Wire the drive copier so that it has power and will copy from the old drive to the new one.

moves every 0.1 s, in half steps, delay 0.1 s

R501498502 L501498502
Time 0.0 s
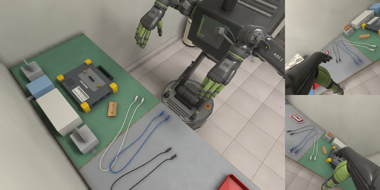C556 R513632417500600501426501432096t515488623i521606624m504606625r487607622l472604602e502609500 L571638357501600501573499568096t515512623i521394624m504394625r487393622l472396602e654623353

Rm500498500
Ri498500500m500481499r500489501l500498501
Ri496500500m500456485r500458494l502476507
Ri495500500m502446462r502437467l506446496
Rm502461457r503452448l507440467
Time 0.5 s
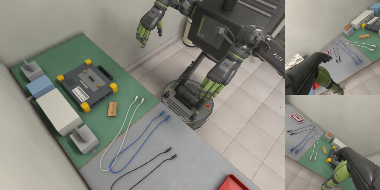C556 R513632417500600501426501432085t515488623i518605624m504570616r487574619l473587608e502608500 L571638357501600501573499568096t515512623i521394624m504394625r487393622l472396602e654623353

Ri498500500m502484471l505464455
Rl501491467
Rm500499494l500501485
Rm500500495r500500498l500501496
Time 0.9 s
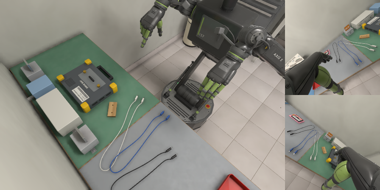C556 R513632417500600501426501432072t515488623i515605624m506543578r490540570l479538562e502608500 L571638357501600501573499568096t515512623i521394624m504394625r487393622l472396602e654623353

Rr500500496l500501497 Lm500502500
Rr500501497 Li498500500m500519499r500511501l500502501
Rr500500498 Li496500500m500544485r500542494l502524507
Rr500500499 Li495500500m501554462r502563467l506554496
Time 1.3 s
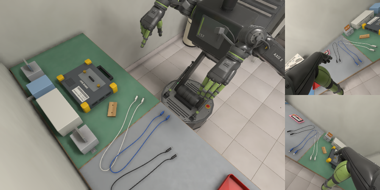C556 R513632417500600501426501432072t515488623i515606624m506543574r490540567l478539560e502608500 L571638357501600501573499568096t515512623i520394624m504408625r487402622l472398604e654623353

Lm502539457r503549448l507560467
Li498500500m501516471l504536455
Lm501503489l501509467
Lm501501494l500499486
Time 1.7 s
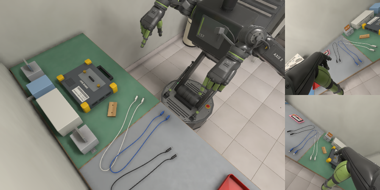C556 R513632417500600501426501432072t515488623i515606624m506543574r490540566l478539559e502608500 L571638357501600501573499568071t515512623i515395624m506456579r490461571l478462565e654623353

Rt500501500i500499500 Lt500499500i500501500m500500495r500499495l501499494
R501502502500502500500t500512502i500489502 Lt500488501i500511501
R498508501497504499500t500513501i500487501 Lt500485501i500513501m500500499
R495518498497508499500t500514501i500485501 Lt500487498i500515494
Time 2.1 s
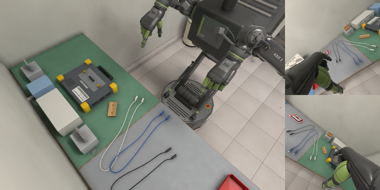C556 R513632417500600501426501433061t515495624i515598625m506543574r490540566l478539559e502609500 L571638357501600501573499568060t515505624i515403625m506456574r490460566l479461560e654623353

R493530492497514497500t500511500i500488500 Lt500489492i500514486
R492544488494520496500t500511500i500488500 Lt501488484i501512484
R487550487494524496500t500512500i500489500 Lt500490486i501510490
R487554486494524496500t500510500i500488500 Lt500489490i501510496
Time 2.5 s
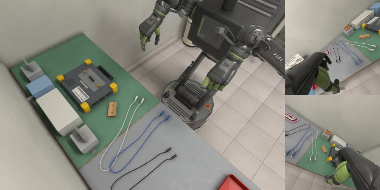C556 R511640414503600497418501443037t515510625i515581625m506543574r490540566l478539559e501611499 L571638357501600501573499568033t516487612i516422610m506457575r490460566l479461560e654623353

R489554485492524496500t500509500i500488500 Lt500495498i500499500
R489554485493524498500t500509500i500492500 Lt501490497i501508497m500500498r500500498l500500499
R487556487493524498500t500510500i500494500e497518484 Lt501497499i501504499m500500499r499500500l499500500
R487554487492524496500t500505499i500492499r500500499 Li500504500m500500501r500500501l500500501
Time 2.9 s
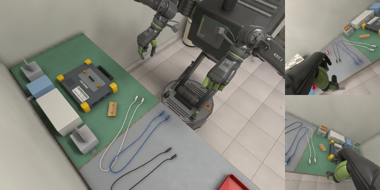C556 R509653410504600492409500459018t515522625i516568626m506543574r490540566l478539559e500617495 L571638357501600501573499568018t516477606i517430607m506457573r490460565l479461559e654623353

R487554486492526496500t502522493i504475491m500500498r500500497l501500498 Lt500501500m500500501r500500501l500500501
R487554486491526499500t501508498i501492498m500501500r500500499l501500500 Lt500496499i501505498m500500499r500500499l501500500
R489554485491524499500t501517495i501488495m500500498r500501498l500500498 Lt501486496i503514494m500500497r500500497l501500497
R489554485493524498500t498491503i497514504m500500501r500500502l500500501 Lt500497499i500503499m500500499r500500499l500500499
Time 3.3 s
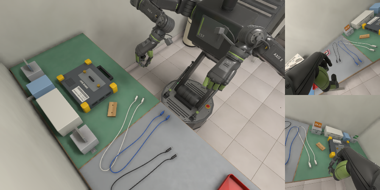C556 R506665407504599485403500477000t516537621i518552622m506544573r490540565l479539559e499622492 L571638357501600501573499568013t517474605i518434606m506457573r490460566l479461560e654623353

R487554486494526500500 Lt500504502i499493503m500500502r500500501l500500501
R487554487492526501500e502526474 Li498491504
R489554487492524501500t500496501e502524476
R489554487492524501500
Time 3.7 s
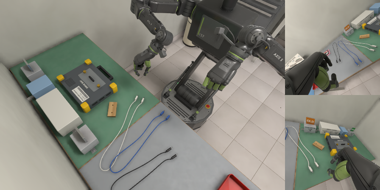C556 R503678403501598479400500496009t514529624i516564625m506544574r490540566l479539559e499628486 L571638357501600501573499568015t517474606i517432608m506457574r490460566l479461560e654623353

R489554485492524501500
R489554485492524501500
R489554485492526501500
R487554487492526501500
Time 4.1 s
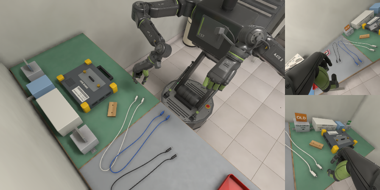C556 R500690398496596473401500515011t515528624i515564625m506544574r490540566l479539559e500635480 L571638357501600501573499568016t517475607i517431608m506457575r490460566l479461560e654623353

R489556487492524503500e512534468
R489550487492522503500e513528470
R492542488494520502500e514526472
R494532494496514501500
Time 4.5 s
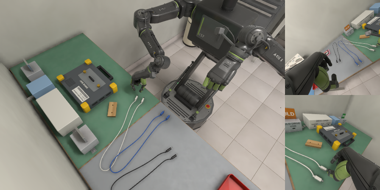C556 R497702395490595469405500532011t515528624i515564625m506544574r490540566l479539559e503643474 L571639357501600501573499568016t517475607i517431608m506457575r490460566l479461560e654623353

R497520497496510501500
R497510499
hold
hold
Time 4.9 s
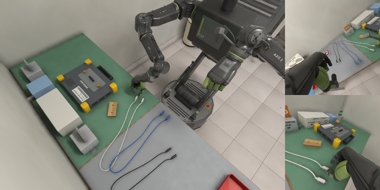C556 R496706393487594468408500538011t515528624i515564625m506544574r490540566l479539559e504647471 L571638357501600501573499568016t517475607i517431608m506457575r490460566l479461560e654624353

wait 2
L501496504
R499494504 L500496506
L500496506
hold
R501498504
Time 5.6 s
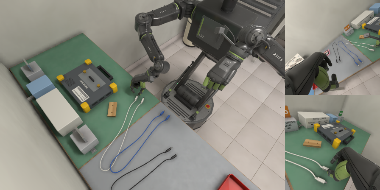C556 R496706394487594468408500538011t515528624i515564625m506544574r490540566l479539559e504646471 L571638357501600501573499568016t517475607i517431608m506457575r490460566l479461560e653624353

hold
R501500502
R500504500
R501510497
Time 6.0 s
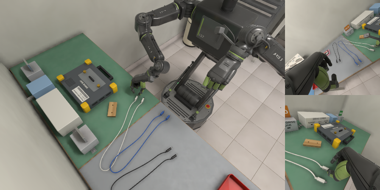C556 R496706394487594468408500538011t515528624i515564625m506544574r490540566l479539559e504647471 L571638357501600501573499568016t517475607i517431608m506457575r490460566l479461560e653624353

R502518495500502500500
R504524494
R503522497
R500518500
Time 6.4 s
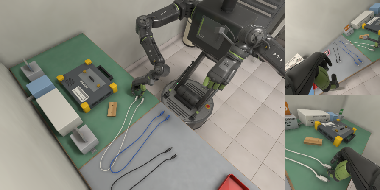C556 R497711392487594469408500539011t515528624i515564625m506544574r490540566l479539559e506649469 L571638357501600501573499568016t517475607i517431608m506457575r490460566l479461560e653624353

R499510503
R499504503
hold
R501500502
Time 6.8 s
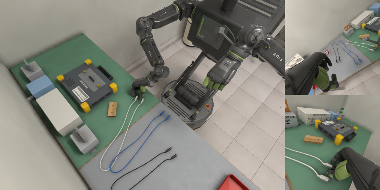C556 R497713392487594469408500539011t515528624i515564625m506544574r490540566l479539559e506651469 L571638357501600501573499568016t517475607i517431608m506457575r490460566l479461560e653624353

Rt500505500i500497501
hold
Rt500505500i500496500
Rt500505500i500493500
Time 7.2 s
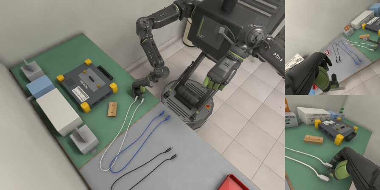C556 R497714392487594469408500539005t515533624i516562626m506544574r490540566l479539559e506651468 L571638357501600501573499568016t517475607i517431608m506457575r490460566l479461560e653624353

Rt500504500
Rt500504500i501494500
Rt500501499
Rt501507498i502491497m500500499r500500499l500500499
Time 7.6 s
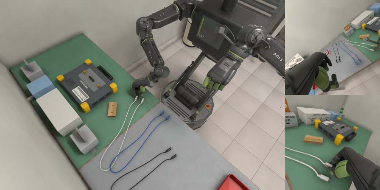C556 R497713392487594469408500539000t515536625i516557627m506544574r490540566l479539559e506651468 L571638357501600501573499568016t517475607i517431608m506457575r490460566l479461560e653624353

Rt501513495i502486494m500500497r500500497l500500497
Rt502517494i503484493
Ri502486494m500500497r500500497l501501497
Ri502485494m500500497r500500497
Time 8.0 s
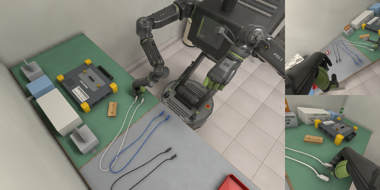C556 R497714392487594469408500539000t515537624i517555626m506544571r490540564l479539557e506651469 L571638357501600501573499568016t517475607i517431608m506457575r490460566l479461560e653624353

Rm500500497r500500497l501501498
Rm500500497r500500497l500500498
hold
R501496502m500500497r500501497l500500498
R501494502 L496498506504496499500
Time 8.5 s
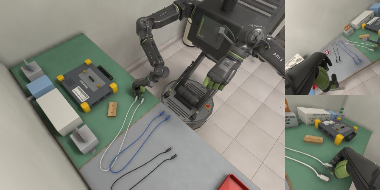C556 R497714392487594469408500539000t515537624i516555625m506544567r491540559l479540553e506651468 L571638357501600501573499568016t517475607i517431608m506457575r490460566l479461560e653624353

R501486502m500500497l500501498 L490498508508492499500
R499470503m500501498r499501499 L480500511514486497500
R501450504501496502500e496468506 L475504513520480497500
R507428502500488506500e494454506 L468504517527474497500
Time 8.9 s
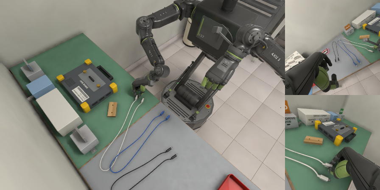C556 R497710392487594469408500539000t515537624i516555625m506544564r490541557l479541551e506650469 L569638358501600508569494572016t517475607i517431608m506457575r490460566l479461560e650623353

R515410499502478512500t503516494m500500499r500501499e494446508 L464504519529468499500
R526404502504464518500e491446518 L465508520530468500500
R534394499500452525500e490438527 L465504520530468502500
R537398498498442530500e490436537 L467506520530466502500
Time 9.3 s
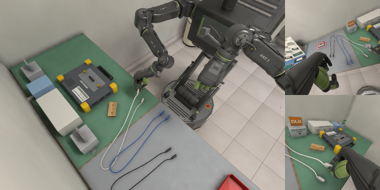C556 R500692391484593467403491522000t515537624i516555626m506545563r490542556l478541551e504638472 L561640363498596529551476582016t517475607i517431608m506457575r490460566l479461560e641621353

R542402498496436533500e489440548 L467506520529464505500
R542404500492434532500e486450560 L467506520530464507500
R540414501487436530500e485466567 L467506520528464507500
R540432499482434529500e481486574 L467506520527464510500
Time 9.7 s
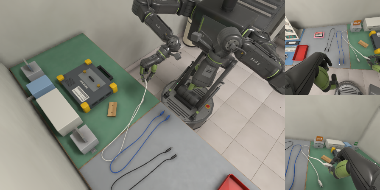C556 R508671390480588456408468478000t515537624i516555626m506545563r490542556l478541551e501625482 L553641367485586548530458586016t517475607i517431608m506457575r490460566l479461560e635623354

R538452500480434528500e480506577 L467510522527464510500
R536474500479434524500e480526577 L469516526522470509500
R534490499475434521500e481544574 L470522531517476507500
R534498499472434516500e483566567 L471532538512484504500
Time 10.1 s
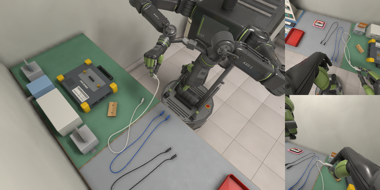C556 R517659389490577436438446444000t515537624i516555626m506545563r490542556l478541551e497625498 L544643372465574557511443581016t517475607i517431608m506457575r490460566l479461560e632626354

R534500499471436514500e487578555 L471540539505492502500
R527502499472442510500e493582541 L474540536
R523506499477450506500 L480538534
R515504499484464503500 L487524523
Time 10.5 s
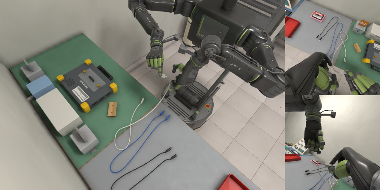C556 R526658388517562423474427436000t515537624i516555626m506545563r490542556l478541551e494639510 L537652380459571558505439579016t517475607i517431608m506457575r490460566l479461560e628629354

R508502499490480501500 L493514515
R504500499494492500500
hold
R502498499499498498500
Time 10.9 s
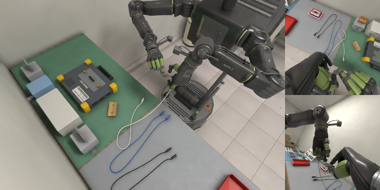C556 R528659388529556422487422439000t515537624i516555626m506545563r490542556l478541551e494651512 L535656383459571558506439579016t517475607i517431608m506457575r490460566l479461560e625631354

L503498501
hold
hold
hold
L502498499
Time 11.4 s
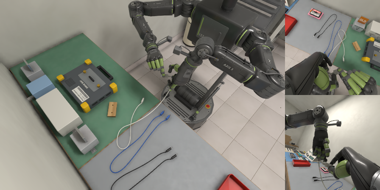C556 R528659388531555422487422439000t515537624i516555626m506545563r490542556l478541551e494652512 L535656383459571558506439579016t517475607i517431608m506457575r490460566l479461560e625631354

R504498501 L504498499
hold
hold
hold
B502498500
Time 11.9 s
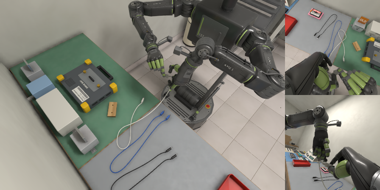C556 R529659387531555422487422439000t515537624i516555626m506545563r490542556l478541551e494652512 L535656383459571558506439579016t517475607i517431608m506457575r490460566l479461560e625631354

B508493500
B517486500
B526480501
B533474501
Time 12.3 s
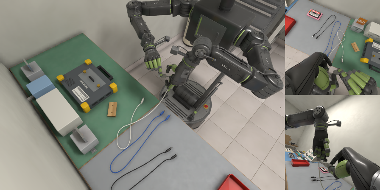C556 R524658387530555422488421439000t515537624i516555626m506545563r490542556l478541551e490652511 L530656382458570558506439579016t517475607i517431608m506457575r490460566l479461560e621631354

B539469501
L498498501 B544465501
B548461501
B549460501
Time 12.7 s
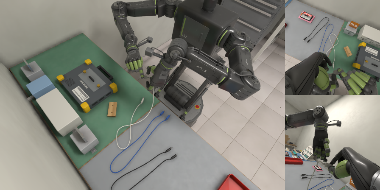C556 R500659385531555423488422439000t515537624i516555626m506545563r490542556l478541551e468652509 L506656380459571558505439579016t517475607i517431608m506457575r490460566l479461560e600631352

B551459501
B551459501
B549461501
B545463501
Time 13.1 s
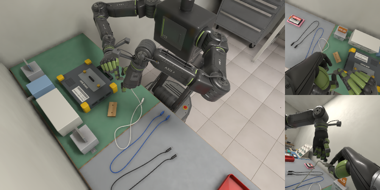C556 R471659383531555423488422439000t515537624i516555626m506545563r490542556l478541551e440652507 L477656378459571557505439579016t517475607i517431608m506457575r490460566l479461560e572631350

B541467501
L507496502501500502500 B535472501
B528478501
Rt504516495r500501499 B521483501
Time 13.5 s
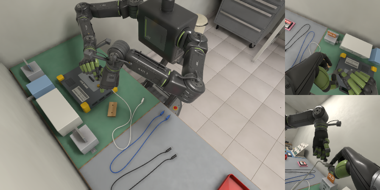C556 R449659381532555423488422439000t515537624i516555626m506545563r490542556l478541551e416652505 L455656376458571557505439579016t517475607i517431608m506457575r490460566l479461560e549631348

B512490500
B504496500
hold
hold
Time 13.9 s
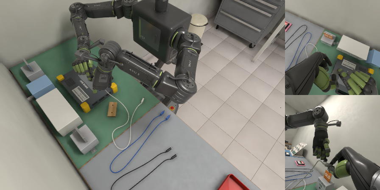C556 R444659380532555423488422439000t516537624i516555626m506545563r490543556l478541551e408652504 L450656376458570557505439579016t517475607i517431608m506457575r490460566l479461560e541631348

R499500498500502500500
hold
R498500501
hold
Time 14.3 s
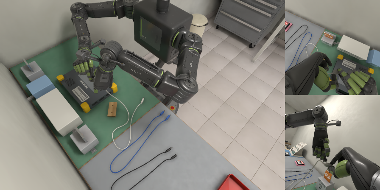C556 R444659380531555422487422439000t516537624i516555626m506545563r490543556l478541551e408652504 L450656376458570557505439579016t517475607i517431608m506457575r490460566l479461560e541631348

hold
hold
hold
L500504506502502495500
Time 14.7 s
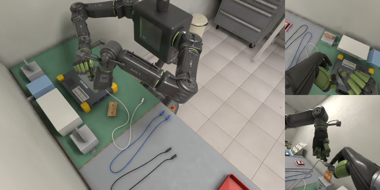C556 R444659380531555422488422439000t516537624i516555626m506545563r490543556l478541551e408652504 L450656376458570557505439579016t517475607i517431608m506457575r490460566l479461560e541631348

L496510514504504492500
L494516519504504492500
L494518521504504492500
L495516516
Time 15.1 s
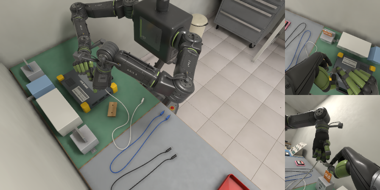C556 R444659380531555422488422439000t516537624i516555626m506545563r490543556l478541551e408652504 L449659379463571560504436577016t517475607i517431608m506457575r490460566l479461560e538632349

L496510512
L498504507
hold
hold
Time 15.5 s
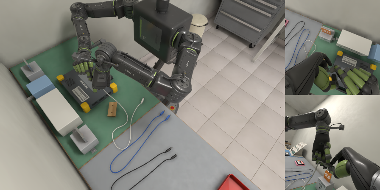C556 R444659380531555422488422439000t515537624i516555626m506545563r490543556l478541551e408652504 L448661381464571561504436577016t517475607i517431608m506457574r490460566l479461560e536633349

Lt500495500i500505500
hold
Li500505500
Lt500498500i500505500
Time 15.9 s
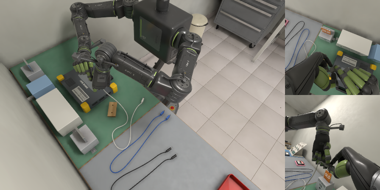C556 R444659380531555422488422439000t515537624i516555626m506545563r490543556l478541551e408652504 L448661381464571561504436577010t517471607i517435608m506457574r490460566l479461560e536633349

Li501505500
Lt500498500i501505500
Lt500497500i500500499
Lt500498500i500501499
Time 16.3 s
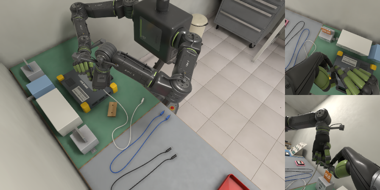C556 R444659380531555423488422439000t515537624i516555626m506545563r490543556l478541551e408652504 L448661380464571561503436577006t517469607i518439609m506457574r490460566l479461560e536633349

Lt501498498i501504498m500500499l500500499
Lt501496497i501507497m500500497r500500497l500500498
Lt501495497i501508497l501500497
Lt500495498m500500497r500500497
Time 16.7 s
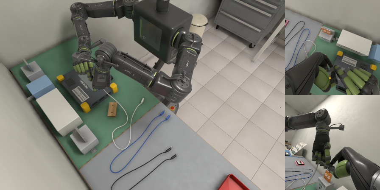C556 R444659380531555422488422439000t516537624i516555626m506545563r490543556l478541551e408652504 L448661381464571561503436577004t518468606i518440608m506457572r490460564l479461558e536633349

Lm500500497r500500497l501499497
Lt500494498i501508497m500500497r500500497
Lm500500497r500500497l500500498
Lm500500497r500500497l500500498
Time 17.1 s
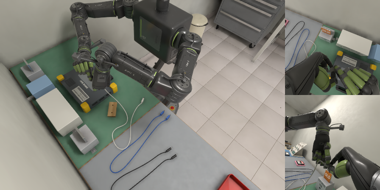C556 R444659380531555423488422439000t516537624i516555626m506545563r490543556l478541551e408652504 L448661381464571561503436577004t518468606i518440608m506457569r490460561l479460555e536633349

hold
Lt501494497m500500497r500499498l500499498
hold
Rt502512496i502489496
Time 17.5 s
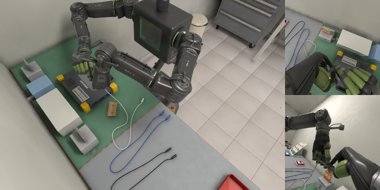C556 R444659380531555423488422439000t516537624i516555626m506545563r490543556l478541551e408652504 L448661380464571561503436577004t517468606i518440609m506456565r490460558l479460553e536633349

Rt501504499i501496499 Lm500499498r500499499l500499499
Rt500499500i500501500
Rt500497500i499503500
Rt500495500i499505500 Lr499499499
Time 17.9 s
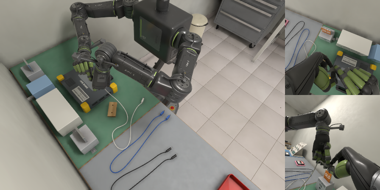C556 R444659380531555423488422439001t515535625i516557626m506545563r490543556l478541551e408652504 L448661381464571561504436577004t518467606i518440609m506456563r490459557l478459551e536633349

Rt500490499i499511499m500499505r500498504l500500503
Rt500493500i499508500m500499504r500499504l500499503
Rm500499507r500498507l501498506
Rm500500504l500499504
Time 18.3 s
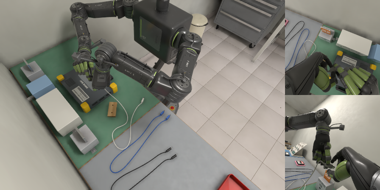C556 R444659380531555422488422439013t515527624i515566626m506544567r490542560l478540554e408652504 L448661381464571561504436577004t518467606i518440609m506455563r490458556l478458551e536633349

Rt500501500m500501504r500500503l500500503
R501498502m500500502r500500502l500500502
R496494506m500500502r500500502 L503498501
R491492511m500500502
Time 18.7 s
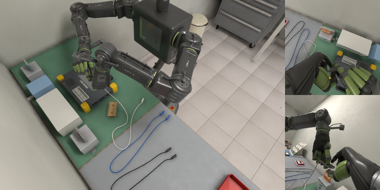C556 R444659380531555423488422439013t515527624i515567626m507544572r490541564l478540558e408652504 L448661381464571561504436577004t518467606i518440609m506455563r490458556l478458551e536633349

R483488518m500500502r500500501l500500501
R475484525m500500502
R470484531506506500500 L505500496496496501500
R472488537515512499500 L507502489492492501500
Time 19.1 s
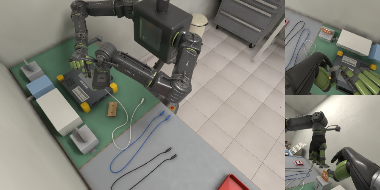C556 R439657385531556423487422439013t515527624i515567626m507543574r490541566l478539559e408651509 L448661381464571561503436577004t518467606i518440609m506455563r490458556l478458551e536633349

R478494539520518497500 L509506478485484501500
R482500540526522495500 L511510471481478500500
R483506542534528495500e520394523 L513516464476472498500
R480510547540534493500e527396518 L515522452469466496500
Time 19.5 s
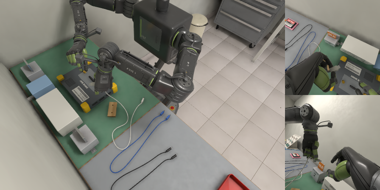C556 R433657394521568429475434429013t515527624i515567626m507543574r490541566l478539559e409633517 L450664375457578546492446584004t518467606i518440609m506455563r490458556l478458551e538632349

R481516551545536491500e535392511 L516530448465460495500
R481518551550538485500 L515544446463458491500
R476518555551540483500e551390489 L515560444464458487500
R473518556550542481500e539426491 L513578445468460486500
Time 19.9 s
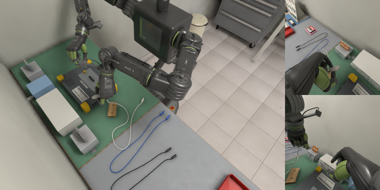C556 R427662406511587452449464422013t515527624i515567626m507543574r490541566l478539559e417610520 L453673361454588510463470588004t518467606i518440609m506455563r490458556l478458551e536630350

R471520558551542476500e518468492 L510592450470462485500
R471522558551538470500e497504492 L506594456474468486500
R473522558548536467500e483524493 L499590460480474486500
R476522553540532467500e477536493 L493584468488484489500
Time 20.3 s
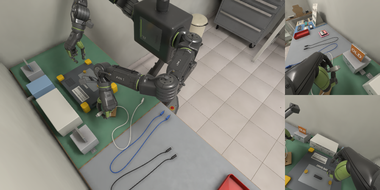C556 R420667420519597483424504435013t515527624i515567626m507543574r490541566l478539559e421602519 L455693349465592480439494579004t518467606i518440609m506455563r490458556l478458551e526637353

R479516545532526470500e477538495 L488576477492492496500
R486512532522518478500e485526494 L488566483
R492508520514512487500e494510494 L489552487
R497502510506506494500 L494536489500500500500
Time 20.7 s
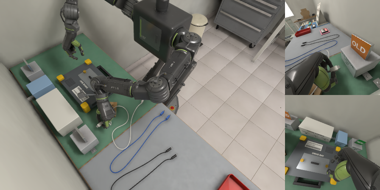C556 R416671430537593500417533455013t515527624i515567626m507543574r490541566l478539559e417609519 L452711343470592474434500575004t518467606i518440609m506455563r490458556l478458551e519647357

L498522494
L499510498
hold
hold
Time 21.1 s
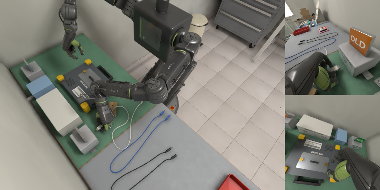C556 R416671431538592500417534455013t515527624i515567626m507543574r490541566l478539559e417609519 L451714343471592474434500575004t518468606i518440609m506455563r490458556l478458551e518649358

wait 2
L499494492
L494492483
L492492477499500503500
L492492477
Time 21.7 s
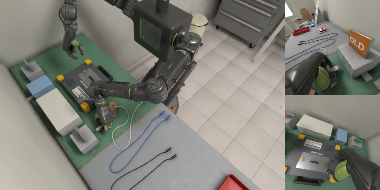C556 R416671431538593500417534455013t515527624i515567626m507543574r490541566l478539559e417609519 L450714341471592474434500575004t518467606i518440609m506455563r490458556l478458551e518649358

L494494481
L494496489e491494505
L496498493
L496496495
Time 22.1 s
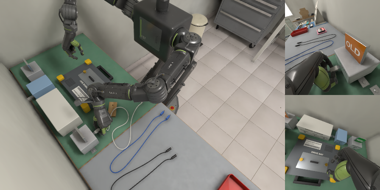C556 R416671431538593500417534455013t515527624i515567626m507543574r490541566l478539559e417609519 L448713337470592473434500575004t518467606i518440609m506455563r490458556l478458551e517648358

hold
hold
hold
Lt501487493i503515491m500500501r500499501l500500501
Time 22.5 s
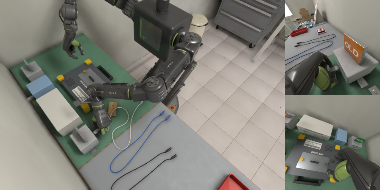C556 R416671431538593500417534455013t515527624i515567626m507543574r490541566l478539559e417609519 L448713336470592474434500575004t517467606i518440609m506455563r490458556l478458551e517648359

L499498498t503478486i505523484m500500502r500500501
L499498498500498500500t504472481i506527478m500500501
L499498498r500500499l501500499
L499498498i506528478m500500499r500499499
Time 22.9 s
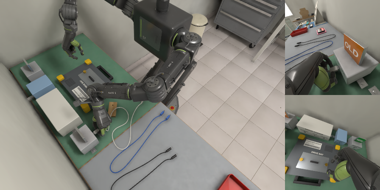C556 R416671431538593500417534455013t515527624i515567626m507543574r490541566l478539559e417609519 L448713336470592473433500575004t517467606i519440609m506456564r490458557l478458552e517648359

L497498499
L497498497498498501500r500499499
L497496497
L494496494500496500500
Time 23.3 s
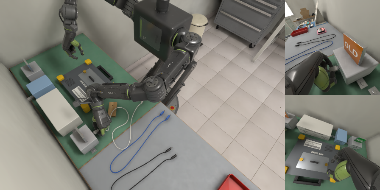C556 R416671431538593500417534455013t515527624i515567626m507543574r490541566l478539559e417609519 L447713336470592473433500574003t516466606i518441608m506456563r490457557l478458551e516649359

R502498499 L491496492501494502500
L490494491499494503500
L488494489498496501500
L485494486498496501500
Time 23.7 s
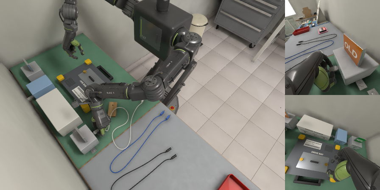C556 R416671431538593500417534455013t515527624i515567626m507543574r490541566l478539559e417609519 L447713336471592472430500571002t515465606i518440608m506456563r490457556l478458551e514649361

L484494484499496503500
R499500498502500499500 L483494482
L481494481
hold
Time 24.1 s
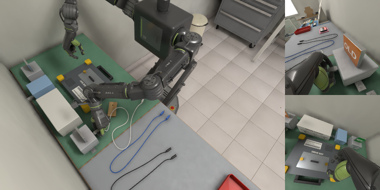C556 R417671431538593501417534455013t515527624i515567626m507543574r490541566l478539559e417609518 L446713335472592471428500569002t512465605i518440608m506456563r490456556l478458551e513650362

hold
hold
hold
L489494491
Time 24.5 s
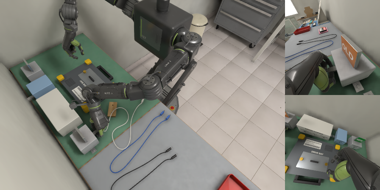C556 R416671431538592501417534455013t515527624i515567626m507543574r490541566l478539559e417609518 L445713334472592471428499569002t513465606i518440608m506456563r490456556l478458551e512650362

L487494492
L485494493
L485494494
L485494494
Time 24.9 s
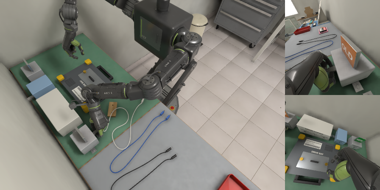C556 R416671431538593501417534455013t515527624i515567626m507543574r490541566l478539559e417609518 L445713334472592471428500569002t513465605i518440608m506456563r490456556l478458551e512650363

L485494494
hold
hold
L491494499500504500500
L497494503500508500500
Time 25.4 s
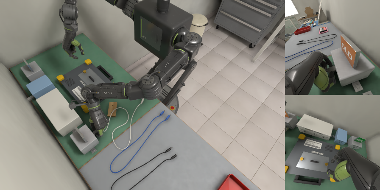C556 R416671431538593501417534455013t515527624i515567626m507543574r490541566l478539559e417609518 L445713334472592471428500569002t513465605i518440608m506456563r490456556l478458551e511650363

L499494504500510500500
L500494506501508502500
L500494506
hold
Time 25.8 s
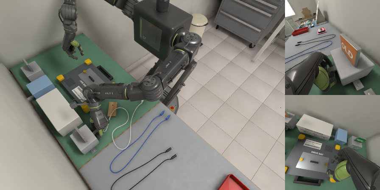C556 R416671430538592501417535456013t515527624i515567626m507543574r490541566l478539559e417609518 L445713335471592473431500572002t515465606i518440608m506456563r490457556l478458551e514650361

hold
hold
L500494506498502501500
hold
L502494506
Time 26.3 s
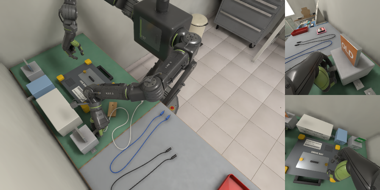C556 R416671430538592501417534456013t515527624i515567626m507543574r490541566l478539559e417609519 L445713335470591473432500573002t516465606i518440608m506456563r490457556l478458551e514649361

hold
hold
L503496501
hold
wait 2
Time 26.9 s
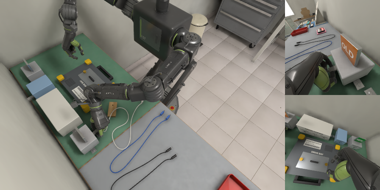C556 R416671431538592501417534456013t515527624i515567626m507543574r490541566l478539559e417609519 L445713335470591472432500573002t516465606i518440608m506456563r490457556l478458551e515650361

Lt505475482i506527480
Lt503484491i503517489m500500503r500501502l500501501
Lt501501498i500500497m500502507r500501505l501502505
Lt500509501i498491499m500501508r500502505l501502508
Lt500511502i498490499m500500507r500501504l500501506
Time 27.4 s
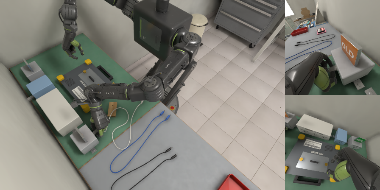C556 R416671431538592501417534455013t515527624i515567626m507543574r490541566l478539559e417609519 L445713335470591472432500573004t517467606i519439608m506457569r490458559l479460554e515650361

L503498501t500509502i498491500r500501504
Lt500503499i499497500r500501504l500500502
Lt500499499i500501500m500500501r500501505
Lr500500506
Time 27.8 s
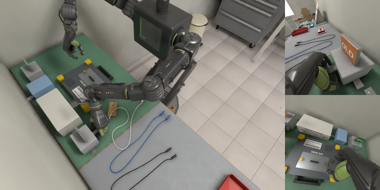C556 R416671431538592501417534455013t515527624i515567626m507543574r490541566l478539559e417609519 L445713335470591472432500573019t517477607i517429607m506456574r490460564l478461559e514649361

Lr500500505
L504496501
L505492502
L506482506
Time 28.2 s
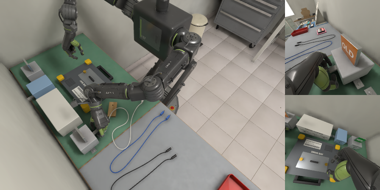C556 R416671431538592501417534456013t515527624i515567626m507543574r490541566l478539559e417609519 L445712335470591472432500573016t517475607i517431607m506457574r490460569l479461560e514649361

L510470511
L517452513r500499498
L525428519r500499497
L531412523502504499500r500500498e528446482
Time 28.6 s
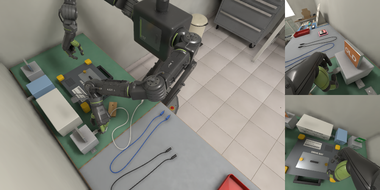C556 R416671431538592501417535455013t515527624i515567626m507543574r490541566l478539559e417609519 L448704338470591472432500573016t517475607i517431607m506457574r490459568l479461560e517646359

L538402525504512501500r500501498
L547400526508524499500
L553402524515538499500r500500499
L556414521518552498500
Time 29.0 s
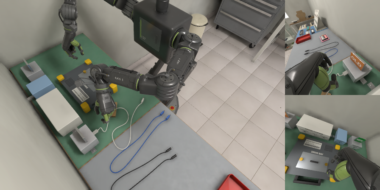C556 R416671431538592501417535455013t515527624i515567626m507543574r490541566l478539559e417609519 L458681345466593484446495584016t517475606i517431607m506457574r490460566l479461560e532632351

L557432519520562495500e608466470
L557450519521568493500
L555470519520568491500
L554486522519568487500
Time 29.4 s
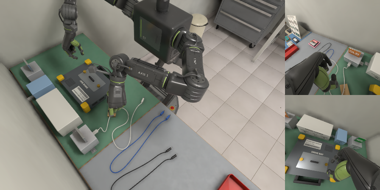C556 R416671431538592501417534455013t515527624i515567626m507543574r490541566l478539559e417609519 L468670350468594511486484598016t517475606i517431607m506457574r490460566l479461560e550627347

L552494522516570486500
L549498521514568485500
L544498519510560486500
L535498516508548487500e526498502
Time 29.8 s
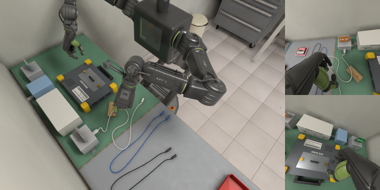C556 R416671431538592501417534456013t515527624i515567626m507543574r490541566l478539559e417609518 L480669356490593534533471590016t517475606i517431607m506457574r490460566l479461560e566630345

L523500513505532490500e513494502
L513498508502520495500e506502500
hold
L503498501
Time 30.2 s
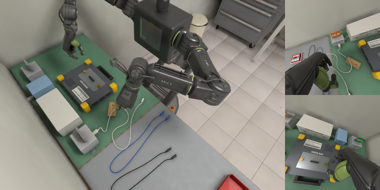C556 R416671431538592501417534456013t515527624i515567626m507543574r490541566l478539559e417609518 L485669358503592538550466579016t517475606i517431607m506457574r490460566l479461560e570630346

hold
hold
R498502494499508503500t500501500i500498500
R494510483500516506500e494502477
R487520468501530510500e491504455
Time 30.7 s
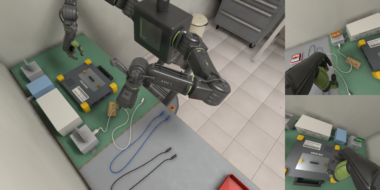C556 R415672429537593499415533459012t515528624i515566626m507543574r490541566l478539559e417609518 L485669358503592538550466580016t517475606i517431607m506457574r490460566l479461560e570631346

R480528454502544512500
R476536441503556516500
R473544433506564517500
R472546429508566518500
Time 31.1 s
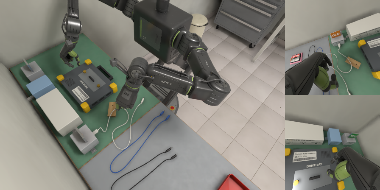C556 R410679418525596491403524492011t515528624i515565626m507543574r490541566l478539559e416607503 L485669358503592538550466580016t517475606i517431607m506457574r490460566l479461560e570631346

R467548429510568518500e519528356
R468544431511566515500e526548358
R471542434513564513500e534564364
R476536443514556510500e538578381
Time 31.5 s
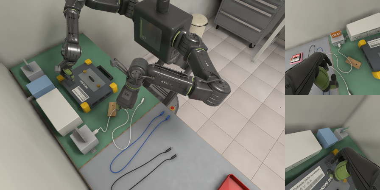C556 R403690402508599491410511542011t515528624i515565626m507543574r490541566l478539559e421613472 L485669358503592538550466580016t517475606i517431607m506457574r490460566l479461560e570631346

R478532453513548508500
R481526464508538506500
R487516475506526504500
R489508487503516503500
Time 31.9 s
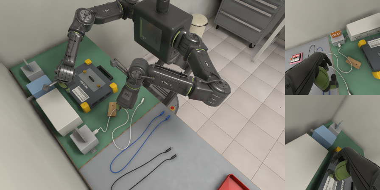C556 R398697391501600499429501570011t515528624i515565626m507543574r490541566l478539559e431629449 L485670358503592538550465580016t517475606i517431607m506457574r490460566l479461560e570631346

hold
hold
R499498503
hold
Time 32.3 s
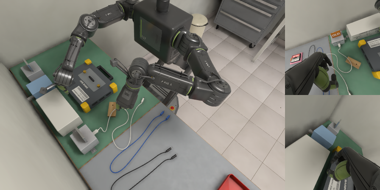C556 R397698390500600500432500573011t515528624i515565626m507543574r490541566l478539559e435633444 L485669358503592538550466580016t517475606i517431607m506457574r490460566l479461560e570631346

hold
R501498504
R501500504
R499508504
R499520504e497526497
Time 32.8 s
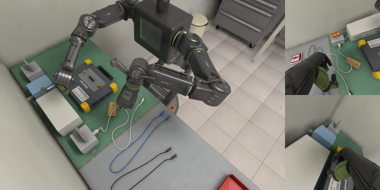C556 R397698390500600500432500573011t515528624i515565626m507543574r490541566l478539559e435633444 L485669358503592538550465580016t517475606i517431607m506457574r490460566l479461560e570631346

R501530504499502498500e497538497
R501536504e500536494
R499530504500500500500e501530496
R501522502e502526499
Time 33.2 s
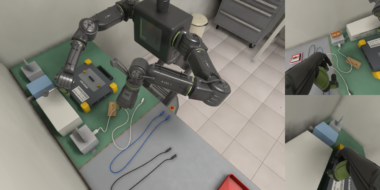C556 R397704390501600500433500574011t515528624i515565626m507543574r490541566l478539559e434639444 L485669358503592538550465580016t517475606i517431607m506457574r490460566l479461560e570631346

R501512504
R501502504
hold
hold
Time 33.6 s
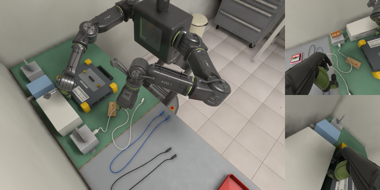C556 R397708390500600500432500574011t515528624i515565626m507543574r490541566l478539559e434643444 L485669358503592538550465580016t517475606i517431607m506457574r490460566l479461560e570631346

hold
hold
R499498504
hold
R499498504
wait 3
R502498506
R505498509
R508496510
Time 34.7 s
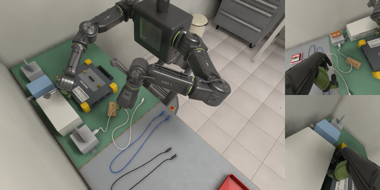C556 R397708391500600500432500574011t515528624i515565626m507543574r490541566l478539559e434642444 L485669358503592538550465580016t517475606i517431607m506457574r490460566l479461560e570630346

R510496509
R510498509
R510498511
R501498502
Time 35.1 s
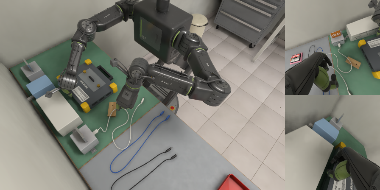C556 R399708392500600500432500574011t516528624i515565626m507543574r490541566l478539559e431641446 L485669358503592538550465580016t517475606i517431607m506457574r490460566l479461560e570630346

R498498501t498500500
hold
hold
Ri500501499
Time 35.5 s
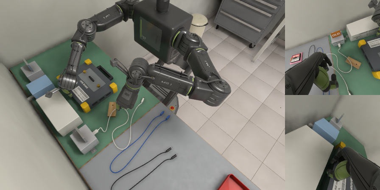C556 R399708392500600500432500574011t516528624i515565626m507544574r490541566l478539559e432641446 L485669358503592538550466580016t517475606i517431607m506457574r490460566l479461560e570630346

hold
hold
R504498507
R508498510
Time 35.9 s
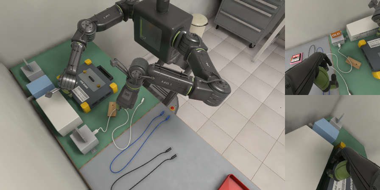C556 R399708392500600500432500574011t516528624i515565625m507544574r490541566l478539559e431641447 L485669358503592538550465580016t517475606i517431607m506457574r490460566l479461560e570630346

R511498515t499506499i500497500m500500499
R517498518t499512497i501491498m500500497r500500497l501500498
R522498522t499516495i501488496
R527498524t498510497i500490497m500500497r500500497l501500497
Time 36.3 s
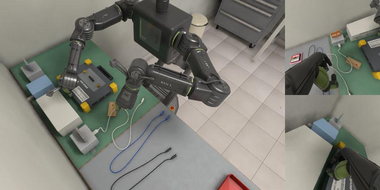C556 R399708393499600499432500573005t519533624i518563625m507544572r490541564l479539558e429640449 L485670357503592538550465580016t517475606i517431607m506457574r490460566l479461560e570630346

R534498526t496502499i498495498m500500497r500500497
R537498528t495498500i497498499m500500497l500500498
R538498529t495497501i497500500m500500497r500500497l500500498
R532498525t496496501i498500500m500500497l500500498
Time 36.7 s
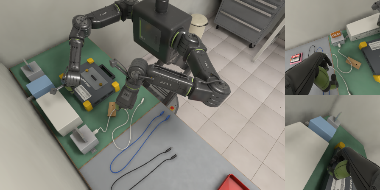C556 R403708396499600499432500573001t520537622i518561624m507544569r490540561l479540555e426638452 L485669358503592538550465580016t517475606i517431607m506457574r490460566l479461560e571630346

R528498520t496495501i498501500r499501499l500501499
R528498520i498501500m500500501r499501501
R529498522t496495501m500500502l500500501
R532498525i497502500m500500503r500500502l500499502
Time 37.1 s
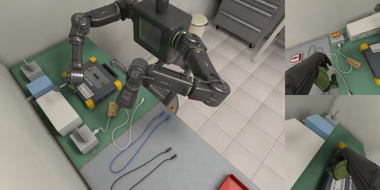C556 R405708399499600498432500573002t520535623i518562625m507544567r490541560l478540554e424638455 L485670357503592538550465580016t517475606i517431607m506457574r490460566l479461560e571630346

R535498528t495495501m500500503r500500502
R538498529r500500502l501500502e497498503
R532498525m500500502r500500502e499494503
R528498520t495496501i498501500
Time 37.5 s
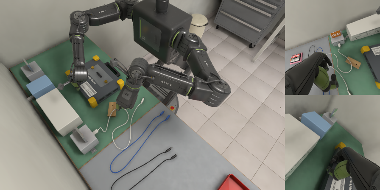C556 R409708403499600499432500573003t520535623i517562625m507544570r490541562l479540557e423636457 L485669358503592538550466580016t517475606i517431607m506457574r490460566l479461560e571630346

R528498520t495497501i498500500
R529498522m500500499r500500499l500500499
R529498522
R528498520t495496501i498501500
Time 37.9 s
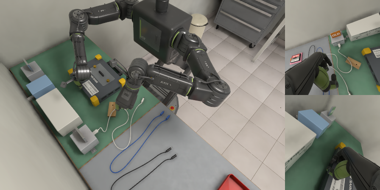C556 R412708405499600499432500573003t520535623i517562625m507544571r490541563l479540557e422635459 L485670358503592538550465580016t517475606i517431607m506457574r490460566l479461560e571631346

hold
R519500513i498501500r500500501l500500501
Rt495495501m500500501
Ri498502500
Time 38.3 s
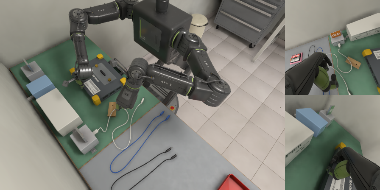C556 R414708407499600499432500573003t520535623i517562625m507544570r490541563l478540557e421635460 L485669358503592538550465580016t517475606i517431607m506457574r490460566l479461560e571631346

Rr500500501
R507498502t495495501m500500501l501500501
R499498496t495492501i498504501m500500502r500500502
R494500494t496491501i499505501l500500501
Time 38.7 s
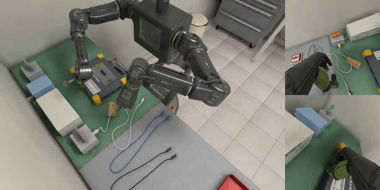C556 R414707406500600500432500574006t519533624i516564625m507544572r490541564l479540558e421635459 L485669358503592538550466580016t517475606i517431607m506457574r490460566l479461560e571631346

R491500492t497493501i499505501m499500502r500500502l500500501
Rt498495500
R497498499t499498500m500500501
Rl500499501
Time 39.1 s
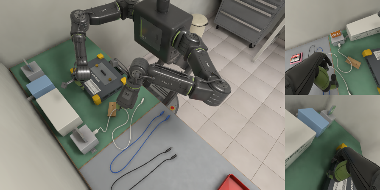C556 R413708405500600500432500574017t515524624i515569626m506544574r490541566l478540559e422636458 L485669358503592538550465580016t517475606i517431607m506457574r490460566l479461560e570631346

hold
hold
R499490503
R499480503
R500462506498496501500
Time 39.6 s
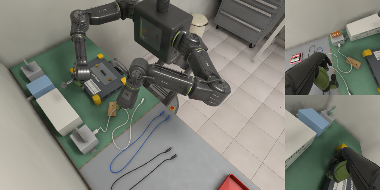C556 R413707405500600500432500574018t515524624i515569626m506544574r490541566l478539560e422636458 L485669358503592538550465580016t517475606i517431607m506457574r490460566l479461560e570631346

R501442510497492499500e499448515
R504424518493480498500e493426536
R503410528490464497500e482428565
R503406541487450494500e473438594
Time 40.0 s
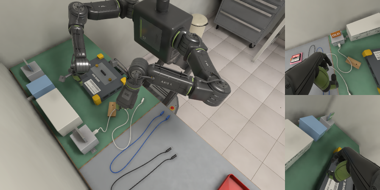C556 R413695406501600497427502568018t515524624i515569626m506544574r490541566l478539560e421625463 L485669358503592538550465580016t517475606i517431607m506457574r490460566l479461560e570631346

R503408547484438491500e470450618
R503418552483430487500e473468632
R504436554486430484500
R505456551488430483500
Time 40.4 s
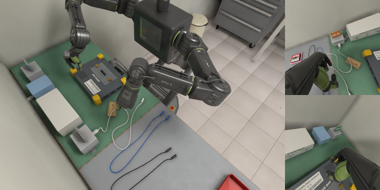C556 R414674417514598488404516522018t515524624i515569626m506544574r490541566l478539560e413614495 L485669358503592538550465580016t517475606i517431607m506457574r490460566l479461560e570631346

R504476549490430482500
R503490546494434483500
R503498539497442484500
R503500528498458488500
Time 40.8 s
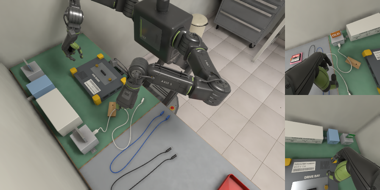C556 R415670426530595493407528477018t515524624i515569626m506544574r490541566l478539560e412620512 L485669358503592538550466580016t517475606i517431607m506457574r490460566l479461560e570631346

R502498518499472492500
R501498510501484496500
hold
hold
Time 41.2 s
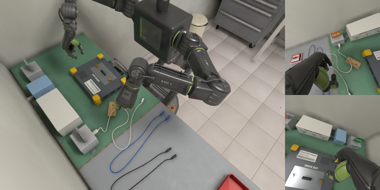C556 R416670431538593500417534455018t515524624i515569626m506544574r490541566l478539560e412624519 L485669358503592538550465580016t517475606i517431607m506457574r490460566l479461560e570631346

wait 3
R502498499
hold
hold
R503498501
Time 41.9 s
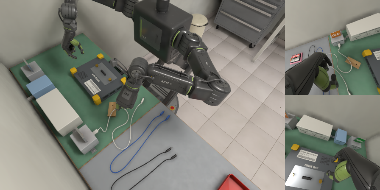C556 R416670431538593500417534455018t515524624i515569626m506544574r490541566l478539560e412624519 L485669358503592538550466580016t517475606i517431607m506457574r490460566l479461560e570631346

Lt501501502i500498504
Lt501508511i498489513
Lt501521517i498476517
Lt500531513i499470510
Lt500528505i500481503
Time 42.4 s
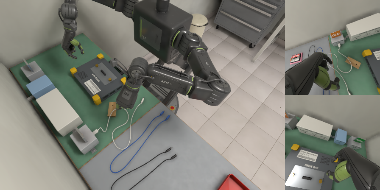C556 R416670431538593500417534455018t515524624i515569626m506544574r490541566l478539560e412624519 L485669358503592538550466580042t518490622i515410624m506457574r490460566l479461560e570631346

Lt498515500i501490499
Lt497506499
Li500498499
Lt499501500
Rt500499500i500503500
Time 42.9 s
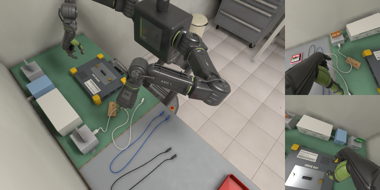C556 R416670431538593500417534455018t515524624i515569626m506544574r490541566l478539560e412624519 L485669358503592538550466580071t515512623i515396624m506457574r490460566l479461560e570631346

Rt500490502i499513502 Li500497499
Rt500476501i500526500
Rt500469499i500530498
Rt501475497i501522496
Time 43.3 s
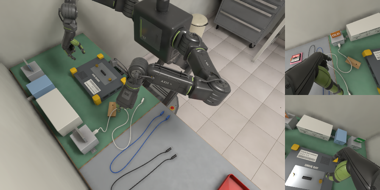C556 R416670431538593500417534455036t515513626i514584628m506544574r490541566l478539560e412624519 L485669358503592538550466580071t515512623i515397624m506457574r490460566l479461560e570631346

hold
hold
hold
hold
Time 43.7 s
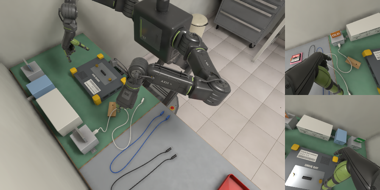C556 R416670431538593500417534455072t516488623i515606623m506544574r490541566l478539560e412624519 L485669358503592538550466580071t515512623i515396624m506457574r490460566l479461560e570631346

B499500501
B493501505
B481502513
B466504522
B454505531
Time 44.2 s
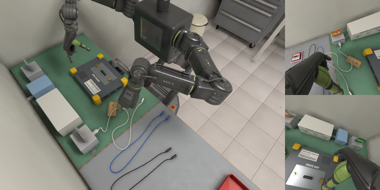C556 R418671430538592501418535454072t516488623i515606623m506544574r490541566l478539560e414624519 L489670359503592539548465580071t515512623i515396624m506457574r490460566l479461560e575631348

B446505537
B441505540
B440505540
B443505538
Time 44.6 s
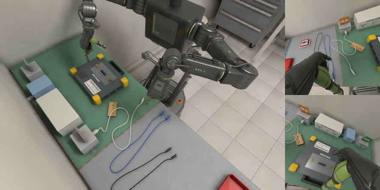C556 R443670434537593505423534445072t516488623i515606623m506544574r490541566l478539560e427624521 L521669370498592538539466585071t515512623i515396624m506457574r490460566l479461560e607630369

B449504535
B457504530
B469503522
B482502512
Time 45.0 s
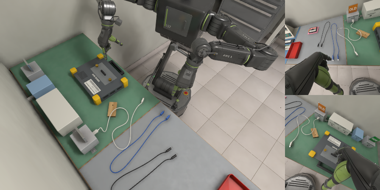C556 R465670439536593509430534437072t516488623i515606623m506544574r490541566l478539560e440624523 L549669384494592538530466589071t515512623i515396624m506457574r490460566l479461560e634631392

hold
hold
hold
hold
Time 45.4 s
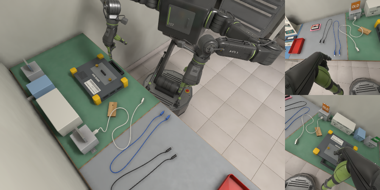C556 R469670440536593510431534436072t516488623i515606624m506544574r490541566l478539560e442624524 L554669387493592538528466590071t515512623i515396624m506457574r490460566l479461560e639631397

hold
hold
hold
R500500500
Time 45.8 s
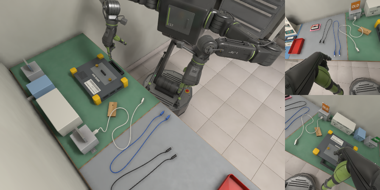C556 R469670440536593510431534436072t516488623i515606624m506544574r490541566l478539560e442624524 L554669387493592538528466590071t515512623i515396624m506457574r490460566l479461560e640631397

hold
hold
hold
hold
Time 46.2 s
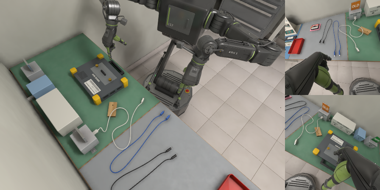C556 R469670440536593510431534436072t516488623i515606624m506544574r490541566l478539560e442624524 L554669387493592538528465590071t515512623i515396624m506457574r490460566l479461560e640631397

R491496511500502500500t500515501i500488502 L497500503498496501500t500483501i500512501
R478498522500506500500t500516501 L491506503498490501500
R461498541500512500500t500513498i500485497 L480512505496482501500t500486500i500513500
R445498557500516500500t500509493i500488491 L472518505494474502500t500487500i500511500
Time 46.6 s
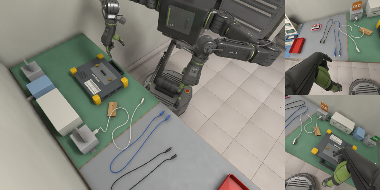C556 R467670442537593509430534437055t516500625i515596626m506544574r490541566l478539560e442625527 L553670387492593537525466591052t515499624i515406626m506457574r490460566l479461560e639631396

R428498573500520500500t500511485i501487483 L466524505492468501500t500485500i500512500
R420498582500522500500t500510485i501490486 L461528505492464501500t500485500i500512500
R425498576500520500500t501511490i501490493 L458528506490462501500t500489500i500512500
R439498563502516499500t500506497i499501500 L458528506490462501500t500492500i500512500
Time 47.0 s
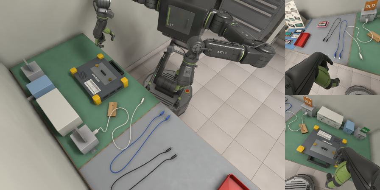C556 R451670456538592503422534448031t516514611i516578609m506544574r490541566l478539560e442631543 L545676387483594529503471596028t515482624i515421625m506457574r490460566l479461560e630631394

R458498544503512501500t500504499i500497499m500500499r500500499l501500499 L459530503491462499500t500496500i500508500
R476498527501508502500t500503499i501495499m499500500r500499500l501500500 L461530503491460499500t501489497i501513497m500500499r500500499l500500499e425494496
R489498512i501494499 L461530505491460499500t500498500i500503500m499500500r499500500e422500499
R499498504500502500500m500500501 L460528505491462499500t500496499i500505499e418508502
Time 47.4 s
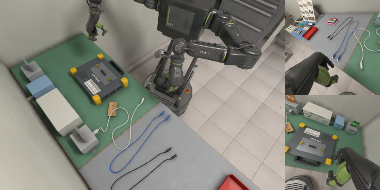C556 R441670466538592500417534456022t516521607i517573608m506544574r490540566l479539559e444635552 L535683387478596516474479594012t515473624i516435625m506457574r490460566l479461560e615631392

Rt500501500 L460530505492462496500t502480493i503521492m500500498r500500498l500500498e418508507
Rt501500500 L460528505492462496500t500495499i500506499m501500500r501500500l501500500
Rt500502499i500496499m500500499r500500499l500501499 L458528506492462496500t501486496i502512496m500500498r500499498l501500499
Rt500501500i500499500m500500499r500501500l500501500 L457530504492462496500t499511504i498487504m500500502r500500501l500500501
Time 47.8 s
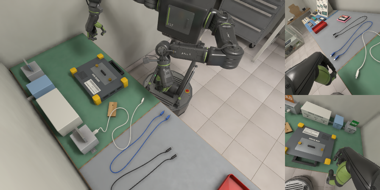C556 R440670467538592500417534457018t517523606i517570608m506544575r490540566l479539560e444635553 L526689388478597503447485584000t516461621i517448621m506457573r490460565l479461558e597632393

Rt500503499i500497499r500500499 L457530504492460494500l500500501e414502532
Rt500500501i500501501r500500501e500494500 L459528503494462494500i498488503e414500538
Rm500500501l500499500 L457526504494462494500r500500501e415516542
L459528503494462494500
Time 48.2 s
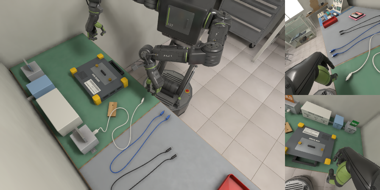C556 R440670467538592500417534457015t517525606i517567607m506543574r490540566l479540560e444635553 L516696388483598492424493565009t515470624i515436625m506457575r490460566l479461559e578635399

Ri500501500 L463526502494466496500e431540545
L469520502497472497500e442544541
L482514502499480496500
L490508501497488499500
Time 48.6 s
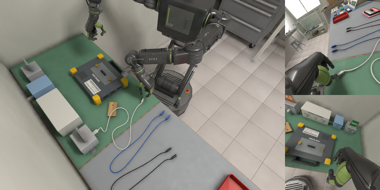C556 R440670467538592500417534457017t517525607i517569608m506543575r490540567l479539560e444635553 L507702388491598485410499544011t515472625i515435625m506457575r490460566l479461559e562643408

L496502501498494501500
hold
L502498499500500500500
hold
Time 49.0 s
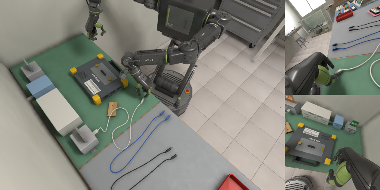C556 R440670467538592500417534457017t517525607i517569608m506543575r490540567l479539559e444634553 L505704388493598484408500538011t515472625i515435625m506457575r490460566l479461559e559645411

L503498501
L504498501
L506504500
L506514500
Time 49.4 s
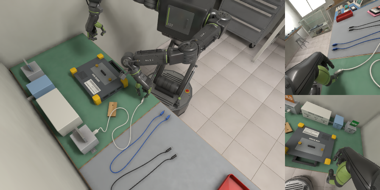C556 R440670467538592500417534457017t517525607i517569608m506543575r490540567l479539559e444634553 L506704388493598484408500538011t515472625i515435625m506457575r490460566l479461559e559645411

L508524499
L509530497
L508530499e503532501
L506524500
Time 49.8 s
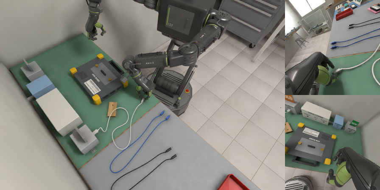C556 R440670467538592500417534457017t517525607i517569608m506543575r490540567l479539559e444634553 L507710387493598484408500538011t515472625i515435625m506457575r490460566l479461559e559648411

L504516501500498500500
L503508501
R503496501
hold
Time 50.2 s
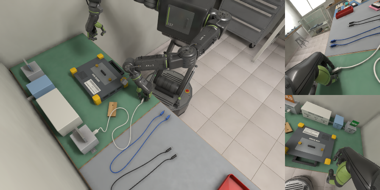C556 R440670467538592500417534457017t517525607i517569608m506543575r490540567l479539559e444634553 L507713388494598484407500537011t515472625i515435625m506457575r490460566l479461559e560652411

L502498499t500494500i501505500
hold
Lt500494500i501505500
Lt500495500i500505500
Lt500495500i500505500
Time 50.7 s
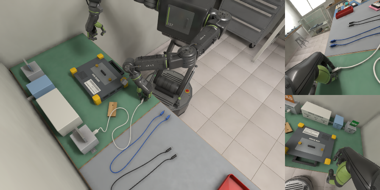C556 R440670467538592500417534457017t517525607i517569608m506543575r490540567l479539559e444634553 L507713387494598484407500537003t515466625i516440625m506457575r490460566l479461559e559652412

Lt499494500i500505500
Lt500497499i501503499
Lt501491497i502509497m500500498r500500498l500500499
Lt501485494i502514494m500500497r500500497l500500497
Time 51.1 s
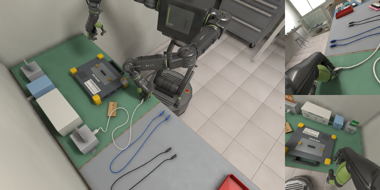C556 R440670467538592500417534457017t517525607i517569608m506543575r490540567l479539559e444634553 L507713387494598484407500537000t515464625i516443626m506457575r490460566l479461559e559652412

Lt501484494i502516494m500500497r500500497l501500497
Lt502483494i503517494m500500497r500500497
Lm500500497r500500497l501499498
Lt502484494m500500497r500500497l501500498
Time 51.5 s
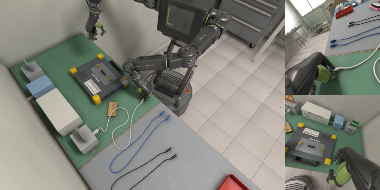C556 R440670467538592500417534457017t517525607i517569608m506543575r490540567l479539559e444634553 L507713387494598484407500537000t515462624i516444626m506456571r490460563l479461556e559652412

Li502516493m500500497r500500497l500500498
hold
R504498499 Lm500500497r500499497l500500498
R506494494 L503494501
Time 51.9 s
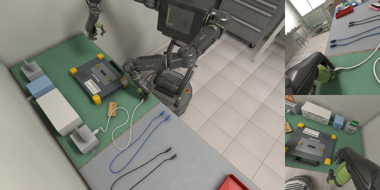C556 R440670467538592500417534457017t517525607i517569608m506543575r490540567l479539559e444634553 L507713387494598484407500537000t515463624i516444626m506456567r490460559l479460554e559652412

R513490487499502498500 L504488501m500500497l500499498
R523486475498504494500 L504472501
R532482464497506492500 L503454501500502500500m500499498r499499499l500499499
R540478455497508491500 L501436502499510496500
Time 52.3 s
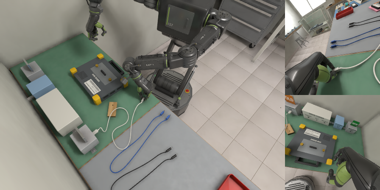C556 R443669464540592499417536458017t517525607i517569608m506543575r490540567l479539559e444633550 L507711388494598484407500537000t515463624i516444625m507456564r490459557l479460552e560651411

R544474449498510488500 L502422506496520493500e504448492
R545474447496510489500 L499418511490536491500r500498499l500499499e504436494
R545472447496510489500 L499418515487550486500e509428497
R545474447495510487500 L498422518482558485500e517438494
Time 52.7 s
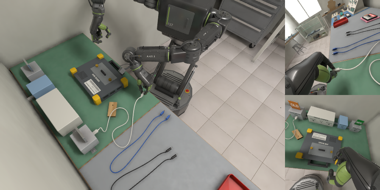C556 R452664452547588494417542463017t517525607i517569608m506543575r490540567l479539559e442627540 L506695388495598481415506552000t515463624i516444625m507455563r490458556l478459551e561640409

R545474447495510487500 L498424520480564486500e524448490
R545472447496510489500 L498426520477568487500e532448487
R545474447496510489500 L500428519475568489500
R547474446494510489500e507478453 L500430519475568494500
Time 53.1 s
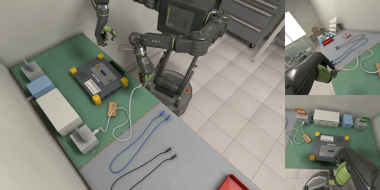C556 R461658440554583488419549468017t517525607i517569608m506543575r490540567l479539559e443623528 L505678392494595469450524583000t515463624i516444625m507455563r490457556l478458550e567627407

R546474448494510489500e510476454 L500436519474566498500
R546474448496512489500e511478452 L502448518473568501500
R545474447496512489500 L502464518473568503500
R545474447496510489500 L503480516475566507500
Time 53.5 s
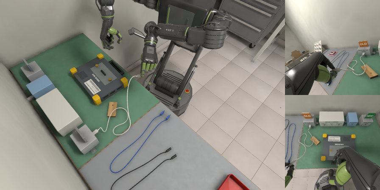C556 R471653428560578481421555473017t517525607i517569608m506543575r490540567l479539559e445618518 L504665395477587457497543590000t515463624i516444625m507455563r490457556l478458550e580614404

R546478448494510489500 L503492514476566510500e583498472
R547488452495510491500 L503498514479568513500e592510471
R548500460497508492500 L505498515480568515500e598526471
R548518467 L505500513481568519500e602542471
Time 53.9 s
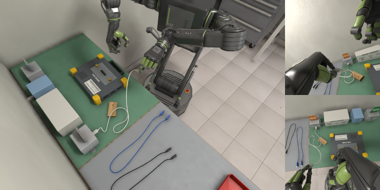C556 R481649417564572473423560478017t517525607i517569608m506543575r490540567l479539559e448615507 L503662398450577461536560572000t515463624i516444625m507455563r490457556l478458550e597613398

R548532473499502498500 L504502511484568520500e600558477
R545538478 L503502509487562519500
R537536483 L502502506491552516500
R527528491 L501504502496536512500t504483494m500500499
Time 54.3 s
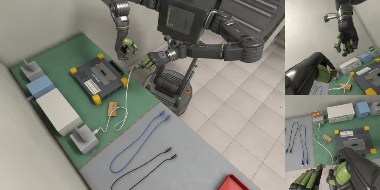C556 R492655410565571472424562479017t517525607i517569608m506543575r490540567l479539559e451616500 L502661402425564483555574539000t515463624i516444625m507455563r490457556l478458550e618624393

R515516495 L500502500498522507500
R506506500 L500498500499510504500
L500498500
hold
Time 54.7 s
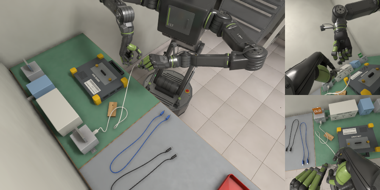C556 R496660408565571472424562479017t517525607i517569608m506543575r490540567l479539559e451617497 L502662403420559496557578526000t516463625i516444625m507455563r490457556l478458550e625633392

hold
hold
B501501499
B507505495
B517512487
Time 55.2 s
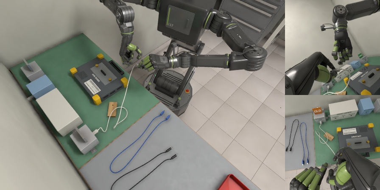C556 R496659408565571471424561479017t517525607i517569608m506543575r490540567l479539559e451617497 L502662403419559496556579526000t516463625i516444625m507455562r490457556l478458550e625634392

B528520479
B537526473
B544531468
R501500496500500500500 B548533464
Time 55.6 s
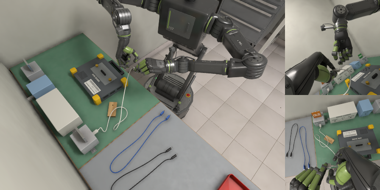C556 R491659400563570467423561484017t517525607i517569608m506543575r490540567l479539559e452617490 L497661394419559501557579523000t516463625i516444625m507455562r490457556l478458550e619634376

L499498503500502500500 B551535462
B551535462
L501498502 B548533464
B543529468
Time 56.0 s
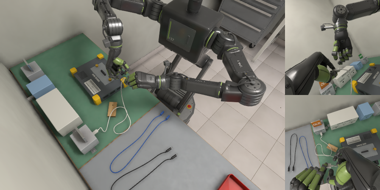C556 R479660382559571461421561493017t517525607i517569608m506543575r490540567l479539559e451617477 L485662376420559511560578516000t516463625i516444625m507455562r490457556l478458550e604634344

B536525473
B527519480
B517512487
B507505495
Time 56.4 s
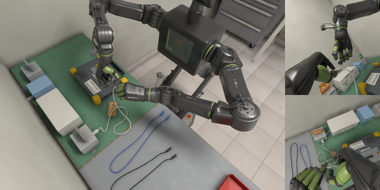C556 R470660370555571456421561499017t517525607i517569608m506543575r490540567l479539559e449617468 L475662363421559518561578511000t516463625i516444625m507455562r490457556l478458550e591634322

hold
hold
hold
hold
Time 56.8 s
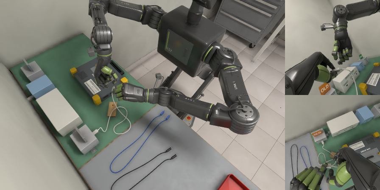C556 R469659370555570455421561500017t517525607i517569608m506543575r490540567l479539559e449617467 L474661363421559518561579510000t516463625i516444625m507455562r490457556l478458550e590634320

hold
hold
Lt502483494
hold
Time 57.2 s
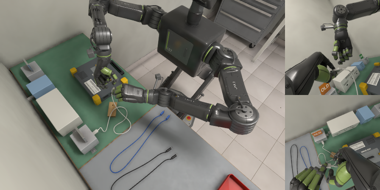C556 R469660369555570455421562500017t517525607i517569608m506543575r490540567l479539559e449617466 L473662362421559518561578510000t516463625i516444625m507455562r490457556l478458550e590634320

hold
R501500502498496501500
R498502501496490499500
R496504501490484497500
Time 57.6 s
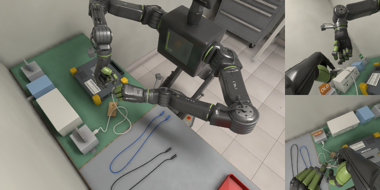C556 R469659369555570456421561499017t517525607i517569608m506543575r490540567l479539559e449617467 L474662362421559518561579510000t516463625i516444625m507455562r490457556l478458550e590634320

R494506502486478496500
R494506502486474496500
R494506500488474496500
R496504501490480495500
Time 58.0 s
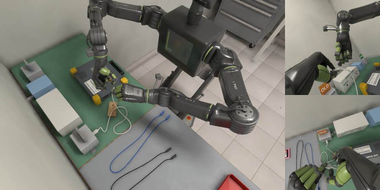C556 R468661369564565459424563481017t517525607i517569608m506543575r490540567l479539559e447623470 L473662362421559518561579510000t516463625i516444625m507455562r490457556l478458550e590634320

R498502501492488496500
hold
hold
hold
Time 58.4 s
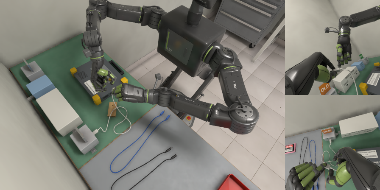C556 R467662369570561463429563470017t517525607i517569608m506543575r490540567l479539559e446627471 L473662362421559518561579510000t516463625i516444625m507455562r490457556l478458550e590634320

R508504497
R514510493
R522516490500498500500
R526518489
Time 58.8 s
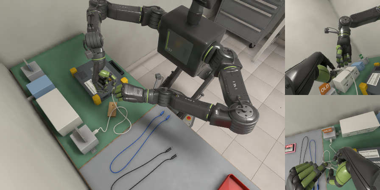C556 R469663368570561463429563470017t517525607i517569608m506543575r490540567l479539559e446627470 L473662362421559518561579510000t516463625i516444625m507455562r490457556l478458550e590634320

R522516490
R515510495
R508504499
hold
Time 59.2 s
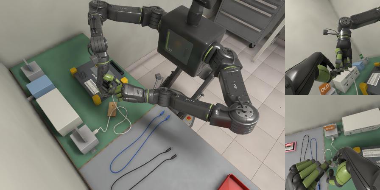C556 R473667366570561463429563469017t517525607i517569608m506543575r490540567l479539559e446628468 L474662362421559518561579510000t516463625i516444625m507455562r490457556l478458550e590634320

hold
Rt501505500i501495500
hold
Ri500495500
Ri500495500
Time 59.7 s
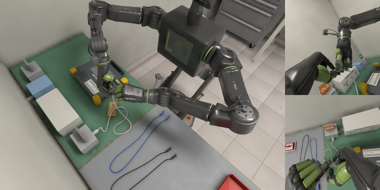C556 R473667366570561463429563469010t518529607i518565608m506543575r490540567l479539559e446628468 L474662362421559518561579510000t515463625i516444625m507455562r490457556l478458550e590634320

Rt500501500i500495500
Rt500502500i501495500
Rt500503500i500499500
hold
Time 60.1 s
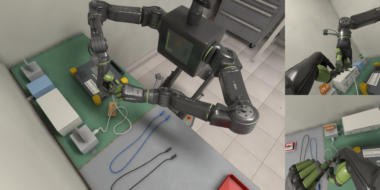C556 R473667366570561463429563470007t518530607i518561608m506543575r490540567l479539559e446628468 L474662362421559518561579510000t516463625i516444625m507455562r490457556l478458550e590634320

Rt500501498i500497498m500500499r500500499
Rt500503498i501494497m500500497r500500497l501501498
Rt501505497i502492496
Rm500500497r500500497l501500497
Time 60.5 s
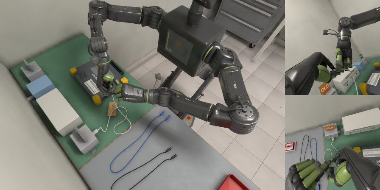C556 R473667366570561463429563470005t517531606i518560608m506543573r490540565l479539559e446628468 L474662362421559518561579510000t516463625i516444625m507455562r490457556l478458550e590634320

Rt500506497i501493497m500500497r500500497l500500497
Rt500505498m500500497r500500497
Rm500500497r500500497l500500498
Rm500500497r500500497l501501498
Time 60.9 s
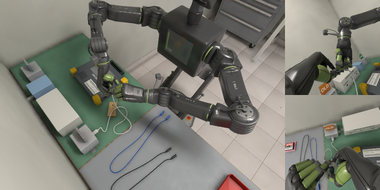C556 R473667366570561463429563470004t518533606i518559608m506544569r490540561l479539555e446628468 L474662362421559518561579510000t516463625i516444625m507455562r490457556l478458550e590634320

hold
Rm500500497r500501497l500501498 Lt501492497i501508497
Lt500501500i500501500
Lt500502500i500498500
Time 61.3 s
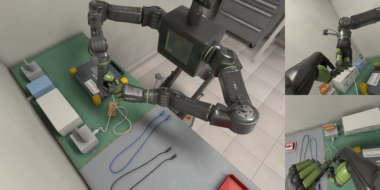C556 R473667366570561463429563470004t518533606i518560608m506544566r490540558l479541553e446628468 L474662362421559518561579510000t516463625i516444625m507455562r490457556l478458550e590634320

Rm500501498r499501499l500501499 Lt500504500i499496500
Lt500509500i499490500m500500502r500501502l500501501
Li499491500m500503504r500503503l501502505
Rr500502499 Lt500505500i500495500m500500505r500502506l500501504
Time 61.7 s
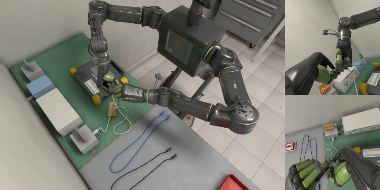C556 R473667366570561463429563469004t518533606i518559608m506544563r490541557l478542551e446628468 L474662362421559518561579510006t515468625i515439626m507455563r490457556l478458551e590634320

Lm500500504r500501504l501502504
Lm500498505l501501504
Lm500500506r500500502l501501504
Lr500500502l500500503
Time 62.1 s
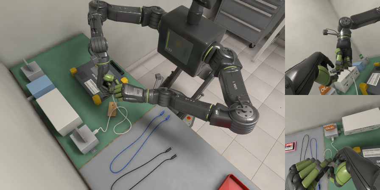C556 R473667366570561463429563469004t518533606i518559608m506545563r490543556l478542551e446628468 L473662362421559518561579510013t515473625i515433626m507456569r490460561l479461556e590634320

Lm499501503r500500502
L504496499r500500502
L509492495m500500501r500500502
L516488490r500500502
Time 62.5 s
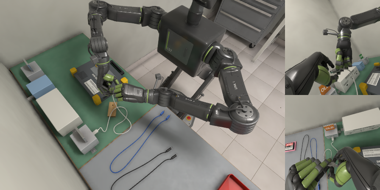C556 R473667366570561463429563469004t518533606i518559608m506545563r490543556l478542551e446628468 L474662362421559518561579510013t515473625i515433626m506457574r490460564l478461559e590634320

L522484484
R499490503501502502500 L530480475501498497500
R492478507499506504500 L535480471500494494500
R480458515498512507500e505470515 L539484472501488485500
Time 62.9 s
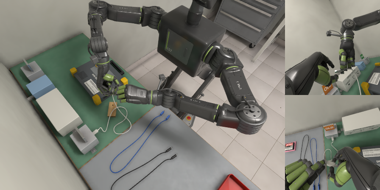C556 R473666366570562463428563470004t518533606i518559608m506545563r490543556l478542551e446628468 L478659358422559518562578511013t515473625i515434626m506457574r490460566l478461559e597633319

R466436524499518511500 L543492473504480473500
R454424533499524515500 L546498474506472462500e523382537
R441428539500530519500 L547506471510466454500e508362554
R434442542501534521500 L545512470511464452500e498364568
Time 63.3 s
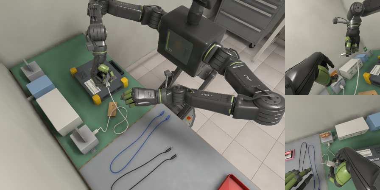C556 R465654370559566454420557480004t518533606i518559608m506545563r490543556l478542551e447620474 L488658352432573510573565523013t515473625i515434626m506456574r490460566l478461559e605616324

R431464540503534522500 L541512471512466456500e489382573
R431480540506536523500 L539510472514468459500e488410565
R431488540506538523500 L536510471514470461500e493442547
R431496540508538523500 L536512471519470462500e494470527
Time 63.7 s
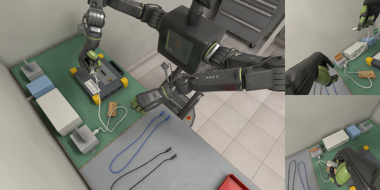C556 R449646379533575443409542503004t518533606i518559608m506545563r490543556l478542551e449614480 L498662345457590505580535548013t515473625i515434626m506456574r490460566l478461559e604592338

R429502541512540521500 L539512472521470463500e496486514
R428516542513540521500 L542514469524468460500e500508494
R427538540515540520500 L547520465532464457500e500534470
R434566535514538516500 L548522467533466461500e501548460
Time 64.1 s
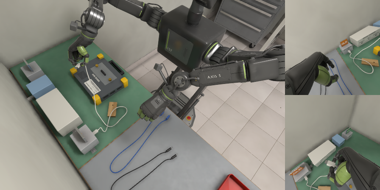C556 R431647388503583444409526533004t518533606i518559608m506545563r490543556l478542551e450611482 L508665339483598514572503569013t515473625i515434626m506456574r490460566l478461559e604590340

R446592527511532515500 L543520471531472466500e502550461
R455608524513526513500 L533514478524480477500e501540472
R460610524511524509500 L521506488514488487500e501524483
R458610525509524508500 L511502496506494494500e499512492
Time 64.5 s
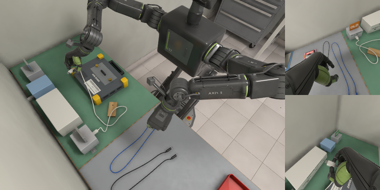C556 R417667394480587454418511557004t518533606i518559608m506545563r490543556l478542551e448616478 L517670333502594535554470579013t515473625i515434626m506456574r490460566l478461559e605600332

R458610521509522508500 L504500501501498497500
R460606512511518507500
R463594502508514506500 L500496500500500500500
R470578493503510503500
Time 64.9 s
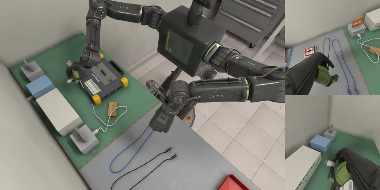C556 R407691398469588465428502570004t518533606i518559608m506545563r490543556l478542551e446627470 L519670333503593538550466579013t515473625i515434626m506456574r490460566l478461559e605601331

R477562489e498548469
R484540491e499538477
R489522493500500500500
R497510497
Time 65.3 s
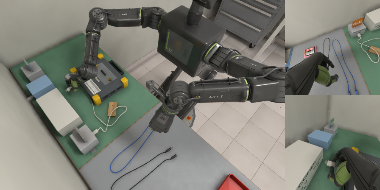C556 R401706396466589468431500573004t518533606i518559608m506545563r490543556l478542551e445637463 L519670333504592538550466579013t515473625i515434626m506456574r490460566l478461559e605601331

hold
hold
hold
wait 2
R494504496497500503500
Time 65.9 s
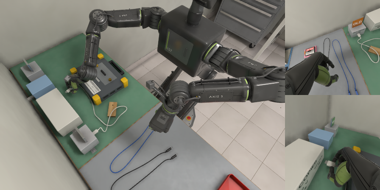C556 R401707396466589468431500573004t518533606i518559608m506545563r490543556l478542551e446638462 L519670333503592538550466579013t515473625i515434626m506456574r490460566l478461559e605601331

R490512491495500504500
R490522489494500502500
R490526491494500502500
R493520492
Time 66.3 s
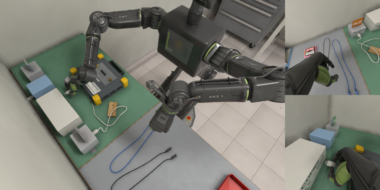C556 R399710394465587466431501573004t518533606i518559608m506545563r490543556l478542551e446640461 L519670333503592538550466579013t515473625i515434626m506456574r490460566l478461559e605601331

R494512494
R494502494
R494498496
R495498498
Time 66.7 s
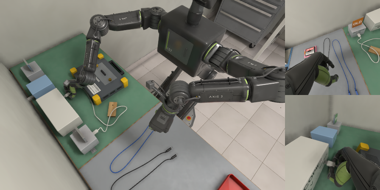C556 R397714392464586465431501573004t518533606i518559608m506545563r490543556l478542551e446643459 L519670333504592538550466579013t515473625i515434626m506456574r490460566l478461559e605601331

R497498497
hold
hold
R497498499t501507497i502490495m500500501r500500501
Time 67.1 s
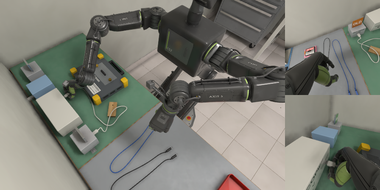C556 R396714391464586465431501573004t517533606i518560608m506545563r490543556l478542551e446643458 L519670333503593538550466579013t515473625i515434626m506456574r490460566l478461559e605601331

R497498499500502500500t503516492i504482489m500500502l500499501
Rt504525484i506475481
R499496498t504526482i506475480m500501500
R499496496t505528482i506474481m500500499r500500499l500501499
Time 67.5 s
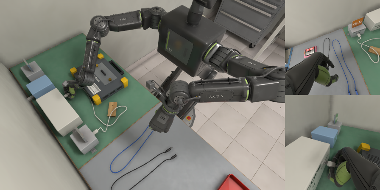C556 R396714391464587465432501573003t517533606i518558607m506545564r490543557l478541552e447644458 L519670333503592538550466579013t515473625i515434626m506456574r490460566l478461559e605601331

R499496496500502500500
R497494497m500500499
R496496495500502500500t505527481
R495496491498504501500
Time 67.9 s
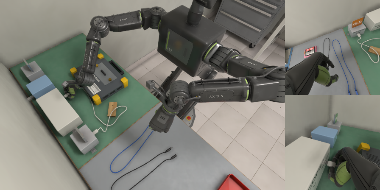C556 R396714391464587466433501574003t516534606i518558607m506545563r490543556l478542551e447644457 L519670333503592538550466579013t515473625i515434626m506456574r490460566l478461559e605601331

R492494490498504501500
R492494488501504502500
R491494486501504502500
R489494485498504501500 L500500500
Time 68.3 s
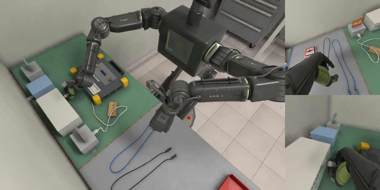C556 R395714390463587467435501576003t515534606i518559607m506545563r490543556l478542551e447645455 L519670333503593538550466579013t515473625i515434626m506456574r490460566l478461559e605601331

R486494484498504501500
R485494482
R485494482
R490496482
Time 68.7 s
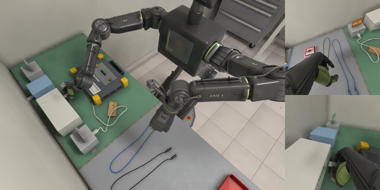C556 R394714390461586468438501578001t512536604i518560608m506545563r490543556l478542551e448645453 L519670333503593538550466579013t515473625i515434626m506456574r490460566l478461559e605601331

Rt509523486i506472480
R495492485500498500500
R495494485
R494494483
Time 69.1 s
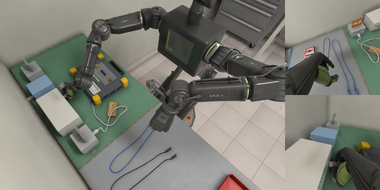C556 R394714389461587468438501578000t510537603i518560608m506545563r490543556l478542551e448646452 L519670333503593538550466579013t515473625i515434626m506456574r490460566l478461559e605601331

R497494478
R497494473500500500500
R495494472
R494494470498500501500
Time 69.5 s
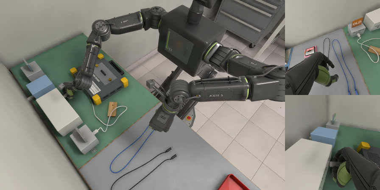C556 R393714389461587469439501579000t509538602i518560608m506545563r490543556l478542551e449646451 L519670333503593538550466579013t515473625i515434626m506456574r490460566l478461559e605601331

hold
hold
R496494476
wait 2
R496494482
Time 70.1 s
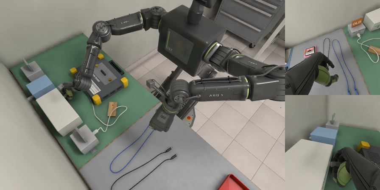C556 R393714388460586469440501580000t509539602i518561608m506545563r490543556l478542551e449647449 L519670333503593538550466579013t515473625i515434626m506456574r490460566l478461559e605601331

R496496489
R496496493e500494500
R495496498t509516492i504477486e499492498
Rt503506497i501491496
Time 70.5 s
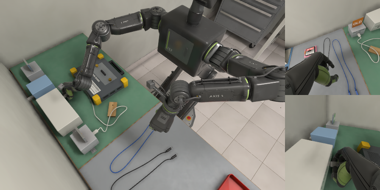C556 R393714389461586469440501580000t509538602i519560608m506545563r490543556l478542551e449646450 L519670333503593538550466579013t515473625i515434626m506456574r490460566l478461559e605601331

Rt500499500i500501500
Rt500497501i500503499
Rt500495502i500504500
Rt505492502i499504499m500498504r500500503l501498502
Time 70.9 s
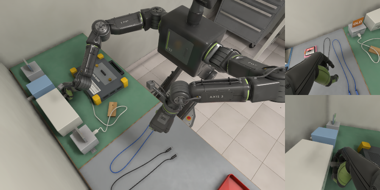C556 R393714388461586468439501579004t507536603i518563608m506545563r490543556l478542551e449645450 L519670332503592538550466579013t515473625i515434626m506456574r490460566l478461559e605601331

Rt508492503i499502500m500499505r500499504l500499503
Rt508495502m500499510r500498507l501498506
Rt505499501m500500508l501499503
Rm500500507r500501503l500500502
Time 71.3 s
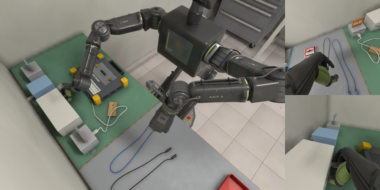C556 R392713388461586469439501579012t516527606i517566608m506543571r490541562l478540556e449645450 L519670333503592538550466579013t515473625i515434626m506456574r490460566l478461559e605601331

Rm500501508r500500502l500500502
Rl501499503
Rm499502505
Rm499501504r500499501
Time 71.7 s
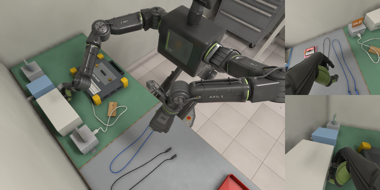C556 R392713388461586469439501579012t517528606i517566608m506543578r490541565l479539559e449645450 L519670333503592538550466579013t515473625i515434626m506456574r490460566l478461559e605601331

R502502506500498500500m499501503
R508502510500496500500m500501502r500500501
R513504514499494503500
R517504519498492505500m500501501
R520502521499492503500m500501500
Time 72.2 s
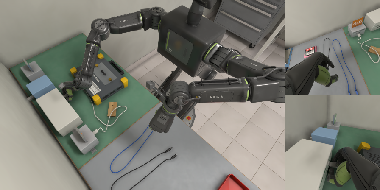C556 R394713389461586468437501578012t517528606i517566608m506544578r490540566l479538559e448644453 L519670333503592538550466579013t515473625i515434626m506456574r490460566l478461559e605601331

R517500519499492503500
R515498514499494503500m500500499
R509498508m500500498
hold
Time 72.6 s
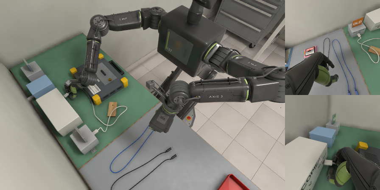C556 R398714393461585464432500574012t517528606i517566608m506544578r490540566l479538559e446643459 L519670333504592538550466579013t515473625i515434626m506456574r490460566l478461559e605601331

Rm500500498
Rm500499498
Rt500497501i500503500
hold
Rm500500499
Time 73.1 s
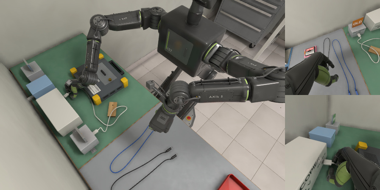C556 R398714393461585464433500574013t517527606i517567608m506543575r490540566l479538559e446643460 L519670333503592538550466579013t515473625i515434626m506456574r490460566l478461559e605601331

Rt500499500
R501498502
R499496503e500512506
R496496501e499516504
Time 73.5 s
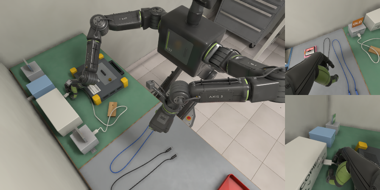C556 R398714393461585464432500574016t517525607i517569608m506543574r490540566l479538559e446643460 L519670333503592538550466579013t515473625i515434626m506456574r490460566l478461559e605601331

R492498496501498497500
R487494492503498497500
R488498489
R491498492502500499500
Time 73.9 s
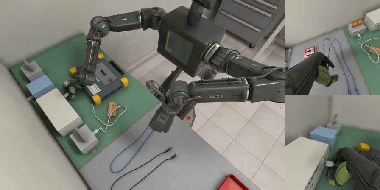C556 R396714392463586465432500573016t517525607i517569608m506543574r490540566l479538559e446645459 L519670333503593538550466579013t515473625i515434626m506456574r490460566l478461559e605601332

hold
R500496500
Rt500503500i500497500
Rt500505500i500494500
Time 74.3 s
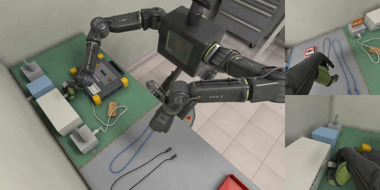C556 R395714391463587466432500573016t517525607i517569608m506543574r490540566l479538559e447646458 L519670333504592538550466579013t515473625i515434626m506456574r490460566l478461559e605601331

R501498502
Ri501494500
Rt501502500i501494500
Ri501494500
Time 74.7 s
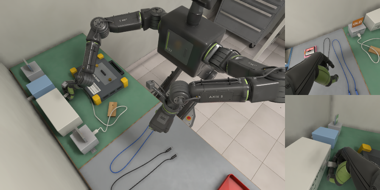C556 R394714391463587466432500573008t517530607i518562609m506543574r490540566l479538559e447646458 L519670333504592538550466579013t515473625i515434626m506456574r490460566l478461559e605601332

Rt500503500i500499499
Rt500500499i500498498
Rt500502498i501495497m500500498r500500498l500501499
Rt500505497i501493496m500500497r500500497l500500497
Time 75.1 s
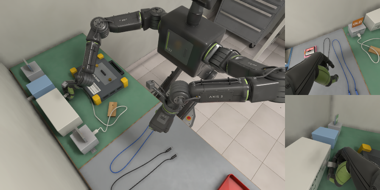C556 R394714391463587466432500573006t517530607i518560608m506543574r490540566l479539559e447646458 L519670333503592538550466579013t515473625i515434626m506456574r490460566l478461559e605601332

Ri501494497m500500497l501500497
Rt500506497i501493497m500500497r500500497l501500497
Rm500500497r500500497
Rm500500497l500500498
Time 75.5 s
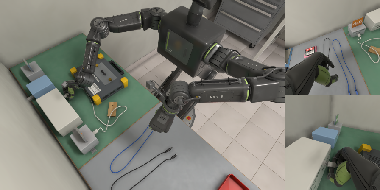C556 R395714391463587466432500573004t518532606i518559608m506543570r490540562l480539556e447646458 L519670333503592538550466579013t515473625i515434626m506456574r490460566l478461559e605601331

Rm500500497r500500497l500500498
hold
R501498502m500500497r500501497l500501498
R502498499
R503498497
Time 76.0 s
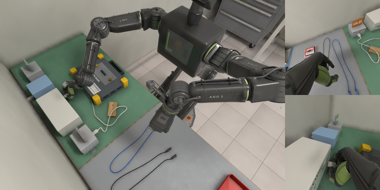C556 R395714391463587466432500573004t518532606i518559608m506544566r491541558l479539553e447646458 L519670333503592538550466579013t515473625i515434626m506456574r490460566l478461559e605601331

R502498495m500501498r499501499l500501499
hold
R503496497
Rt500504498r500501499l500501499
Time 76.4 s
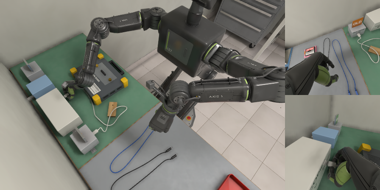C556 R395714390463587466432500573004t518533606i518560608m506544563r490542557l479541551e447646457 L519670333504592538550466579013t515473625i515434626m506456574r490460566l478461559e605601331

hold
hold
R501496497500504500500
R501496497500512500500
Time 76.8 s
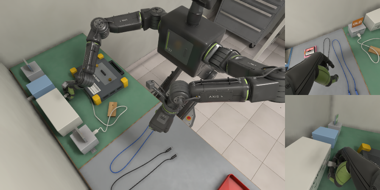C556 R395714390463587466432500573004t518533606i518560608m506545563r490543556l478542551e447646457 L519670333504592538550466579013t515473625i515434626m506456574r490460566l478461559e605601331

R501496496500516500500
R501496496500516500500
R501496496500512500500
hold
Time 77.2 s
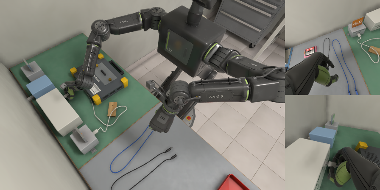C556 R395714390460587471440500580004t517533606i518560608m506545563r490543556l478542551e448647453 L519670333503592538550466579013t515473625i515434626m506456574r490460566l478461559e605601332

hold
hold
Rt502511494i503486492m500500501r500500501l500500501
R499496498500500500500t503520488i505478486m500500502l501499502
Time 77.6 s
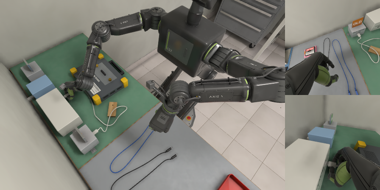C556 R395714390459587472442499582004t517533606i518560608m506545563r490543556l478542551e448647452 L519670333503592538550466579013t515473625i515434626m506456574r490460566l478461559e605601331

R499496496500502500500t504526483i506474480m500500501l501500501
Rt504526482i506474480
R497496497500502500500t505527481i507473480m500500499r500501499l500501499
R496496495500504500500
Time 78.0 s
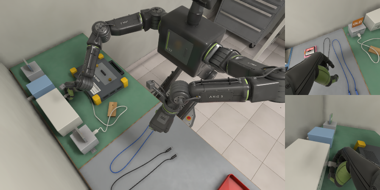C556 R395714390459587472443500582003t517533606i518559608m506544564r490543557l479542552e449648451 L519670333503592538550466579013t515473625i515434626m506456574r490460566l478461559e605601331

R494496494500504500500
R493496492498506501500
R492496488498508501500
R489496487500510500500
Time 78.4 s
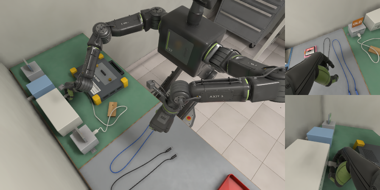C556 R395714389458587474447500584003t516534606i518560608m506544563r490543556l478542551e449648449 L519670333503593538550466579013t515473625i515434626m506456574r490460566l478461559e605601331

R487494486501508502500
R487496486
R487496487
hold
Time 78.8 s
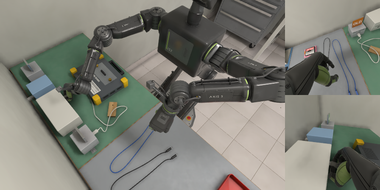C556 R394714387457587476451499587002t516535606i518560608m506544563r490543556l478542551e451650445 L519670333503592538550466579013t515473625i515434626m506456574r490460566l478461559e605601331

Rt506524483m500501499
hold
hold
R492492496498490501500
R493492498498478501500e487482523
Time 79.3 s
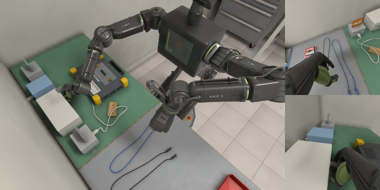C556 R394714387457587476451499587002t515535605i518560608m506545562r490543556l478542551e452650444 L519670333503593538550466579013t515473625i515434626m506456574r490460566l478461559e605601331

R492494501500474500500
R492494501500476500500
R494494500498484501500
hold
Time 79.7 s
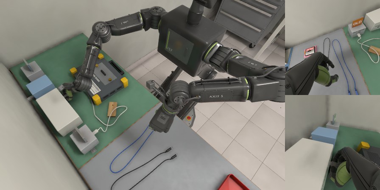C556 R393714388461587470438499578002t515535605i518560608m506545562r490543556l478542551e449647451 L519670333503592538550466579013t515473625i515434626m506456574r490460566l478461559e605601331

hold
R497494497
R497494499
hold
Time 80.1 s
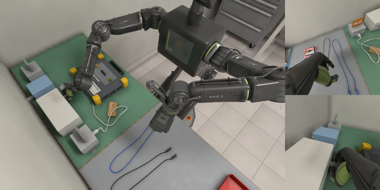C556 R393714388462587468436500577002t515535605i518560608m506545562r490543556l478542551e448647452 L519670333503592538550466579013t515473625i515434626m506456574r490460566l478461559e605601331

R498494501t505519489i505477486
Rt502507496i502491496
Rt500499500i500501500
R499496498t500497500i500503499
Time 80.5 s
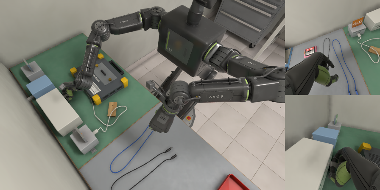C556 R394714388462587468436500577003t515534606i518560609m506545562r490543556l478542551e448647453 L519670333503592538550466579013t515473625i515434626m506456574r490460566l478461559e605601331

Rt500495500i499504499
Rt501494500i499504499m500499505r500498503l501498502
Rt502496500m500499506r500499503l500499502
Rm500500506r500498506l500498505
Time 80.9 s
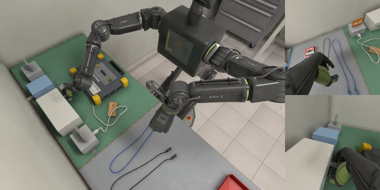C556 R393714388462587468436500576012t516528606i517566607m506544567r490542559l479541553e448647452 L519670333504592538550466579013t515473625i515434626m506456574r490460566l478461559e605601331

Rt501500500m500500506r500499504
Rt501501501m500499505
Rm500499504r500500502l500500502
Ri500499500m500500503
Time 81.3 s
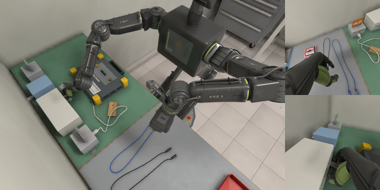C556 R393713388462587468436500576012t517528606i517566607m506544572r490541563l478539556e448646453 L519670333503592538550466579013t515473625i515434626m506456574r490460566l478461559e605601331

Rm500500503r500500502l500500502
R501498504r500500502
R505500509502498499500l501500501
R511500513l501500501
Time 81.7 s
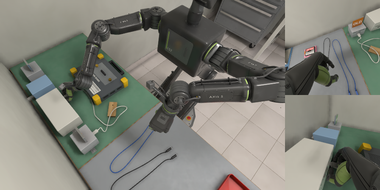C556 R394713388462587468435500576011t518529607i517566607m506543575r490541565l478539559e448646453 L519670333503592538550466579013t515473625i515434626m506456574r490460566l478461559e605601331

R516498516501496497500
R517498519501496497500
R517498518501496497500m500500499
R513498514
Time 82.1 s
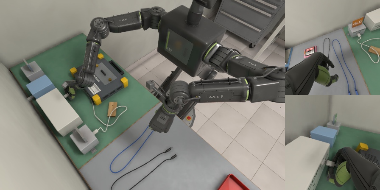C556 R397714392464588469433500575011t518529607i517566607m506543575r490541566l479539559e447645457 L519670333504592538550466579013t515473625i515434626m506456574r490460566l478461559e605601331

R509498508
hold
R501498502
hold
R501498502502498499500
R501498504
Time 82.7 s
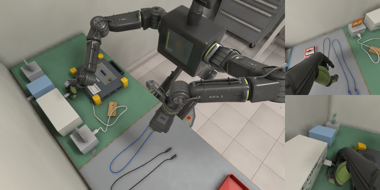C556 R398714393465588468433500574011t518529607i517565607m506543574r490541566l479539559e446645459 L519670333503592538550466579013t515473625i515434626m506456574r490460566l478461559e605601331

R500498506
hold
hold
Rt500505500i501495501
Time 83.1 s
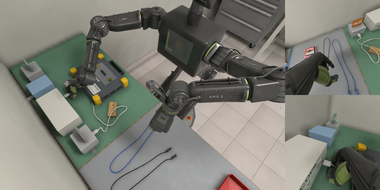C556 R398714394466589469432499574011t518529607i517565607m506543574r490541566l479539559e446645460 L519670333504592538550466579013t515473625i515434626m506456574r490460566l478461559e605601331

hold
Ri501495500
Ri500494500
Rt500501500i500494500
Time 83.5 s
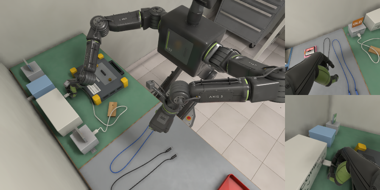C556 R398714394466589469432499573004t518533607i518561608m506543574r490541566l479539559e446645460 L519670333503592538550466579013t515473625i515434626m506456574r490460566l478461559e605601331

Rt500496500i500495500
Ri501494499
Rt500502498i500498498
Rt501506498i501497497m500500497r500500498l500500498
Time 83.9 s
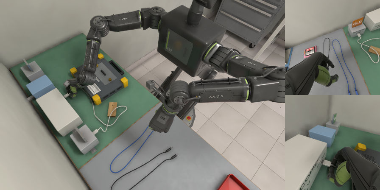C556 R398714394466589469432499574003t518531607i519554609m506543574r490541566l479539559e446645460 L519670333503592538550466579013t515473625i515434626m506456574r490460566l478461559e605601331

Rr500500497
Rt500503499i500498499m500500497l500500497
Rt500503498i500497499m500500497r500500497
R500498500499500498500m500500497r500500497l500500498
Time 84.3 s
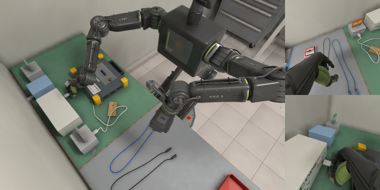C556 R398714394466589469432499573001t518533607i519555607m506543571r490541563l479539557e446645460 L519670333503592538550466579013t515473625i515434626m506456574r490460566l478461559e605601331

Rt500502499m500500497l500501498
Rr499501499
Rt501505498i501495498
R499498496500502500500t501512494i502489494
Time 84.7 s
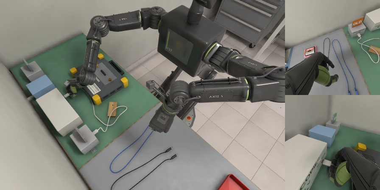C556 R398714394466589469432500573000t517534607i519555608m507543568r490541560l478540554e446645460 L519670333503592538550466579013t515473625i515434626m506456574r490460566l478461559e605601331

R497496492500504500500t502520488i504482488m500501499r500500499
R496494489498506501500t504528480i505475480m500501498r500501498l500500499
R493494486499506503500t505529478i505475479m500500497r500501497l500501498
R490494484501506502500t505529478m500500497
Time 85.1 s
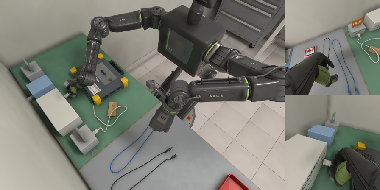C556 R399714393466589470435501576000t517534607i519553607m507544566r490542559l478541554e446646458 L519670333503593538550466579013t515473625i515434626m506456574r490460566l478461559e605601331

R488492483500506500500m500501498r500501498l500501498
R485492482498506501500
R481492481499504503500
R478492480
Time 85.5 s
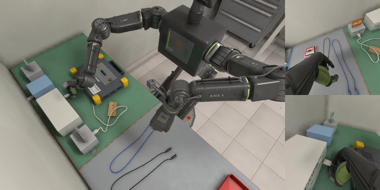C556 R399714392465589471438500578000t517535607i519554607m507545563r490543557l478542551e447646455 L519670333503593538551466579013t515473625i515434626m506456574r490460566l478461559e605601331

R476492479
hold
Rt505525481i506475482m500500499r500500499
R487492479i506475483
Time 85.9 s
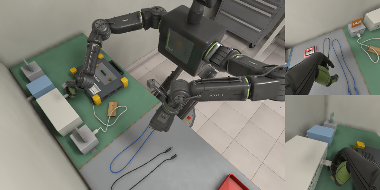C556 R397714392464589472439500579000t517539604i519553605m507545563r490543556l478542551e448647454 L519670333503593538551466579013t515473625i515434626m506456574r490460566l478461559e605601331

hold
Rt505524482
R492494488t504518488i504482489m500500502r500499502l501499501
R496496495t502505497i501496498m500499507r500499503l501499503e499488504
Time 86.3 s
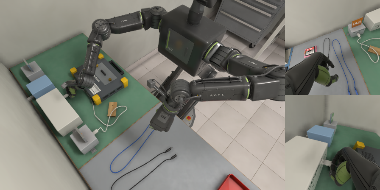C556 R398714392463589472439500579000t517539605i519553606m507545563r490543556l478542551e448647454 L519669333503593538550466579013t515473625i515434626m506456574r490460566l478461559e605601331

R500498500t501495501i499507502m500497508r500498508l501498507
R504498505t501493501i499509502m500499508r500499505
Rt501492502i498509503
Rt500495501i499505501m500500502r500500502l500500502
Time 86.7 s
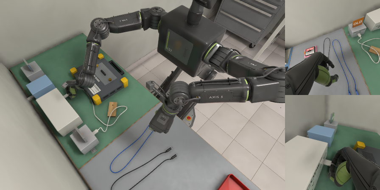C556 R398714392464588471438500578003t518534606i518560607m507543572r490541563l479539558e447645455 L519670332504592538550465579013t515473625i515434626m506456574r490460566l478461559e605601331

Rt500499500i500501500m500500502
Rt500501500i500499500r500500502
Rr500500502
Rt500501500
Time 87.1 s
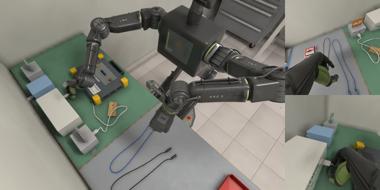C556 R398714393464589471438500578006t518531606i518562608m507543574r490541565l478539559e447645456 L519670333503592538550466579013t515473625i515434626m506456574r490460566l478461559e605601331

Rt499493500i499507500
R503498501
hold
hold
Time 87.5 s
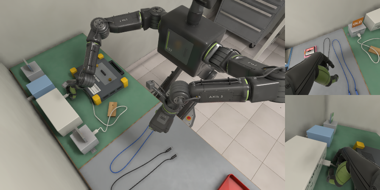C556 R398714393464589471438500578015t517526606i517568608m507543575r490541566l478539559e447645456 L519670333503592538550466579013t515473625i515434626m506456574r490460566l478461559e605601331

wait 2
R501496504
R504490505
R507476508
R513460513
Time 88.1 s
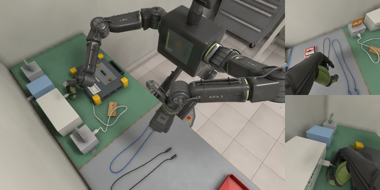C556 R399713393464589471438500578016t517525606i517569608m507543575r490541566l478539559e447645457 L519670333504592538550466579013t515473625i515434626m506456574r490460566l478461559e605601331

R520440516
R527418523
R536400526499492498500e495446548
R545390527500482494500e499438564
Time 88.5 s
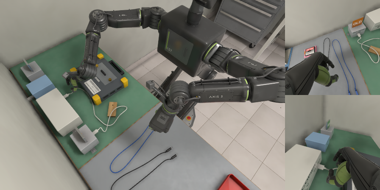C556 R403698397464589471437500578016t517525606i517569608m507543575r490541566l478539559e445638463 L519670333504592538550466579013t515473625i515434626m506456574r490460566l478461559e605601331

R553392526500468487500e502442575
R560398520501452483500e506454585
R566418513502440480500e509468582
R570442512504432480500e511482575
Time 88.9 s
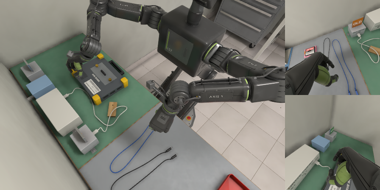C556 R416676402482591463418507557016t517525606i517569608m507543575r490541566l478539559e446626479 L519670333503592538550466579013t515473625i515434626m506456574r490460566l478461559e605601331

R571464510507430478500
R570482508510430480500
R570494506513430481500
R572498507515428482500
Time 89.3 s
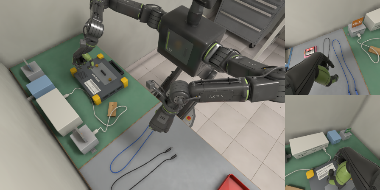C556 R433670404516594469402520510016t517525606i517569608m507543575r490541566l478539559e447624493 L519670333504592538550466579013t515473625i515434626m506456574r490460566l478461559e605601331

R570498506516432484500e501500510
R565498503514438487500e501494502
R549498502512452492500
R534500501509466495500
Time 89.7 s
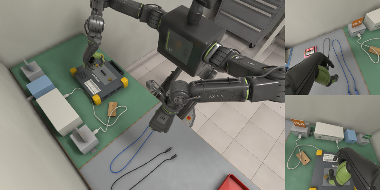C556 R449670406537593495413533463016t517525606i517569608m507543575r490541566l478539559e448624495 L519670333504592538550466579013t515473625i515434626m506456574r490460566l478461559e605601331

R520498502506482498500
R509498501502494499500
hold
R501498502
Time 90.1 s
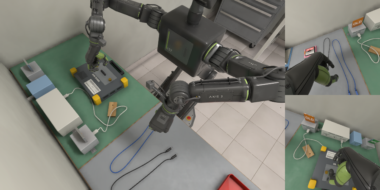C556 R451670406538592500417535457016t517525606i517569608m507543575r490541566l478539559e447624494 L519670333504592538550466579013t515473625i515434626m506456574r490460566l478461559e605601331

hold
B499500503
B496498510
B493497522
B489495533
B485493543
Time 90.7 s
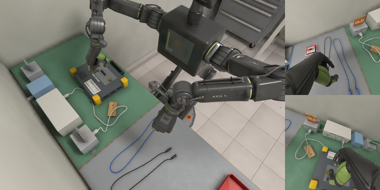C556 R453670404538592502418535454016t517525606i517569608m507543575r490541566l478539559e447624492 L523670332502592538548465581013t515473625i515434626m506456574r490460566l478461559e610601334

B482491552
B480490561
B478489567
B476488572
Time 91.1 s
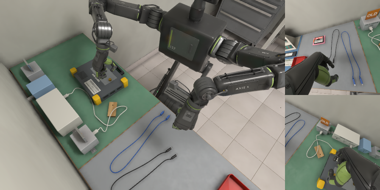C556 R464670395537592507426534442016t517525606i517569608m507543575r490541566l478539559e444624480 L544670335496592538535466587013t515473625i515434626m506456574r490460566l478461559e629601350

B475488576
B475488577
B475487577
B475487575
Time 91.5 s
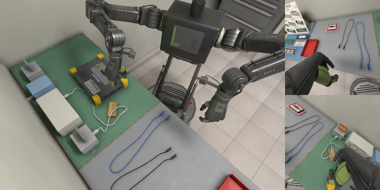C556 R482670384535592516441535427016t517525606i517569608m507543575r490541566l478539559e443624462 L574670344488592536514466593013t515473625i515434626m506456574r490460566l478461559e653601378

B476488570
B478489565
B481491559
B484492551
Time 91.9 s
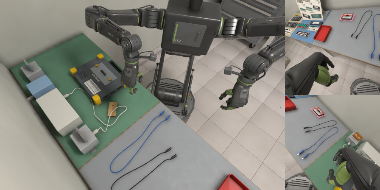C556 R501670378530592523459535416016t517525606i517569608m507543575r490541566l478539559e446624446 L599670359480592532493466594013t515473625i515434626m506456574r490460566l478461559e669601410

B487494540
B490495530
B493497520
hold
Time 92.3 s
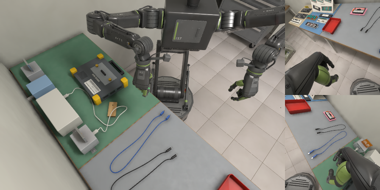C556 R513670376527592527470535411016t517525606i517569608m507543575r490541566l478539559e449624436 L613670370476592530481466592013t515473625i515434626m506456574r490460566l478461559e676601429

hold
hold
hold
hold
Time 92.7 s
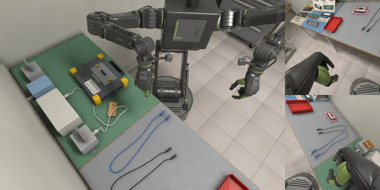C556 R514670376527592527471535411016t517525606i517569608m507543575r490541566l478539559e450624435 L614670371476592529480466592013t515473625i515434626m506456574r490460566l478461559e676601432

hold
R487498506500502500500 L489504504498496501500e499508492
R470498510500506500500 L472512505497492503500e498516482
R443498517500512500500 L448522507494486506500e491524467
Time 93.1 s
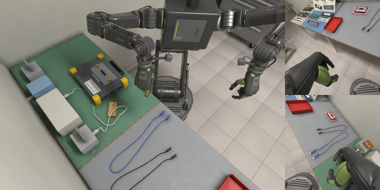C556 R513670376527592527471535411016t517525606i517569608m507543575r490541566l478539559e449625436 L613670372475593528479466592013t515473625i515434626m506456574r490460566l478461559e676602431

R420498525500516500500 L425532509492480509500e476526453
R399498532500520500500 L403542514489474510500e450510445
R388498536498522501500 L391546516487470511500
R396498536498520501500 L387548515485468511500
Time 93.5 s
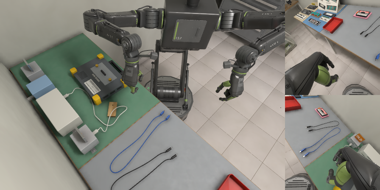C556 R496670381530592524460535415016t517525606i517569608m507543575r490541566l478539559e442629448 L597678373467593519467470590013t515473625i515434626m506456574r490460566l478461559e670606422

R413498530500518500500 L387550515485468511500
R439498519500514500500 L389550515485468511500e370506441
R466498512501508502500 L393550513484468510500e364520447
R486496507 L389550517484470510500e371562445
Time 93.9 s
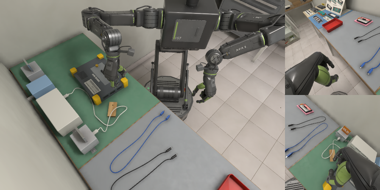C556 R477670386534592518449534421016t517525606i517569608m507543575r490541566l478539559e436635462 L572689374459591499448478582013t515473625i515434626m506456574r490460566l478461559e645605407

L391548516484470510500e385604448
R503498501 L403542514486472507500e399614463
L415536512487476505500e408612479
L442524509489484504500e438584492
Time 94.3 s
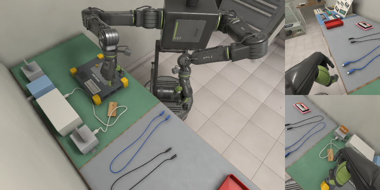C556 R474670387533593518448534422016t517525606i517569608m507543575r490541566l478539559e436636463 L548700376457588479432484571013t515473625i515434626m506456574r490460566l478461559e620624397

L465516508492490503500e461558498
L486506503e481532500
Le492510501
L503498501501500502500
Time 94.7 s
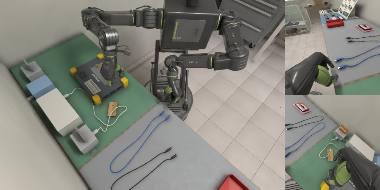C556 R474670387533593518448534422016t517525606i517569608m507543575r490541566l478539559e436635463 L538704377458586470426487566013t515473625i515434626m506456574r490460566l478461559e610638395

hold
L503498501
L501502496
L500506487e502520499
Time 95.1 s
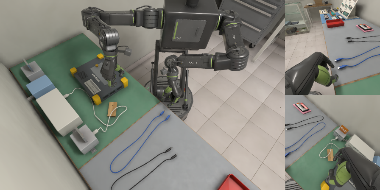C556 R475670387533593518448534422016t517525606i517569608m507543575r490541566l478539559e436635463 L539704376458586471426486566013t515473625i515434626m506456574r490460566l478461559e610638395

Re500502500 L497514480e501538497
L495520472500498500500e502548499
L492522471e496546501
L493526475e497548503
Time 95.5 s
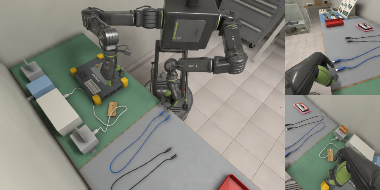C556 R475669387533593518448534422016t517525606i517569608m507543575r490541566l478539559e436635463 L537707372458586471426486565013t515473625i515434626m506456574r490460566l478461559e611645395

L492518484e495538504
L495514491e493528504
L497512497e495524504
L499506498e497518503
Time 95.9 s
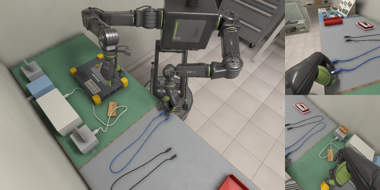C556 R475670387533593518448534422016t517525606i517569608m507543575r490541566l478539559e436635463 L536712367458586471426486565013t515473625i515434626m506456574r490460566l478461559e610653396

Le499514503
hold
Li499500500
Lt500494500i500505500
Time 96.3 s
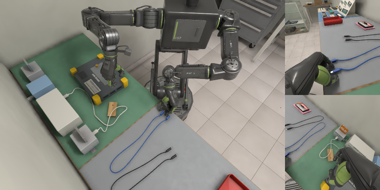C556 R475670387533593518448534422016t517525606i517569608m507543575r490541566l478539559e436635463 L535713367458586471426486565013t515473625i516434626m506456574r490460566l478461559e610656396

hold
Lt499494500i500506500
Lt499495500i500506500
Lt500495500i501506500
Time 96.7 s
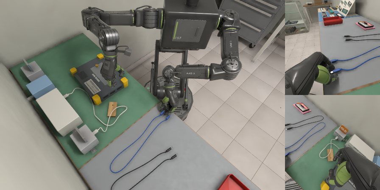C556 R475670387533593518448534422016t517525606i517569608m507543575r490541566l478539559e436635463 L535713367458586471426486565005t515467625i516439626m506456574r490460566l478461559e610656396

Lt500495500i501507500
Lt500499500
Lt501493497i501507497m500500499r500500499
Lt501487495i502512494m500500497r500500497l501499498
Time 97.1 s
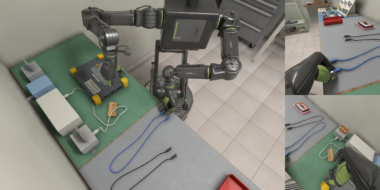C556 R475670387533593518448534422016t517525606i517569608m507543575r490541566l478539559e436635463 L535713367458586471426486565000t515465625i516444627m506456574r490460566l478461559e610656396

Lt502482493i503515493
Lt502484494m500500497r500500497l501499497
Lm500500497r500500497
Lt501488496i501514495m500500497r500500497l500500498
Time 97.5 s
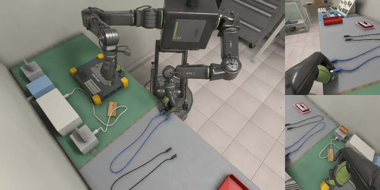C556 R475670387533593518448534422016t517525606i517569608m507543575r490541566l478539559e436635463 L535713367458586471426486565000t515462624i517444626m506456571r490460563l479460557e610656396

Lt501493498i500509497m500500497r500500497l500500498
Lt501494498i500508497m500500497l500500498
Lm500500497r500499497l500499498
Lm500500497l500499498
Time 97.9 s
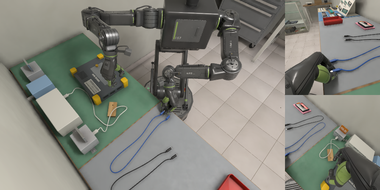C556 R475670387533593518448534422016t517525606i517569608m507543575r490541566l478539559e436635463 L535713367458586471426486565000t515463624i516444626m507456567r490460560l479460554e610656396

Li501507498m500499498
L503496501r499499499
hold
L503498501
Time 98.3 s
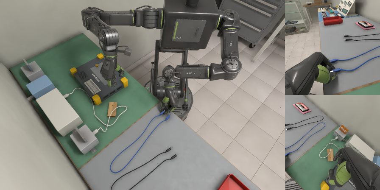C556 R475670387533593518448534422016t517525606i517569608m507543575r490541566l478539559e436635463 L535713367458586471426486565000t515463624i516444626m507455564r490459557l478459552e610656396

hold
L503498501
R508496499 L503496501
R518492496501502497500 L503492501e498506501
R532486489502504495500 L503482501e501512502
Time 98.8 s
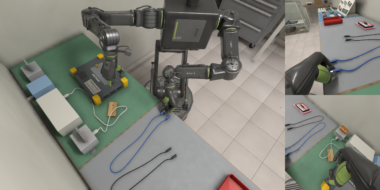C556 R475670386533593518448534422016t517525606i517569608m507543575r490541566l478539559e436635463 L536713367458586471426486565000t515463624i516444626m507455564r490458557l478459552e611656396

R548478479504506492500 L501468502e501512502
R566470471502508489500 L504446501497502499500e506506500
R579468467504510486500e523466444 L510428499494508496500
R586464467504512486500 L514412497487520492500
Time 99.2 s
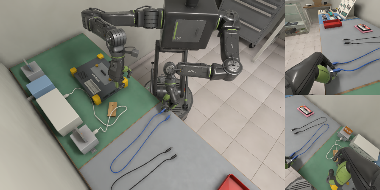C556 R487665381541589519446540426016t517525606i517569608m507543575r490541566l478539559e439631455 L536704367458586471427487567000t515463624i516444626m507455564r490458557l478459552e612658396

R585464465504512486500 L520404497481534487500
R585466465506512485500 L527404497474544486500
R585466465504512486500 L532402493467552484500e575428496
R586466467504512486500e543470445 L533408493464556487500e588432504
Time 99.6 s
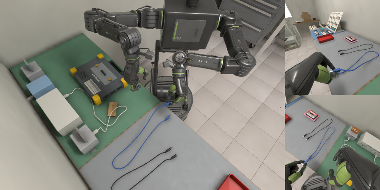C556 R506657373551584518445549432016t517525606i517569608m507543575r490541566l478539559e447624441 L540684365458585468448506585000t515463624i516444626m507455564r490458557l478459552e621646394

R586464467504512486500e546468448 L536412494461558490500e601446512
R585464465504514486500e548472450 L536424494460558495500t502493498i502509497e611466521
R584468467504514486500e551480451 L536444494460558499500t502491497i502510496m500500499r500499500e616490530
R581476470502512487500e550484455 L535462492461558503500t502489497i502512496r500499499l500500499
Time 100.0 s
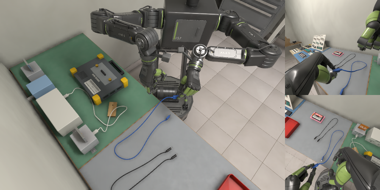C556 R525650365561578515443556440016t517525606i517569608m507543575r490541566l478539559e457617429 L547666363449578464489536593000t515464624i516444626m507455564r490458557l478459552e642634397

R576490476502510489500e544490462 L537480492463558508500t502488496i502513495
R569506487502506493500 L537494492462558513500t502486496i502514495m500500499l500499499
R562524496501504496500 L537500492463558517500t502485495i502516494
R552536503 L533504491468556517500
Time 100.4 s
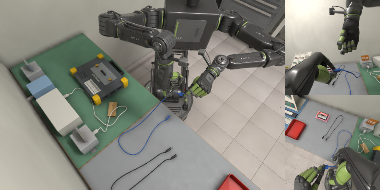C556 R542650360567573512444561445016t517525606i517569608m507543575r490541566l478539559e467615420 L554661362429564470524562575000t515463624i516444626m507455563r490457556l478458551e666640407

R542540507 L529506492475548515500
R532532508 L523506492483536512500
R521522506 L515504495489524510500
R510510505 L508502499494514508500
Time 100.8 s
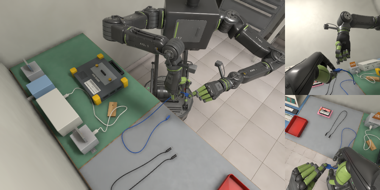C556 R551658361568573512444562445016t517525606i517569608m507543575r490541566l478539559e471617416 L560662360416552484538577552000t515463624i516445626m507455563r490457556l478458551e675658415

L503500501498506505500t502487496i502513495
R499498503 Lt502492498i502509497
Lt501494498i501507497
Lm500500501l501501501
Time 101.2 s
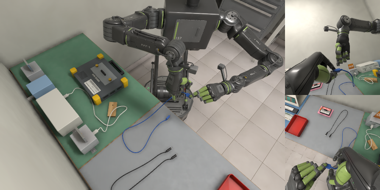C556 R552659362568573512444562445016t517525606i517569608m507543575r490541566l478539559e472617416 L560662360414549487538579549000t515464624i516444626m507455563r490457556l478458551e674664416

Lr500500501
hold
L497498503
hold
hold
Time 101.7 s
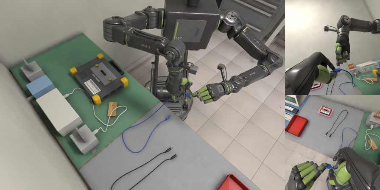C556 R552659362568573512444562445016t517525606i517569608m507543575r490541566l478539559e472617416 L560662360414549487537579549000t515464624i516444625m507455564r490457557l478459552e674665416

hold
R503504503498498501500
R506512504496494501500
R511520507494490502500
R515524507494488502500
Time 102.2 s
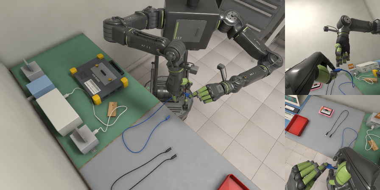C556 R552660362567573513445561443016t517525606i517569608m507543575r490541566l478539559e472618415 L560662360414549487537579549000t515464624i516444625m507455564r490457557l478459552e674665416

R517524507496492501500e506506494
R516520505498496501500e509500495
R512512504
R508506504
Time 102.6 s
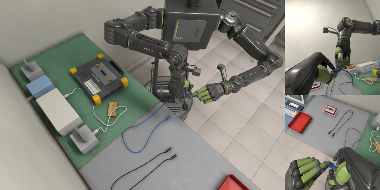C556 R556666363566574515448558438016t517525606i517569608m507543575r490541566l478539559e473619414 L560662360414549487537579549000t515464624i516444625m507455564r490457557l478459552e674665416

R503502503
hold
hold
Rt501505500i501495500
hold
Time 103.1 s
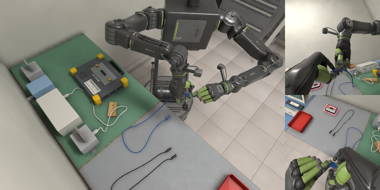C556 R557667363565574515448558438016t517525606i517569608m507543575r490541566l478539559e474619414 L560662360414549487537579549000t515464624i516444625m507455564r490457557l478459552e674665416

Ri501495500
Ri500495500
Rt500501500i500495500
Rt500502500i501495500
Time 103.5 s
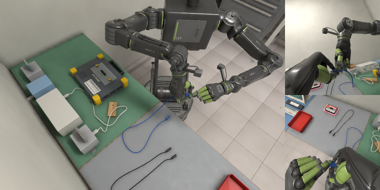C556 R557667363565574515448558438008t518530607i518562608m507543575r490541566l478539559e474619414 L560662360414549487537579549000t515464624i516444625m507455564r490457557l478459552e674665416

Rt500503500i500499500
Rt500502500i500499499
Rt500501499i500496498m500500499r500500499
Rt500503498i501493497m500500497r500500497l501500498
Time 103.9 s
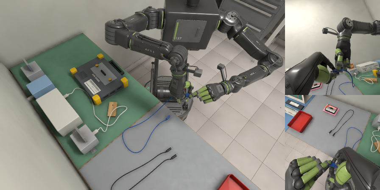C556 R557667363565574515448558438005t518532607i518561609m507543575r490541566l478539559e474619414 L560662360414549487537579549000t515464624i516444625m507455564r490457557l478459552e674665416

Rt501505497i502493496
Ri501494497m500500497r500500497l501500497
Rt500506498i501493497m500500497r500500497
Rm500500497r500500497l500500498 L499498503
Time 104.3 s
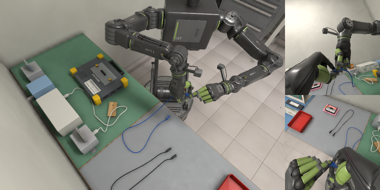C556 R557667363565574515448558438004t518532606i519559608m507543571r490541563l479540557e474619414 L560662360414549487537579549000t515464624i516444625m507455564r490457557l478459552e674665416

Rm500500497r500500497l500500498
Rm500500497r500500497l500500498
hold
Rt501505497m500500497r500501497l500501498 Lt501496499i501504499
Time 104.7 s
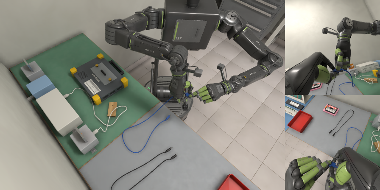C556 R557667363565574515448558438004t517532606i518560608m507543567r490540559l479540554e474619414 L560662360414549487537579549000t515464624i516444625m507455564r490457557l478459552e674665416

Lt500499500i500501500
Lt500502500i500498500
Rm500501498r499501499l500501499 Lt500504500i499496500
Lt500509500i499491500m500500502r500501502l500501501
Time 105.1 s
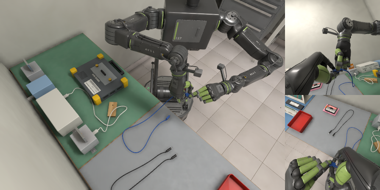C556 R557667363565574515448558438004t518533606i518560608m507543564r490541557l478541552e474619414 L560662360414549487537579549001t515465624i516443626m507455564r490457557l478459552e674664416

Lt500507500m500499504r500500503l500501504
Lm500501506r500500504l500501503
Lt500501500m500500504r500500504
Lr500500503l500500502
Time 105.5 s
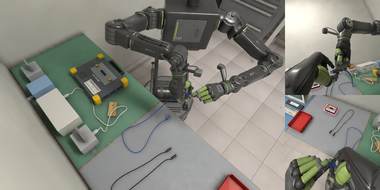C556 R557667363565574515448558438004t518533606i518560608m507544563r490542556l478541551e474619414 L560662360414549487537579549013t515473624i515434626m507455568r490458560l478460555e674665416

Lm499500502r500500502
Lr500500502
Lm500500502l501500502
L503496501m500500502r500501501
L510494499m500500502r500501501
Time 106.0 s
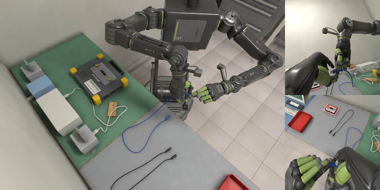C556 R557667363565574515448558438004t518533606i518560608m507544563r490542556l478541551e474619414 L560662360414549487537579549013t515473624i515434626m506456571r490458564l478460557e674665416

L521490495l500501501
L533486493m500500501r500501501
R497494503 L542484494501498497500m500501501
R493482504498502501500 L547486497506492492500
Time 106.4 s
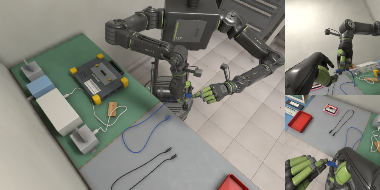C556 R557667363565574515448558438004t518533606i518560608m507544563r490542556l478541551e474619414 L564660359414549487537579549013t515473624i515434626m506456573r490459565l478461559e677663418

R487470505498506501500 L545490502511486488500
R480458505498508501500 L540494505514482485500
R477454506497508503500 L533498510515480482500
R477450506497508503500 L531498511514478480500
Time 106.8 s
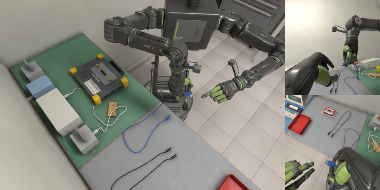C556 R553660363565575511444557439004t518533606i518560608m507544563r490542556l478541551e472616417 L575659359421558482538570560013t515473624i515434626m506457574r490460566l478461559e685644424

R477450506499508503500 L530500509516476480500
R474446505499510503500 L530502509519476481500
R474446505497510503500 L529504509519476481500e486402520
R474444505496510501500 L529504509518476479500e480406522
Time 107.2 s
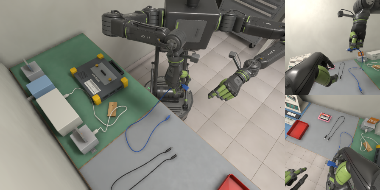C556 R549650364564576506440555442004t518533606i518560608m507544563r490542556l478541551e471612419 L582660360431569478535558573013t515473624i515434626m506457574r490460566l478461559e686626427

R470444506496510501500 L529504511520476478500e474406524
R468444507497510503500 L531504511523476480500e466408524
R468442507498512505500 L531504511525476481500e458410525
R467444507498514505500 L532502508525474481500e463430521
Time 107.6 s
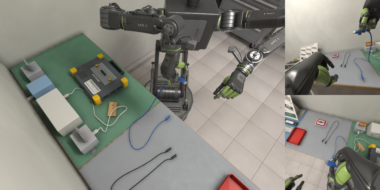C556 R543638364563578499434552446004t518533606i518560608m507544563r490542556l478541551e469607423 L589662363446582480528540587013t515473624i515434626m506457574r490460566l478461559e681607433

R456454509498516505500 L535504509527474480500e474454515
R448462509496520506500 L535508511531474481500e479466512
R442466509496522506500 L535508511534472482500e479476505
R422476512495530510500 L544510510540468480500e490494497
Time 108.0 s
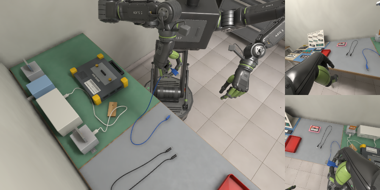C556 R533628365559580489426548453004t518533606i518560608m507544563r490542556l478541551e467603428 L598665365462592490514517598013t515473624i515434626m506457574r490460566l478461559e675595437

R395486515494540515500 L555514513548466479500e501514483
R384494514495546516500 L553516514549470483500e509528476
R382496515495548516500 L547516514544474487500e507534472
R382498515496548518500e477492544 L535512509533480493500e506528479
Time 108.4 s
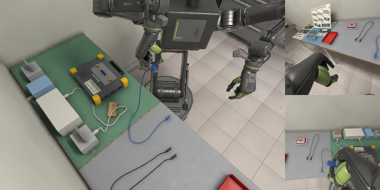C556 R511625366546584470412539475004t518533606i518560608m507544563r490542556l478541551e460602436 L609668369475596514491483598013t515473624i515434626m506457574r490460566l478461559e675597434

R384498514498546520500e489474548 L522506507520488497500e504516486
R382498513500546519500e494478538 L512500504509494497500e502508493
R384498512502546518500e493494522 L505498502
R387506511504546518500t499504498i501492496m500501500r500501499e492506507 L500498500500500500500
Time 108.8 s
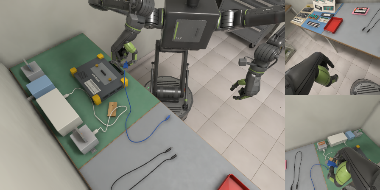C556 R481625368517588456404525512004t518533606i518560608m507544563r490542556l478541551e456599447 L614669371476593529480466592013t515473624i515434626m506457574r490460566l478461559e676602431

R393518509505544515500e492512501 L500500500
R410542508505538513500e487520498
R426564506504530511500e482528498
R441586505503524509500e481534494
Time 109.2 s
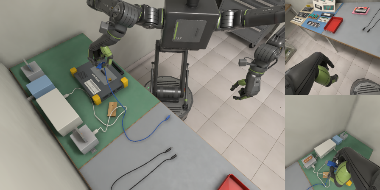C556 R460630370496590457409515539004t517533606i518560608m507545563r490543556l478542551e454602447 L614670370476593529480466592013t515473624i515434626m506457574r490460566l478461559e676602431

R451604504504520507500
R455612505504518507500
R457614504503518508500 L501498502
R459612503502518506500
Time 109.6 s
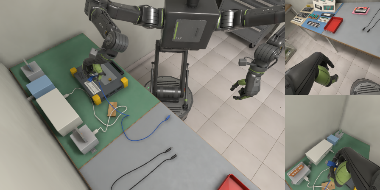C556 R447652370484591461416508554004t517533606i518560608m507545563r490543556l478542551e449611446 L614670370476593529480466592013t515473624i515434626m506457574r490460566l478461559e676602431

R457612504504518505500
R457610504504518505500
R456608502504516505500e496552476
R459602497503514503500e499558473
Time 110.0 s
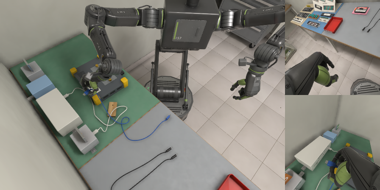C556 R437678371475591466424503565004t517533606i518560608m507545563r490543556l478542551e447621441 L614670370476593529480466592013t515473624i515434626m506457574r490460566l478461559e676602431

R459594493503512503500e503560472
R466574488
R474556486501502502500
R483536489498502501500e507528483
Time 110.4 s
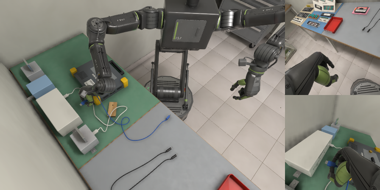C556 R428699369470591471430499571004t517533606i518560608m507545563r490543556l478542551e447633436 L614670370476593529480466592013t515473624i515434626m506457574r490460566l478461559e676602431

R491520492e502524493
R495506498
hold
R503496501
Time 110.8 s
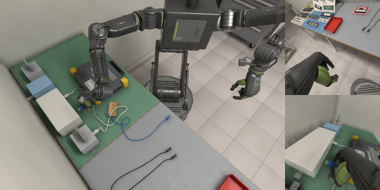C556 R425705367469591471430499572004t517533606i518560608m507545563r490543556l478542551e448638433 L614670371476593529480466592013t515473624i515434626m506457574r490460566l478461559e676602431

hold
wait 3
R503496501 L503498503
hold
L503498501
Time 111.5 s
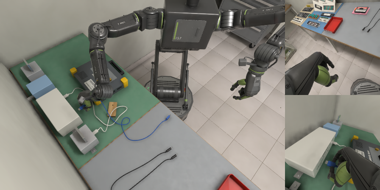C556 R425705367469591471430500572004t517533606i518560608m507545563r490543556l478542551e448638433 L614670371476593529480466592013t515473624i515434626m506457574r490460566l478461559e676602431

hold
hold
R499508498498504501500
R497520497498506501500
R496528495498506501500
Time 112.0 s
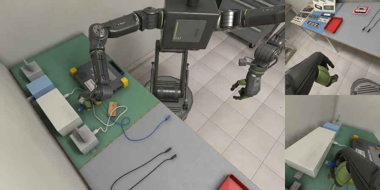C556 R425706366469590471432500573004t517533606i518560608m507545563r490543556l478542551e449638433 L614670371476593529480466592013t515473624i515434626m506457574r490460566l478461559e676602431

R494530496
R492524496
R494516496t501505497
R494506496
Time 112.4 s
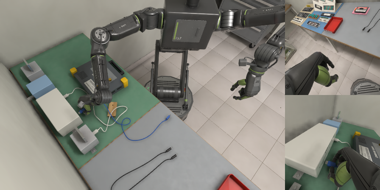C556 R423712365468590471433500574004t517533606i518560608m507545563r490543556l478542551e451641430 L614670370476593529480466592013t515473624i515434626m506457574r490460566l478461559e676602431

R494500494
R494500494
R494498496
hold
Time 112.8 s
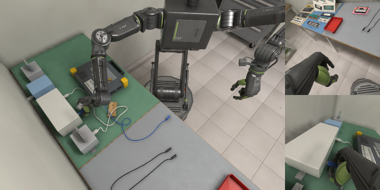C556 R422713363468590471433500574004t517533606i518560608m507545563r490543556l478541551e452642429 L614670370476593529480466592013t515473624i515434626m506457574r490460566l478461559e676602431

hold
hold
Rt501508497i502489495m500500501r500500501
Rt502517491i504481489m500499502r500500502l501500501
R498498501t504526483i506474480
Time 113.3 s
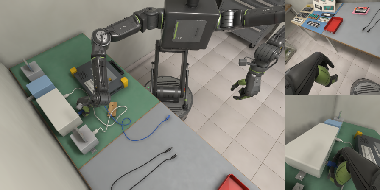C556 R421713363468590471433500574004t517533606i518560608m507545563r490543556l478541551e452643428 L614670370476593529480466592013t515473624i515434626m506457574r490460566l478461559e676602431

R498498501500502500500t504527481i506473479m499500500r500501500
R499498498t505528481m500501499l500500499
Rr500500499
R499496496501502502500m500500499r500500499
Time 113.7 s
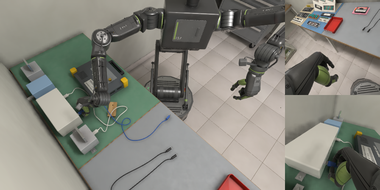C556 R421713363468590471434500575003t517534606i519559608m506545564r490543557l479541552e452643428 L614670370476593529480466592013t515473624i515434626m506457574r490460566l478461559e676602431

R497496497i506473479
R494496496498504501500
R493496492498506501500
R490496491498506501500
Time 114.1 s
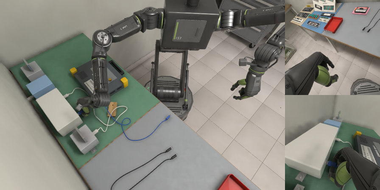C556 R421713363467590472435500576003t516534606i518559608m506545563r490543556l478541551e453643427 L615670371476593529480466592013t515473624i515434626m506457574r490460566l478461559e676602431

R490496489500504500500
R487496487500504500500
R485496486498504501500
R482496485
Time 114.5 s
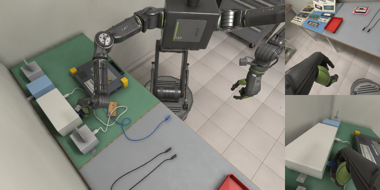C556 R421713362466590474438500579002t514535605i518560608m506545563r490543556l478541551e455644425 L615670371476593529480466592013t515473624i515434626m506457574r490460566l478461559e676602431

R482496485
R485496488500500500500
hold
hold
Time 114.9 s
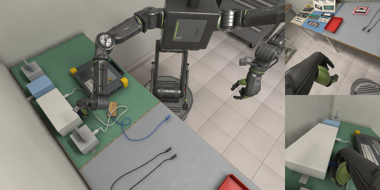C556 R420713361465590474439500580002t514535605i518560608m506545563r490543556l478541551e456645424 L615670371476593529480466592013t515473624i515434626m506457574r490460566l478461559e676602431

R494496496498496501500
R497496499498492501500
R501496502500492500500
R503496503500494500500
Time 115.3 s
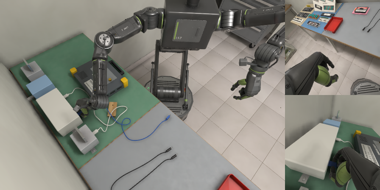C556 R420713361466590472437500577002t515535606i518560608m506545563r490543556l478541551e454644426 L615670370476593529480466592013t515473624i515434626m506457574r490460566l478461559e676602431

R503496501500496500500
hold
hold
R503494501
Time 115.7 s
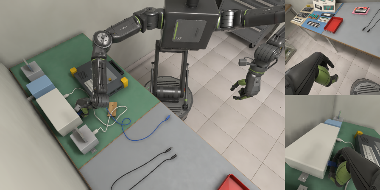C556 R420713362467590471435500576003t516535606i518560608m506545563r490543556l478541551e453644426 L614670370476593529480466592013t515473624i515434626m506457574r490460566l478461559e676602431

hold
R503494503
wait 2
Rt505526482
Rt504519488i505479487m500500502r500499502l500500501
Rt502504497i501495496m500499507r500496504l501499503
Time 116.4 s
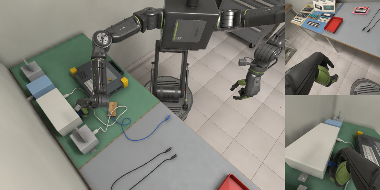C556 R420713362467590471435500576003t516535606i518560608m506545563r490543556l478541551e453643427 L614670370476593529480466592013t515473624i515434626m506457574r490460566l478461559e676602431

Rt501492501i499508499m500500508r500498508l501498507
R503496503t501490500i499510499m500500506r500499507l500499505
Rt500490501i499510500m500501503l500499503
Rt500496500i500504500m500499503r500500502l500500504
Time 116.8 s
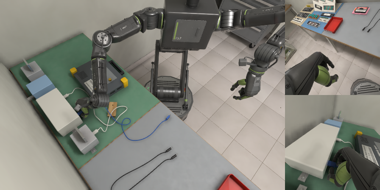C556 R420713362467590471435500576012t517528606i517566607m506544571r490540564l479539557e453643427 L614670370476593529480466592013t515473624i515434626m506457574r490460566l478461559e676602431

hold
Rt500501500i500498501r500500501l500500504
Ri500499501
Rl501500501
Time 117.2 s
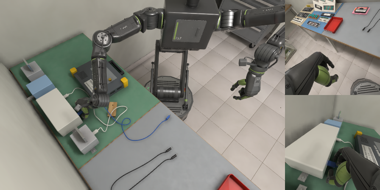C556 R420713362467590471435500576017t517524607i517569608m506543574r490540566l478539561e453643427 L614670370476593529480466592013t515473624i515434626m506457574r490460566l478461559e676602431

R503492503
R506486504
R510470509
R516452516l500500499e489474512
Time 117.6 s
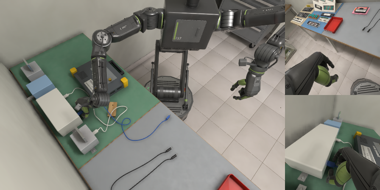C556 R421711362467590471435500576017t517525607i517569608m506543574r490540566l479539562e453643427 L614670370476593529480466592013t515473624i515434626m506457574r490460566l478461559e676602431

R524430521l500500498e485460524
R530412526500498500500
R538400525501490497500
R548392524501482496500
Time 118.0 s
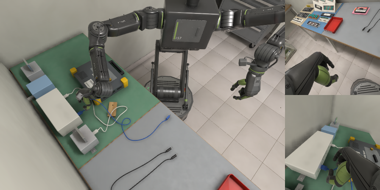C556 R426695367468590471434501575017t517525607i517569608m506543574r490540566l479539560e449635433 L614670370476593529480466592013t515473624i515434626m506457574r490460566l478461559e676602431

R559396518500468494500
R568408515501456491500e484464546
R575428510501446489500
R583450508502438489500
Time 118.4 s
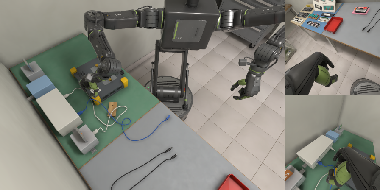C556 R440674370482592464416505554017t517525607i517569608m506543574r490540566l479539560e444628443 L614670371476593529480466592013t515473624i515434626m506457574r490460566l478461559e676602431

R589474506504434488500
R593488506506430487500
R595496506508430487500
R594496504509430489500
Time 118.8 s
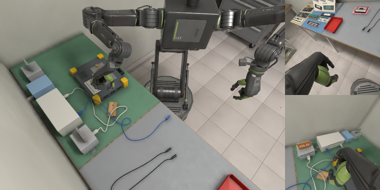C556 R461669372510593466401512506017t517525607i517569608m506543574r490540566l479539560e441627450 L614670370476593529480466592013t515473624i515434626m506457574r490460566l478461559e676602431

R594496504511428490500e499494504
R596498503511428490500e505486496
R598498502512428492500e508486487
R598498502513428495500e514490472
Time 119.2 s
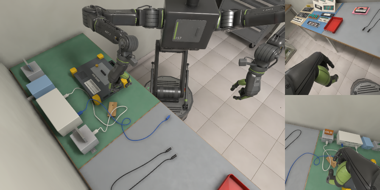C556 R483670373531594486413522456017t517525607i517569608m506543574r490540566l479539560e441626451 L614670370476593529480466592013t515473624i515434626m506457574r490460566l478461559e676602431

R599496500514426497500e519488462
R597498501514428497500e523486456
R592498503512434498500e528486452
R577498503511444501500e531486454
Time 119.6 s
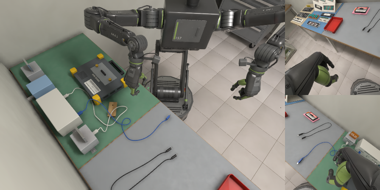C556 R504670374533593514449530420017t517525607i517569608m506543574r490540566l479539560e445623443 L614670370476593529480466592013t515473624i515434626m506457574r490460566l478461559e676602431

R556496502509460501500
R533498504504476501500
R516498503
R503498501499498498500
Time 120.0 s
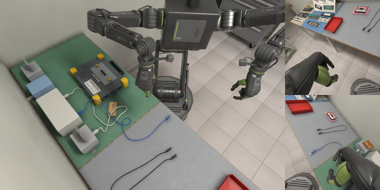C556 R515670375526593527471535411017t517525607i517569608m506543574r490540566l479539560e451621435 L615670370476593529480466592013t515473624i515434626m506457574r490460566l478461559e676602431

hold
R499498503500500500500
R501498502 B499499500
B494493500
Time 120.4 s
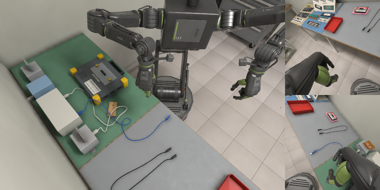C556 R515669375527592528472535411017t517525607i517569608m506543574r490540566l479539560e451621435 L615670370476593529480466592013t515473624i515434626m506457574r490460566l478461559e676602431

B484483501
B473472501
B467466501
B467466501
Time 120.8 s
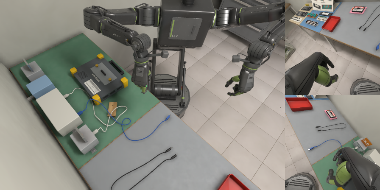C556 R508670383526592528472535411017t517525607i517569608m506543574r490540566l479539560e444621442 L607670379475592529480465592013t515473624i515434626m506457574r490460566l478461559e670602439

B473471502
B483481501
hold
hold
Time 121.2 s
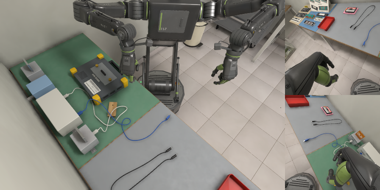C556 R495669396527592527472534410017t517525607i517569608m506543574r490540566l479539560e432621454 L595669391476593528479467592013t515473624i515434626m506457574r490460566l478461559e658602451

hold
hold
hold
hold
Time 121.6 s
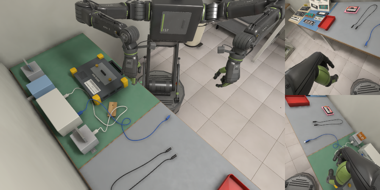C556 R498670394526592528472535410017t517525607i517569608m506543574r490540566l479539560e433621453 L597670389476593529479466592013t515473624i515434626m506457574r490460566l478461559e658602451

hold
hold
hold
hold
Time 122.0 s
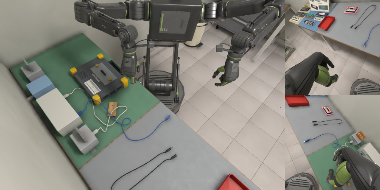C556 R497669394527592528472535410017t517525607i517569608m506543574r490540566l479539560e432621454 L596670390476593529479466592013t515473624i515434626m506457574r490460566l478461559e658602451

R489498506500502500500 L491504499498496501500t500499500i500501500e499508492
R475498508500504500500 L477512495494492502500e495516480
R455498509500508500500 L458526489490484501500e486520465
R437498513498512501500 L443538481488478502500e471522451
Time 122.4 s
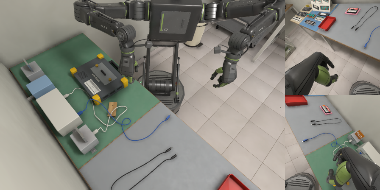C556 R494670395527592527470535411017t517525607i517569608m506543574r490540566l479539560e431622455 L593672388474593525475468592011t515472624i515434626m506457574r490460566l478461559e658604449

R429498516498514501500 L425548473484472503500e447520438
R433500514500514500500 L413556468480466503500
R451500510500510500500 L407560470477464501500
R469498508500506500500 L407562468479464501500
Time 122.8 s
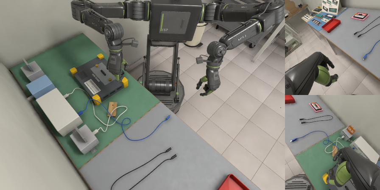C556 R479670397530592524461534414017t517525607i517569608m506543574r490540566l479539560e425625464 L577684381470595507455480587011t515472624i515434626m506457574r490460566l478461559e646607436

R487498505 L409560468479464501500
L411558467478464499500
L423552471480468498500e393564452
R503496503 L435544478484474497500e422580463
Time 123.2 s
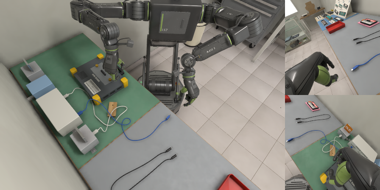C556 R476670397530592523460534415017t517525607i517569608m506543574r490540566l479539560e423627467 L557697372473595484433494574011t515472624i515434626m506457574r490460566l478461559e619613421

L457530485489482498500e450570477
L477516493493490498500e470550487
L490504497496496501500
L498500501
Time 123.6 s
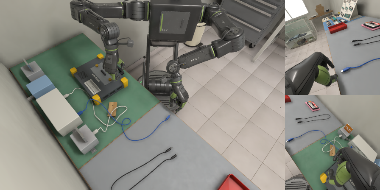C556 R476670397530592523460534415017t517525607i517569608m506543574r490540566l479539560e424627467 L548703368478594475425500566011t515472624i515434626m506457574r490460566l478461559e607627415

hold
hold
L499502496
L495508491500498500500e494524496
L490516484e489542493
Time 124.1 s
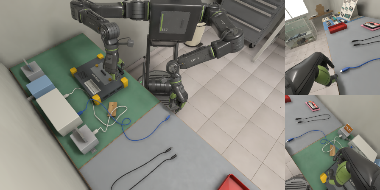C556 R476670397530592523460534415017t517525607i517569608m506543574r490540566l479539560e423627467 L548704367477594474425500566011t515472624i515434626m506457574r490460566l478461559e606628415

L487522479500498500500e487552494
L485526480e486550496
L486524484
L492520488
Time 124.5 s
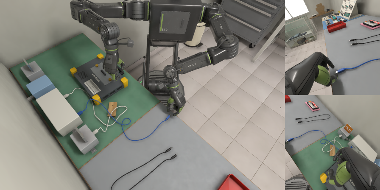C556 R476670397530592523460534415017t517525607i517569608m506543574r490540566l479539560e423627467 L545709363478594475424500565011t515472624i515434626m506457574r490460566l478461559e604638413

L496514493
L497510497
L499506498
hold
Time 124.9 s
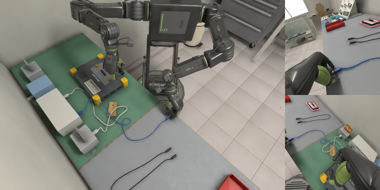C556 R476670397530592523460534415017t517525607i517569608m506543574r490540566l479539560e423627467 L543713361478594474424500565011t515472624i515434626m506457574r490460566l478461559e601642413

hold
Lt500495500i500507500
hold
Lt500495500i501507500
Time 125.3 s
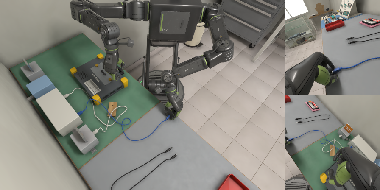C556 R476670397530592523460534415017t517525607i517569608m506543574r490540566l479539560e424627467 L543713361478594474424500565007t515469624i515438626m506457574r490460566l478461559e601642413

Lt500496500i501507500
Lt500496500i501507500
Lt500496500i501507499
Lt500496499i501506498
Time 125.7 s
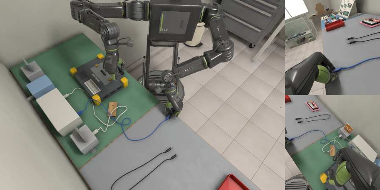C556 R476670397530592523460534415017t517525607i517569608m506543574r490540566l479539560e424627467 L543713361478594474424500565000t515466625i516444627m506457574r490460566l478461559e601642413

Lt501490497i502512496m500500498r500500498l501499498
Lt502484494i503516493m500500497r500500497
Lt502483494i503516493m500500497r500500497l501499497
Lt502483494i503518493m500500497r500500497
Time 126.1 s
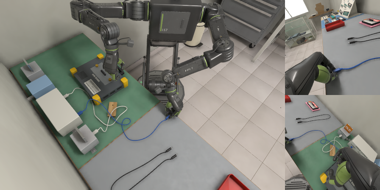C556 R476670397530592523460534415017t517525607i517569608m506543574r490540566l479539560e424627467 L543713361478594474424500565000t515465625i517446626m506457572r490460564l479460558e601642413

Lm500500497r500500497l500500498
Li497518493m500500497r500500497l500500498
Lt506485495i492516493m500500497r500500497l500500498
Lt505488496i492512495m500500497r500499497l500499498
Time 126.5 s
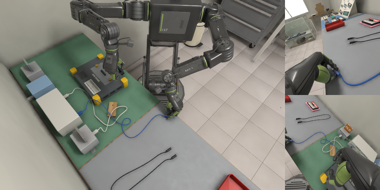C556 R476670397530592523460534415017t517525607i517569608m506543574r490540566l479539560e424627467 L543713361478594474424500565000t511460623i527451625m506457568r490460560l479460555e601642413

Lt506487496i494514494m500500497l500499498
hold
Lt510485496i501517493m500499498r500499498l500499498
R504496501
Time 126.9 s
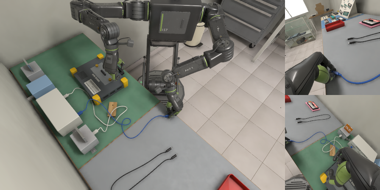C556 R476670397530592523460534415017t517525607i517569608m506543574r490540566l479539560e424627467 L543713360478594474424500565000t506463623i517449625m506457565r490459558l478459552e601642413

R510494499501502497500 L501496502
R519488494502506495500 L501486502t508485495i497513494m500499499r499499499
R532480489502510493500 L503470501
R544474485503514490500 L503450501497502499500t509484495i498516492
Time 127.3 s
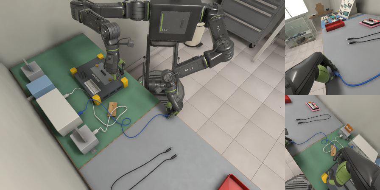C556 R478669396532592523459536416017t517525607i517569608m506543574r490540566l479539560e424626466 L542712361478594474424500565000t507461623i522450625m506455563r490458556l478458551e601642413

R553470482504516486500 L502428506496510495500
R555468481506516485500e524474466 L499416511493520492500e517442507
R556466479506518485500 L499406517485534488500e524432509
R558466478503520484500 L501404521480544484500e541432514
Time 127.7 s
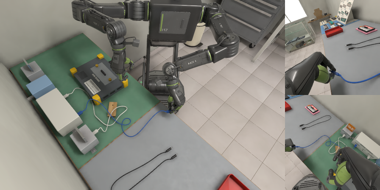C556 R489663392543587522453543423017t517525607i517569608m506543574r490540566l479539560e429621458 L542698361479594473429504571000t505462623i517449625m506455563r489457556l478458551e604633414

R559466480503518484500 L500404525475554483500i503519492e553436518
R559466480503518484500 L501406527471560484500e563440523
R559466480503520484500 L503412528468562488500e573448528
R557468481503520484500 L503422528468562492500e580464530
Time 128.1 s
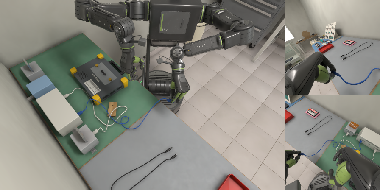C556 R502655387556581517448551431017t517525607i517569608m506543574r490540566l479539560e436616451 L542677366478591464464526589000t505462623i519450625m506455563r489457556l478458551e616618418

R556468479503518484500 L503436528467562496500t511483495i501516493e584486529
R557474481502518487500 L503456528468560500500e589510527
R556488485502516489500 L505476526468560505500e590540522
R556502491501512491500 L505490526469562508500e592562521
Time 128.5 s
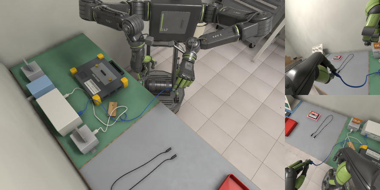C556 R515649382567574510445558440017t517525607i517569608m506543574r490540566l479539560e443613446 L542663371463582456507550586000t504462623i518451625m506455563r489457556l478458551e634614425

R556520496500508494500 L507496525468562513500e586582523
R553534501 L506500523472560516500
R546538505 L505504520478554516500
R535534505 L505504513484542514500
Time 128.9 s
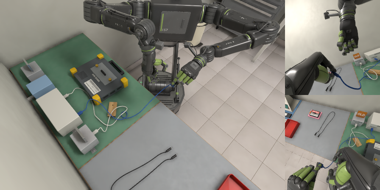C556 R527653381571570506444561445017t517525607i517569608m506543574r490540566l479539560e448613440 L541661377437567461537570561000t504463623i518452625m506455563r489457556l478458551e652630430

R525524504 L504504507489528510500
R512512504 L504502505494516508500
hold
R501498504 L499498503501502502500
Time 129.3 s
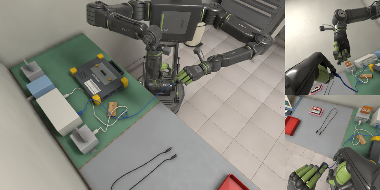C556 R533659381571571506444561444017t517525607i517569608m506543574r490540566l479539560e451614438 L542661379424559471544578544000t504463623i518452625m506455563r489457556l478458551e657649433

hold
L498498501
hold
hold
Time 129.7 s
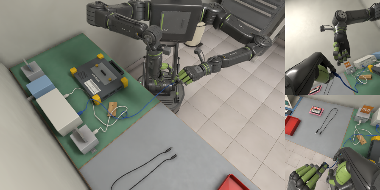C556 R533659381571571506444561444017t517525607i517569608m506543574r490540566l479539560e451614437 L541661379424558472544579544000t504463623i518452625m506455563r489457556l478458551e657650433

R496498501 L499496503
L497496503t511482495
hold
hold
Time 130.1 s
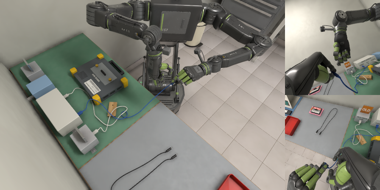C556 R533659381571571506444561444017t517525607i517569608m506543574r490540566l479539560e451614438 L541661379424558472544579544000t503462623i518452624m506455563r489457556l478458551e657650433

Lt513488498i501506497m500500501r500500501
Lm500501502l501501501
Lt514484496i502511495r500500502l501501502
Lt513482495i503517492r500500501l501500501
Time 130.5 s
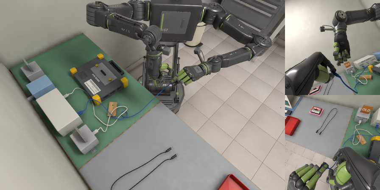C556 R533659381571571506444561444017t517525607i517569608m506543574r490540566l479539560e451614438 L541661379424558472544579544000t504462623i518450625m506455564r490458557l478459551e657650433

hold
Lt511484495m500499499r500499499l500499499
hold
hold
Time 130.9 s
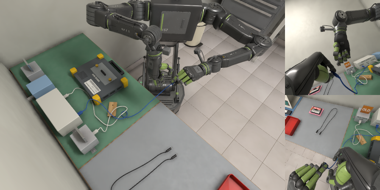C556 R533659381571571506444561444017t517525607i517569608m506543574r490540566l479539560e451614438 L541661379424558472544579544000t502461623i517452624m506455564r490457557l478458551e657650433

Lt514482495i502513494m500500499r500500499
hold
hold
hold
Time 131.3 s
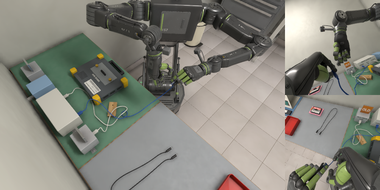C556 R533659381571571506444561444017t517525607i517569608m506543574r490540566l479539560e451614438 L541661379424558472544579544000t504457622i522453624m506455563r490457556l478458551e657650433

hold
hold
hold
R492492503 L503496501
R484484501 L505494502
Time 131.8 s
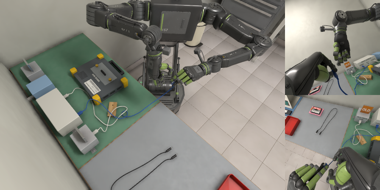C556 R532659381571571506444561444017t517525607i517569608m506543574r490540566l479539560e451614438 L541661379424558472544578544000t504456622i522453624m506455563r490457556l478458551e657650433

R469472502 L508492506
R454464503 L509490508
R437468509499496504500 L508490506501494497500
R422480518499492509500e460500539 L504496501504486494500
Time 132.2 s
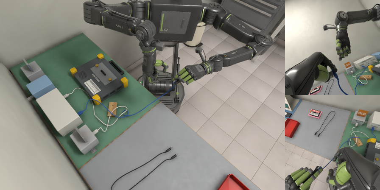C556 R525653381570571507444561444017t517525607i517569608m506543574r490540566l479539560e447614441 L543659380424558472544578544000t504456622i522453624m506455563r490457556l478458551e658649434

R408500529498488513500e451508548 L494506496509476489500
R400518536497484516500e446520552 L484516491514466485500e460400476
R393528541498482518500e443528557 L478526484519458483500e434400468
R392532543498482520500e447532560 L476532479523452481500e413412462
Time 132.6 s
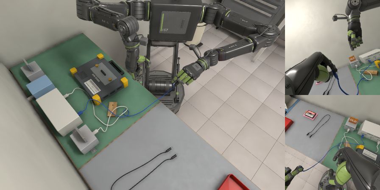C556 R504655387562578512444554437017t517525607i517569608m506543574r490540566l479539560e437616451 L542662378436567463539570560000t504456622i522453624m506455563r490457556l478458551e655634432

R394534542496484520500e450534564 L475536477523448481500e396430462
R395532544496484520500e456536568 L475536477526448483500e388444464
R395532546496484520500e460540569 L473534477527450487500e388462470
R397532544496484520500e464542569 L473534476528450490500e388478475
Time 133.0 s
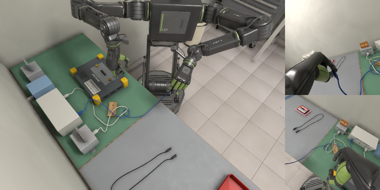C556 R479663397548586517446545429017t517525607i517569608m506543574r490540566l479539560e425623465 L537672372461582458520552583000t504456622i522453624m506455563r490457556l478458551e634618423

R410528539496486518500e474538562 L475534475529450492500
R427522533497488516500e482530553 L476534474530450494500
R449516524498492511500 L477536476531450498500
R469508515498496507500 L477536476532450502500
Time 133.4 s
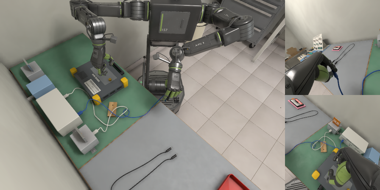C556 R459669404536592519448536422017t517525607i517569608m506543574r490540566l479539560e419632479 L532680366480592467488531594000t504456622i522453624m506455563r490457556l478458551e612616419

R486504509499498504500 L478538474531452504500
L480538473530454507500e428564488
L481538475529454509500e435582490
L485538475527456510500e438584498
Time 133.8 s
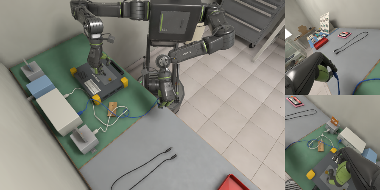C556 R456670406533592518448534421017t517525607i517569608m506543574r490540566l479539560e418634483 L527689361486598484453507588000t504456622i522453624m506455563r490457556l478458551e595626416

L488540479520462510500e438574504
L493544486515470507500e451562510
Re500502500 L497548492508482506500e467554509
L501548496503492503500e484550508
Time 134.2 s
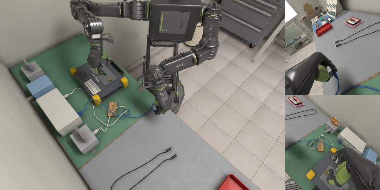C556 R456670406533592518448534421017t517525607i517569608m506543574r490540566l479539560e418634483 L524701357482598496432490572000t504456622i522453624m506455563r490457556l478458551e582645417

L502542499501496502500e492542507
L503538501
L503526501498500501500
L501516502
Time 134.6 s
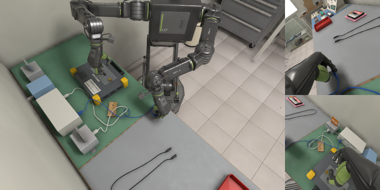C556 R456670406533592519448534422017t517525607i517569608m506543574r490540566l479539560e418634483 L524709357481598496430489571000t504456622i522453624m506455563r490457556l478458551e581651417

hold
hold
hold
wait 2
R505496502 L505498502
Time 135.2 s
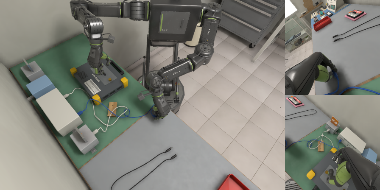C556 R456670406533592518448534421017t517525607i517569608m506543574r490540566l479539560e418634483 L524711357481598496431490571000t504456622i522453624m506455563r490457556l478458551e581652418

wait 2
R503498501
L503496501
hold
L503500501
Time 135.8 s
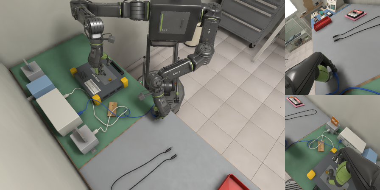C556 R457670405533592518448534421017t517525607i517569608m506543574r490540566l479539560e418634482 L524710357481598496431490571000t504456622i522453624m506455563r490457556l478458551e581652417

L503506503
L503508503
L503508501
L501508502
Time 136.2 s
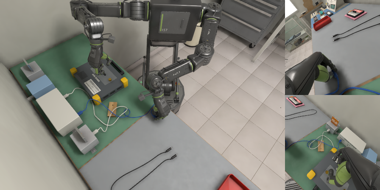C556 R457670405533592518448534421017t517525607i517569608m506543574r490540566l479539560e418634482 L525712356481598496431490571000t504456622i522453624m506455563r490457556l478458551e581653417

L501510504
L503510503
L501496502
hold
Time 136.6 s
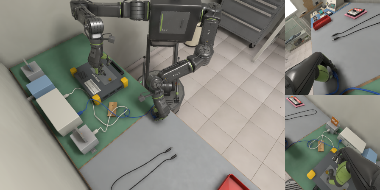C556 R457670406533592518448534421017t517525607i517569608m506543574r490540566l479539560e418634482 L525714356481598496430490571000t504456622i522453624m506455563r490457556l478458551e581654418

L501496502
hold
hold
hold
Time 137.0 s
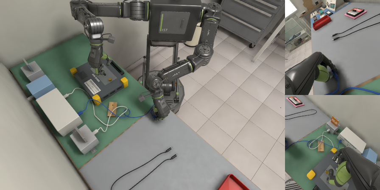C556 R457670405533592519448534422017t517525607i517569608m506543574r490540566l479539560e418634482 L524713357481598496431489571000t504456622i522453624m506455563r490457556l478458551e581654418

Lt512489497i497512495
Lt512496499i497506497m500501503r500501502l500501501
Lt511508502i495493500m500502507r500501504l501502505
Lt510515502i493483501m500499508r500501505l501502507
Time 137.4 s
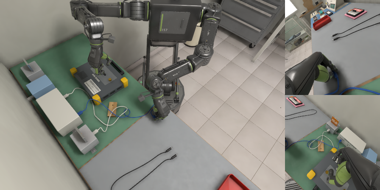C556 R457670406533592518448534421017t517525607i517569608m506543574r490540566l479539560e418634482 L525713356481598496430490571000t504459622i521453625m506456565r490458557l478459552e581654418

Lt512512502i496481501m500500506r500501504l500501503
Lt508509500i497485499m500500505l500500502
Lt502503500i498495499m500500502r500500502l500500502
Lt499500500i498498500m500500502r500500502
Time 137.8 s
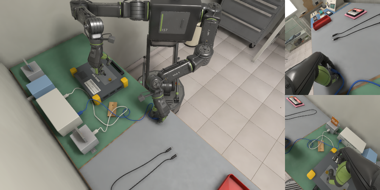C556 R457670406533592518448534421017t517525607i517569608m506543574r490540566l479539560e418634482 L524713357481598496431490571013t517473624i516433625m506456573r490459562l478460557e581654418

Li499502501r500500502
Lr500500502
L503496503i500502500l501501501
Lr500501501
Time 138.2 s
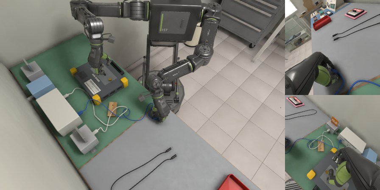C556 R457670406533592518448534421017t517525607i517569608m506543574r490540566l479539560e418634482 L525713356481598496431490571012t515472624i515434626m506456574r490459565l478460559e581654418

L503494501r500501501
L503488501
L501476502
L501458504
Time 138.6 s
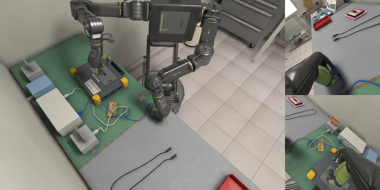C556 R457670405533592518448534422017t517525607i517569608m506543574r490540566l479539560e418634482 L525712356481598496431490571012t515472624i515435625m506456574r490460566l479461560e581653417

L503446503
L504452501
L503468501
L501482502
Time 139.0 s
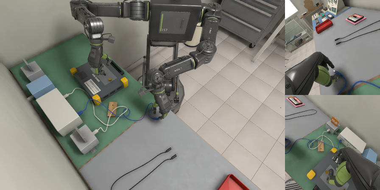C556 R457670406533592518448534421017t517525607i517569608m506543574r490540566l479539560e418634482 L525702357481598496431490571012t515472624i515435625m506456574r490460566l479461560e582649417

hold
hold
L503498503
L506500504499508503500
L510500503498518505500
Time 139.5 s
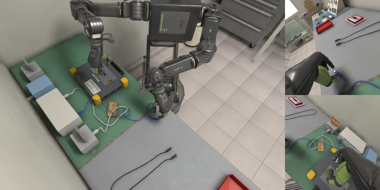C556 R457670405533592518448534422017t517525607i517569608m506543574r490540566l479539560e418634482 L524701357481598496431490571012t515472624i515435625m506456574r490460566l479461560e582648417

L518502502498534507500
L524504502497550510500e588502485
L528506503496560514500e602504489
L531506504499566515500
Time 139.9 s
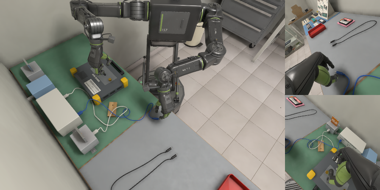C556 R457670405533592518448534422017t517525607i517569608m506543574r490540566l479539560e418634482 L527702357475597499451488586012t515472624i515435625m506456574r490460566l479461560e596649414

L529506505500564513500
L524502502500556513500
L515502501501540510500
L511500501500524506500
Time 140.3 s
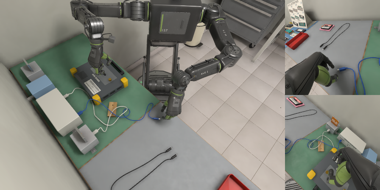C556 R457670405533592518448534421017t517525607i517569608m506543574r490540566l479539560e418634482 L533703358468594512497486599012t515472624i515435625m506456574r490460566l479461560e615652414

L507500502
hold
L503498501500500500500
hold
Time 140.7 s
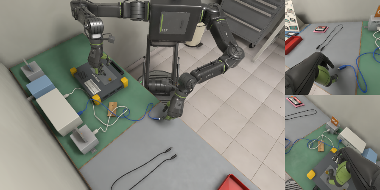C556 R457670406533592518448534422017t517525607i517569608m506543574r490540566l479539560e418634483 L534703358467593516508486599012t515472624i515435625m506456574r490460566l479461560e618654415

hold
L494504500
L486512496
L477522495500502500500
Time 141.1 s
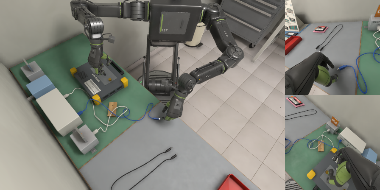C556 R457670406533592518448534422017t517525607i517569608m506543574r490540566l479539560e418634482 L533704358467593516508486599012t515472624i515435625m506456574r490460566l479461560e617654415

L472528493
L475528496
L485524499
L492516501500500500500
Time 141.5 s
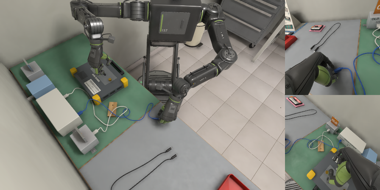C556 R457670405533592518448534422017t517525607i517569608m506543574r490540566l479539560e418634482 L527711356467593517509486599012t515472624i515435625m506456574r490460566l479461560e611657415

L495508504e490500501
L499502504e493492498
Le495494498
hold
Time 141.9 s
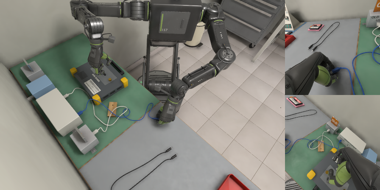C556 R457670405533592518448534421017t517525607i517569608m506543574r490540566l479539560e418634483 L526713356467593517509485598012t515472624i515435625m506456574r490460566l479461560e609657415

L503498501t500496500i501505500
hold
Lt500496500i501505500
Lt500496500i500505500
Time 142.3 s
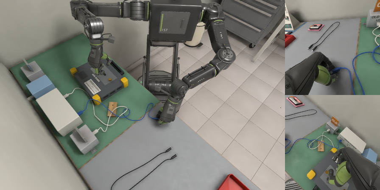C556 R457670405533592519448534422017t517525607i517569608m506543574r490540566l479539560e418634483 L526713356467593517509485598006t515469624i516439625m506456574r490460566l479461560e609657415

Lt500496500i500505500
Lt499496500i500505500
Lt500496500i501505500
Lt500498499i500503499
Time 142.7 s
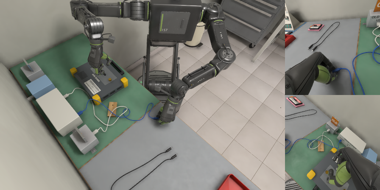C556 R457670405533592518448534421017t517525607i517569608m506543574r490540566l479539560e418634483 L526713356467593517509485598001t515465625i516443626m506456574r490460566l479461560e609657415

Lt501494498i501507497m500500498r500500498l500499498
Lt501490496i502511495m500500497r500500497l501500497
Lt501489497m500500497r500500497l501500497
Lm500500497r500500497l501500497
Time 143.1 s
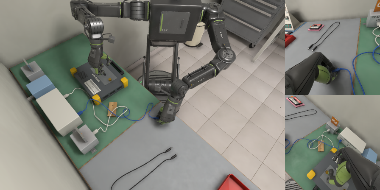C556 R457670405533592518448534422017t517525607i517569608m506543574r490540566l479539560e418634483 L526713356467593517509485598000t515464624i516445625m506456572r490460564l479461558e609657415

Lt501489497m500500497r500500497
Li502511496m500500497r500500497l500500498
Lm500500497r500500497l500500498
R504496501
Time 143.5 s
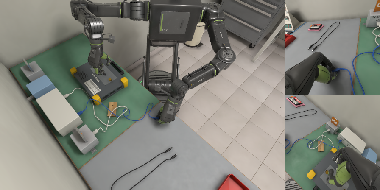C556 R457670405533592518448534421017t517525607i517569608m506543574r490540566l479539560e418634483 L526713356467593517509485598000t515464624i517445625m506456568r490460560l479461555e609657415

R514494497499502498500 L503494501m500500497r500499498l500499498
R525488492501504496500 L503488501
R545480485504506492500 L503472501m500500497r500499498l500499498
R567472475502510489500 L503454503498500501500
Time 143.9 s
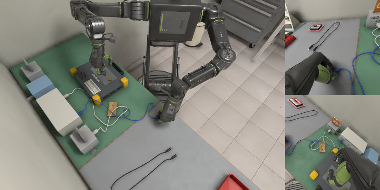C556 R460669404536591518448536423017t517525607i517569608m506543574r490540566l479539560e418633481 L526711356467593517509485598000t515464624i517445625m506456565r490459558l479460552e609657415

R586464467503512484500 L504432507494504500500
R597460463504514482500 L507412514486508503500m500499499r499498499l500499499
R603458461504516480500e539452434 L514394523476516504500
R603458461504516480500 L519384531467522507500
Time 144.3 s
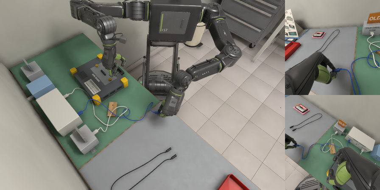C556 R480661396548586517445545429017t517525607i517569608m506543574r490540566l479539560e424625468 L527695358467594511514494599000t515464624i517445625m507455563r490458556l478459551e613651414

R601458461502516480500 L524384540460526512500e576460512
R603460461502516480500 L526390544456528515500
R601462461502516482500 L528408545455532517500
R598466465502516482500 L531426547453534522500
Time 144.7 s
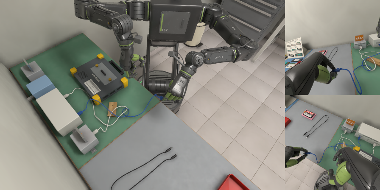C556 R503652387562577512444555438017t517525607i517569608m506543574r490540566l479539560e434616454 L532671365459590488532527591000t515464624i517445625m507455563r490457556l478458551e630643417

R590480472501514485500 L533454548452534527500
R580498481501510489500e544486462 L534476550453536529500
R566518490500506494500e535492471 L530492545457534529500t502490496
R556530498501504496500 L526500540465530529500
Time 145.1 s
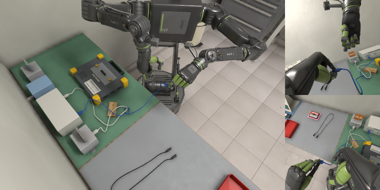C556 R524651381570571507444561444017t517525607i517569608m506543574r490540566l479539560e447612442 L539661376435570470544567560000t515464624i517445625m507455563r490457556l478458551e652655429

R546536503 L518504528477520520500
R535532505 L511502515486512513500
R523524505 L504500507
R514514504 L501500504499502503500
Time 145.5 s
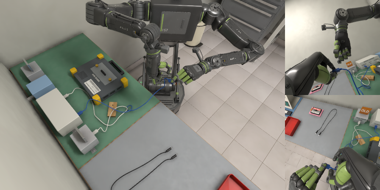C556 R532657381571570507444562445017t517525607i517569608m506543574r490540566l479539560e450613439 L541661380425558469542578546000t516464624i517445625m507455563r490457556l478458551e656663435

hold
R501500502
hold
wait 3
R496498501 L496500501
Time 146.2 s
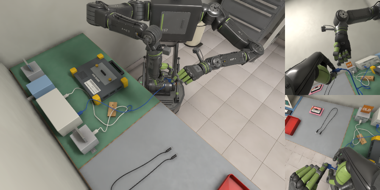C556 R533659381571570507444562444017t517525607i517569608m506543574r490540566l479539560e451614438 L541661380424558470541578546000t516464624i517445625m507455563r490457556l478458551e656664435

hold
hold
hold
R506508504496500499500
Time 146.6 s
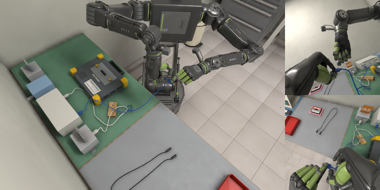C556 R533659381571570507444562445017t517525607i517569608m506543574r490540566l479539560e451614438 L541661380424558470541578546000t516464624i517445625m507455563r490457556l478458551e656664435

R511518507493500498500
R517524507493500498500
R521526506495500498500
R519520506 Lt503490497i501510496
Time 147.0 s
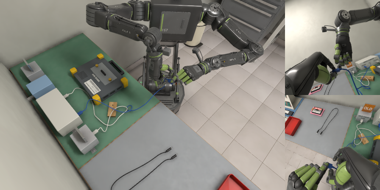C556 R535663382572570504445560442017t517525607i517569608m506543574r490540566l479539560e451615438 L541661380424558470541578546000t516464624i517445625m507455563r490457556l478458551e656664435

R514512504498500501500
R507506502
hold
hold
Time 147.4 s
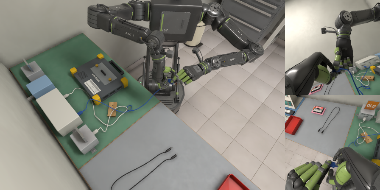C556 R538666382572570503445559441017t517525607i517569608m506543574r490540566l479539560e452616436 L541661380424558470541578546000t516464624i516445625m507455563r490457556l478458551e656664435

Rt500505500i500495500
hold
Ri500495500
Ri501495500
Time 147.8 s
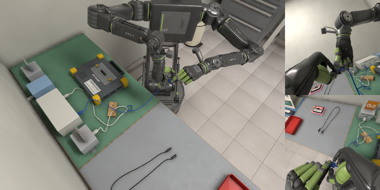C556 R538666382572570503445559441011t517528607i517566608m506543574r490540566l479539560e452616436 L541661380424558470541578546000t516464624i516445625m507455563r490457556l478458551e656664435

Ri501495500
Rt501502500i501494500
Rt500503500i500499500
Rt500502499i500499499
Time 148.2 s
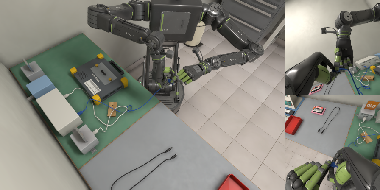C556 R538666382572570503445559441006t517530607i518560609m506543574r490540566l479539560e452616436 L541661380424558470541578546000t516464624i516445625m507455563r490457556l478458551e656664435

Ri500497498r500500499l500500499
Rt501503498i501494497m500500497r500500497l500500498
Rt501505497i502493496l501500497
Ri501493497m500500497r500500497
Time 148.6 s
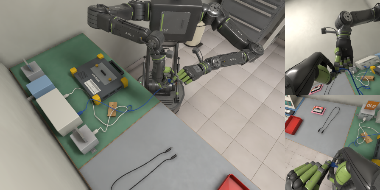C556 R538666382572570503445559441005t518532606i518560608m506543573r490540565l479539559e452616436 L541661380424558470541578546000t516464624i516445625m507455563r490457556l478458551e656664435

Rt500505498i501493497m500500497r500500497l501500497
Rm500500497r500500497
Rm500500497r500500497l500500498
Rm500500497r500500497l500500498 Lt501492498i501508498
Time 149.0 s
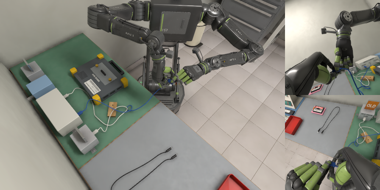C556 R538666382572570503445559441004t518532606i518559608m506543569r490540561l479539555e452616436 L541661380424558470541578546000t516464624i516445625m507455563r490457556l478458551e656664435

Lt500497499i500503499
Rm500500497r500501498l500501498 Lt500501500i500499500
Lt501503500i500497500
Lt500505500i499495500
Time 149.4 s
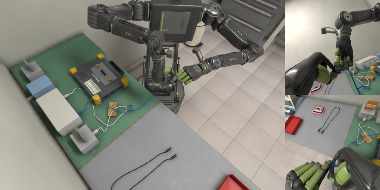C556 R538666382572570503445559441004t518533606i518560608m506544565r491540558l479540553e452616436 L541661380424558470541578546001t516465624i516444625m507455563r490457556l478458551e656664435

Rm500501499r499501499l500501499 Lt500508500i499490499m500502503r500500503l500501504
Lt499505500i499492500m500501503r500501504l500501503
Lm500501507r500502507l501502505
Rm500501499r500502499l500501499 Lm500500505r500501504l500500503
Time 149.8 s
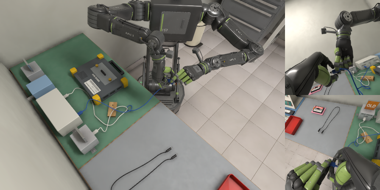C556 R538666382572570503445559441004t518533606i518559608m506544563r490541557l478541552e452616436 L541661380424558470541578546012t516472624i515434625m507456566r490458559l478460554e656664435

Lr500499503l500500503
L501496502m500500502r500500502
L506494500m500500502r500500502l501500502
L515490499m500500502
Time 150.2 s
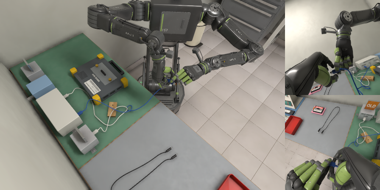C556 R538666382572570503445559441005t518533606i518559608m506545562r490543556l478542551e452616436 L541661380424558470541578546012t516473624i515433625m507457570r490459564l478460557e656664435

L525486498m499500502r500501501
R499496503 L535482497m499500502r500501501l500501501
R494486506500502500500 L544482498504494494500m500500502
R486472509498504501500e492484513 L549484502509488490500r500500501
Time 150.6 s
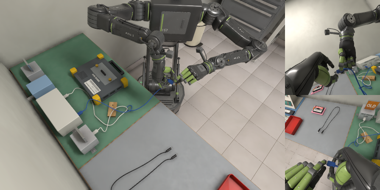C556 R538666382572570503445559441005t518533606i518559608m506545562r490543556l478542551e452616436 L546659379424558470541578546012t516473624i515433625m506457573r490460565l479460559e660659437

R474448515496508501500e485474524 L553490507518478483500
R460428520497510503500e480468534 L554498511527468474500
R448416526499514503500e472468543 L556506515536462469500e519430519
R434412531499516503500e467474551 L558512516542456469500e510436509
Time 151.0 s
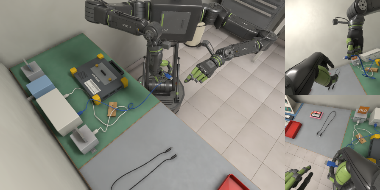C556 R533656384571571498441557443005t518533606i518559608m506545562r490543556l478542551e449611441 L558658380438571467541566563012t515473624i515433625m507457574r490460566l478461559e667647443

R419430536500520500500e456486557 L560514515545454470500e499444503
R409454542501524497500e446502565 L560516515548456473500
R395474546503526497500e438518572 L562516515551456476500
R388492549504528494500e435536577 L563518512554458477500
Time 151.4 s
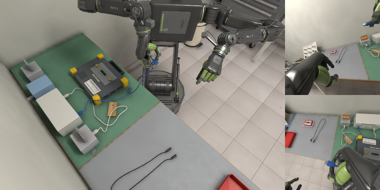C556 R515641391570570486433557453005t518533606i518559608m506545562r490543556l478542551e438608454 L573662384464591479526531591012t515473624i515433625m507457574r490460566l478461559e667635444

R384498550504530492500e439546580 L565518512556458483500
R385500552504530494500e446552582 L563520512553460488500
R385500552504530494500e454556581 L558516510548464492500
R387502551504530492500 L551514508541470497500
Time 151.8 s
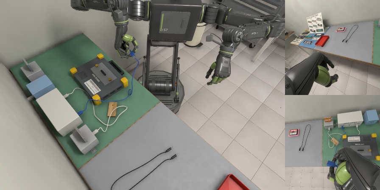C556 R487640402568567471427562473005t518533606i518559608m506545562r490543556l478542551e422621477 L589668389478597513493485599012t515473624i515433625m507457574r490460566l478461559e665629443

R385500552502530493500 L538510506529480499500
R385500552502530495500 L523508505519488500500
R387500551502532499500 L510502503508494499500
R387500551501532504500
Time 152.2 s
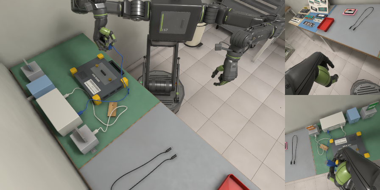C556 R461640413563564457426567491005t518533606i518559608m506545562r490543556l478542551e417636492 L596670390475592529480466592012t515473624i515433625m507457574r490460566l478461559e665629443

R388498551501532515500
R395496546501530521500
R427496533502520518500
R460498518502512512500e500502513 L503500501e501500502
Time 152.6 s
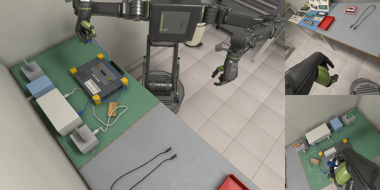C556 R439640421548569445421561506005t518533606i518559608m506545562r490543556l478542551e416643498 L596669390476593529479466592012t515473624i515433625m507457574r490460566l478461559e665629443

R476498510503508509500e501492515 Le501502502
R480498509503508509500e500492513
R478496510501508508500e501492515 Le498498501
R477494512501506508500e503496516
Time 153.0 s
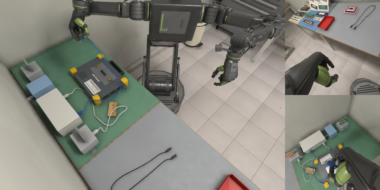C556 R431641424539573443417554513005t518533606i518559608m506545562r490543556l478542551e416643501 L596670390476593529479466592012t515473624i515433625m507457574r490460566l478461559e665629443

R477496512501506508500e503496514
R479494512501506508500e503494514 Le501498502
R475498513503508509500e503494516
R445500525506516517500e506494530
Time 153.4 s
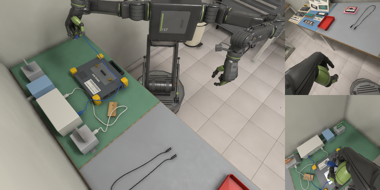C556 R425640427530576442414548518005t518533606i518559608m506545562r490543556l478542551e417641505 L596670390476593529479466592012t515473624i515433625m507457574r490460566l478461559e665629443

R412496539507526525500e509484545
R395496546510530528500e513472557
R392498549512532530500e518454559
R395500546514532529500e524438557
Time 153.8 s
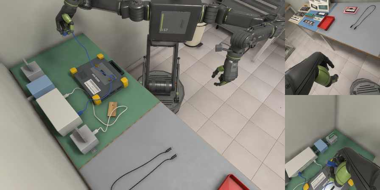C556 R407640434509582443412534534005t518533606i518559608m506545562r490543556l478542551e418638513 L596670390476593529479466592012t515473624i515433625m507457574r490460566l478461559e665629443

R400506541514530529500e529426547
R409526535513526525500e527438537
R422548533510522518500e517466519
R435576526508518510500 L502498499
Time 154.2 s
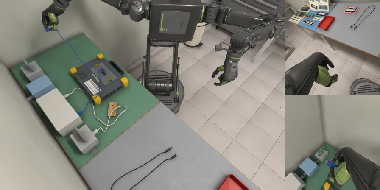C556 R383643443480586453417511555005t518533606i518559608m506545562r490543556l478542551e423624524 L596670391476593529479466592012t515473624i515433625m507457574r490460566l478461559e665628443

R446598521504516507500
R454610520504514505500
R458612519503512503500e491520492
R459614516503512503500
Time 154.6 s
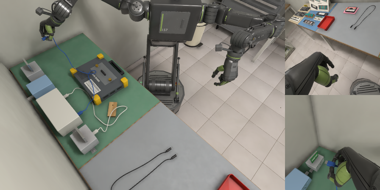C556 R370663448469586460424503565005t518533606i518559608m506545562r490543556l478542551e424623525 L596669391476593529479466592012t515473624i515433625m507457574r490460566l478461559e665629443

R460612514503512503500
R462608513503512503500
R465602508503510503500
R472590499
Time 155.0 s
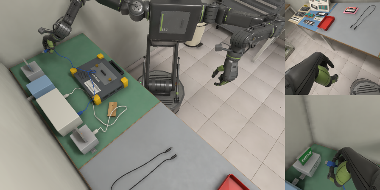C556 R360689452464586465430500572005t518533606i518559608m506545562r490543556l478542551e421628519 L596670391476593529479466592012t515473624i515433625m507457574r490460566l478461559e665628443

R478582491501504502500
R481570487
R485556488
R490536491
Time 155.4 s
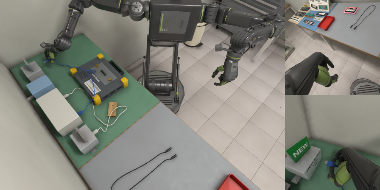C556 R354708450462586467433498574005t518533606i518559608m506545562r490543556l478542551e418634510 L596670390476593529479466592012t515473624i515433625m507457574r490460566l478461559e665628443

R496522495
R499508498
R502500499
hold
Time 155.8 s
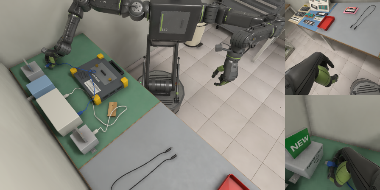C556 R352714449462586467433498574005t518533606i518559608m506545562r490543556l478542551e417637506 L596670390476593529479466592012t515473624i515433625m507457574r490460566l478461559e665628443

hold
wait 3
R504496501 L504500501
hold
L504500499
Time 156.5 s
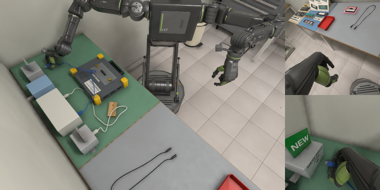C556 R352714449462586467433498574005t518533606i518559608m506545562r490543556l478542551e417637506 L596670390476593529479466592012t515473624i515433625m507457574r490460566l478461559e665629443

hold
R502498499
R499498496
R492498490497502503500 L503498501
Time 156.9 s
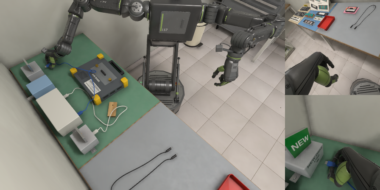C556 R352714449462586467433498574005t518533606i518559608m506545562r490543556l478542551e417637506 L596670390476593529479466592012t515473624i515433625m507457574r490460566l478461559e665629443

R489496485493502504500
R485496482492502507500
R485498482492502507500
R489498485
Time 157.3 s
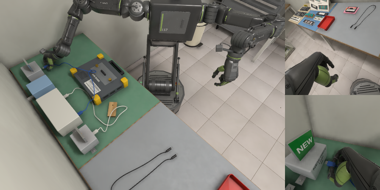C556 R349714445458583464434499575005t518533606i518559608m506545562r490543556l478542551e416639504 L596670390476593529479466592012t515473624i515433625m507457574r490460566l478461559e665629443

R493496492
R496496495
R499496496
hold
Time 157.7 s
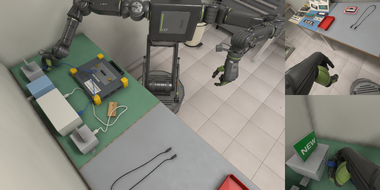C556 R347714443457582463434500575005t517533606i518560608m506545562r490543556l478542551e416641502 L596670390476593529479466592012t515473624i515433625m507457574r490460566l478461559e665629443

hold
R499498498t500507496i502490495m500500501l500500501
Rt501516491i503482489m500499502r500500502l501499502
Rt503525484i505475481r500500501l501499501
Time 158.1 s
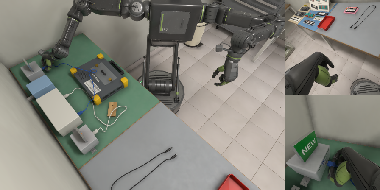C556 R347714443457582463434500575004t517533606i519560608m506545563r490543556l478542551e416641502 L596670390476593529479466592012t515473624i515433625m507457574r490460566l478461559e665629443

R501496497500502500500t504526483i505473480
R501496496t505527482i506473479m500500499r500500499
Ri506473479m500501499l500501499
R499496496500502500500i506474480
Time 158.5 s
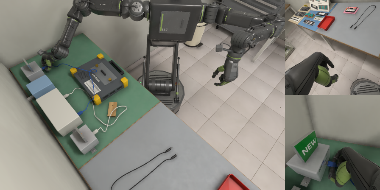C556 R347714443457582463435500576003t515534606i518559607m506544564r490543557l479541552e416641501 L596670390476593529479466592012t515473624i515433625m507457574r490460566l478461559e665629443

R498496494
R497496492498504501500
R497496491498504501500
R495496487500504500500
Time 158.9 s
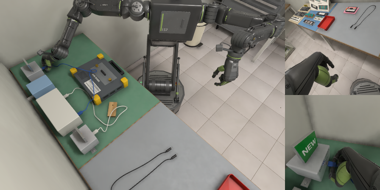C556 R347714442456582464437500578003t515534606i518559607m506545563r490543556l478542551e416642500 L597670390476593529479466592012t515473624i515433625m507457574r490460566l478461559e665629443

R493496486500504500500
R492496484501504502500
R490496482501504502500
R487496481498502501500
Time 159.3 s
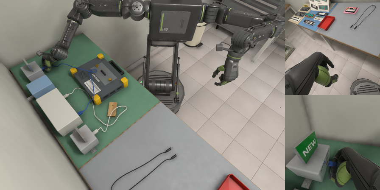C556 R347714442455583467440499580003t513535605i518560608m506545563r490543556l478542551e416643498 L597670391476593529479466592012t515473624i515433625m507457574r490460566l478461559e665629443

R487496479
hold
hold
hold
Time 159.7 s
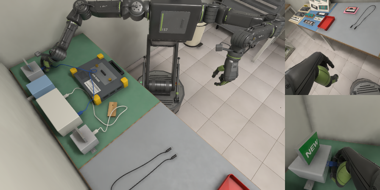C556 R345714441454582466441500581001t512536604i518560608m506545563r490543556l478542551e416644497 L596669391476593529479466592012t515473624i515433625m507457574r490460566l478461559e665629443

hold
R499496492500494500500
R502496495500490500500
R503496497500492500500
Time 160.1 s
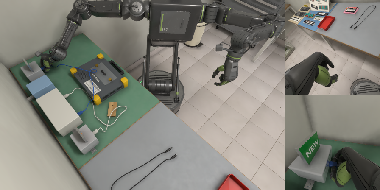C556 R345714441455582465439500579001t513536604i518560608m506545563r490543556l478542551e416644497 L596670391476593529479466592012t515473624i515433625m507457574r490460566l478461559e665629443

R503496497500492500500
hold
hold
R503496497
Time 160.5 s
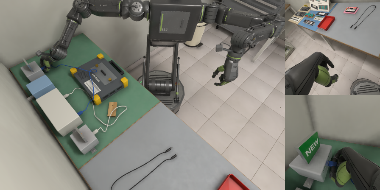C556 R346714441457582464436500577002t514536605i518560608m506545563r490543556l478542551e416643499 L596670390476593529479466592012t515473624i515433625m507457574r490460566l478461559e665629443

R504496499
hold
R504496501
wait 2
Rt504513493i503484492
Rt499500500i500499500
Rt500498500i500502500
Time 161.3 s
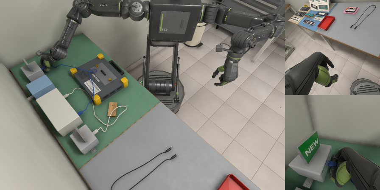C556 R346714441457583464436500577002t514535605i518560608m506545563r490543556l478542551e416642499 L596670390476593529479466592012t515473624i515433625m507457574r490460566l478461559e665629443

Rt500496500i500503499
Rt500490501i499507499m500499503r500499502l500499501
Rt502489502i499508499m500499506r500499504l501498505
Rt502494501i499505500m500498507r500499503l500499503
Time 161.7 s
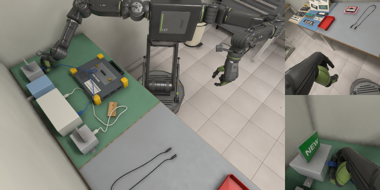C556 R346714441457582463436500577016t514525606i517568608m506544566r490542558l478541553e416642500 L596670390476593529479466592012t515473624i515433625m507457574r490460566l478461559e665629443

Rt502499500i500501500m500500506r500499506l501498503
Ri500499500m500500505l501498503
Rt501501500r500499505
R501496502m500500503r500500502l500500502
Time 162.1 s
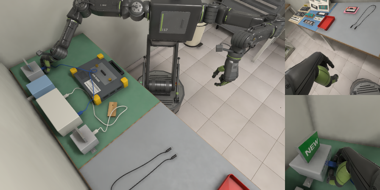C556 R346714441457582464436500577017t516524607i517569608m506543572r490540564l479539557e416642500 L597670390476593529479466592012t515473624i515433625m507457574r490460566l478461559e665629443

R503492503m500500503r500500501
R506482504m500500503l500500501
R511468509l500500501
R518448515m500500499
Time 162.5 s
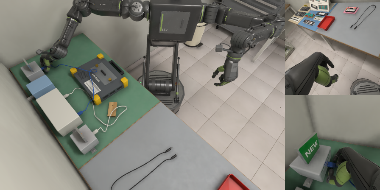C556 R347711442457582464436500577016t517525607i517569608m506543576r490540566l479539558e416641501 L596670390476593529479466592012t515473624i515433625m507457574r490460566l478461559e665629443

R524428521
R531410523500498500500
R538400519500494500500
R547396509500486500500e517472557
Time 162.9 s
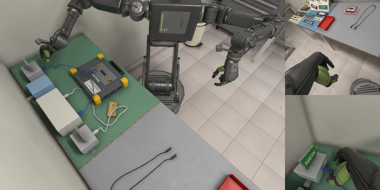C556 R352695446457582463435500576016t517525607i517569608m506543574r490540566l479539559e418634510 L596670390476593529479466592012t515473624i515433625m507457574r490460566l478461559e665629443

R556398498500478500500
R564412484502470499500
R577428472502462499500
R589452463501454497500
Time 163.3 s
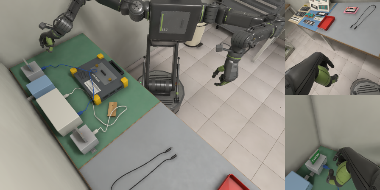C556 R366675444465583456422500563016t517525607i517569608m506543574r490540566l479539559e422628522 L596670390476593529479466592012t515473624i515433625m507457574r490460566l478461559e665629443

R598472458501446497500
R603488454502444499500
R608494452502442499500
R610498452501440497500
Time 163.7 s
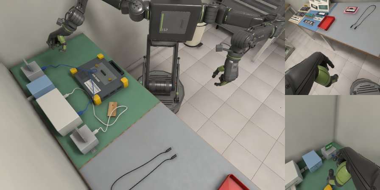C556 R391670433489584447402500521016t517525607i517569608m506543574r490540566l479539559e426625530 L596670390476593529479466592012t515473624i515433625m507457574r490460566l478461559e665629443

R608498452501440497500
R608498451502442499500
R609498448502442499500
R611500447502440499500
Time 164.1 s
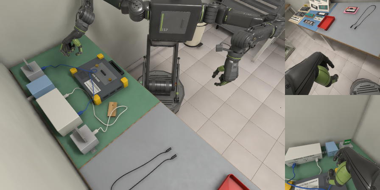C556 R413670424510585448402501482016t517525607i517569608m506543574r490540566l479539559e426626531 L597670390476593529479466592012t515473624i515433625m507457574r490460566l478461559e665629443

R609500448502440499500
R609498448502442499500e476524455
R611498447502442499500e472530444
R609498448502440499500e473532433
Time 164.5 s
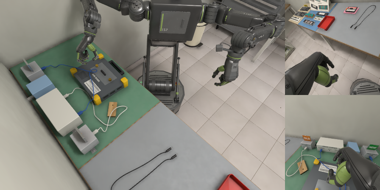C556 R439670414532586459419502441016t517525607i517569608m506543574r490540566l479539559e422629523 L597670390476593529479466592012t515473624i515433625m507457574r490460566l478461559e665629443

R611500447503440501500
R611498447501442502500
R611498447501442502500
R611498447501442502500
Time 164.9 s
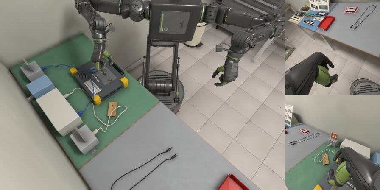C556 R464670403545587478453502412016t517525607i517569608m506543574r490540566l479539559e417637505 L597670390476593529479466592012t515473624i515433625m507457574r490460566l478461559e665629443

R611498447501442502500
R613498447501442502500
R613498449501442502500
R610498452501446502500e547532376
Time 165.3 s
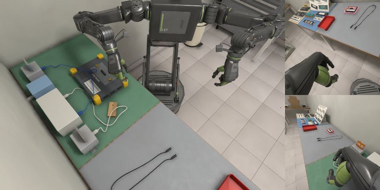C556 R488670392549587501497503400016t517525607i517569608m506543574r490540566l479539559e419650477 L596670390476593529479466592012t515473624i515433625m507457574r490460566l478461559e665629443

R598498458500452500500
R574496468498464501500
R549498481498476501500
R525498492498486501500
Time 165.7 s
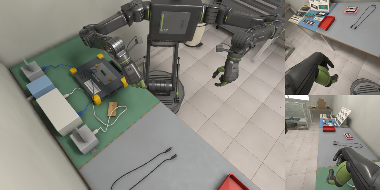C556 R508670384545588517529504404016t517525607i517569608m506543574r490540566l479539559e430656453 L597670390476593529479466592012t515473624i515433625m507457574r490460566l478461559e665629443

R508498499
hold
hold
hold
hold
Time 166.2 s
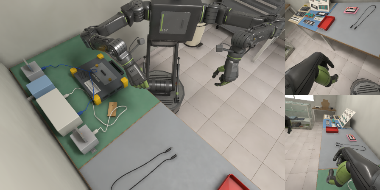C556 R509670384544588519533504406016t517525607i517569608m506543574r490540566l479539559e432656450 L597670390476593529479466592012t515473624i515433625m507457574r490460566l478461559e665629443

hold
R499500503
hold
R499498503
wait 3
B503504495
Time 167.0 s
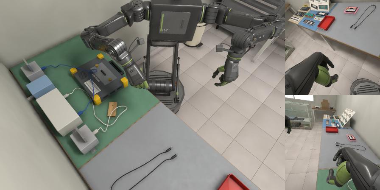C556 R509670384544588519533504406016t517525607i517569608m506543574r490540566l479539559e432656450 L597670390476593529479466592012t515473624i515433625m507457574r490460566l478461559e665629443

B510512487
B517520478
B523527470
B529534462
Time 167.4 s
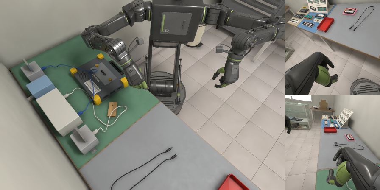C556 R508670382545588517529503404016t517525607i517569608m506543574r490540566l479539559e435656450 L596669385477593529483467593012t515473624i515433625m507457574r490460566l478461559e667629435

B535540455
B539544450
B542546447
B543548445
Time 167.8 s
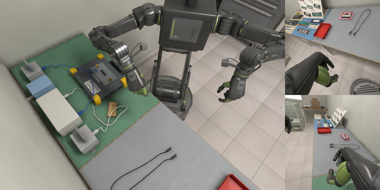C556 R509670372547588511516503401016t517525607i517569608m506543574r490540566l479539559e445656451 L597670364481593532495466594012t515473624i515433625m507457574r490460566l478461559e673629404

B544549444
B544549444
B542546447
B538543451
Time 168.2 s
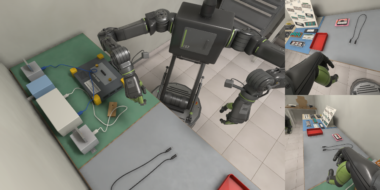C556 R507670360548588503499504400016t517525607i517569608m506543574r490540566l479539559e457656449 L592670337487593535511466593012t515473624i515433625m507457574r490460566l478461559e674629364

B534539456
B529533462
B523527470
B517520477
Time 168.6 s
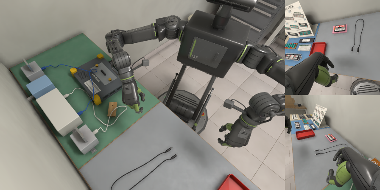C556 R505670351548588496485504401016t517525607i517569608m506543574r490540566l479539559e467656446 L585670316492593537524466591012t515473624i515433625m507457574r490460566l478461559e670629332

B511512486
hold
hold
hold
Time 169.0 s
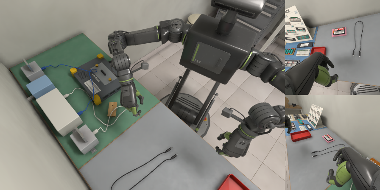C556 R503670347547588494481504402016t517525607i517569608m506543574r490540566l479539559e470656445 L582670309493593537528466590012t515473624i515433625m507457574r490460566l478461559e667629321

hold
hold
hold
hold
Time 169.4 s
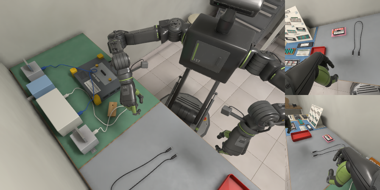C556 R503670348547588494481504402016t517525607i517569608m506543574r490540566l479539559e469656444 L581670310493593537528466590012t515473624i515433625m507457574r490460566l478461559e667629321

hold
hold
hold
R508508491500494500500t500495500i500504500
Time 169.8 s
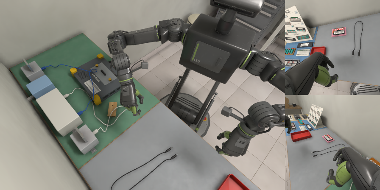C556 R503670348547588494481504402016t517525607i517569608m506543574r490540566l479539559e469656444 L582670310493593537528466590012t515473624i515433625m507457574r490460566l478461559e668629321

R514520480500486500500
R525540462498476501500
R536556445497466499500
R546572431497458499500
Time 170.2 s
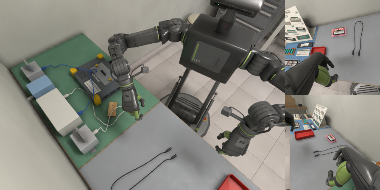C556 R506675344548588499491503400023t517520607i517573608m506543574r490540566l479539559e471659439 L582670310493593537528466590012t515473624i515433625m507457574r490460566l478461559e667629321

R551582421497452499500
R554584418497450499500
R555584420497452499500
R548574431497458499500
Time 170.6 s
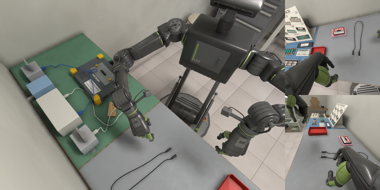C556 R517693327547587515527502404023t517520607i517573608m506543574r490540566l479539559e481668416 L581670309493593537528466590012t515473624i515433625m507457574r490460566l478461559e667629321

R539562442497464499500
R528544459496474501500
R519528475498482501500
R505510490498492501500
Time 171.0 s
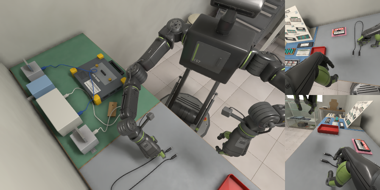C556 R526707315543586527553500415023t517520607i517573608m506543574r490540566l479539559e498669396 L582670309493593537528466590012t515473624i515433625m507457574r490460566l478461559e668629321

R500502500
hold
hold
hold
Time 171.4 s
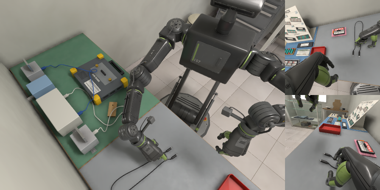C556 R527708313542587528556500417023t517520607i517573608m506543574r490540566l479539559e501668392 L582670310493593537528466590012t515473624i515433625m507457574r490460566l478461559e668629321

hold
R508504506
R520514508
R532524512
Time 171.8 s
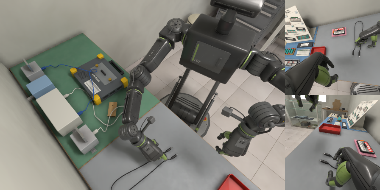C556 R528709313541587528556500417023t517520607i517573608m506543574r490540566l479539559e501668393 L582670309493593537528466590012t515473624i515433625m507457574r490460566l478461559e668629321

R537528515500502500500
R530530515
R521526512
R511516509
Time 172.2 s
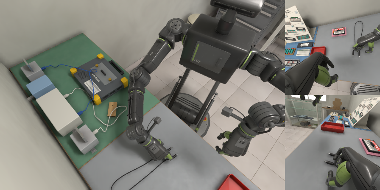C556 R535715316542587528555500416023t517520607i517573608m506543574r490540566l479539559e501674396 L582670309493593537528466590012t515473624i515433625m507457574r490460566l478461559e668629321

R506510506
hold
R501500504
hold
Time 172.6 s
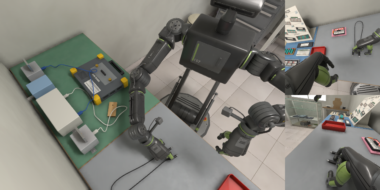C556 R536718317542587527555500416023t517520607i517573608m506543574r490540566l479539559e501676397 L582670309493593537528466590012t515473624i515433625m507457574r490460566l478461559e668629321

hold
Rt500505500i500495500
hold
Rt500505500i500495500
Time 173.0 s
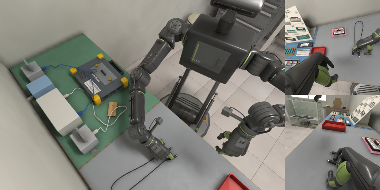C556 R536718317542587528555500416022t517521606i517572608m506543574r490540566l479539559e501676397 L582670309493593537528466590012t515473624i515433625m507457574r490460566l478461559e668629321

Ri501495500
Rt500502500i501495500
Rt500502500i501495500
Rt500503500i500495500
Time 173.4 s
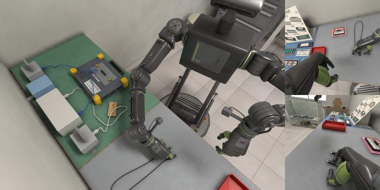C556 R536718317542587528555500416014t517525606i518565608m506543574r490540566l479539559e501676397 L582670309493593537528466590012t515473624i515433625m507457574r490460566l478461559e668629321

Rt500504500i500495500
Rt500504500i501495500
Rt500504500i501495500
Rt500504500i501495500
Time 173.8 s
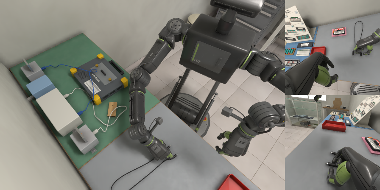C556 R536718317542587528555500416007t518529606i518559608m506543574r490540566l479539559e501676397 L582670309493593537528466590012t515473624i515433625m507457574r490460566l478461559e668629321

Rt499504500i500495500
Rt499504500i500495500
Rt500501499i500499499
Rt500503498i501497497m500500498r500500499l500501499
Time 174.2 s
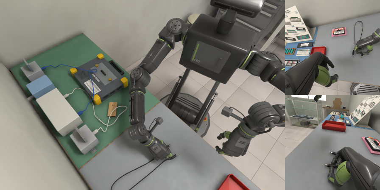C556 R536718317542587528555500416002t518532607i519554609m506543574r490540566l479539559e501676397 L582670310493593537528466590012t515473624i515433625m507457574r490460566l478461559e668629321

Rt500505497i501495496m500500497r500500497l501500497
Rt500502498i501497498m500500497l501501497
R499500503t500501499m500500497r500500497
Rm500500497r500500497l500501498
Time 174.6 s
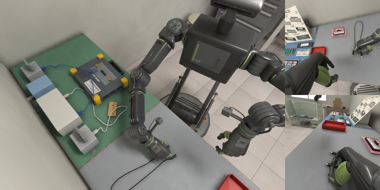C556 R536718317542587528555500416000t518534606i519554608m507543572r490540563l479539556e501676397 L582670309493593537528466590012t515473624i515433625m507457574r490460566l478461559e668629321

Ri500497499m500500497
Rm500500497r499501498l500501498
Rt499502499i500496498
Rt499503498m500500497r500501498l500501498
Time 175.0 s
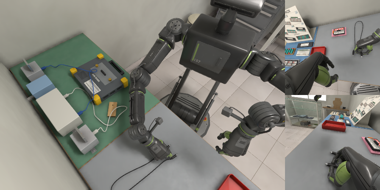C556 R536718317542587528555500416001t518533606i519555608m507543567r490541560l479541554e501676397 L582670309493593537528466590012t515473624i515433625m507457574r490460566l478461559e668629321

Ri501495497r500501498
Rt499503498i501494497m500501498r500501498l500501498
Rt500505497i502493496m500501498r500501498
R501496502t500507496i502492495
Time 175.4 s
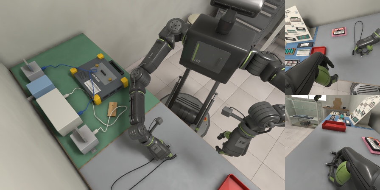C556 R536718317542587528555500416000t518534606i519555608m507544564r490542558l478542552e501676397 L582670309493593537528466590012t515473624i515433625m507457574r490460566l478461559e668629321

R501490502m500501499r500501499
R501472504t499504498i500494497
R499450504500502500500t499501499i499496498
R494424506500504500500
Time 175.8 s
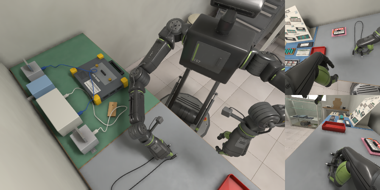C556 R536715317542587528555500416001t518534606i520555608m507545563r490543556l478542551e500676397 L582670309493593537528466590012t515473624i515433625m507457574r490460566l478461559e668629321

R487404511500508500500
R476390517500516500500t500502498
R469382521500524500500e452454531
R464380525500526500500
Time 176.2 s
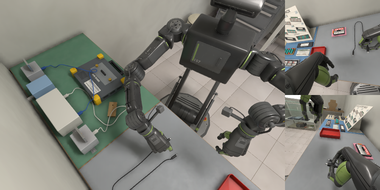C556 R533694319543587524546501411001t518534606i519555608m507545563r490543556l478542551e493669400 L582670309493593537528466590012t515473624i515433625m507457574r490460566l478461559e668629321

R461378528500528500500t500503498i501495497
R460380531502530499500t499504497i501494496
R460378531502530499500t500505497i502493496
R461380528500530500500t500506497i502492496
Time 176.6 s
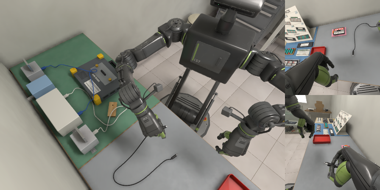C556 R524667324547587514525501403001t518534606i519555608m507545563r490543556l478542551e484658408 L582670310493593537528466590012t515473624i515433625m507457574r490460566l478461559e668629321

R461380528500530500500t500507496i502491495e479436524
R459380529502530499500t500505497i500492496e482430521
R460386531502530499500t499503498i498495497e489432518
R455398534500536500500t500501498i499496498e488444527
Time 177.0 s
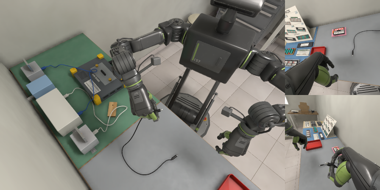C556 R514638330549587501499502400001t518534606i519554608m507545563r490543556l478542551e478641414 L582670310493593537528466590012t515473624i515433625m507457574r490460566l478461559e668628321

R444416540500544500500e484454541
R432442549502552499500t500502498e480464553
R420468557503560501500t500503498i501495497e476478567
R412486559502566499500t500502498i500496497e478490571
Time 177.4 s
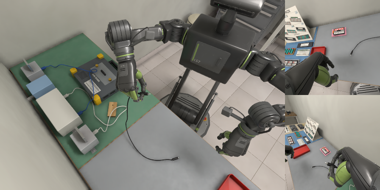C556 R501626337547587485466503406001t518534606i520554608m507545563r490543556l478542551e475634422 L582670310493593537528466590012t515473624i515433625m507457574r490460566l478461559e668629321

R409494563502570499500t499503498i500495497e482496570
R409498563502572499500t499504497i500494496e487492566
R411496562502574499500t500505497i501493496
R411500562502574499500i502492495
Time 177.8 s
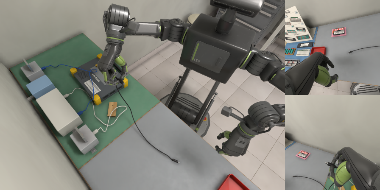C556 R480625350533587464422503437000t518534606i519555608m507545563r490543556l478542551e470632438 L581670310493593537528466590012t515473624i515433625m507457574r490460566l478461559e668629321

R411498562502572499500t500506497i502491495
R412498559504572499500
R412500558504572499500
R415508554501570497500
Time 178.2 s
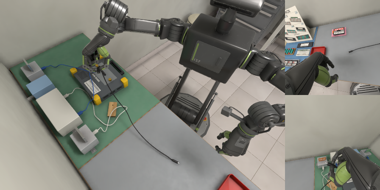C556 R459625362510588453401505488000t518534606i520554608m507545563r490543556l478542551e469630446 L581670310493593537528466590012t515473624i515433625m507457574r490460566l478461559e668629321

R423522552501564497500e499500511
R433546544502556499500e498510513
R443568536502548499500t500505497i500493495e496528518
R452594531500540500500t500504497i500494496e494538521
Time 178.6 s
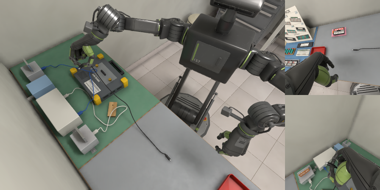C556 R441632373489588454406506534000t518534606i520554608m507545563r490543556l478542551e469631449 L582670310493593537528466590012t515473624i515433625m507457574r490460566l478461559e667629321

R458608527500534500500t500501499i500496498e495544523
R464614525500532500500e497544522
R464616525500532500500t499501499e499536515
R463612523499530498500
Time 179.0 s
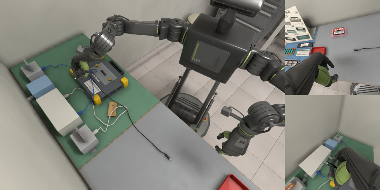C556 R431657378477588458419506558001t519534606i519554608m507545563r490543556l478542551e468640454 L581670310493593537528466590012t515473624i515433625m507457574r490460566l478461559e668629321

R463612523499530498500
R463614523500530500500
R462610519500528500500i501496497
R466600512500522500500
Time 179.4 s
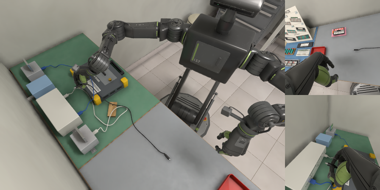C556 R421685384468588465436507576001t518534606i519554608m507545563r490543556l478542551e468650455 L581670310493593537528466590012t515473624i515433625m507457574r490460566l478461559e667629321

R469592502500518500500t500503498i501495497e502526476
R472574493500510500500t500504497i501494496
R478556486500504500500t500505497i501493496
R486536490i501492495
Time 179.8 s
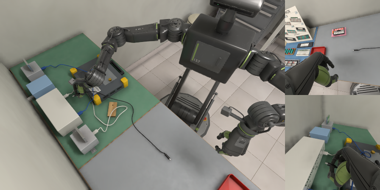C556 R414703383465588468443507582000t518534606i519555608m507545563r490543556l478542551e469656450 L581670310493593537528466590012t515473624i515433625m507457574r490460566l478461559e667629321

R494520494
R499506496t500503498i501494496
Rt500501499i501496498
hold
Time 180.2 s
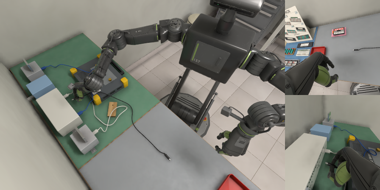C556 R413706382465588468443507582001t518534606i519555608m507545563r490543556l478542551e469657448 L581670310493593537528466590012t515473624i515433625m507457574r490460566l478461559e668629321

hold
Rt499501499
hold
hold
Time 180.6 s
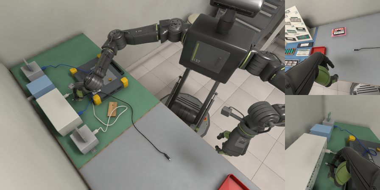C556 R413706382465588468443507582001t518534606i519555608m507545563r490543556l478542551e469657448 L581670310493593537528466590012t515473624i515433625m507457574r490460566l478461559e668629321

R503496501
hold
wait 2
R506498504506498494500
R511500507513494489500
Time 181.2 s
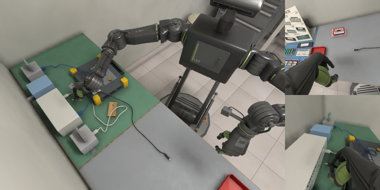C556 R413706382465588468443507582001t518534606i519555608m507545563r490543556l478542551e469657448 L581670310493593537528466590012t515473624i515433625m507457574r490460566l478461559e668629321

R513500506515492489500
R511498507515494489500
R508498506510496492500
hold
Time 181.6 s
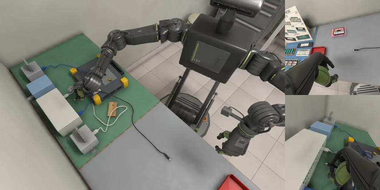C556 R415707383474594477440503580001t518534606i519555608m507545563r490543556l478542551e469656446 L581670310493593537528466590012t515473624i515433625m507457574r490460566l478461559e668629321

hold
hold
R494502494
R485508486499500498500
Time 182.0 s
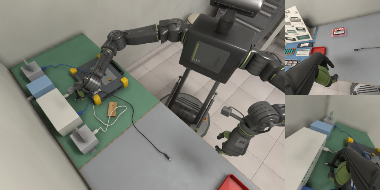C556 R415707384475594478439502579001t518534606i519555608m507545563r490543556l478542551e469656446 L581670310493593537528466590012t515473624i515433625m507457574r490460566l478461559e668629321

R481514481
R481518481
R485520486
R491516492
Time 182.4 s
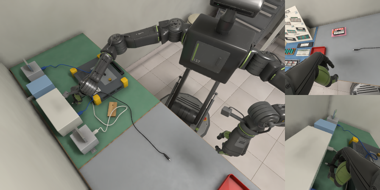C556 R411711379476595478439503579001t518534606i519555608m507545563r490543556l478542551e470658440 L581670310493593537528466590012t515473624i515433625m507457574r490460566l478461559e668629321

R494508496
R494500496
R496496493
R496496495
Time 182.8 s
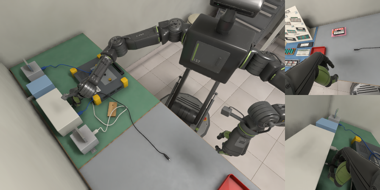C556 R409713378476595478439503579001t518534606i519555608m507545563r490543556l478542551e471659437 L581670310493593537528466590012t515473624i515433625m507457574r490460566l478461559e668629321

hold
Ri501495497
R500498500t501502498i501494496
Rt501504498i501493496
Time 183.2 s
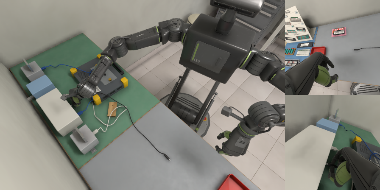C556 R409713377476594478439503579001t517534606i519555608m507545563r490543556l478542551e471659436 L582670310493593537528466590012t515473624i515433625m507457574r490460566l478461559e668629321

Ri501492495
Rt501505497
R500498500t502513493i503486490m500499501r500500501l500499501
Rt503521486i505479482
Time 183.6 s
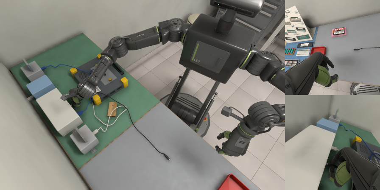C556 R409713377476594478439503579001t518534606i519555608m507545563r490543556l478542551e471659436 L582670310493593537528466590012t515473624i515433625m507457574r490460566l478461559e667629321

Rt503525483i506476479
R498498501t503524484i506476480m500501499r500500499l501500499
R498496501500502500500t504527481i507474477
R498496501l500501499
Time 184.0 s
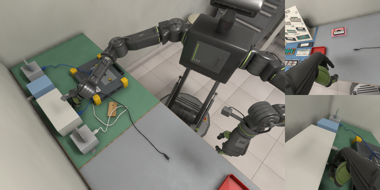C556 R409713377476594478439503579000t517535606i519554608m507545563r490543557l478541551e472659435 L582670310493593537528466590012t515473624i515433625m507457574r490460566l478461559e668629321

R497496499500504500500
R495496498t504526481
R494496496500504500500
R494496494500504500500
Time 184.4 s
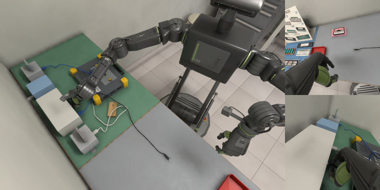C556 R409713376476595478440503580000t517536606i519554608m507545563r490543556l478542551e472659434 L582670310493593537528466590012t515473624i515433625m507457574r490460566l478461559e667629321

R493498492500506500500
R492496490499506503500
R490496491499504503500
R490496489498504501500
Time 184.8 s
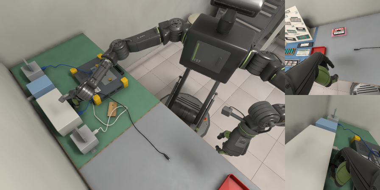C556 R408713376475595480444503583000t516536606i519555608m507545563r490543556l478542551e473659430 L582670310493593537528466590012t515473624i515433625m507457574r490460566l478461559e667629321

R487496486
R487496486
R489496485
R494496489500500500500
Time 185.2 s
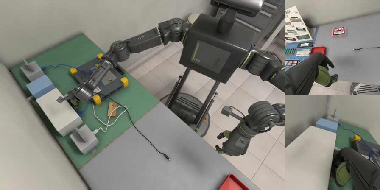C556 R407713375475595480445503584000t514537605i519555608m507545563r490543556l478542551e474659427 L582670310493593537528466590012t515473624i515433625m507457574r490460566l478461559e667629321

R494496489
hold
hold
R498496494498496501500
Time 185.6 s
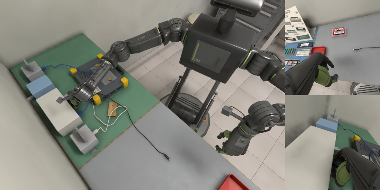C556 R407713375474595480446503584000t514537605i519555608m507545563r490543556l478542551e474659426 L582670310493593537528466590012t515473624i515433625m507457574r490460566l478461559e667629321

R501496497498492501500
R504496501500492500500e493492517
R505496502500492500500
R505496502
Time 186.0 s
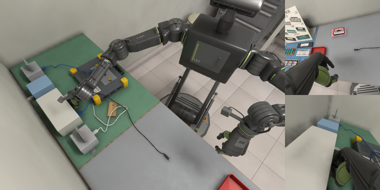C556 R407713375475595479442503581000t515536606i519555608m507545563r490543556l478542551e473659430 L581670310493593537528466590012t515473624i515433625m507457574r490460566l478461559e667629321

hold
Rt505523483i506476480r499501499
Rt506525481i507474478
Rt504520486i505479484
R504496501t501508496i501492496r500499500
Rt500499500i500501500r501499501
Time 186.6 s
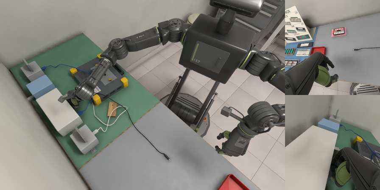C556 R407713375476595478441503580000t516536606i519554608m507545563r490544556l478542551e472658431 L581670310493593537528466590012t515473624i515433625m507457574r490460566l478461559e668629321

Rt500497500i500503500
Rt500494501i500505499
Rt501488502i499512499m500499505r500498503l501498502
Rt501494500m500498507r500498506l501497504
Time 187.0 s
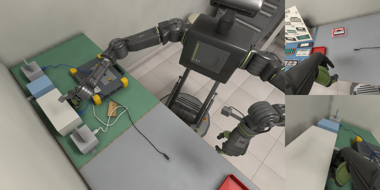C556 R407713375476595478441503580004t515533606i519558608m507545563r491543556l478542551e472658432 L581670310493593537528466590012t515473624i515433625m507457574r490460566l478461559e668629321

Rt501498499i499506500m500498508l500499504
Rt501502499i499500500m500500506r500499504l500499503
Ri500499500r500499503
Ri500499500m500500502l500500502
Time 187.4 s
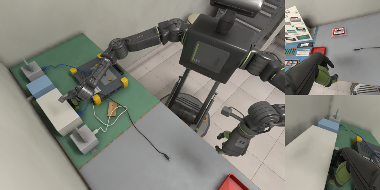C556 R408713375476595478441503580014t517527606i517568608m507543572r491540563l478540555e472658432 L581670310493593537528466590012t515473624i515433625m507457574r490460566l478461559e668629321

R503494501r499500502
R503488503l501500502
R509476508r500501501
R513462513l500500502
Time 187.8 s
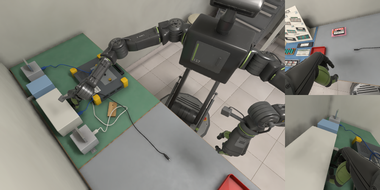C556 R408711376476594478440503580012t517528606i517567608m507543574r490540566l479539558e472657433 L581670310493593537528466590012t515473624i515433625m507457574r490460566l478461559e668629321

R518442517l500500502
R526424521l500500501
R532410521500498500500
R539400516500496500500e493462534
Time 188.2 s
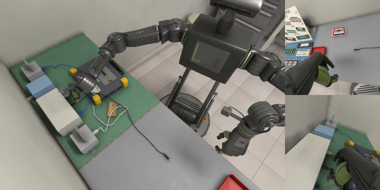C556 R412698379475594478440503580012t517528606i517567608m507543574r490540566l479539560e470654439 L581670310493593537528466590012t515473624i515433625m507457574r490460566l478461559e668629321

R549398502500490500500e494462521
R557404489500484500500e497468510
R567420473500478500500e499472503
R578438461498474501500
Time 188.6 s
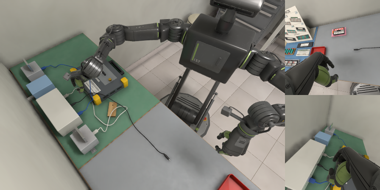C556 R423677378477594475433503574012t517528606i517567608m507543574r490540566l479539560e469646444 L581670310493593537528466590012t515473624i515433625m507457574r490460566l478461559e668629321

R589460453498468501500
R598478447498464501500e503496484
R601490444498464501500e503484484
R603496444496464501500e504472480
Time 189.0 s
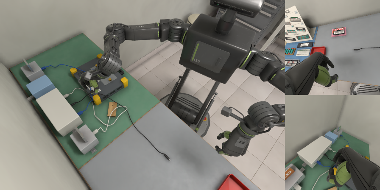C556 R444670367483594469417503555012t517528606i517567608m507543574r490540566l479539560e469643442 L581670310493593537528466590012t515473624i515433625m507457574r490460566l478461559e667629321

R605498443496462499500e504478475
R606498445497462499500e507490464
R604498446497462499500e508496461
R601500444497462499500e510496456
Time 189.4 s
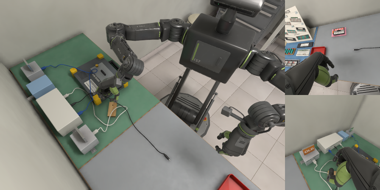C556 R467669355492593463405504530012t517528606i517567608m507543574r490540566l479539560e470639437 L582670310493593537528466590012t515473624i515433625m507457574r490460566l478461559e668628321

R589496451497466499500
R575496460497472499500
R554500473497480499500
R533498485497488499500
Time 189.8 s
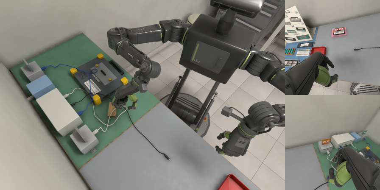C556 R487670344502592461400505505012t517528606i517567608m507543574r490540566l479539560e473639426 L582670309493593537528466590012t515473624i515433625m507457574r490460566l478461559e667629321

R515498495
hold
R499498503
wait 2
R501498502
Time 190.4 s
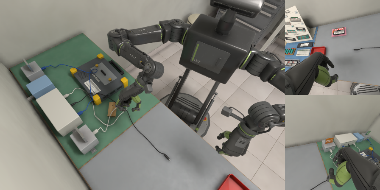C556 R489669343504592461400505503012t517528606i517567608m507543574r490540566l479539560e473639425 L582670310493593537528466590012t515473624i515433625m507457574r490460566l478461559e667629321

hold
R499500503
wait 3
B501496500
B502485500
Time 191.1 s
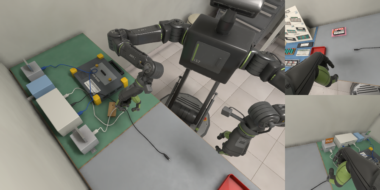C556 R489670343504592461400505503012t517528606i517567608m507543574r490540566l479539560e473639425 L582670310493593537528466590012t515473624i515433625m507457574r490460566l478461559e667629321

B504470500
B506457500
B508450500
B508448500
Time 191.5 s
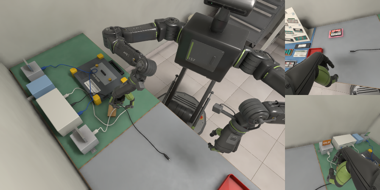C556 R479670348503592461400505503012t517528606i517567608m507543574r490540566l479539560e462639431 L572670314493593537528466590012t515473624i515433625m507457574r490460566l478461559e656629326

B507453500
B505464500
R512494498 B503480500
hold
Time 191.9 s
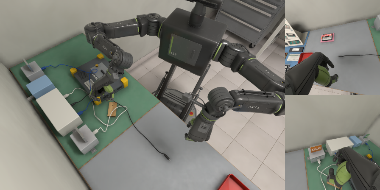C556 R458670357504592461400506503012t517528606i517567608m507543574r490540566l479539560e443639438 L550670323494593537528466590012t515473624i515433625m507457574r490460566l478461559e638629334

hold
R506496498501500502500
hold
hold
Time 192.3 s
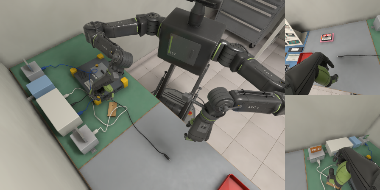C556 R459669356503592461400505502012t517528606i517567608m507543574r490540566l479539560e442639438 L552670323493592537528466590012t515473624i515433625m507457574r490460566l478461559e637629335

hold
hold
hold
hold
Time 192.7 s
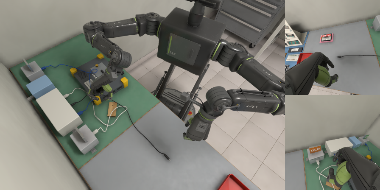C556 R458670357503592461400505503012t517528606i517567608m507543574r490540566l479539560e442639439 L550670323493593537528466590012t515473624i515433625m507457574r490460566l478461559e636629335

hold
R509504497500498500500t500501500i500499500 L514498497500498500500
R524510490498494501500 L531498492500494500500
R545522478498488501500 L557498483500488500500
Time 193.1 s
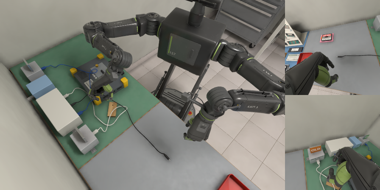C556 R459670356504592461400505502012t517528606i517567608m507543574r490540566l479539560e442639438 L552670323493593537528466590012t515473624i515433625m507457574r490460566l478461559e637629335

R564530465496482501500 L582496474500484500500
R580540456494476502500 L605496466500478500500
R591546450494474502500e526520447 L615498465500476500500
R593548449496474501500e533518442 L607498468500478500500
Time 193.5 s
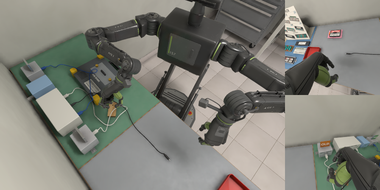C556 R472677349508591459401504489011t517528606i517566608m507543574r490540566l479539560e446643430 L568670317488593536516466593012t515473624i515433625m507457574r490460566l478461559e651633341

R593548449496472501500e536528443 L592498471499482498500
R593548449494472500500e537528447 L563498481499488498500
R593552449494472500500 L537498490499492498500
R593548449494472500500 L516496497
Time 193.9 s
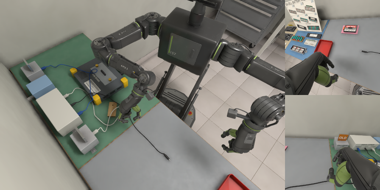C556 R494688337516590459405502468011t517528606i517566608m507543574r490540566l479539560e454648418 L588670311483593534504466594012t515473624i515433625m507457574r490460566l478461559e663637350

R595548449493472498500e549528452
R592550447495474498500
R588546449496474499500
R580542456496476499500
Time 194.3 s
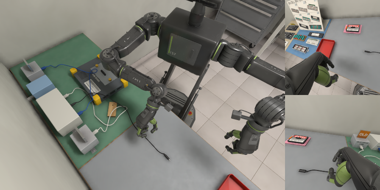C556 R515700326525588460414501449011t517528606i517566608m507543574r490540566l479539560e465655407 L590670310483593534502466594012t515473624i515433625m507457574r490460566l478461559e664637351

R568534464495480498500e543520473
R547524476496486499500
R526512485496492499500
R511504494497496499500
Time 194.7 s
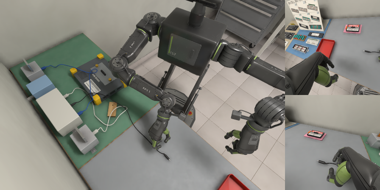C556 R531708317531587462423500436011t517528606i517566608m507543574r490540566l479539560e475660400 L590670310484593534502466594012t515473624i515433625m507457574r490460566l478461559e664638351

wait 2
R499498503
hold
L499496504
L498496505
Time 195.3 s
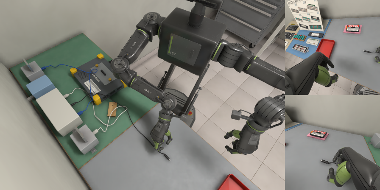C556 R532709316533587462424500435011t517528606i517566608m507543574r490540566l479539560e476661400 L590670310484593534502466594012t515473624i515433625m507457574r490460566l478461559e664638351

L498496505
hold
hold
R499504492
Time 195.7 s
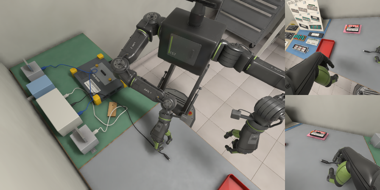C556 R532709316533587462424500435011t517528606i517566608m507543574r490540566l479539560e476661400 L590670311484593534502466594012t515473624i515433625m507457574r490460566l478461559e664637351

R500512481500498500500
R502522470500496500500
R504530461500496500500
R506528468
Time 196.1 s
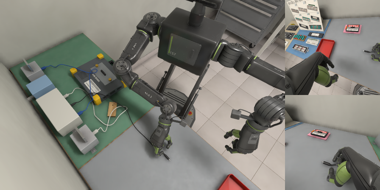C556 R533713311533587463425500434011t517528606i517566608m507543574r490540566l479539560e479663399 L590670311484593534502466594012t515473624i515433625m507457574r490460566l478461559e664637351

R508524480e528530495
R506518492e521530499
R503510497500500500500
hold
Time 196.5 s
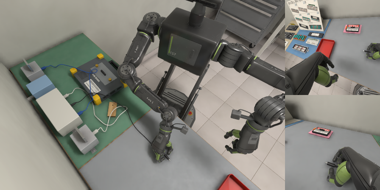C556 R534718306533587463426500433011t517528606i517566608m507543574r490540566l479539560e484668398 L590669311484593534502466594012t515473624i515433625m507457574r490460566l478461559e664637351

R501500502
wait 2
Rt500504500i500495500
hold
R501500502i500495500
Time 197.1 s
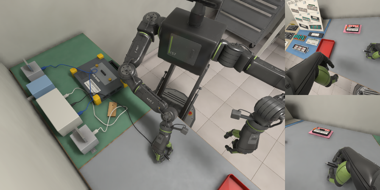C556 R534718306533587463426500433008t517530606i518563608m507543574r490540566l479539560e485668397 L590670311484593534502466594012t515473624i515433625m507457574r490460566l478461559e664637351

Rt500502500i501495500
R499500503t500502500i501495500
Rt500502500i501495500
R499500503t500503500i500495500
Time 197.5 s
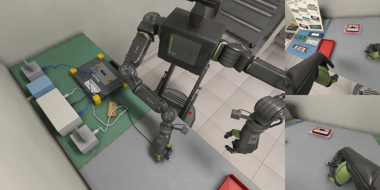C556 R534718306533587463426500433002t518533606i519557608m507543574r490540566l479539560e485668397 L590670311484593534502466594012t515473624i515433625m507457574r490460566l478461559e664637351

Rt500504500i499500500
Rt500501499i500498499
Rt500504498i501495498m500500498r500500498l500500498
Rt500506497i501493497m500500497r500500497l501500497
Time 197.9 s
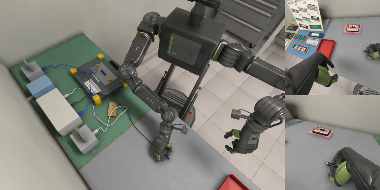C556 R534718306533587463426500433000t518534606i519556608m507543574r490540566l479539559e485668397 L590670311484593534502466594012t515473624i515433625m507457574r490460566l478461559e664637351

Ri501493497m500500497
Rm500500497r500500497l501501497
Rm500500497r500500497
Rm500500497l500500498
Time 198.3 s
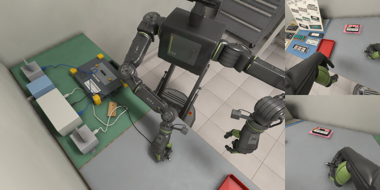C556 R534719306533587463426500433000t518535606i519555608m507543570r490540562l479540556e485668397 L590670311484593534502466594012t515473624i515433625m507457574r490460566l478461559e664637351

Rm500500497r500500497l500500498
hold
R499498503t501509496i502491495m500500497r500501497l500501498
R499494503l500501498
R499482503i502490495m500501498r499501498
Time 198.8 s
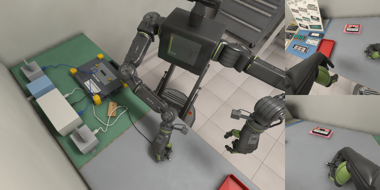C556 R534718306533587464426500433000t518535606i519555608m507543565r491541558l479541552e485668397 L590670311484593534502466594012t515473624i515433625m507457574r490460566l478461559e664637351

R501462502t501507497i501493496m500501498r499501499l500501499
R498440505t500505498i499495497
R491416510500502500500m500501500r500502499e484456495
R484398514500504500500r500501500e478446497
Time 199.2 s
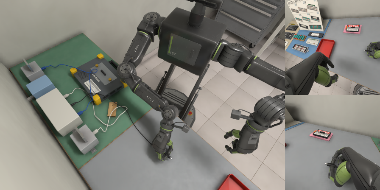C556 R534711306533587463426500433000t517535607i520555608m507544563r490542556l478542551e484665397 L590670311484593534502466594012t515473624i515433625m507457574r490460566l478461559e664637351

R477386520500508500500e475444502
R470382525500508500500t501506497i501494497e474440505
R465382529500510500500t501507496i501493496e477438506
R464382531500510500500t501508496i502492495m500500499r500501499e476440510
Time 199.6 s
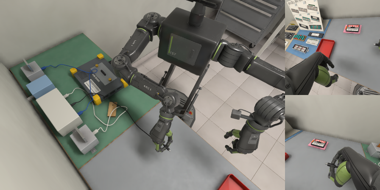C556 R529688310531587462422500437000t517535607i519555608m507545563r490543556l478542551e478653397 L590669311484593534502466594012t515473624i515433625m507457574r490460566l478461559e664637351

R466382531500510500500t501509496i502491495e482440510
R464382531500510500500t501510495i502490494e487434511
R464380531500510500500
R464382531502510499500t501508496i501492495
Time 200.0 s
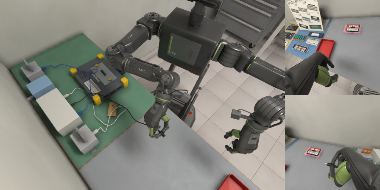C556 R521662316528587459418500443000t517535606i519555608m507545562r490543556l478542551e473639400 L590670311484593534502466594012t515473624i515433625m507457574r490460566l478461559e664637351

R464382529502512499500t501507496
R458390533500512500500t501508496e492426526
R452404540500514500500t501509495i501491494e486420539
R439424550500518500500t501510495i502490494e477426550
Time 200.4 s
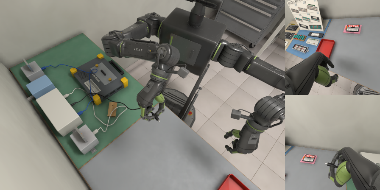C556 R513637322525587457413501451000t517535606i519555608m507545562r490543556l478542551e471624404 L590670311484593534502466594012t515473624i515433625m507457574r490460566l478461559e664637351

R426450561500522500500t501508496i502492495e466452554
R416472569500524500500t500505498i500494497e455474560
R407490574500526500500i498495497e452476571
R404498577501528502500t501506497i500494496e454470583
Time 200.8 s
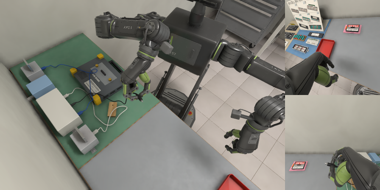C556 R494625336517587453405501468000t517535607i519555608m507545562r490543556l478542551e460612421 L590670311484593534502466594012t515473624i515433625m507457574r490460566l478461559e664638351

R403498580503530501500t501507497i501493496e460472588
R403496580502530499500t501508496i502492495e465480584
R403498580502530499500t501509496i502491495e469488582
R404498577500528500500t501510495i502490494e475492581
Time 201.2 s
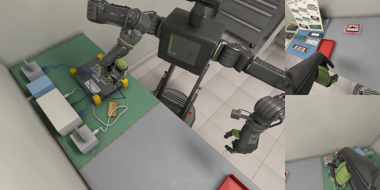C556 R474625350507587451401500487000t517535606i519555608m507545562r490543556l478542551e453608436 L590670311484593534502466594012t515473624i515433625m507457574r490460566l478461559e664638351

R402498578500528500500t501507497i501493496e475504576
R400498578502530499500t501508496i501492495e478510571
R404498577502530499500t501507497i500493496e486504570
R402498578501530502500t501506497i500494496e488508570
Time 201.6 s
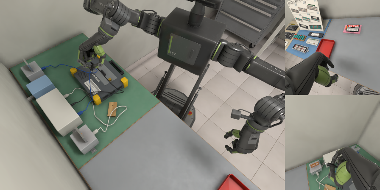C556 R452625367496587451400501509000t517535607i520555608m507545562r490543556l478542551e447608453 L590669311483593534502466594012t515473624i515433625m507457574r490460566l478461559e664638351

R403498580501528502500t501505498i500495497e487518561
R404498577502528499500e488522553
R402498578502530499500m500500501e491524547
R401498576500530500500e494522544
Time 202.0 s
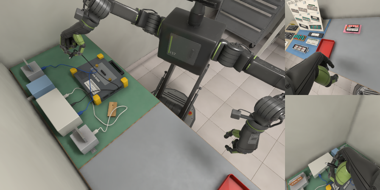C556 R430625383486587454405501530000t517535607i519555608m507545562r490543556l478542551e444611467 L590669311484593534502466594012t515473624i515433625m507457574r490460566l478461559e664637351

R403500575500530500500t500505497
R411508573501528502500
R419528566501526502500t500505498
R431552553501522502500t500506498i501494497
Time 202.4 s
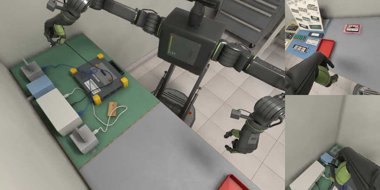C556 R408626400477588458414501551000t517534606i519555608m507545563r490543556l478542551e443617476 L590669311484593534502466594012t515473624i515433625m507457574r490460566l478461559e664638351

R443576545500516500500t500505498i501495497
R453594537500514500500e496544539
R460608533500512500500r500500501e499538534
R464612529500512500500
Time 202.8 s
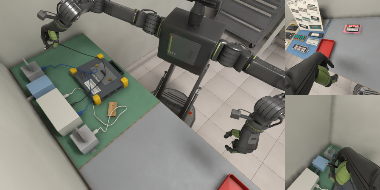C556 R394642410471588462421501562000t516534607i519555608m507545563r490543556l478542551e441626483 L590669311484593534502466594012t515473624i515433625m507457574r490460566l478461559e664638351

R465612529500512500500
R465612529500510500500
R464614529500510500500
R465612527500512500500t501506497i501494496
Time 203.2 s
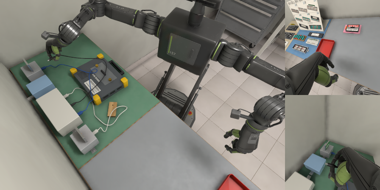C556 R386668416468588465427501568000t516534607i519555608m507545563r490543557l478542551e441635489 L590669311484593534502466594012t515473624i515433625m507457574r490460566l478461559e664638351

R469608526501510502500t501507497i501493496r500500499
R475602519501508502500t501508496i502492495
R481594513498506501500i502491495m500500499
R487582506t501510495i502491494
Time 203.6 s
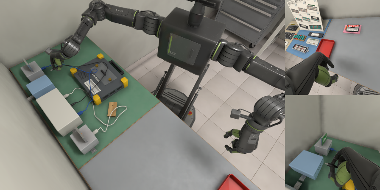C556 R378692421465588468432500574000t516535606i519555608m507545563r490543556l478542551e440640489 L590669311484593534502466594012t515473624i515433625m507457574r490460566l478461559e664638351

R494566502i501490494e495506480
R497550499
R499530498500500500500t501509495i500491494
R502516499t501508496i500492495
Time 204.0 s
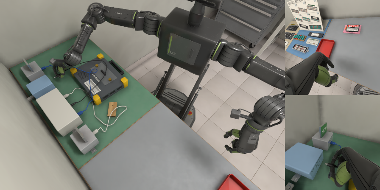C556 R376708422464588467433501574000t516535607i520554608m507545562r490543556l478542551e439642485 L590669311484593534502466594012t515473624i515433625m507457574r490460566l478461559e664637351

Rt501505498i501495497
R503498501
Rm500500501
hold
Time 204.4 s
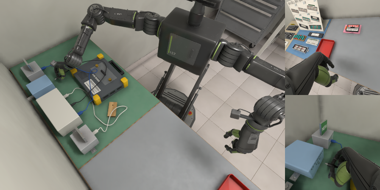C556 R376711422465588467433501574000t517534607i519555608m507545562r490543556l478542551e439643484 L590669311484593534502466594012t515473624i515433625m507457574r490460566l478461559e664637351

R497500499499502498500
R492502490499504498500
R490506482499504496500
R487508481497504497500
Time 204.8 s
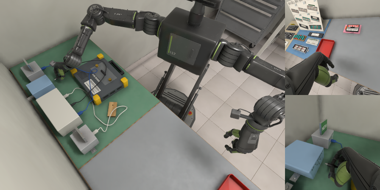C556 R375711421465588468434502575000t517534607i519555608m507545563r490543556l478542551e439643482 L590669311484593534502466594012t515473624i515433625m507457574r490460566l478461559e664637351

R489504485497504499500
R492500490
R494498494
R495498498
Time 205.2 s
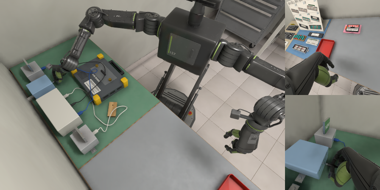C556 R372713417466588467436504577000t517534607i519555608m507545563r490543556l478542551e438643476 L590669311484593534502466594012t515473624i515433625m507457574r490460566l478461559e664637351

R497498499500500500500
R499496498
hold
Rt502507497i501493496
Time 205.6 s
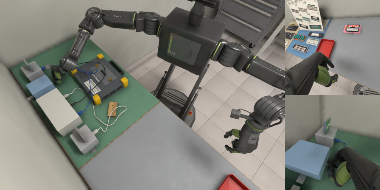C556 R372713417466588468436504577000t516535607i519555608m507545563r490543556l478542551e438643476 L590669311484593534502466594012t515473624i515433625m507457574r490460566l478461559e664637351

hold
Rt502509496i501492495
Rt502512494i502489493
Rt503519488i504482487m500500501r500499501l500499501
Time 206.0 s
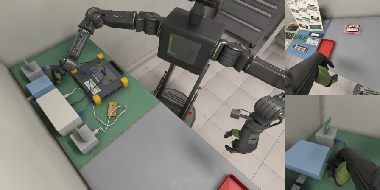C556 R372713417466588467436504577000t517535607i519555608m507545563r490543556l478542551e438643476 L590669311484593534502466594012t515473624i515433625m507457574r490460566l478461559e664637351

R500498500t504521487i505481486
Rt504524484i505478483m499500500r499500500
R499498498500502500500t505526482i506476480l500501499
Rt505528479i507474477m500500499
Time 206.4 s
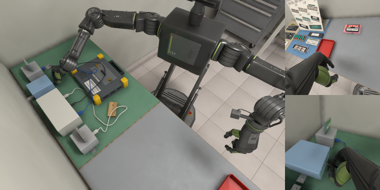C556 R372713416466588467436504577000t517535606i519555609m507545564r490542557l478541552e438643476 L590669311484593534502466594012t515473624i515433625m507457574r490460566l478461559e664637351

R497498497500502500500
R497498497500502500500i507474476
R497498497500502500500t505528479i507473476
R496498493500504500500
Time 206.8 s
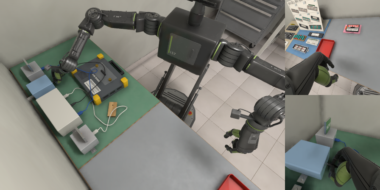C556 R372712416465588468437503578000t517536606i518555609m507545563r489543556l478542551e438643475 L590669311484593534502466594012t515473624i515433625m507457574r490460566l478461559e664637351

R494498489500506500500
R494498487498506501500
R493496486498506501500
R494496487
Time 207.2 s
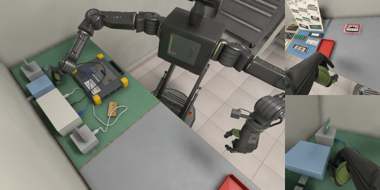C556 R371713415464588470441504581000t516537606i518556609m507545563r489543556l478542551e437644471 L590669311484593534502466594012t515473624i515433625m507457574r490460566l478461559e664637351

R493496486500502500500
R492496484
R490498484
R490498484498500501500
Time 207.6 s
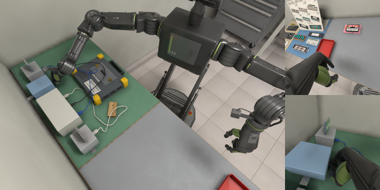C556 R371712414463588471443503582000t515538606i518557610m507545563r489543556l478542551e437644470 L590669311484593533502466594012t515473624i515433625m507457574r490460566l478461559e664637351

hold
hold
R495498491498494501500
R499498496498492501500
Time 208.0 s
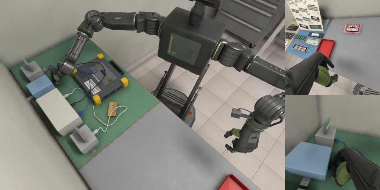C556 R371712414463588471443503582000t514538606i518557610m507545563r489543556l478542551e437644469 L590669311483593533502466594012t515473624i515433625m507457574r490460566l478461559e664637351

R502498499500492500500
R504498501500492500500
hold
hold
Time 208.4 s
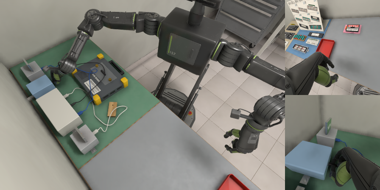C556 R371712414464588469439503579000t515538606i518557610m507545563r489543556l478542551e437644473 L590669311484593534502466594012t515473624i515433625m507457574r490460566l478461559e664637351

R504496499
R504496501
R503496503
R503496503
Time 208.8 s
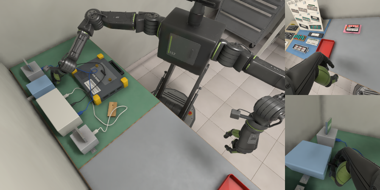C556 R371712414465588468438504578000t516538606i518557610m507545563r489543556l478542551e437644473 L590669311484593534502466594012t515473624i515433625m507457574r490460566l478461559e664637351

Rt505526480i507472476m500500499r500501499
hold
Rt506527478i508471474
hold
Rt504521484i505476482
Rt501508496i502491496
Rt500499500i500501500
Rt500497500i499503500
Rt500495499i499506499
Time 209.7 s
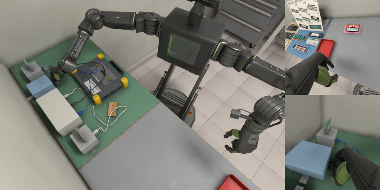C556 R371712415465588468438504579000t516537607i519557610m507545562r490544556l478542551e437644474 L590669311484593534502466594012t515473624i515433625m507457574r490460566l478461559e664637351

Rt500488500i498512498m500499505r500498504l501498503
Rt501492500i499508498m500498507r500497506l500499503
Rt501496500m500498508r500499504l501498505
Ri500499500m500500506r501498504
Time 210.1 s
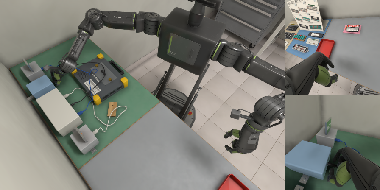C556 R371712415465588468438504579014t516527606i517568608m507543567r490541559l478541553e437644474 L590669311484593534502466594012t515473624i515433625m507457574r490460566l478461559e664637351

R503498501i500499500m500501505r501498503l500500502
Rr500499503l500500502
R503494503
R504488505r500501502l501499503
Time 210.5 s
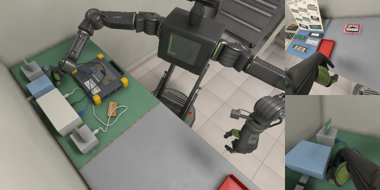C556 R371712415465588468438504578013t517527606i517567608m507544574r490540564l478540557e437644474 L590669311484593534502466594012t515473624i515433625m507457574r490460566l478461559e664637351

R507476508l500500502
R512462511l500500501e505482520
R518440517
R527422523
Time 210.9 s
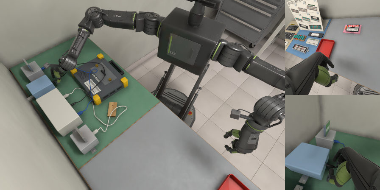C556 R373708416465588468438503578013t517527606i517567608m507544574r490540566l478539559e438642477 L590670311484593534502466594012t515473624i515433625m507457574r490460566l478461559e664638351

R533406523499496498500
R539400514501492496500
R547398501501484496500
R557404487500474494500
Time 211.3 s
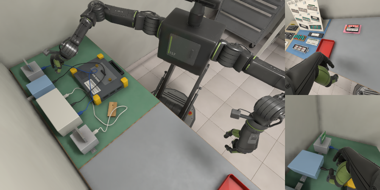C556 R379689420467588467436505577013t517527606i517567608m507544574r490540566l478539559e440639487 L590669311484593534502466594012t515473624i515433625m507457574r490460566l478461559e664638351

R567422473501464491500
R576442462502456489500e506490517
R587462451502448487500e505486509
R596480446503444484500
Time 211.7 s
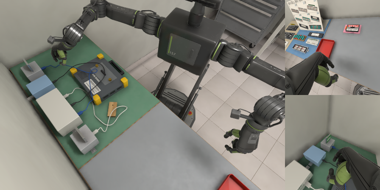C556 R394672415482590461419509558013t517527606i517567608m507544574r490540566l478539559e442637492 L590669311484593534502466594012t515473624i515433625m507457574r490460566l478461559e664637351

R600494445506442485500
R603496442508440487500
R604498439508438487500
R602498440510438486500
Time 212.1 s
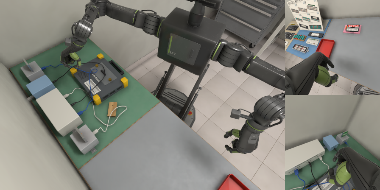C556 R417669403509593464403517519013t517527606i517567608m507544574r490540566l478539559e442635491 L590669311484593534502466594012t515473624i515433625m507457574r490460566l478461559e664638351

R604498439511438488500e491472456
R604498439511438490500
R604498439512438492500
R604498439513440494500
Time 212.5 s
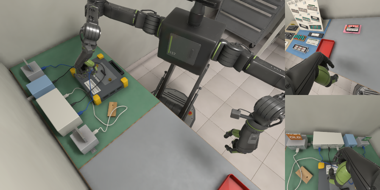C556 R441669390531593482407526474013t517527606i517567608m507544574r490540566l478539559e440630482 L590669311484593534502466594012t515473624i515433625m507457574r490460566l478461559e664637351

R593498445513446495500
R577498455511456496500e504472431
R555498469508468497500
R534496482502480499500
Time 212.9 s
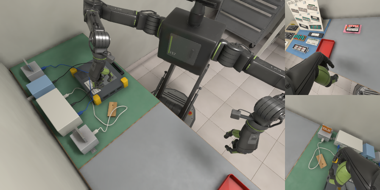C556 R462669379537593506425533443013t517527606i517567608m507544574r490540566l478539559e440624465 L590670311484593534502466594012t515473624i515433625m507457574r490460566l478461559e664638351

R515498495499492498500
hold
R499498503500500500500
R499498503
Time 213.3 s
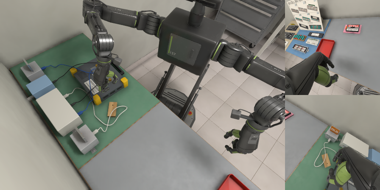C556 R467669377537592510431535436013t517527606i517567608m507544574r490540566l478539559e440623461 L590669311484593534502466594012t515473624i515433625m507457574r490460566l478461559e664638351

B500500499
B500500492
B500500479
B500501465
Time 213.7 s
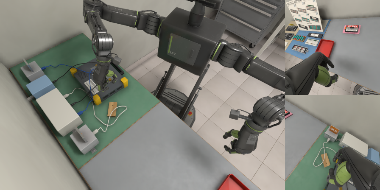C556 R466669378537592510430535437013t517527606i517567608m507544574r490540566l478539559e440623462 L588670310484593534504466594012t515473624i515433625m507457574r490460566l478461559e663638350

B500501452
B500501441
B500501434
B499501430
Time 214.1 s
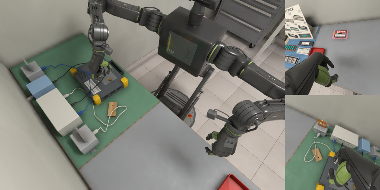C556 R455669398538592503420535451013t517527606i517567608m507544574r490540566l478539559e446623486 L563670309491593536521466592012t515473624i515433625m507457574r490460566l478461559e644638333

B499501429
B500501431
B500501436
B500501444
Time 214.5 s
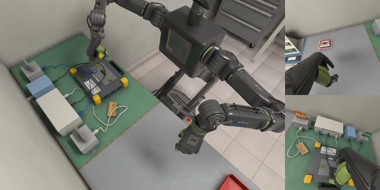C556 R449669420538592496412535467013t517527606i517567608m507544574r490540566l478539559e455623505 L538669312498593537538466586012t515473624i515433625m507457574r490460566l478461559e625638322

B500500455
B500500467
B500500482
hold
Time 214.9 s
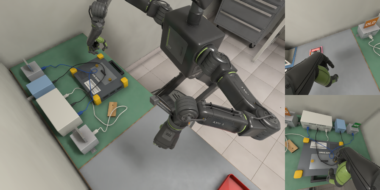C556 R447669436537592491409535479013t517527606i517567608m507544574r490540566l478539559e465623521 L521669317503593537548466581012t515473624i515433625m507457574r490460566l478461559e607638316

hold
hold
hold
hold
R497498516500502500500 L497500516498506501500t500499500i500502499
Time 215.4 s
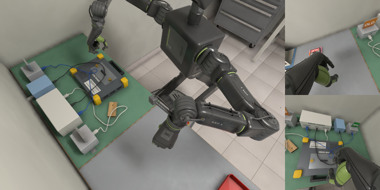C556 R447669436537592491409535479013t517527606i517567608m507544574r490540566l478539559e466623522 L521670317502593537548466581012t515473624i515433625m507457574r490460566l478461559e606638315

R493498534500506500500 L491504530497512499500t500495499i501507498m500500498r500500498l501500499
R487498561498512501500 L480508553496522499500t500499500i500502500m500499500r500500499l501500500
R479500587498516501500 L471512577492530501500t500496499i500504499m500500499r500500499l500500499
R474500608500520500500 L464518599489538499500t500493498i501507498m500500497r500500497l500500497
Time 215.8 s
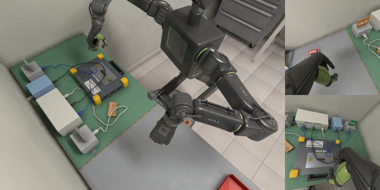C556 R445669442536592489408534483013t517527606i517567608m507544574r490540566l478539559e468625527 L519671323506593535556467576008t516470623i516438624m507457573r490460565l479461559e603637315

R471500620500522500500 L460522611489546499500t500501500i500499500m500500501r500500501l500500501
R473500613500522500500 L457524616490548501500t499505502i499494502e423484497
R477500594502518499500 L457524616489548504500l500500502e416480501
R483498567502514499500 L459522615489548504500e405482507
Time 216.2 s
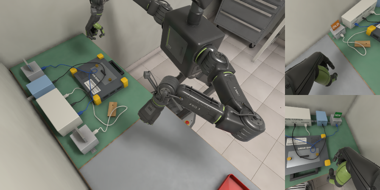C556 R438670466534592482406534498013t517527606i517567608m507544574r490540566l478539559e478633543 L510676345516596523578473557007t515469623i516437624m507457573r490460565l479461559e589635313

R491498541501508502500 L461524615491548503500e399488513
R498498518501504502500 L461524615491546505500e395492521
R501498504 L461524615492546507500e396492529
L461524615492548507500
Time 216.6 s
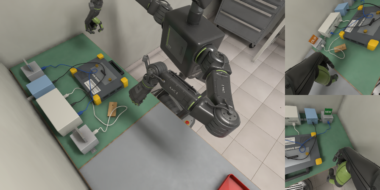C556 R435670477533592480406534505013t517527606i517567608m507544574r490540566l478539559e483635548 L501682370519598509594479527012t515472625i515435625m507456574r490460566l478461559e567631316

L462524612492546509500
L463524614493546511500
L464524612493546511500
L463524610495546510500e416506569
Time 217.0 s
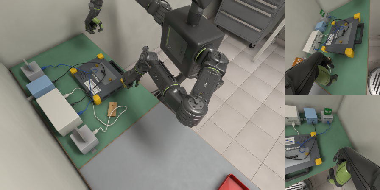C556 R435670477533593481406534505013t517527606i517567608m507544574r490540566l478539559e483636548 L491687395515599496599485493012t515472625i515435625m507456574r490460566l478461559e543632326

L463524610495546510500
L465524609496546512500
L464524612498546513500
L463524608498546513500
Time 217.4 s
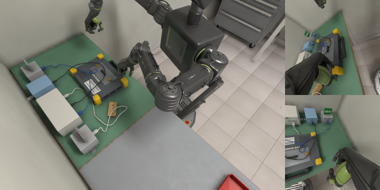C556 R435670477533593481406534505013t517527606i517567608m507544574r490540566l478539559e483636548 L482693419504599488591491459012t515472625i515435625m507456574r490460566l478461559e525635342

L464522605498544513500e452520577
L468520593499538511500e463516570
L473516577501532510500e474530553
L479510551503524508500e483544536
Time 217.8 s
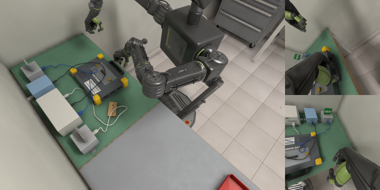C556 R435670477533593481406534505013t517527606i517567608m507544574r490540566l478539559e483635548 L473699443492599486573496432012t515472625i515435625m507456574r490460566l478461559e514639359

L487506530502514506500e491546524
L496502512501506504500e497528510
L501498502e498510507
hold
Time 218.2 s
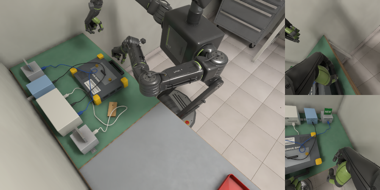C556 R435670477533593481406534505013t517527606i517567608m507544574r490540566l478539559e483635548 L470701451487598489564500423012t515472625i515435625m507456574r490460566l478461559e512647364

hold
hold
R502498499
L503498497
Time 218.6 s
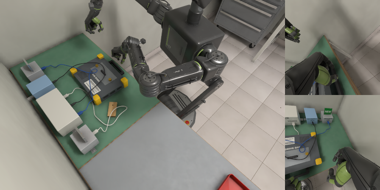C556 R435670477533593481406534505013t517527606i517567608m507544574r490540566l478539559e483635548 L469701451487598489564500423012t515472625i515435625m507456574r490460566l478461559e512647364

R503498497 L502498495
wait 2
L504498499
hold
L502502499
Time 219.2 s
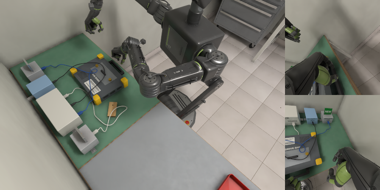C556 R435670476533593481406534505013t517527606i517567608m507544574r490540566l478539559e483635548 L470701450487598489564500423012t515472625i515435625m507456574r490460566l478461559e512647364

L502510499e499518504
L500520500e500534506
L500530500e503550508
L502534499e504552507
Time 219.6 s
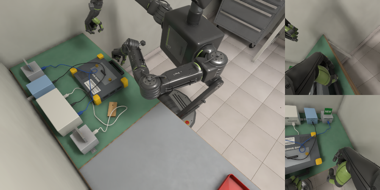C556 R435670476533593481406534505013t517527606i517567608m507544574r490540566l478539559e483635548 L469704451487598489564500423012t515472625i515435625m507456574r490460566l478461559e512651364

L502528499e506542504
L502518499e504530505
Le501512504
hold
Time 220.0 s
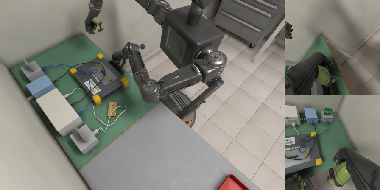C556 R435670476533593481406534505013t517527606i517567608m507544574r490540566l478539559e483635548 L469710451487598489564500423012t515472625i515435625m507456574r490460566l478461559e513660364

hold
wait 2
L499498496
L496498493
L495498491
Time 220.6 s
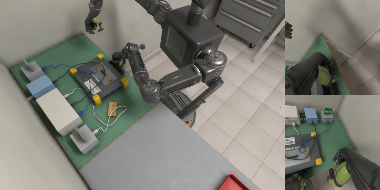C556 R435670476533593481406534505013t517527606i517567608m507544574r490540566l478539559e483635548 L468710450486598489564500423012t515472625i515435625m507456574r490460566l478461559e514661364

L495498491
L495498491
L496498493
L494498494
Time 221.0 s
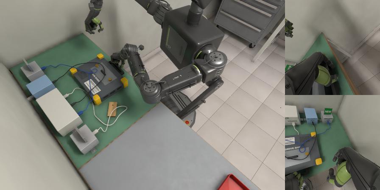C556 R435670476533593481406534505013t517527606i517567608m507544574r490540566l478539559e483635548 L467710449487598489564500423012t515472625i515435625m507456574r490460566l478461559e514661363

L493498492
L502498499
Lt498499499
Lt498499499
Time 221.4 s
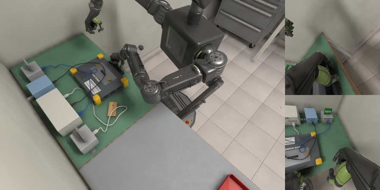C556 R435670477533593481406534505013t517527606i517567608m507544574r490540566l478539559e483635548 L467710448487598489564500423012t516472625i515435625m507456574r490460566l478461559e514661363

hold
Lt498499500
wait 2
L501498496t497499500
L496498493
L490498489
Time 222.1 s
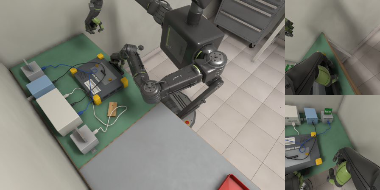C556 R435670476533593481406534505013t517527606i517567608m507544574r490540566l478539559e482635548 L467710448487598489564500423011t516472624i515435625m507456574r490460566l478461559e514661363

L483498482
L478498478498498501500t495499499
L472498474
L466500469t492499499
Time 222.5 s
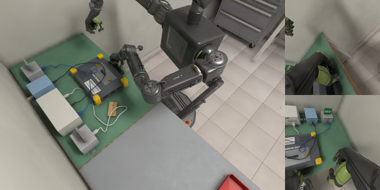C556 R436670477532593480406534505013t517527606i517567608m507544574r490540566l478539559e483635548 L466710448488599490563500422011t519472625i517435625m507456574r490460566l478461559e514661362

L462500462t491498499i497499500
L456500458t489497499i496498500
L453500455t491499500i496499500
L453500455t494496499i498505499m500500499r500500499
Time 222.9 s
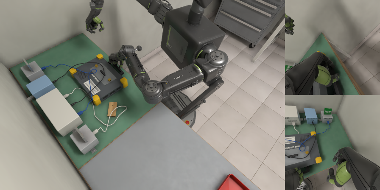C556 R436669477532593480406534505013t517527606i517567608m507544574r490540566l478539559e483635548 L464710447488599491562500421011t521471624i518435626m507456574r490460566l478461559e514661362

L453500455t495492498i499510497m500500497r500500497l501500497
L457500455t495491498i499512497
L466500463t494493498i498510497m500500497r500500497
Lt494497499m500500497r500500497l501499498
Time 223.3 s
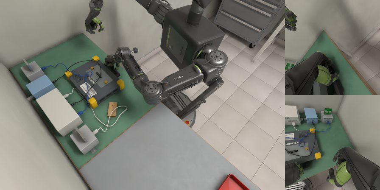C556 R436670477533593481406534505013t517527606i517567608m507544574r490540566l478539559e482635548 L459710443488599490563500422005t521466623i518435626m507456572r490460564l479461557e515660361

L480498473t494500500i498505499m500500497l501499498
Lt495502500i498504499m500500497r500500497l500500498
Lt495503500i498503499r500499498l500499499
Lt495504501i498502499m499500500r500499500
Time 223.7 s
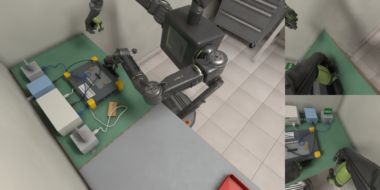C556 R436670477532593480406534505013t517527606i517567608m507544574r490540566l478539559e482635548 L458710441488599490563500422004t520465623i517436626m507456568r490460560l479460555e515660360

Li498501499m500500502r500499501l500500501
L484498478r500500502l500501502
L481498477t495504501i498500500m500500502r500500502l500501502
L479498475m500500502r500500502l500500502
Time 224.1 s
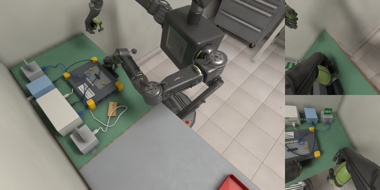C556 R436670477532593480406534505013t517527606i517567608m507544574r490540566l478539559e482635548 L457710441488599490563500422005t520466623i517436625m507456569r490459561l479460555e515660360

L479498475t495503501i498501500
L481498475
Lt495503501i498500500
Lm500500501
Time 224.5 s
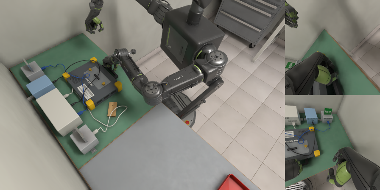C556 R436670477532593480406534505013t517527606i517567608m507544574r490540566l478539559e482635548 L456710440488599490563500422005t520466624i517436625m507456571r490459563l478460557e515660360

Lt495504501r500500501
L485498482i498500500l501501501
L489498485i499500500
L496498489t495505501i498498500m500500501r500501501
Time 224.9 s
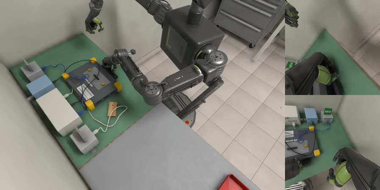C556 R436670477532593480406534505013t517527606i517567608m507544574r490540566l478539559e482635548 L456710440488599490563500422005t520466624i517436625m507456571r490459564l479460557e515660360

L502498495t495508501i498496500m500500502r500501502l500500501
L506498500t495509501i498495500l500500502
L510498503t496508500i499495500m500500502
L508498504t496507500i499496500
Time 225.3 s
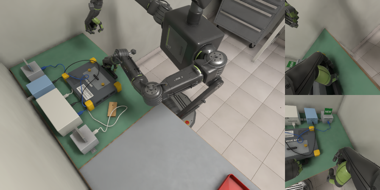C556 R435670476533593481406534505013t517527606i517567608m507544574r490540566l478539559e482635548 L456710439487599489564500423011t518471624i516434625m507456573r490460565l479461559e515660360

Lt497505500
Li499500500
Lt498502500i500501500
hold
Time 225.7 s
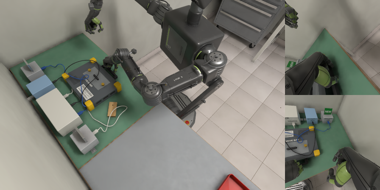C556 R435670476533593481406534505013t517527606i517567608m507544574r490540566l478539559e482635548 L457710440487598489564500423019t515477624i515430625m507456574r490460566l479461560e515660360

hold
hold
Lt499500500
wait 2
L503488501t499499500
L504474499
L505452496500498500500t500499500e495468498
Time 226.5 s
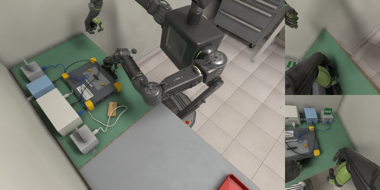C556 R435670476533593481406534505013t517527606i517567608m507544574r490540566l478539559e483635548 L457709440487598489564500423018t514477624i515431625m507456574r490460566l479461560e515660360

L505434490499496498500e496454493
L510414480501490497500
L514400468501484496500
L517390456500478494500
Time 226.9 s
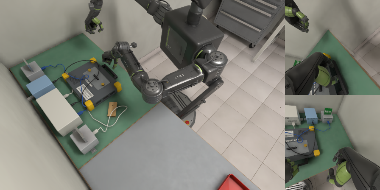C556 R435670477533593481406534505013t517527606i517567608m507544574r490540566l478539559e483636548 L458696438488599488567499426017t514476624i515431625m507456574r490460566l479461560e515651358

L519388449499474492500
L522396442501470489500
L526408434502466489500e522442471
L530432420502460489500e531454460
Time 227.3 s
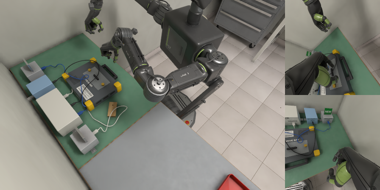C556 R435670476533593481406534505013t517527606i517567608m507544574r490540566l478539559e483636548 L462673427496599487580495440017t514476624i515431625m507456574r490460566l479461560e518638352

L532456407504454486500e538468451
L533478404506452485500e540484450
L531490411506456487500e541492452
L525498437505468490500
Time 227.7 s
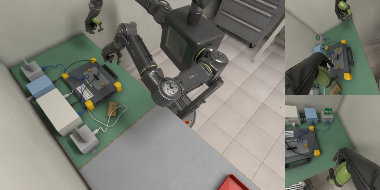C556 R435670476533593481406534505013t517527606i517567608m507544574r490540566l478539559e483635548 L469662408509599491594488469017t514476624i515431625m507456574r490460566l479461560e526631341

L516500461502480495500
L509500482499490498500
hold
hold
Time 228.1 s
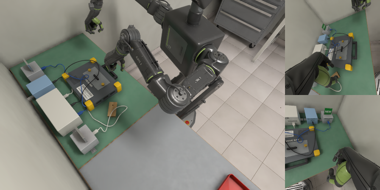C556 R435670476533593481406534505013t517527606i517567608m507544574r490540566l478539559e483635548 L473662399515599496598485486017t514476624i515431625m507456574r490460566l479461560e531631336

L502498499
hold
hold
hold
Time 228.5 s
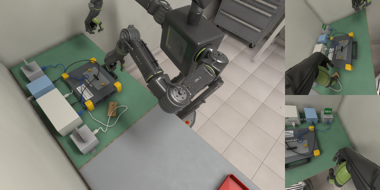C556 R435670476533593481406534505013t517527606i517567608m507544574r490540566l478539559e483635548 L473662399515599496598484486017t514476624i515431625m507456574r490460566l479461560e531630336

hold
hold
hold
hold
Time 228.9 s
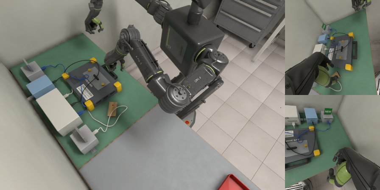C556 R435670476533593481406534505013t517527606i517567608m507544574r490540566l478539559e483635548 L473662399515599496598484486017t514476624i515431625m507456574r490460566l479461560e531630336

done
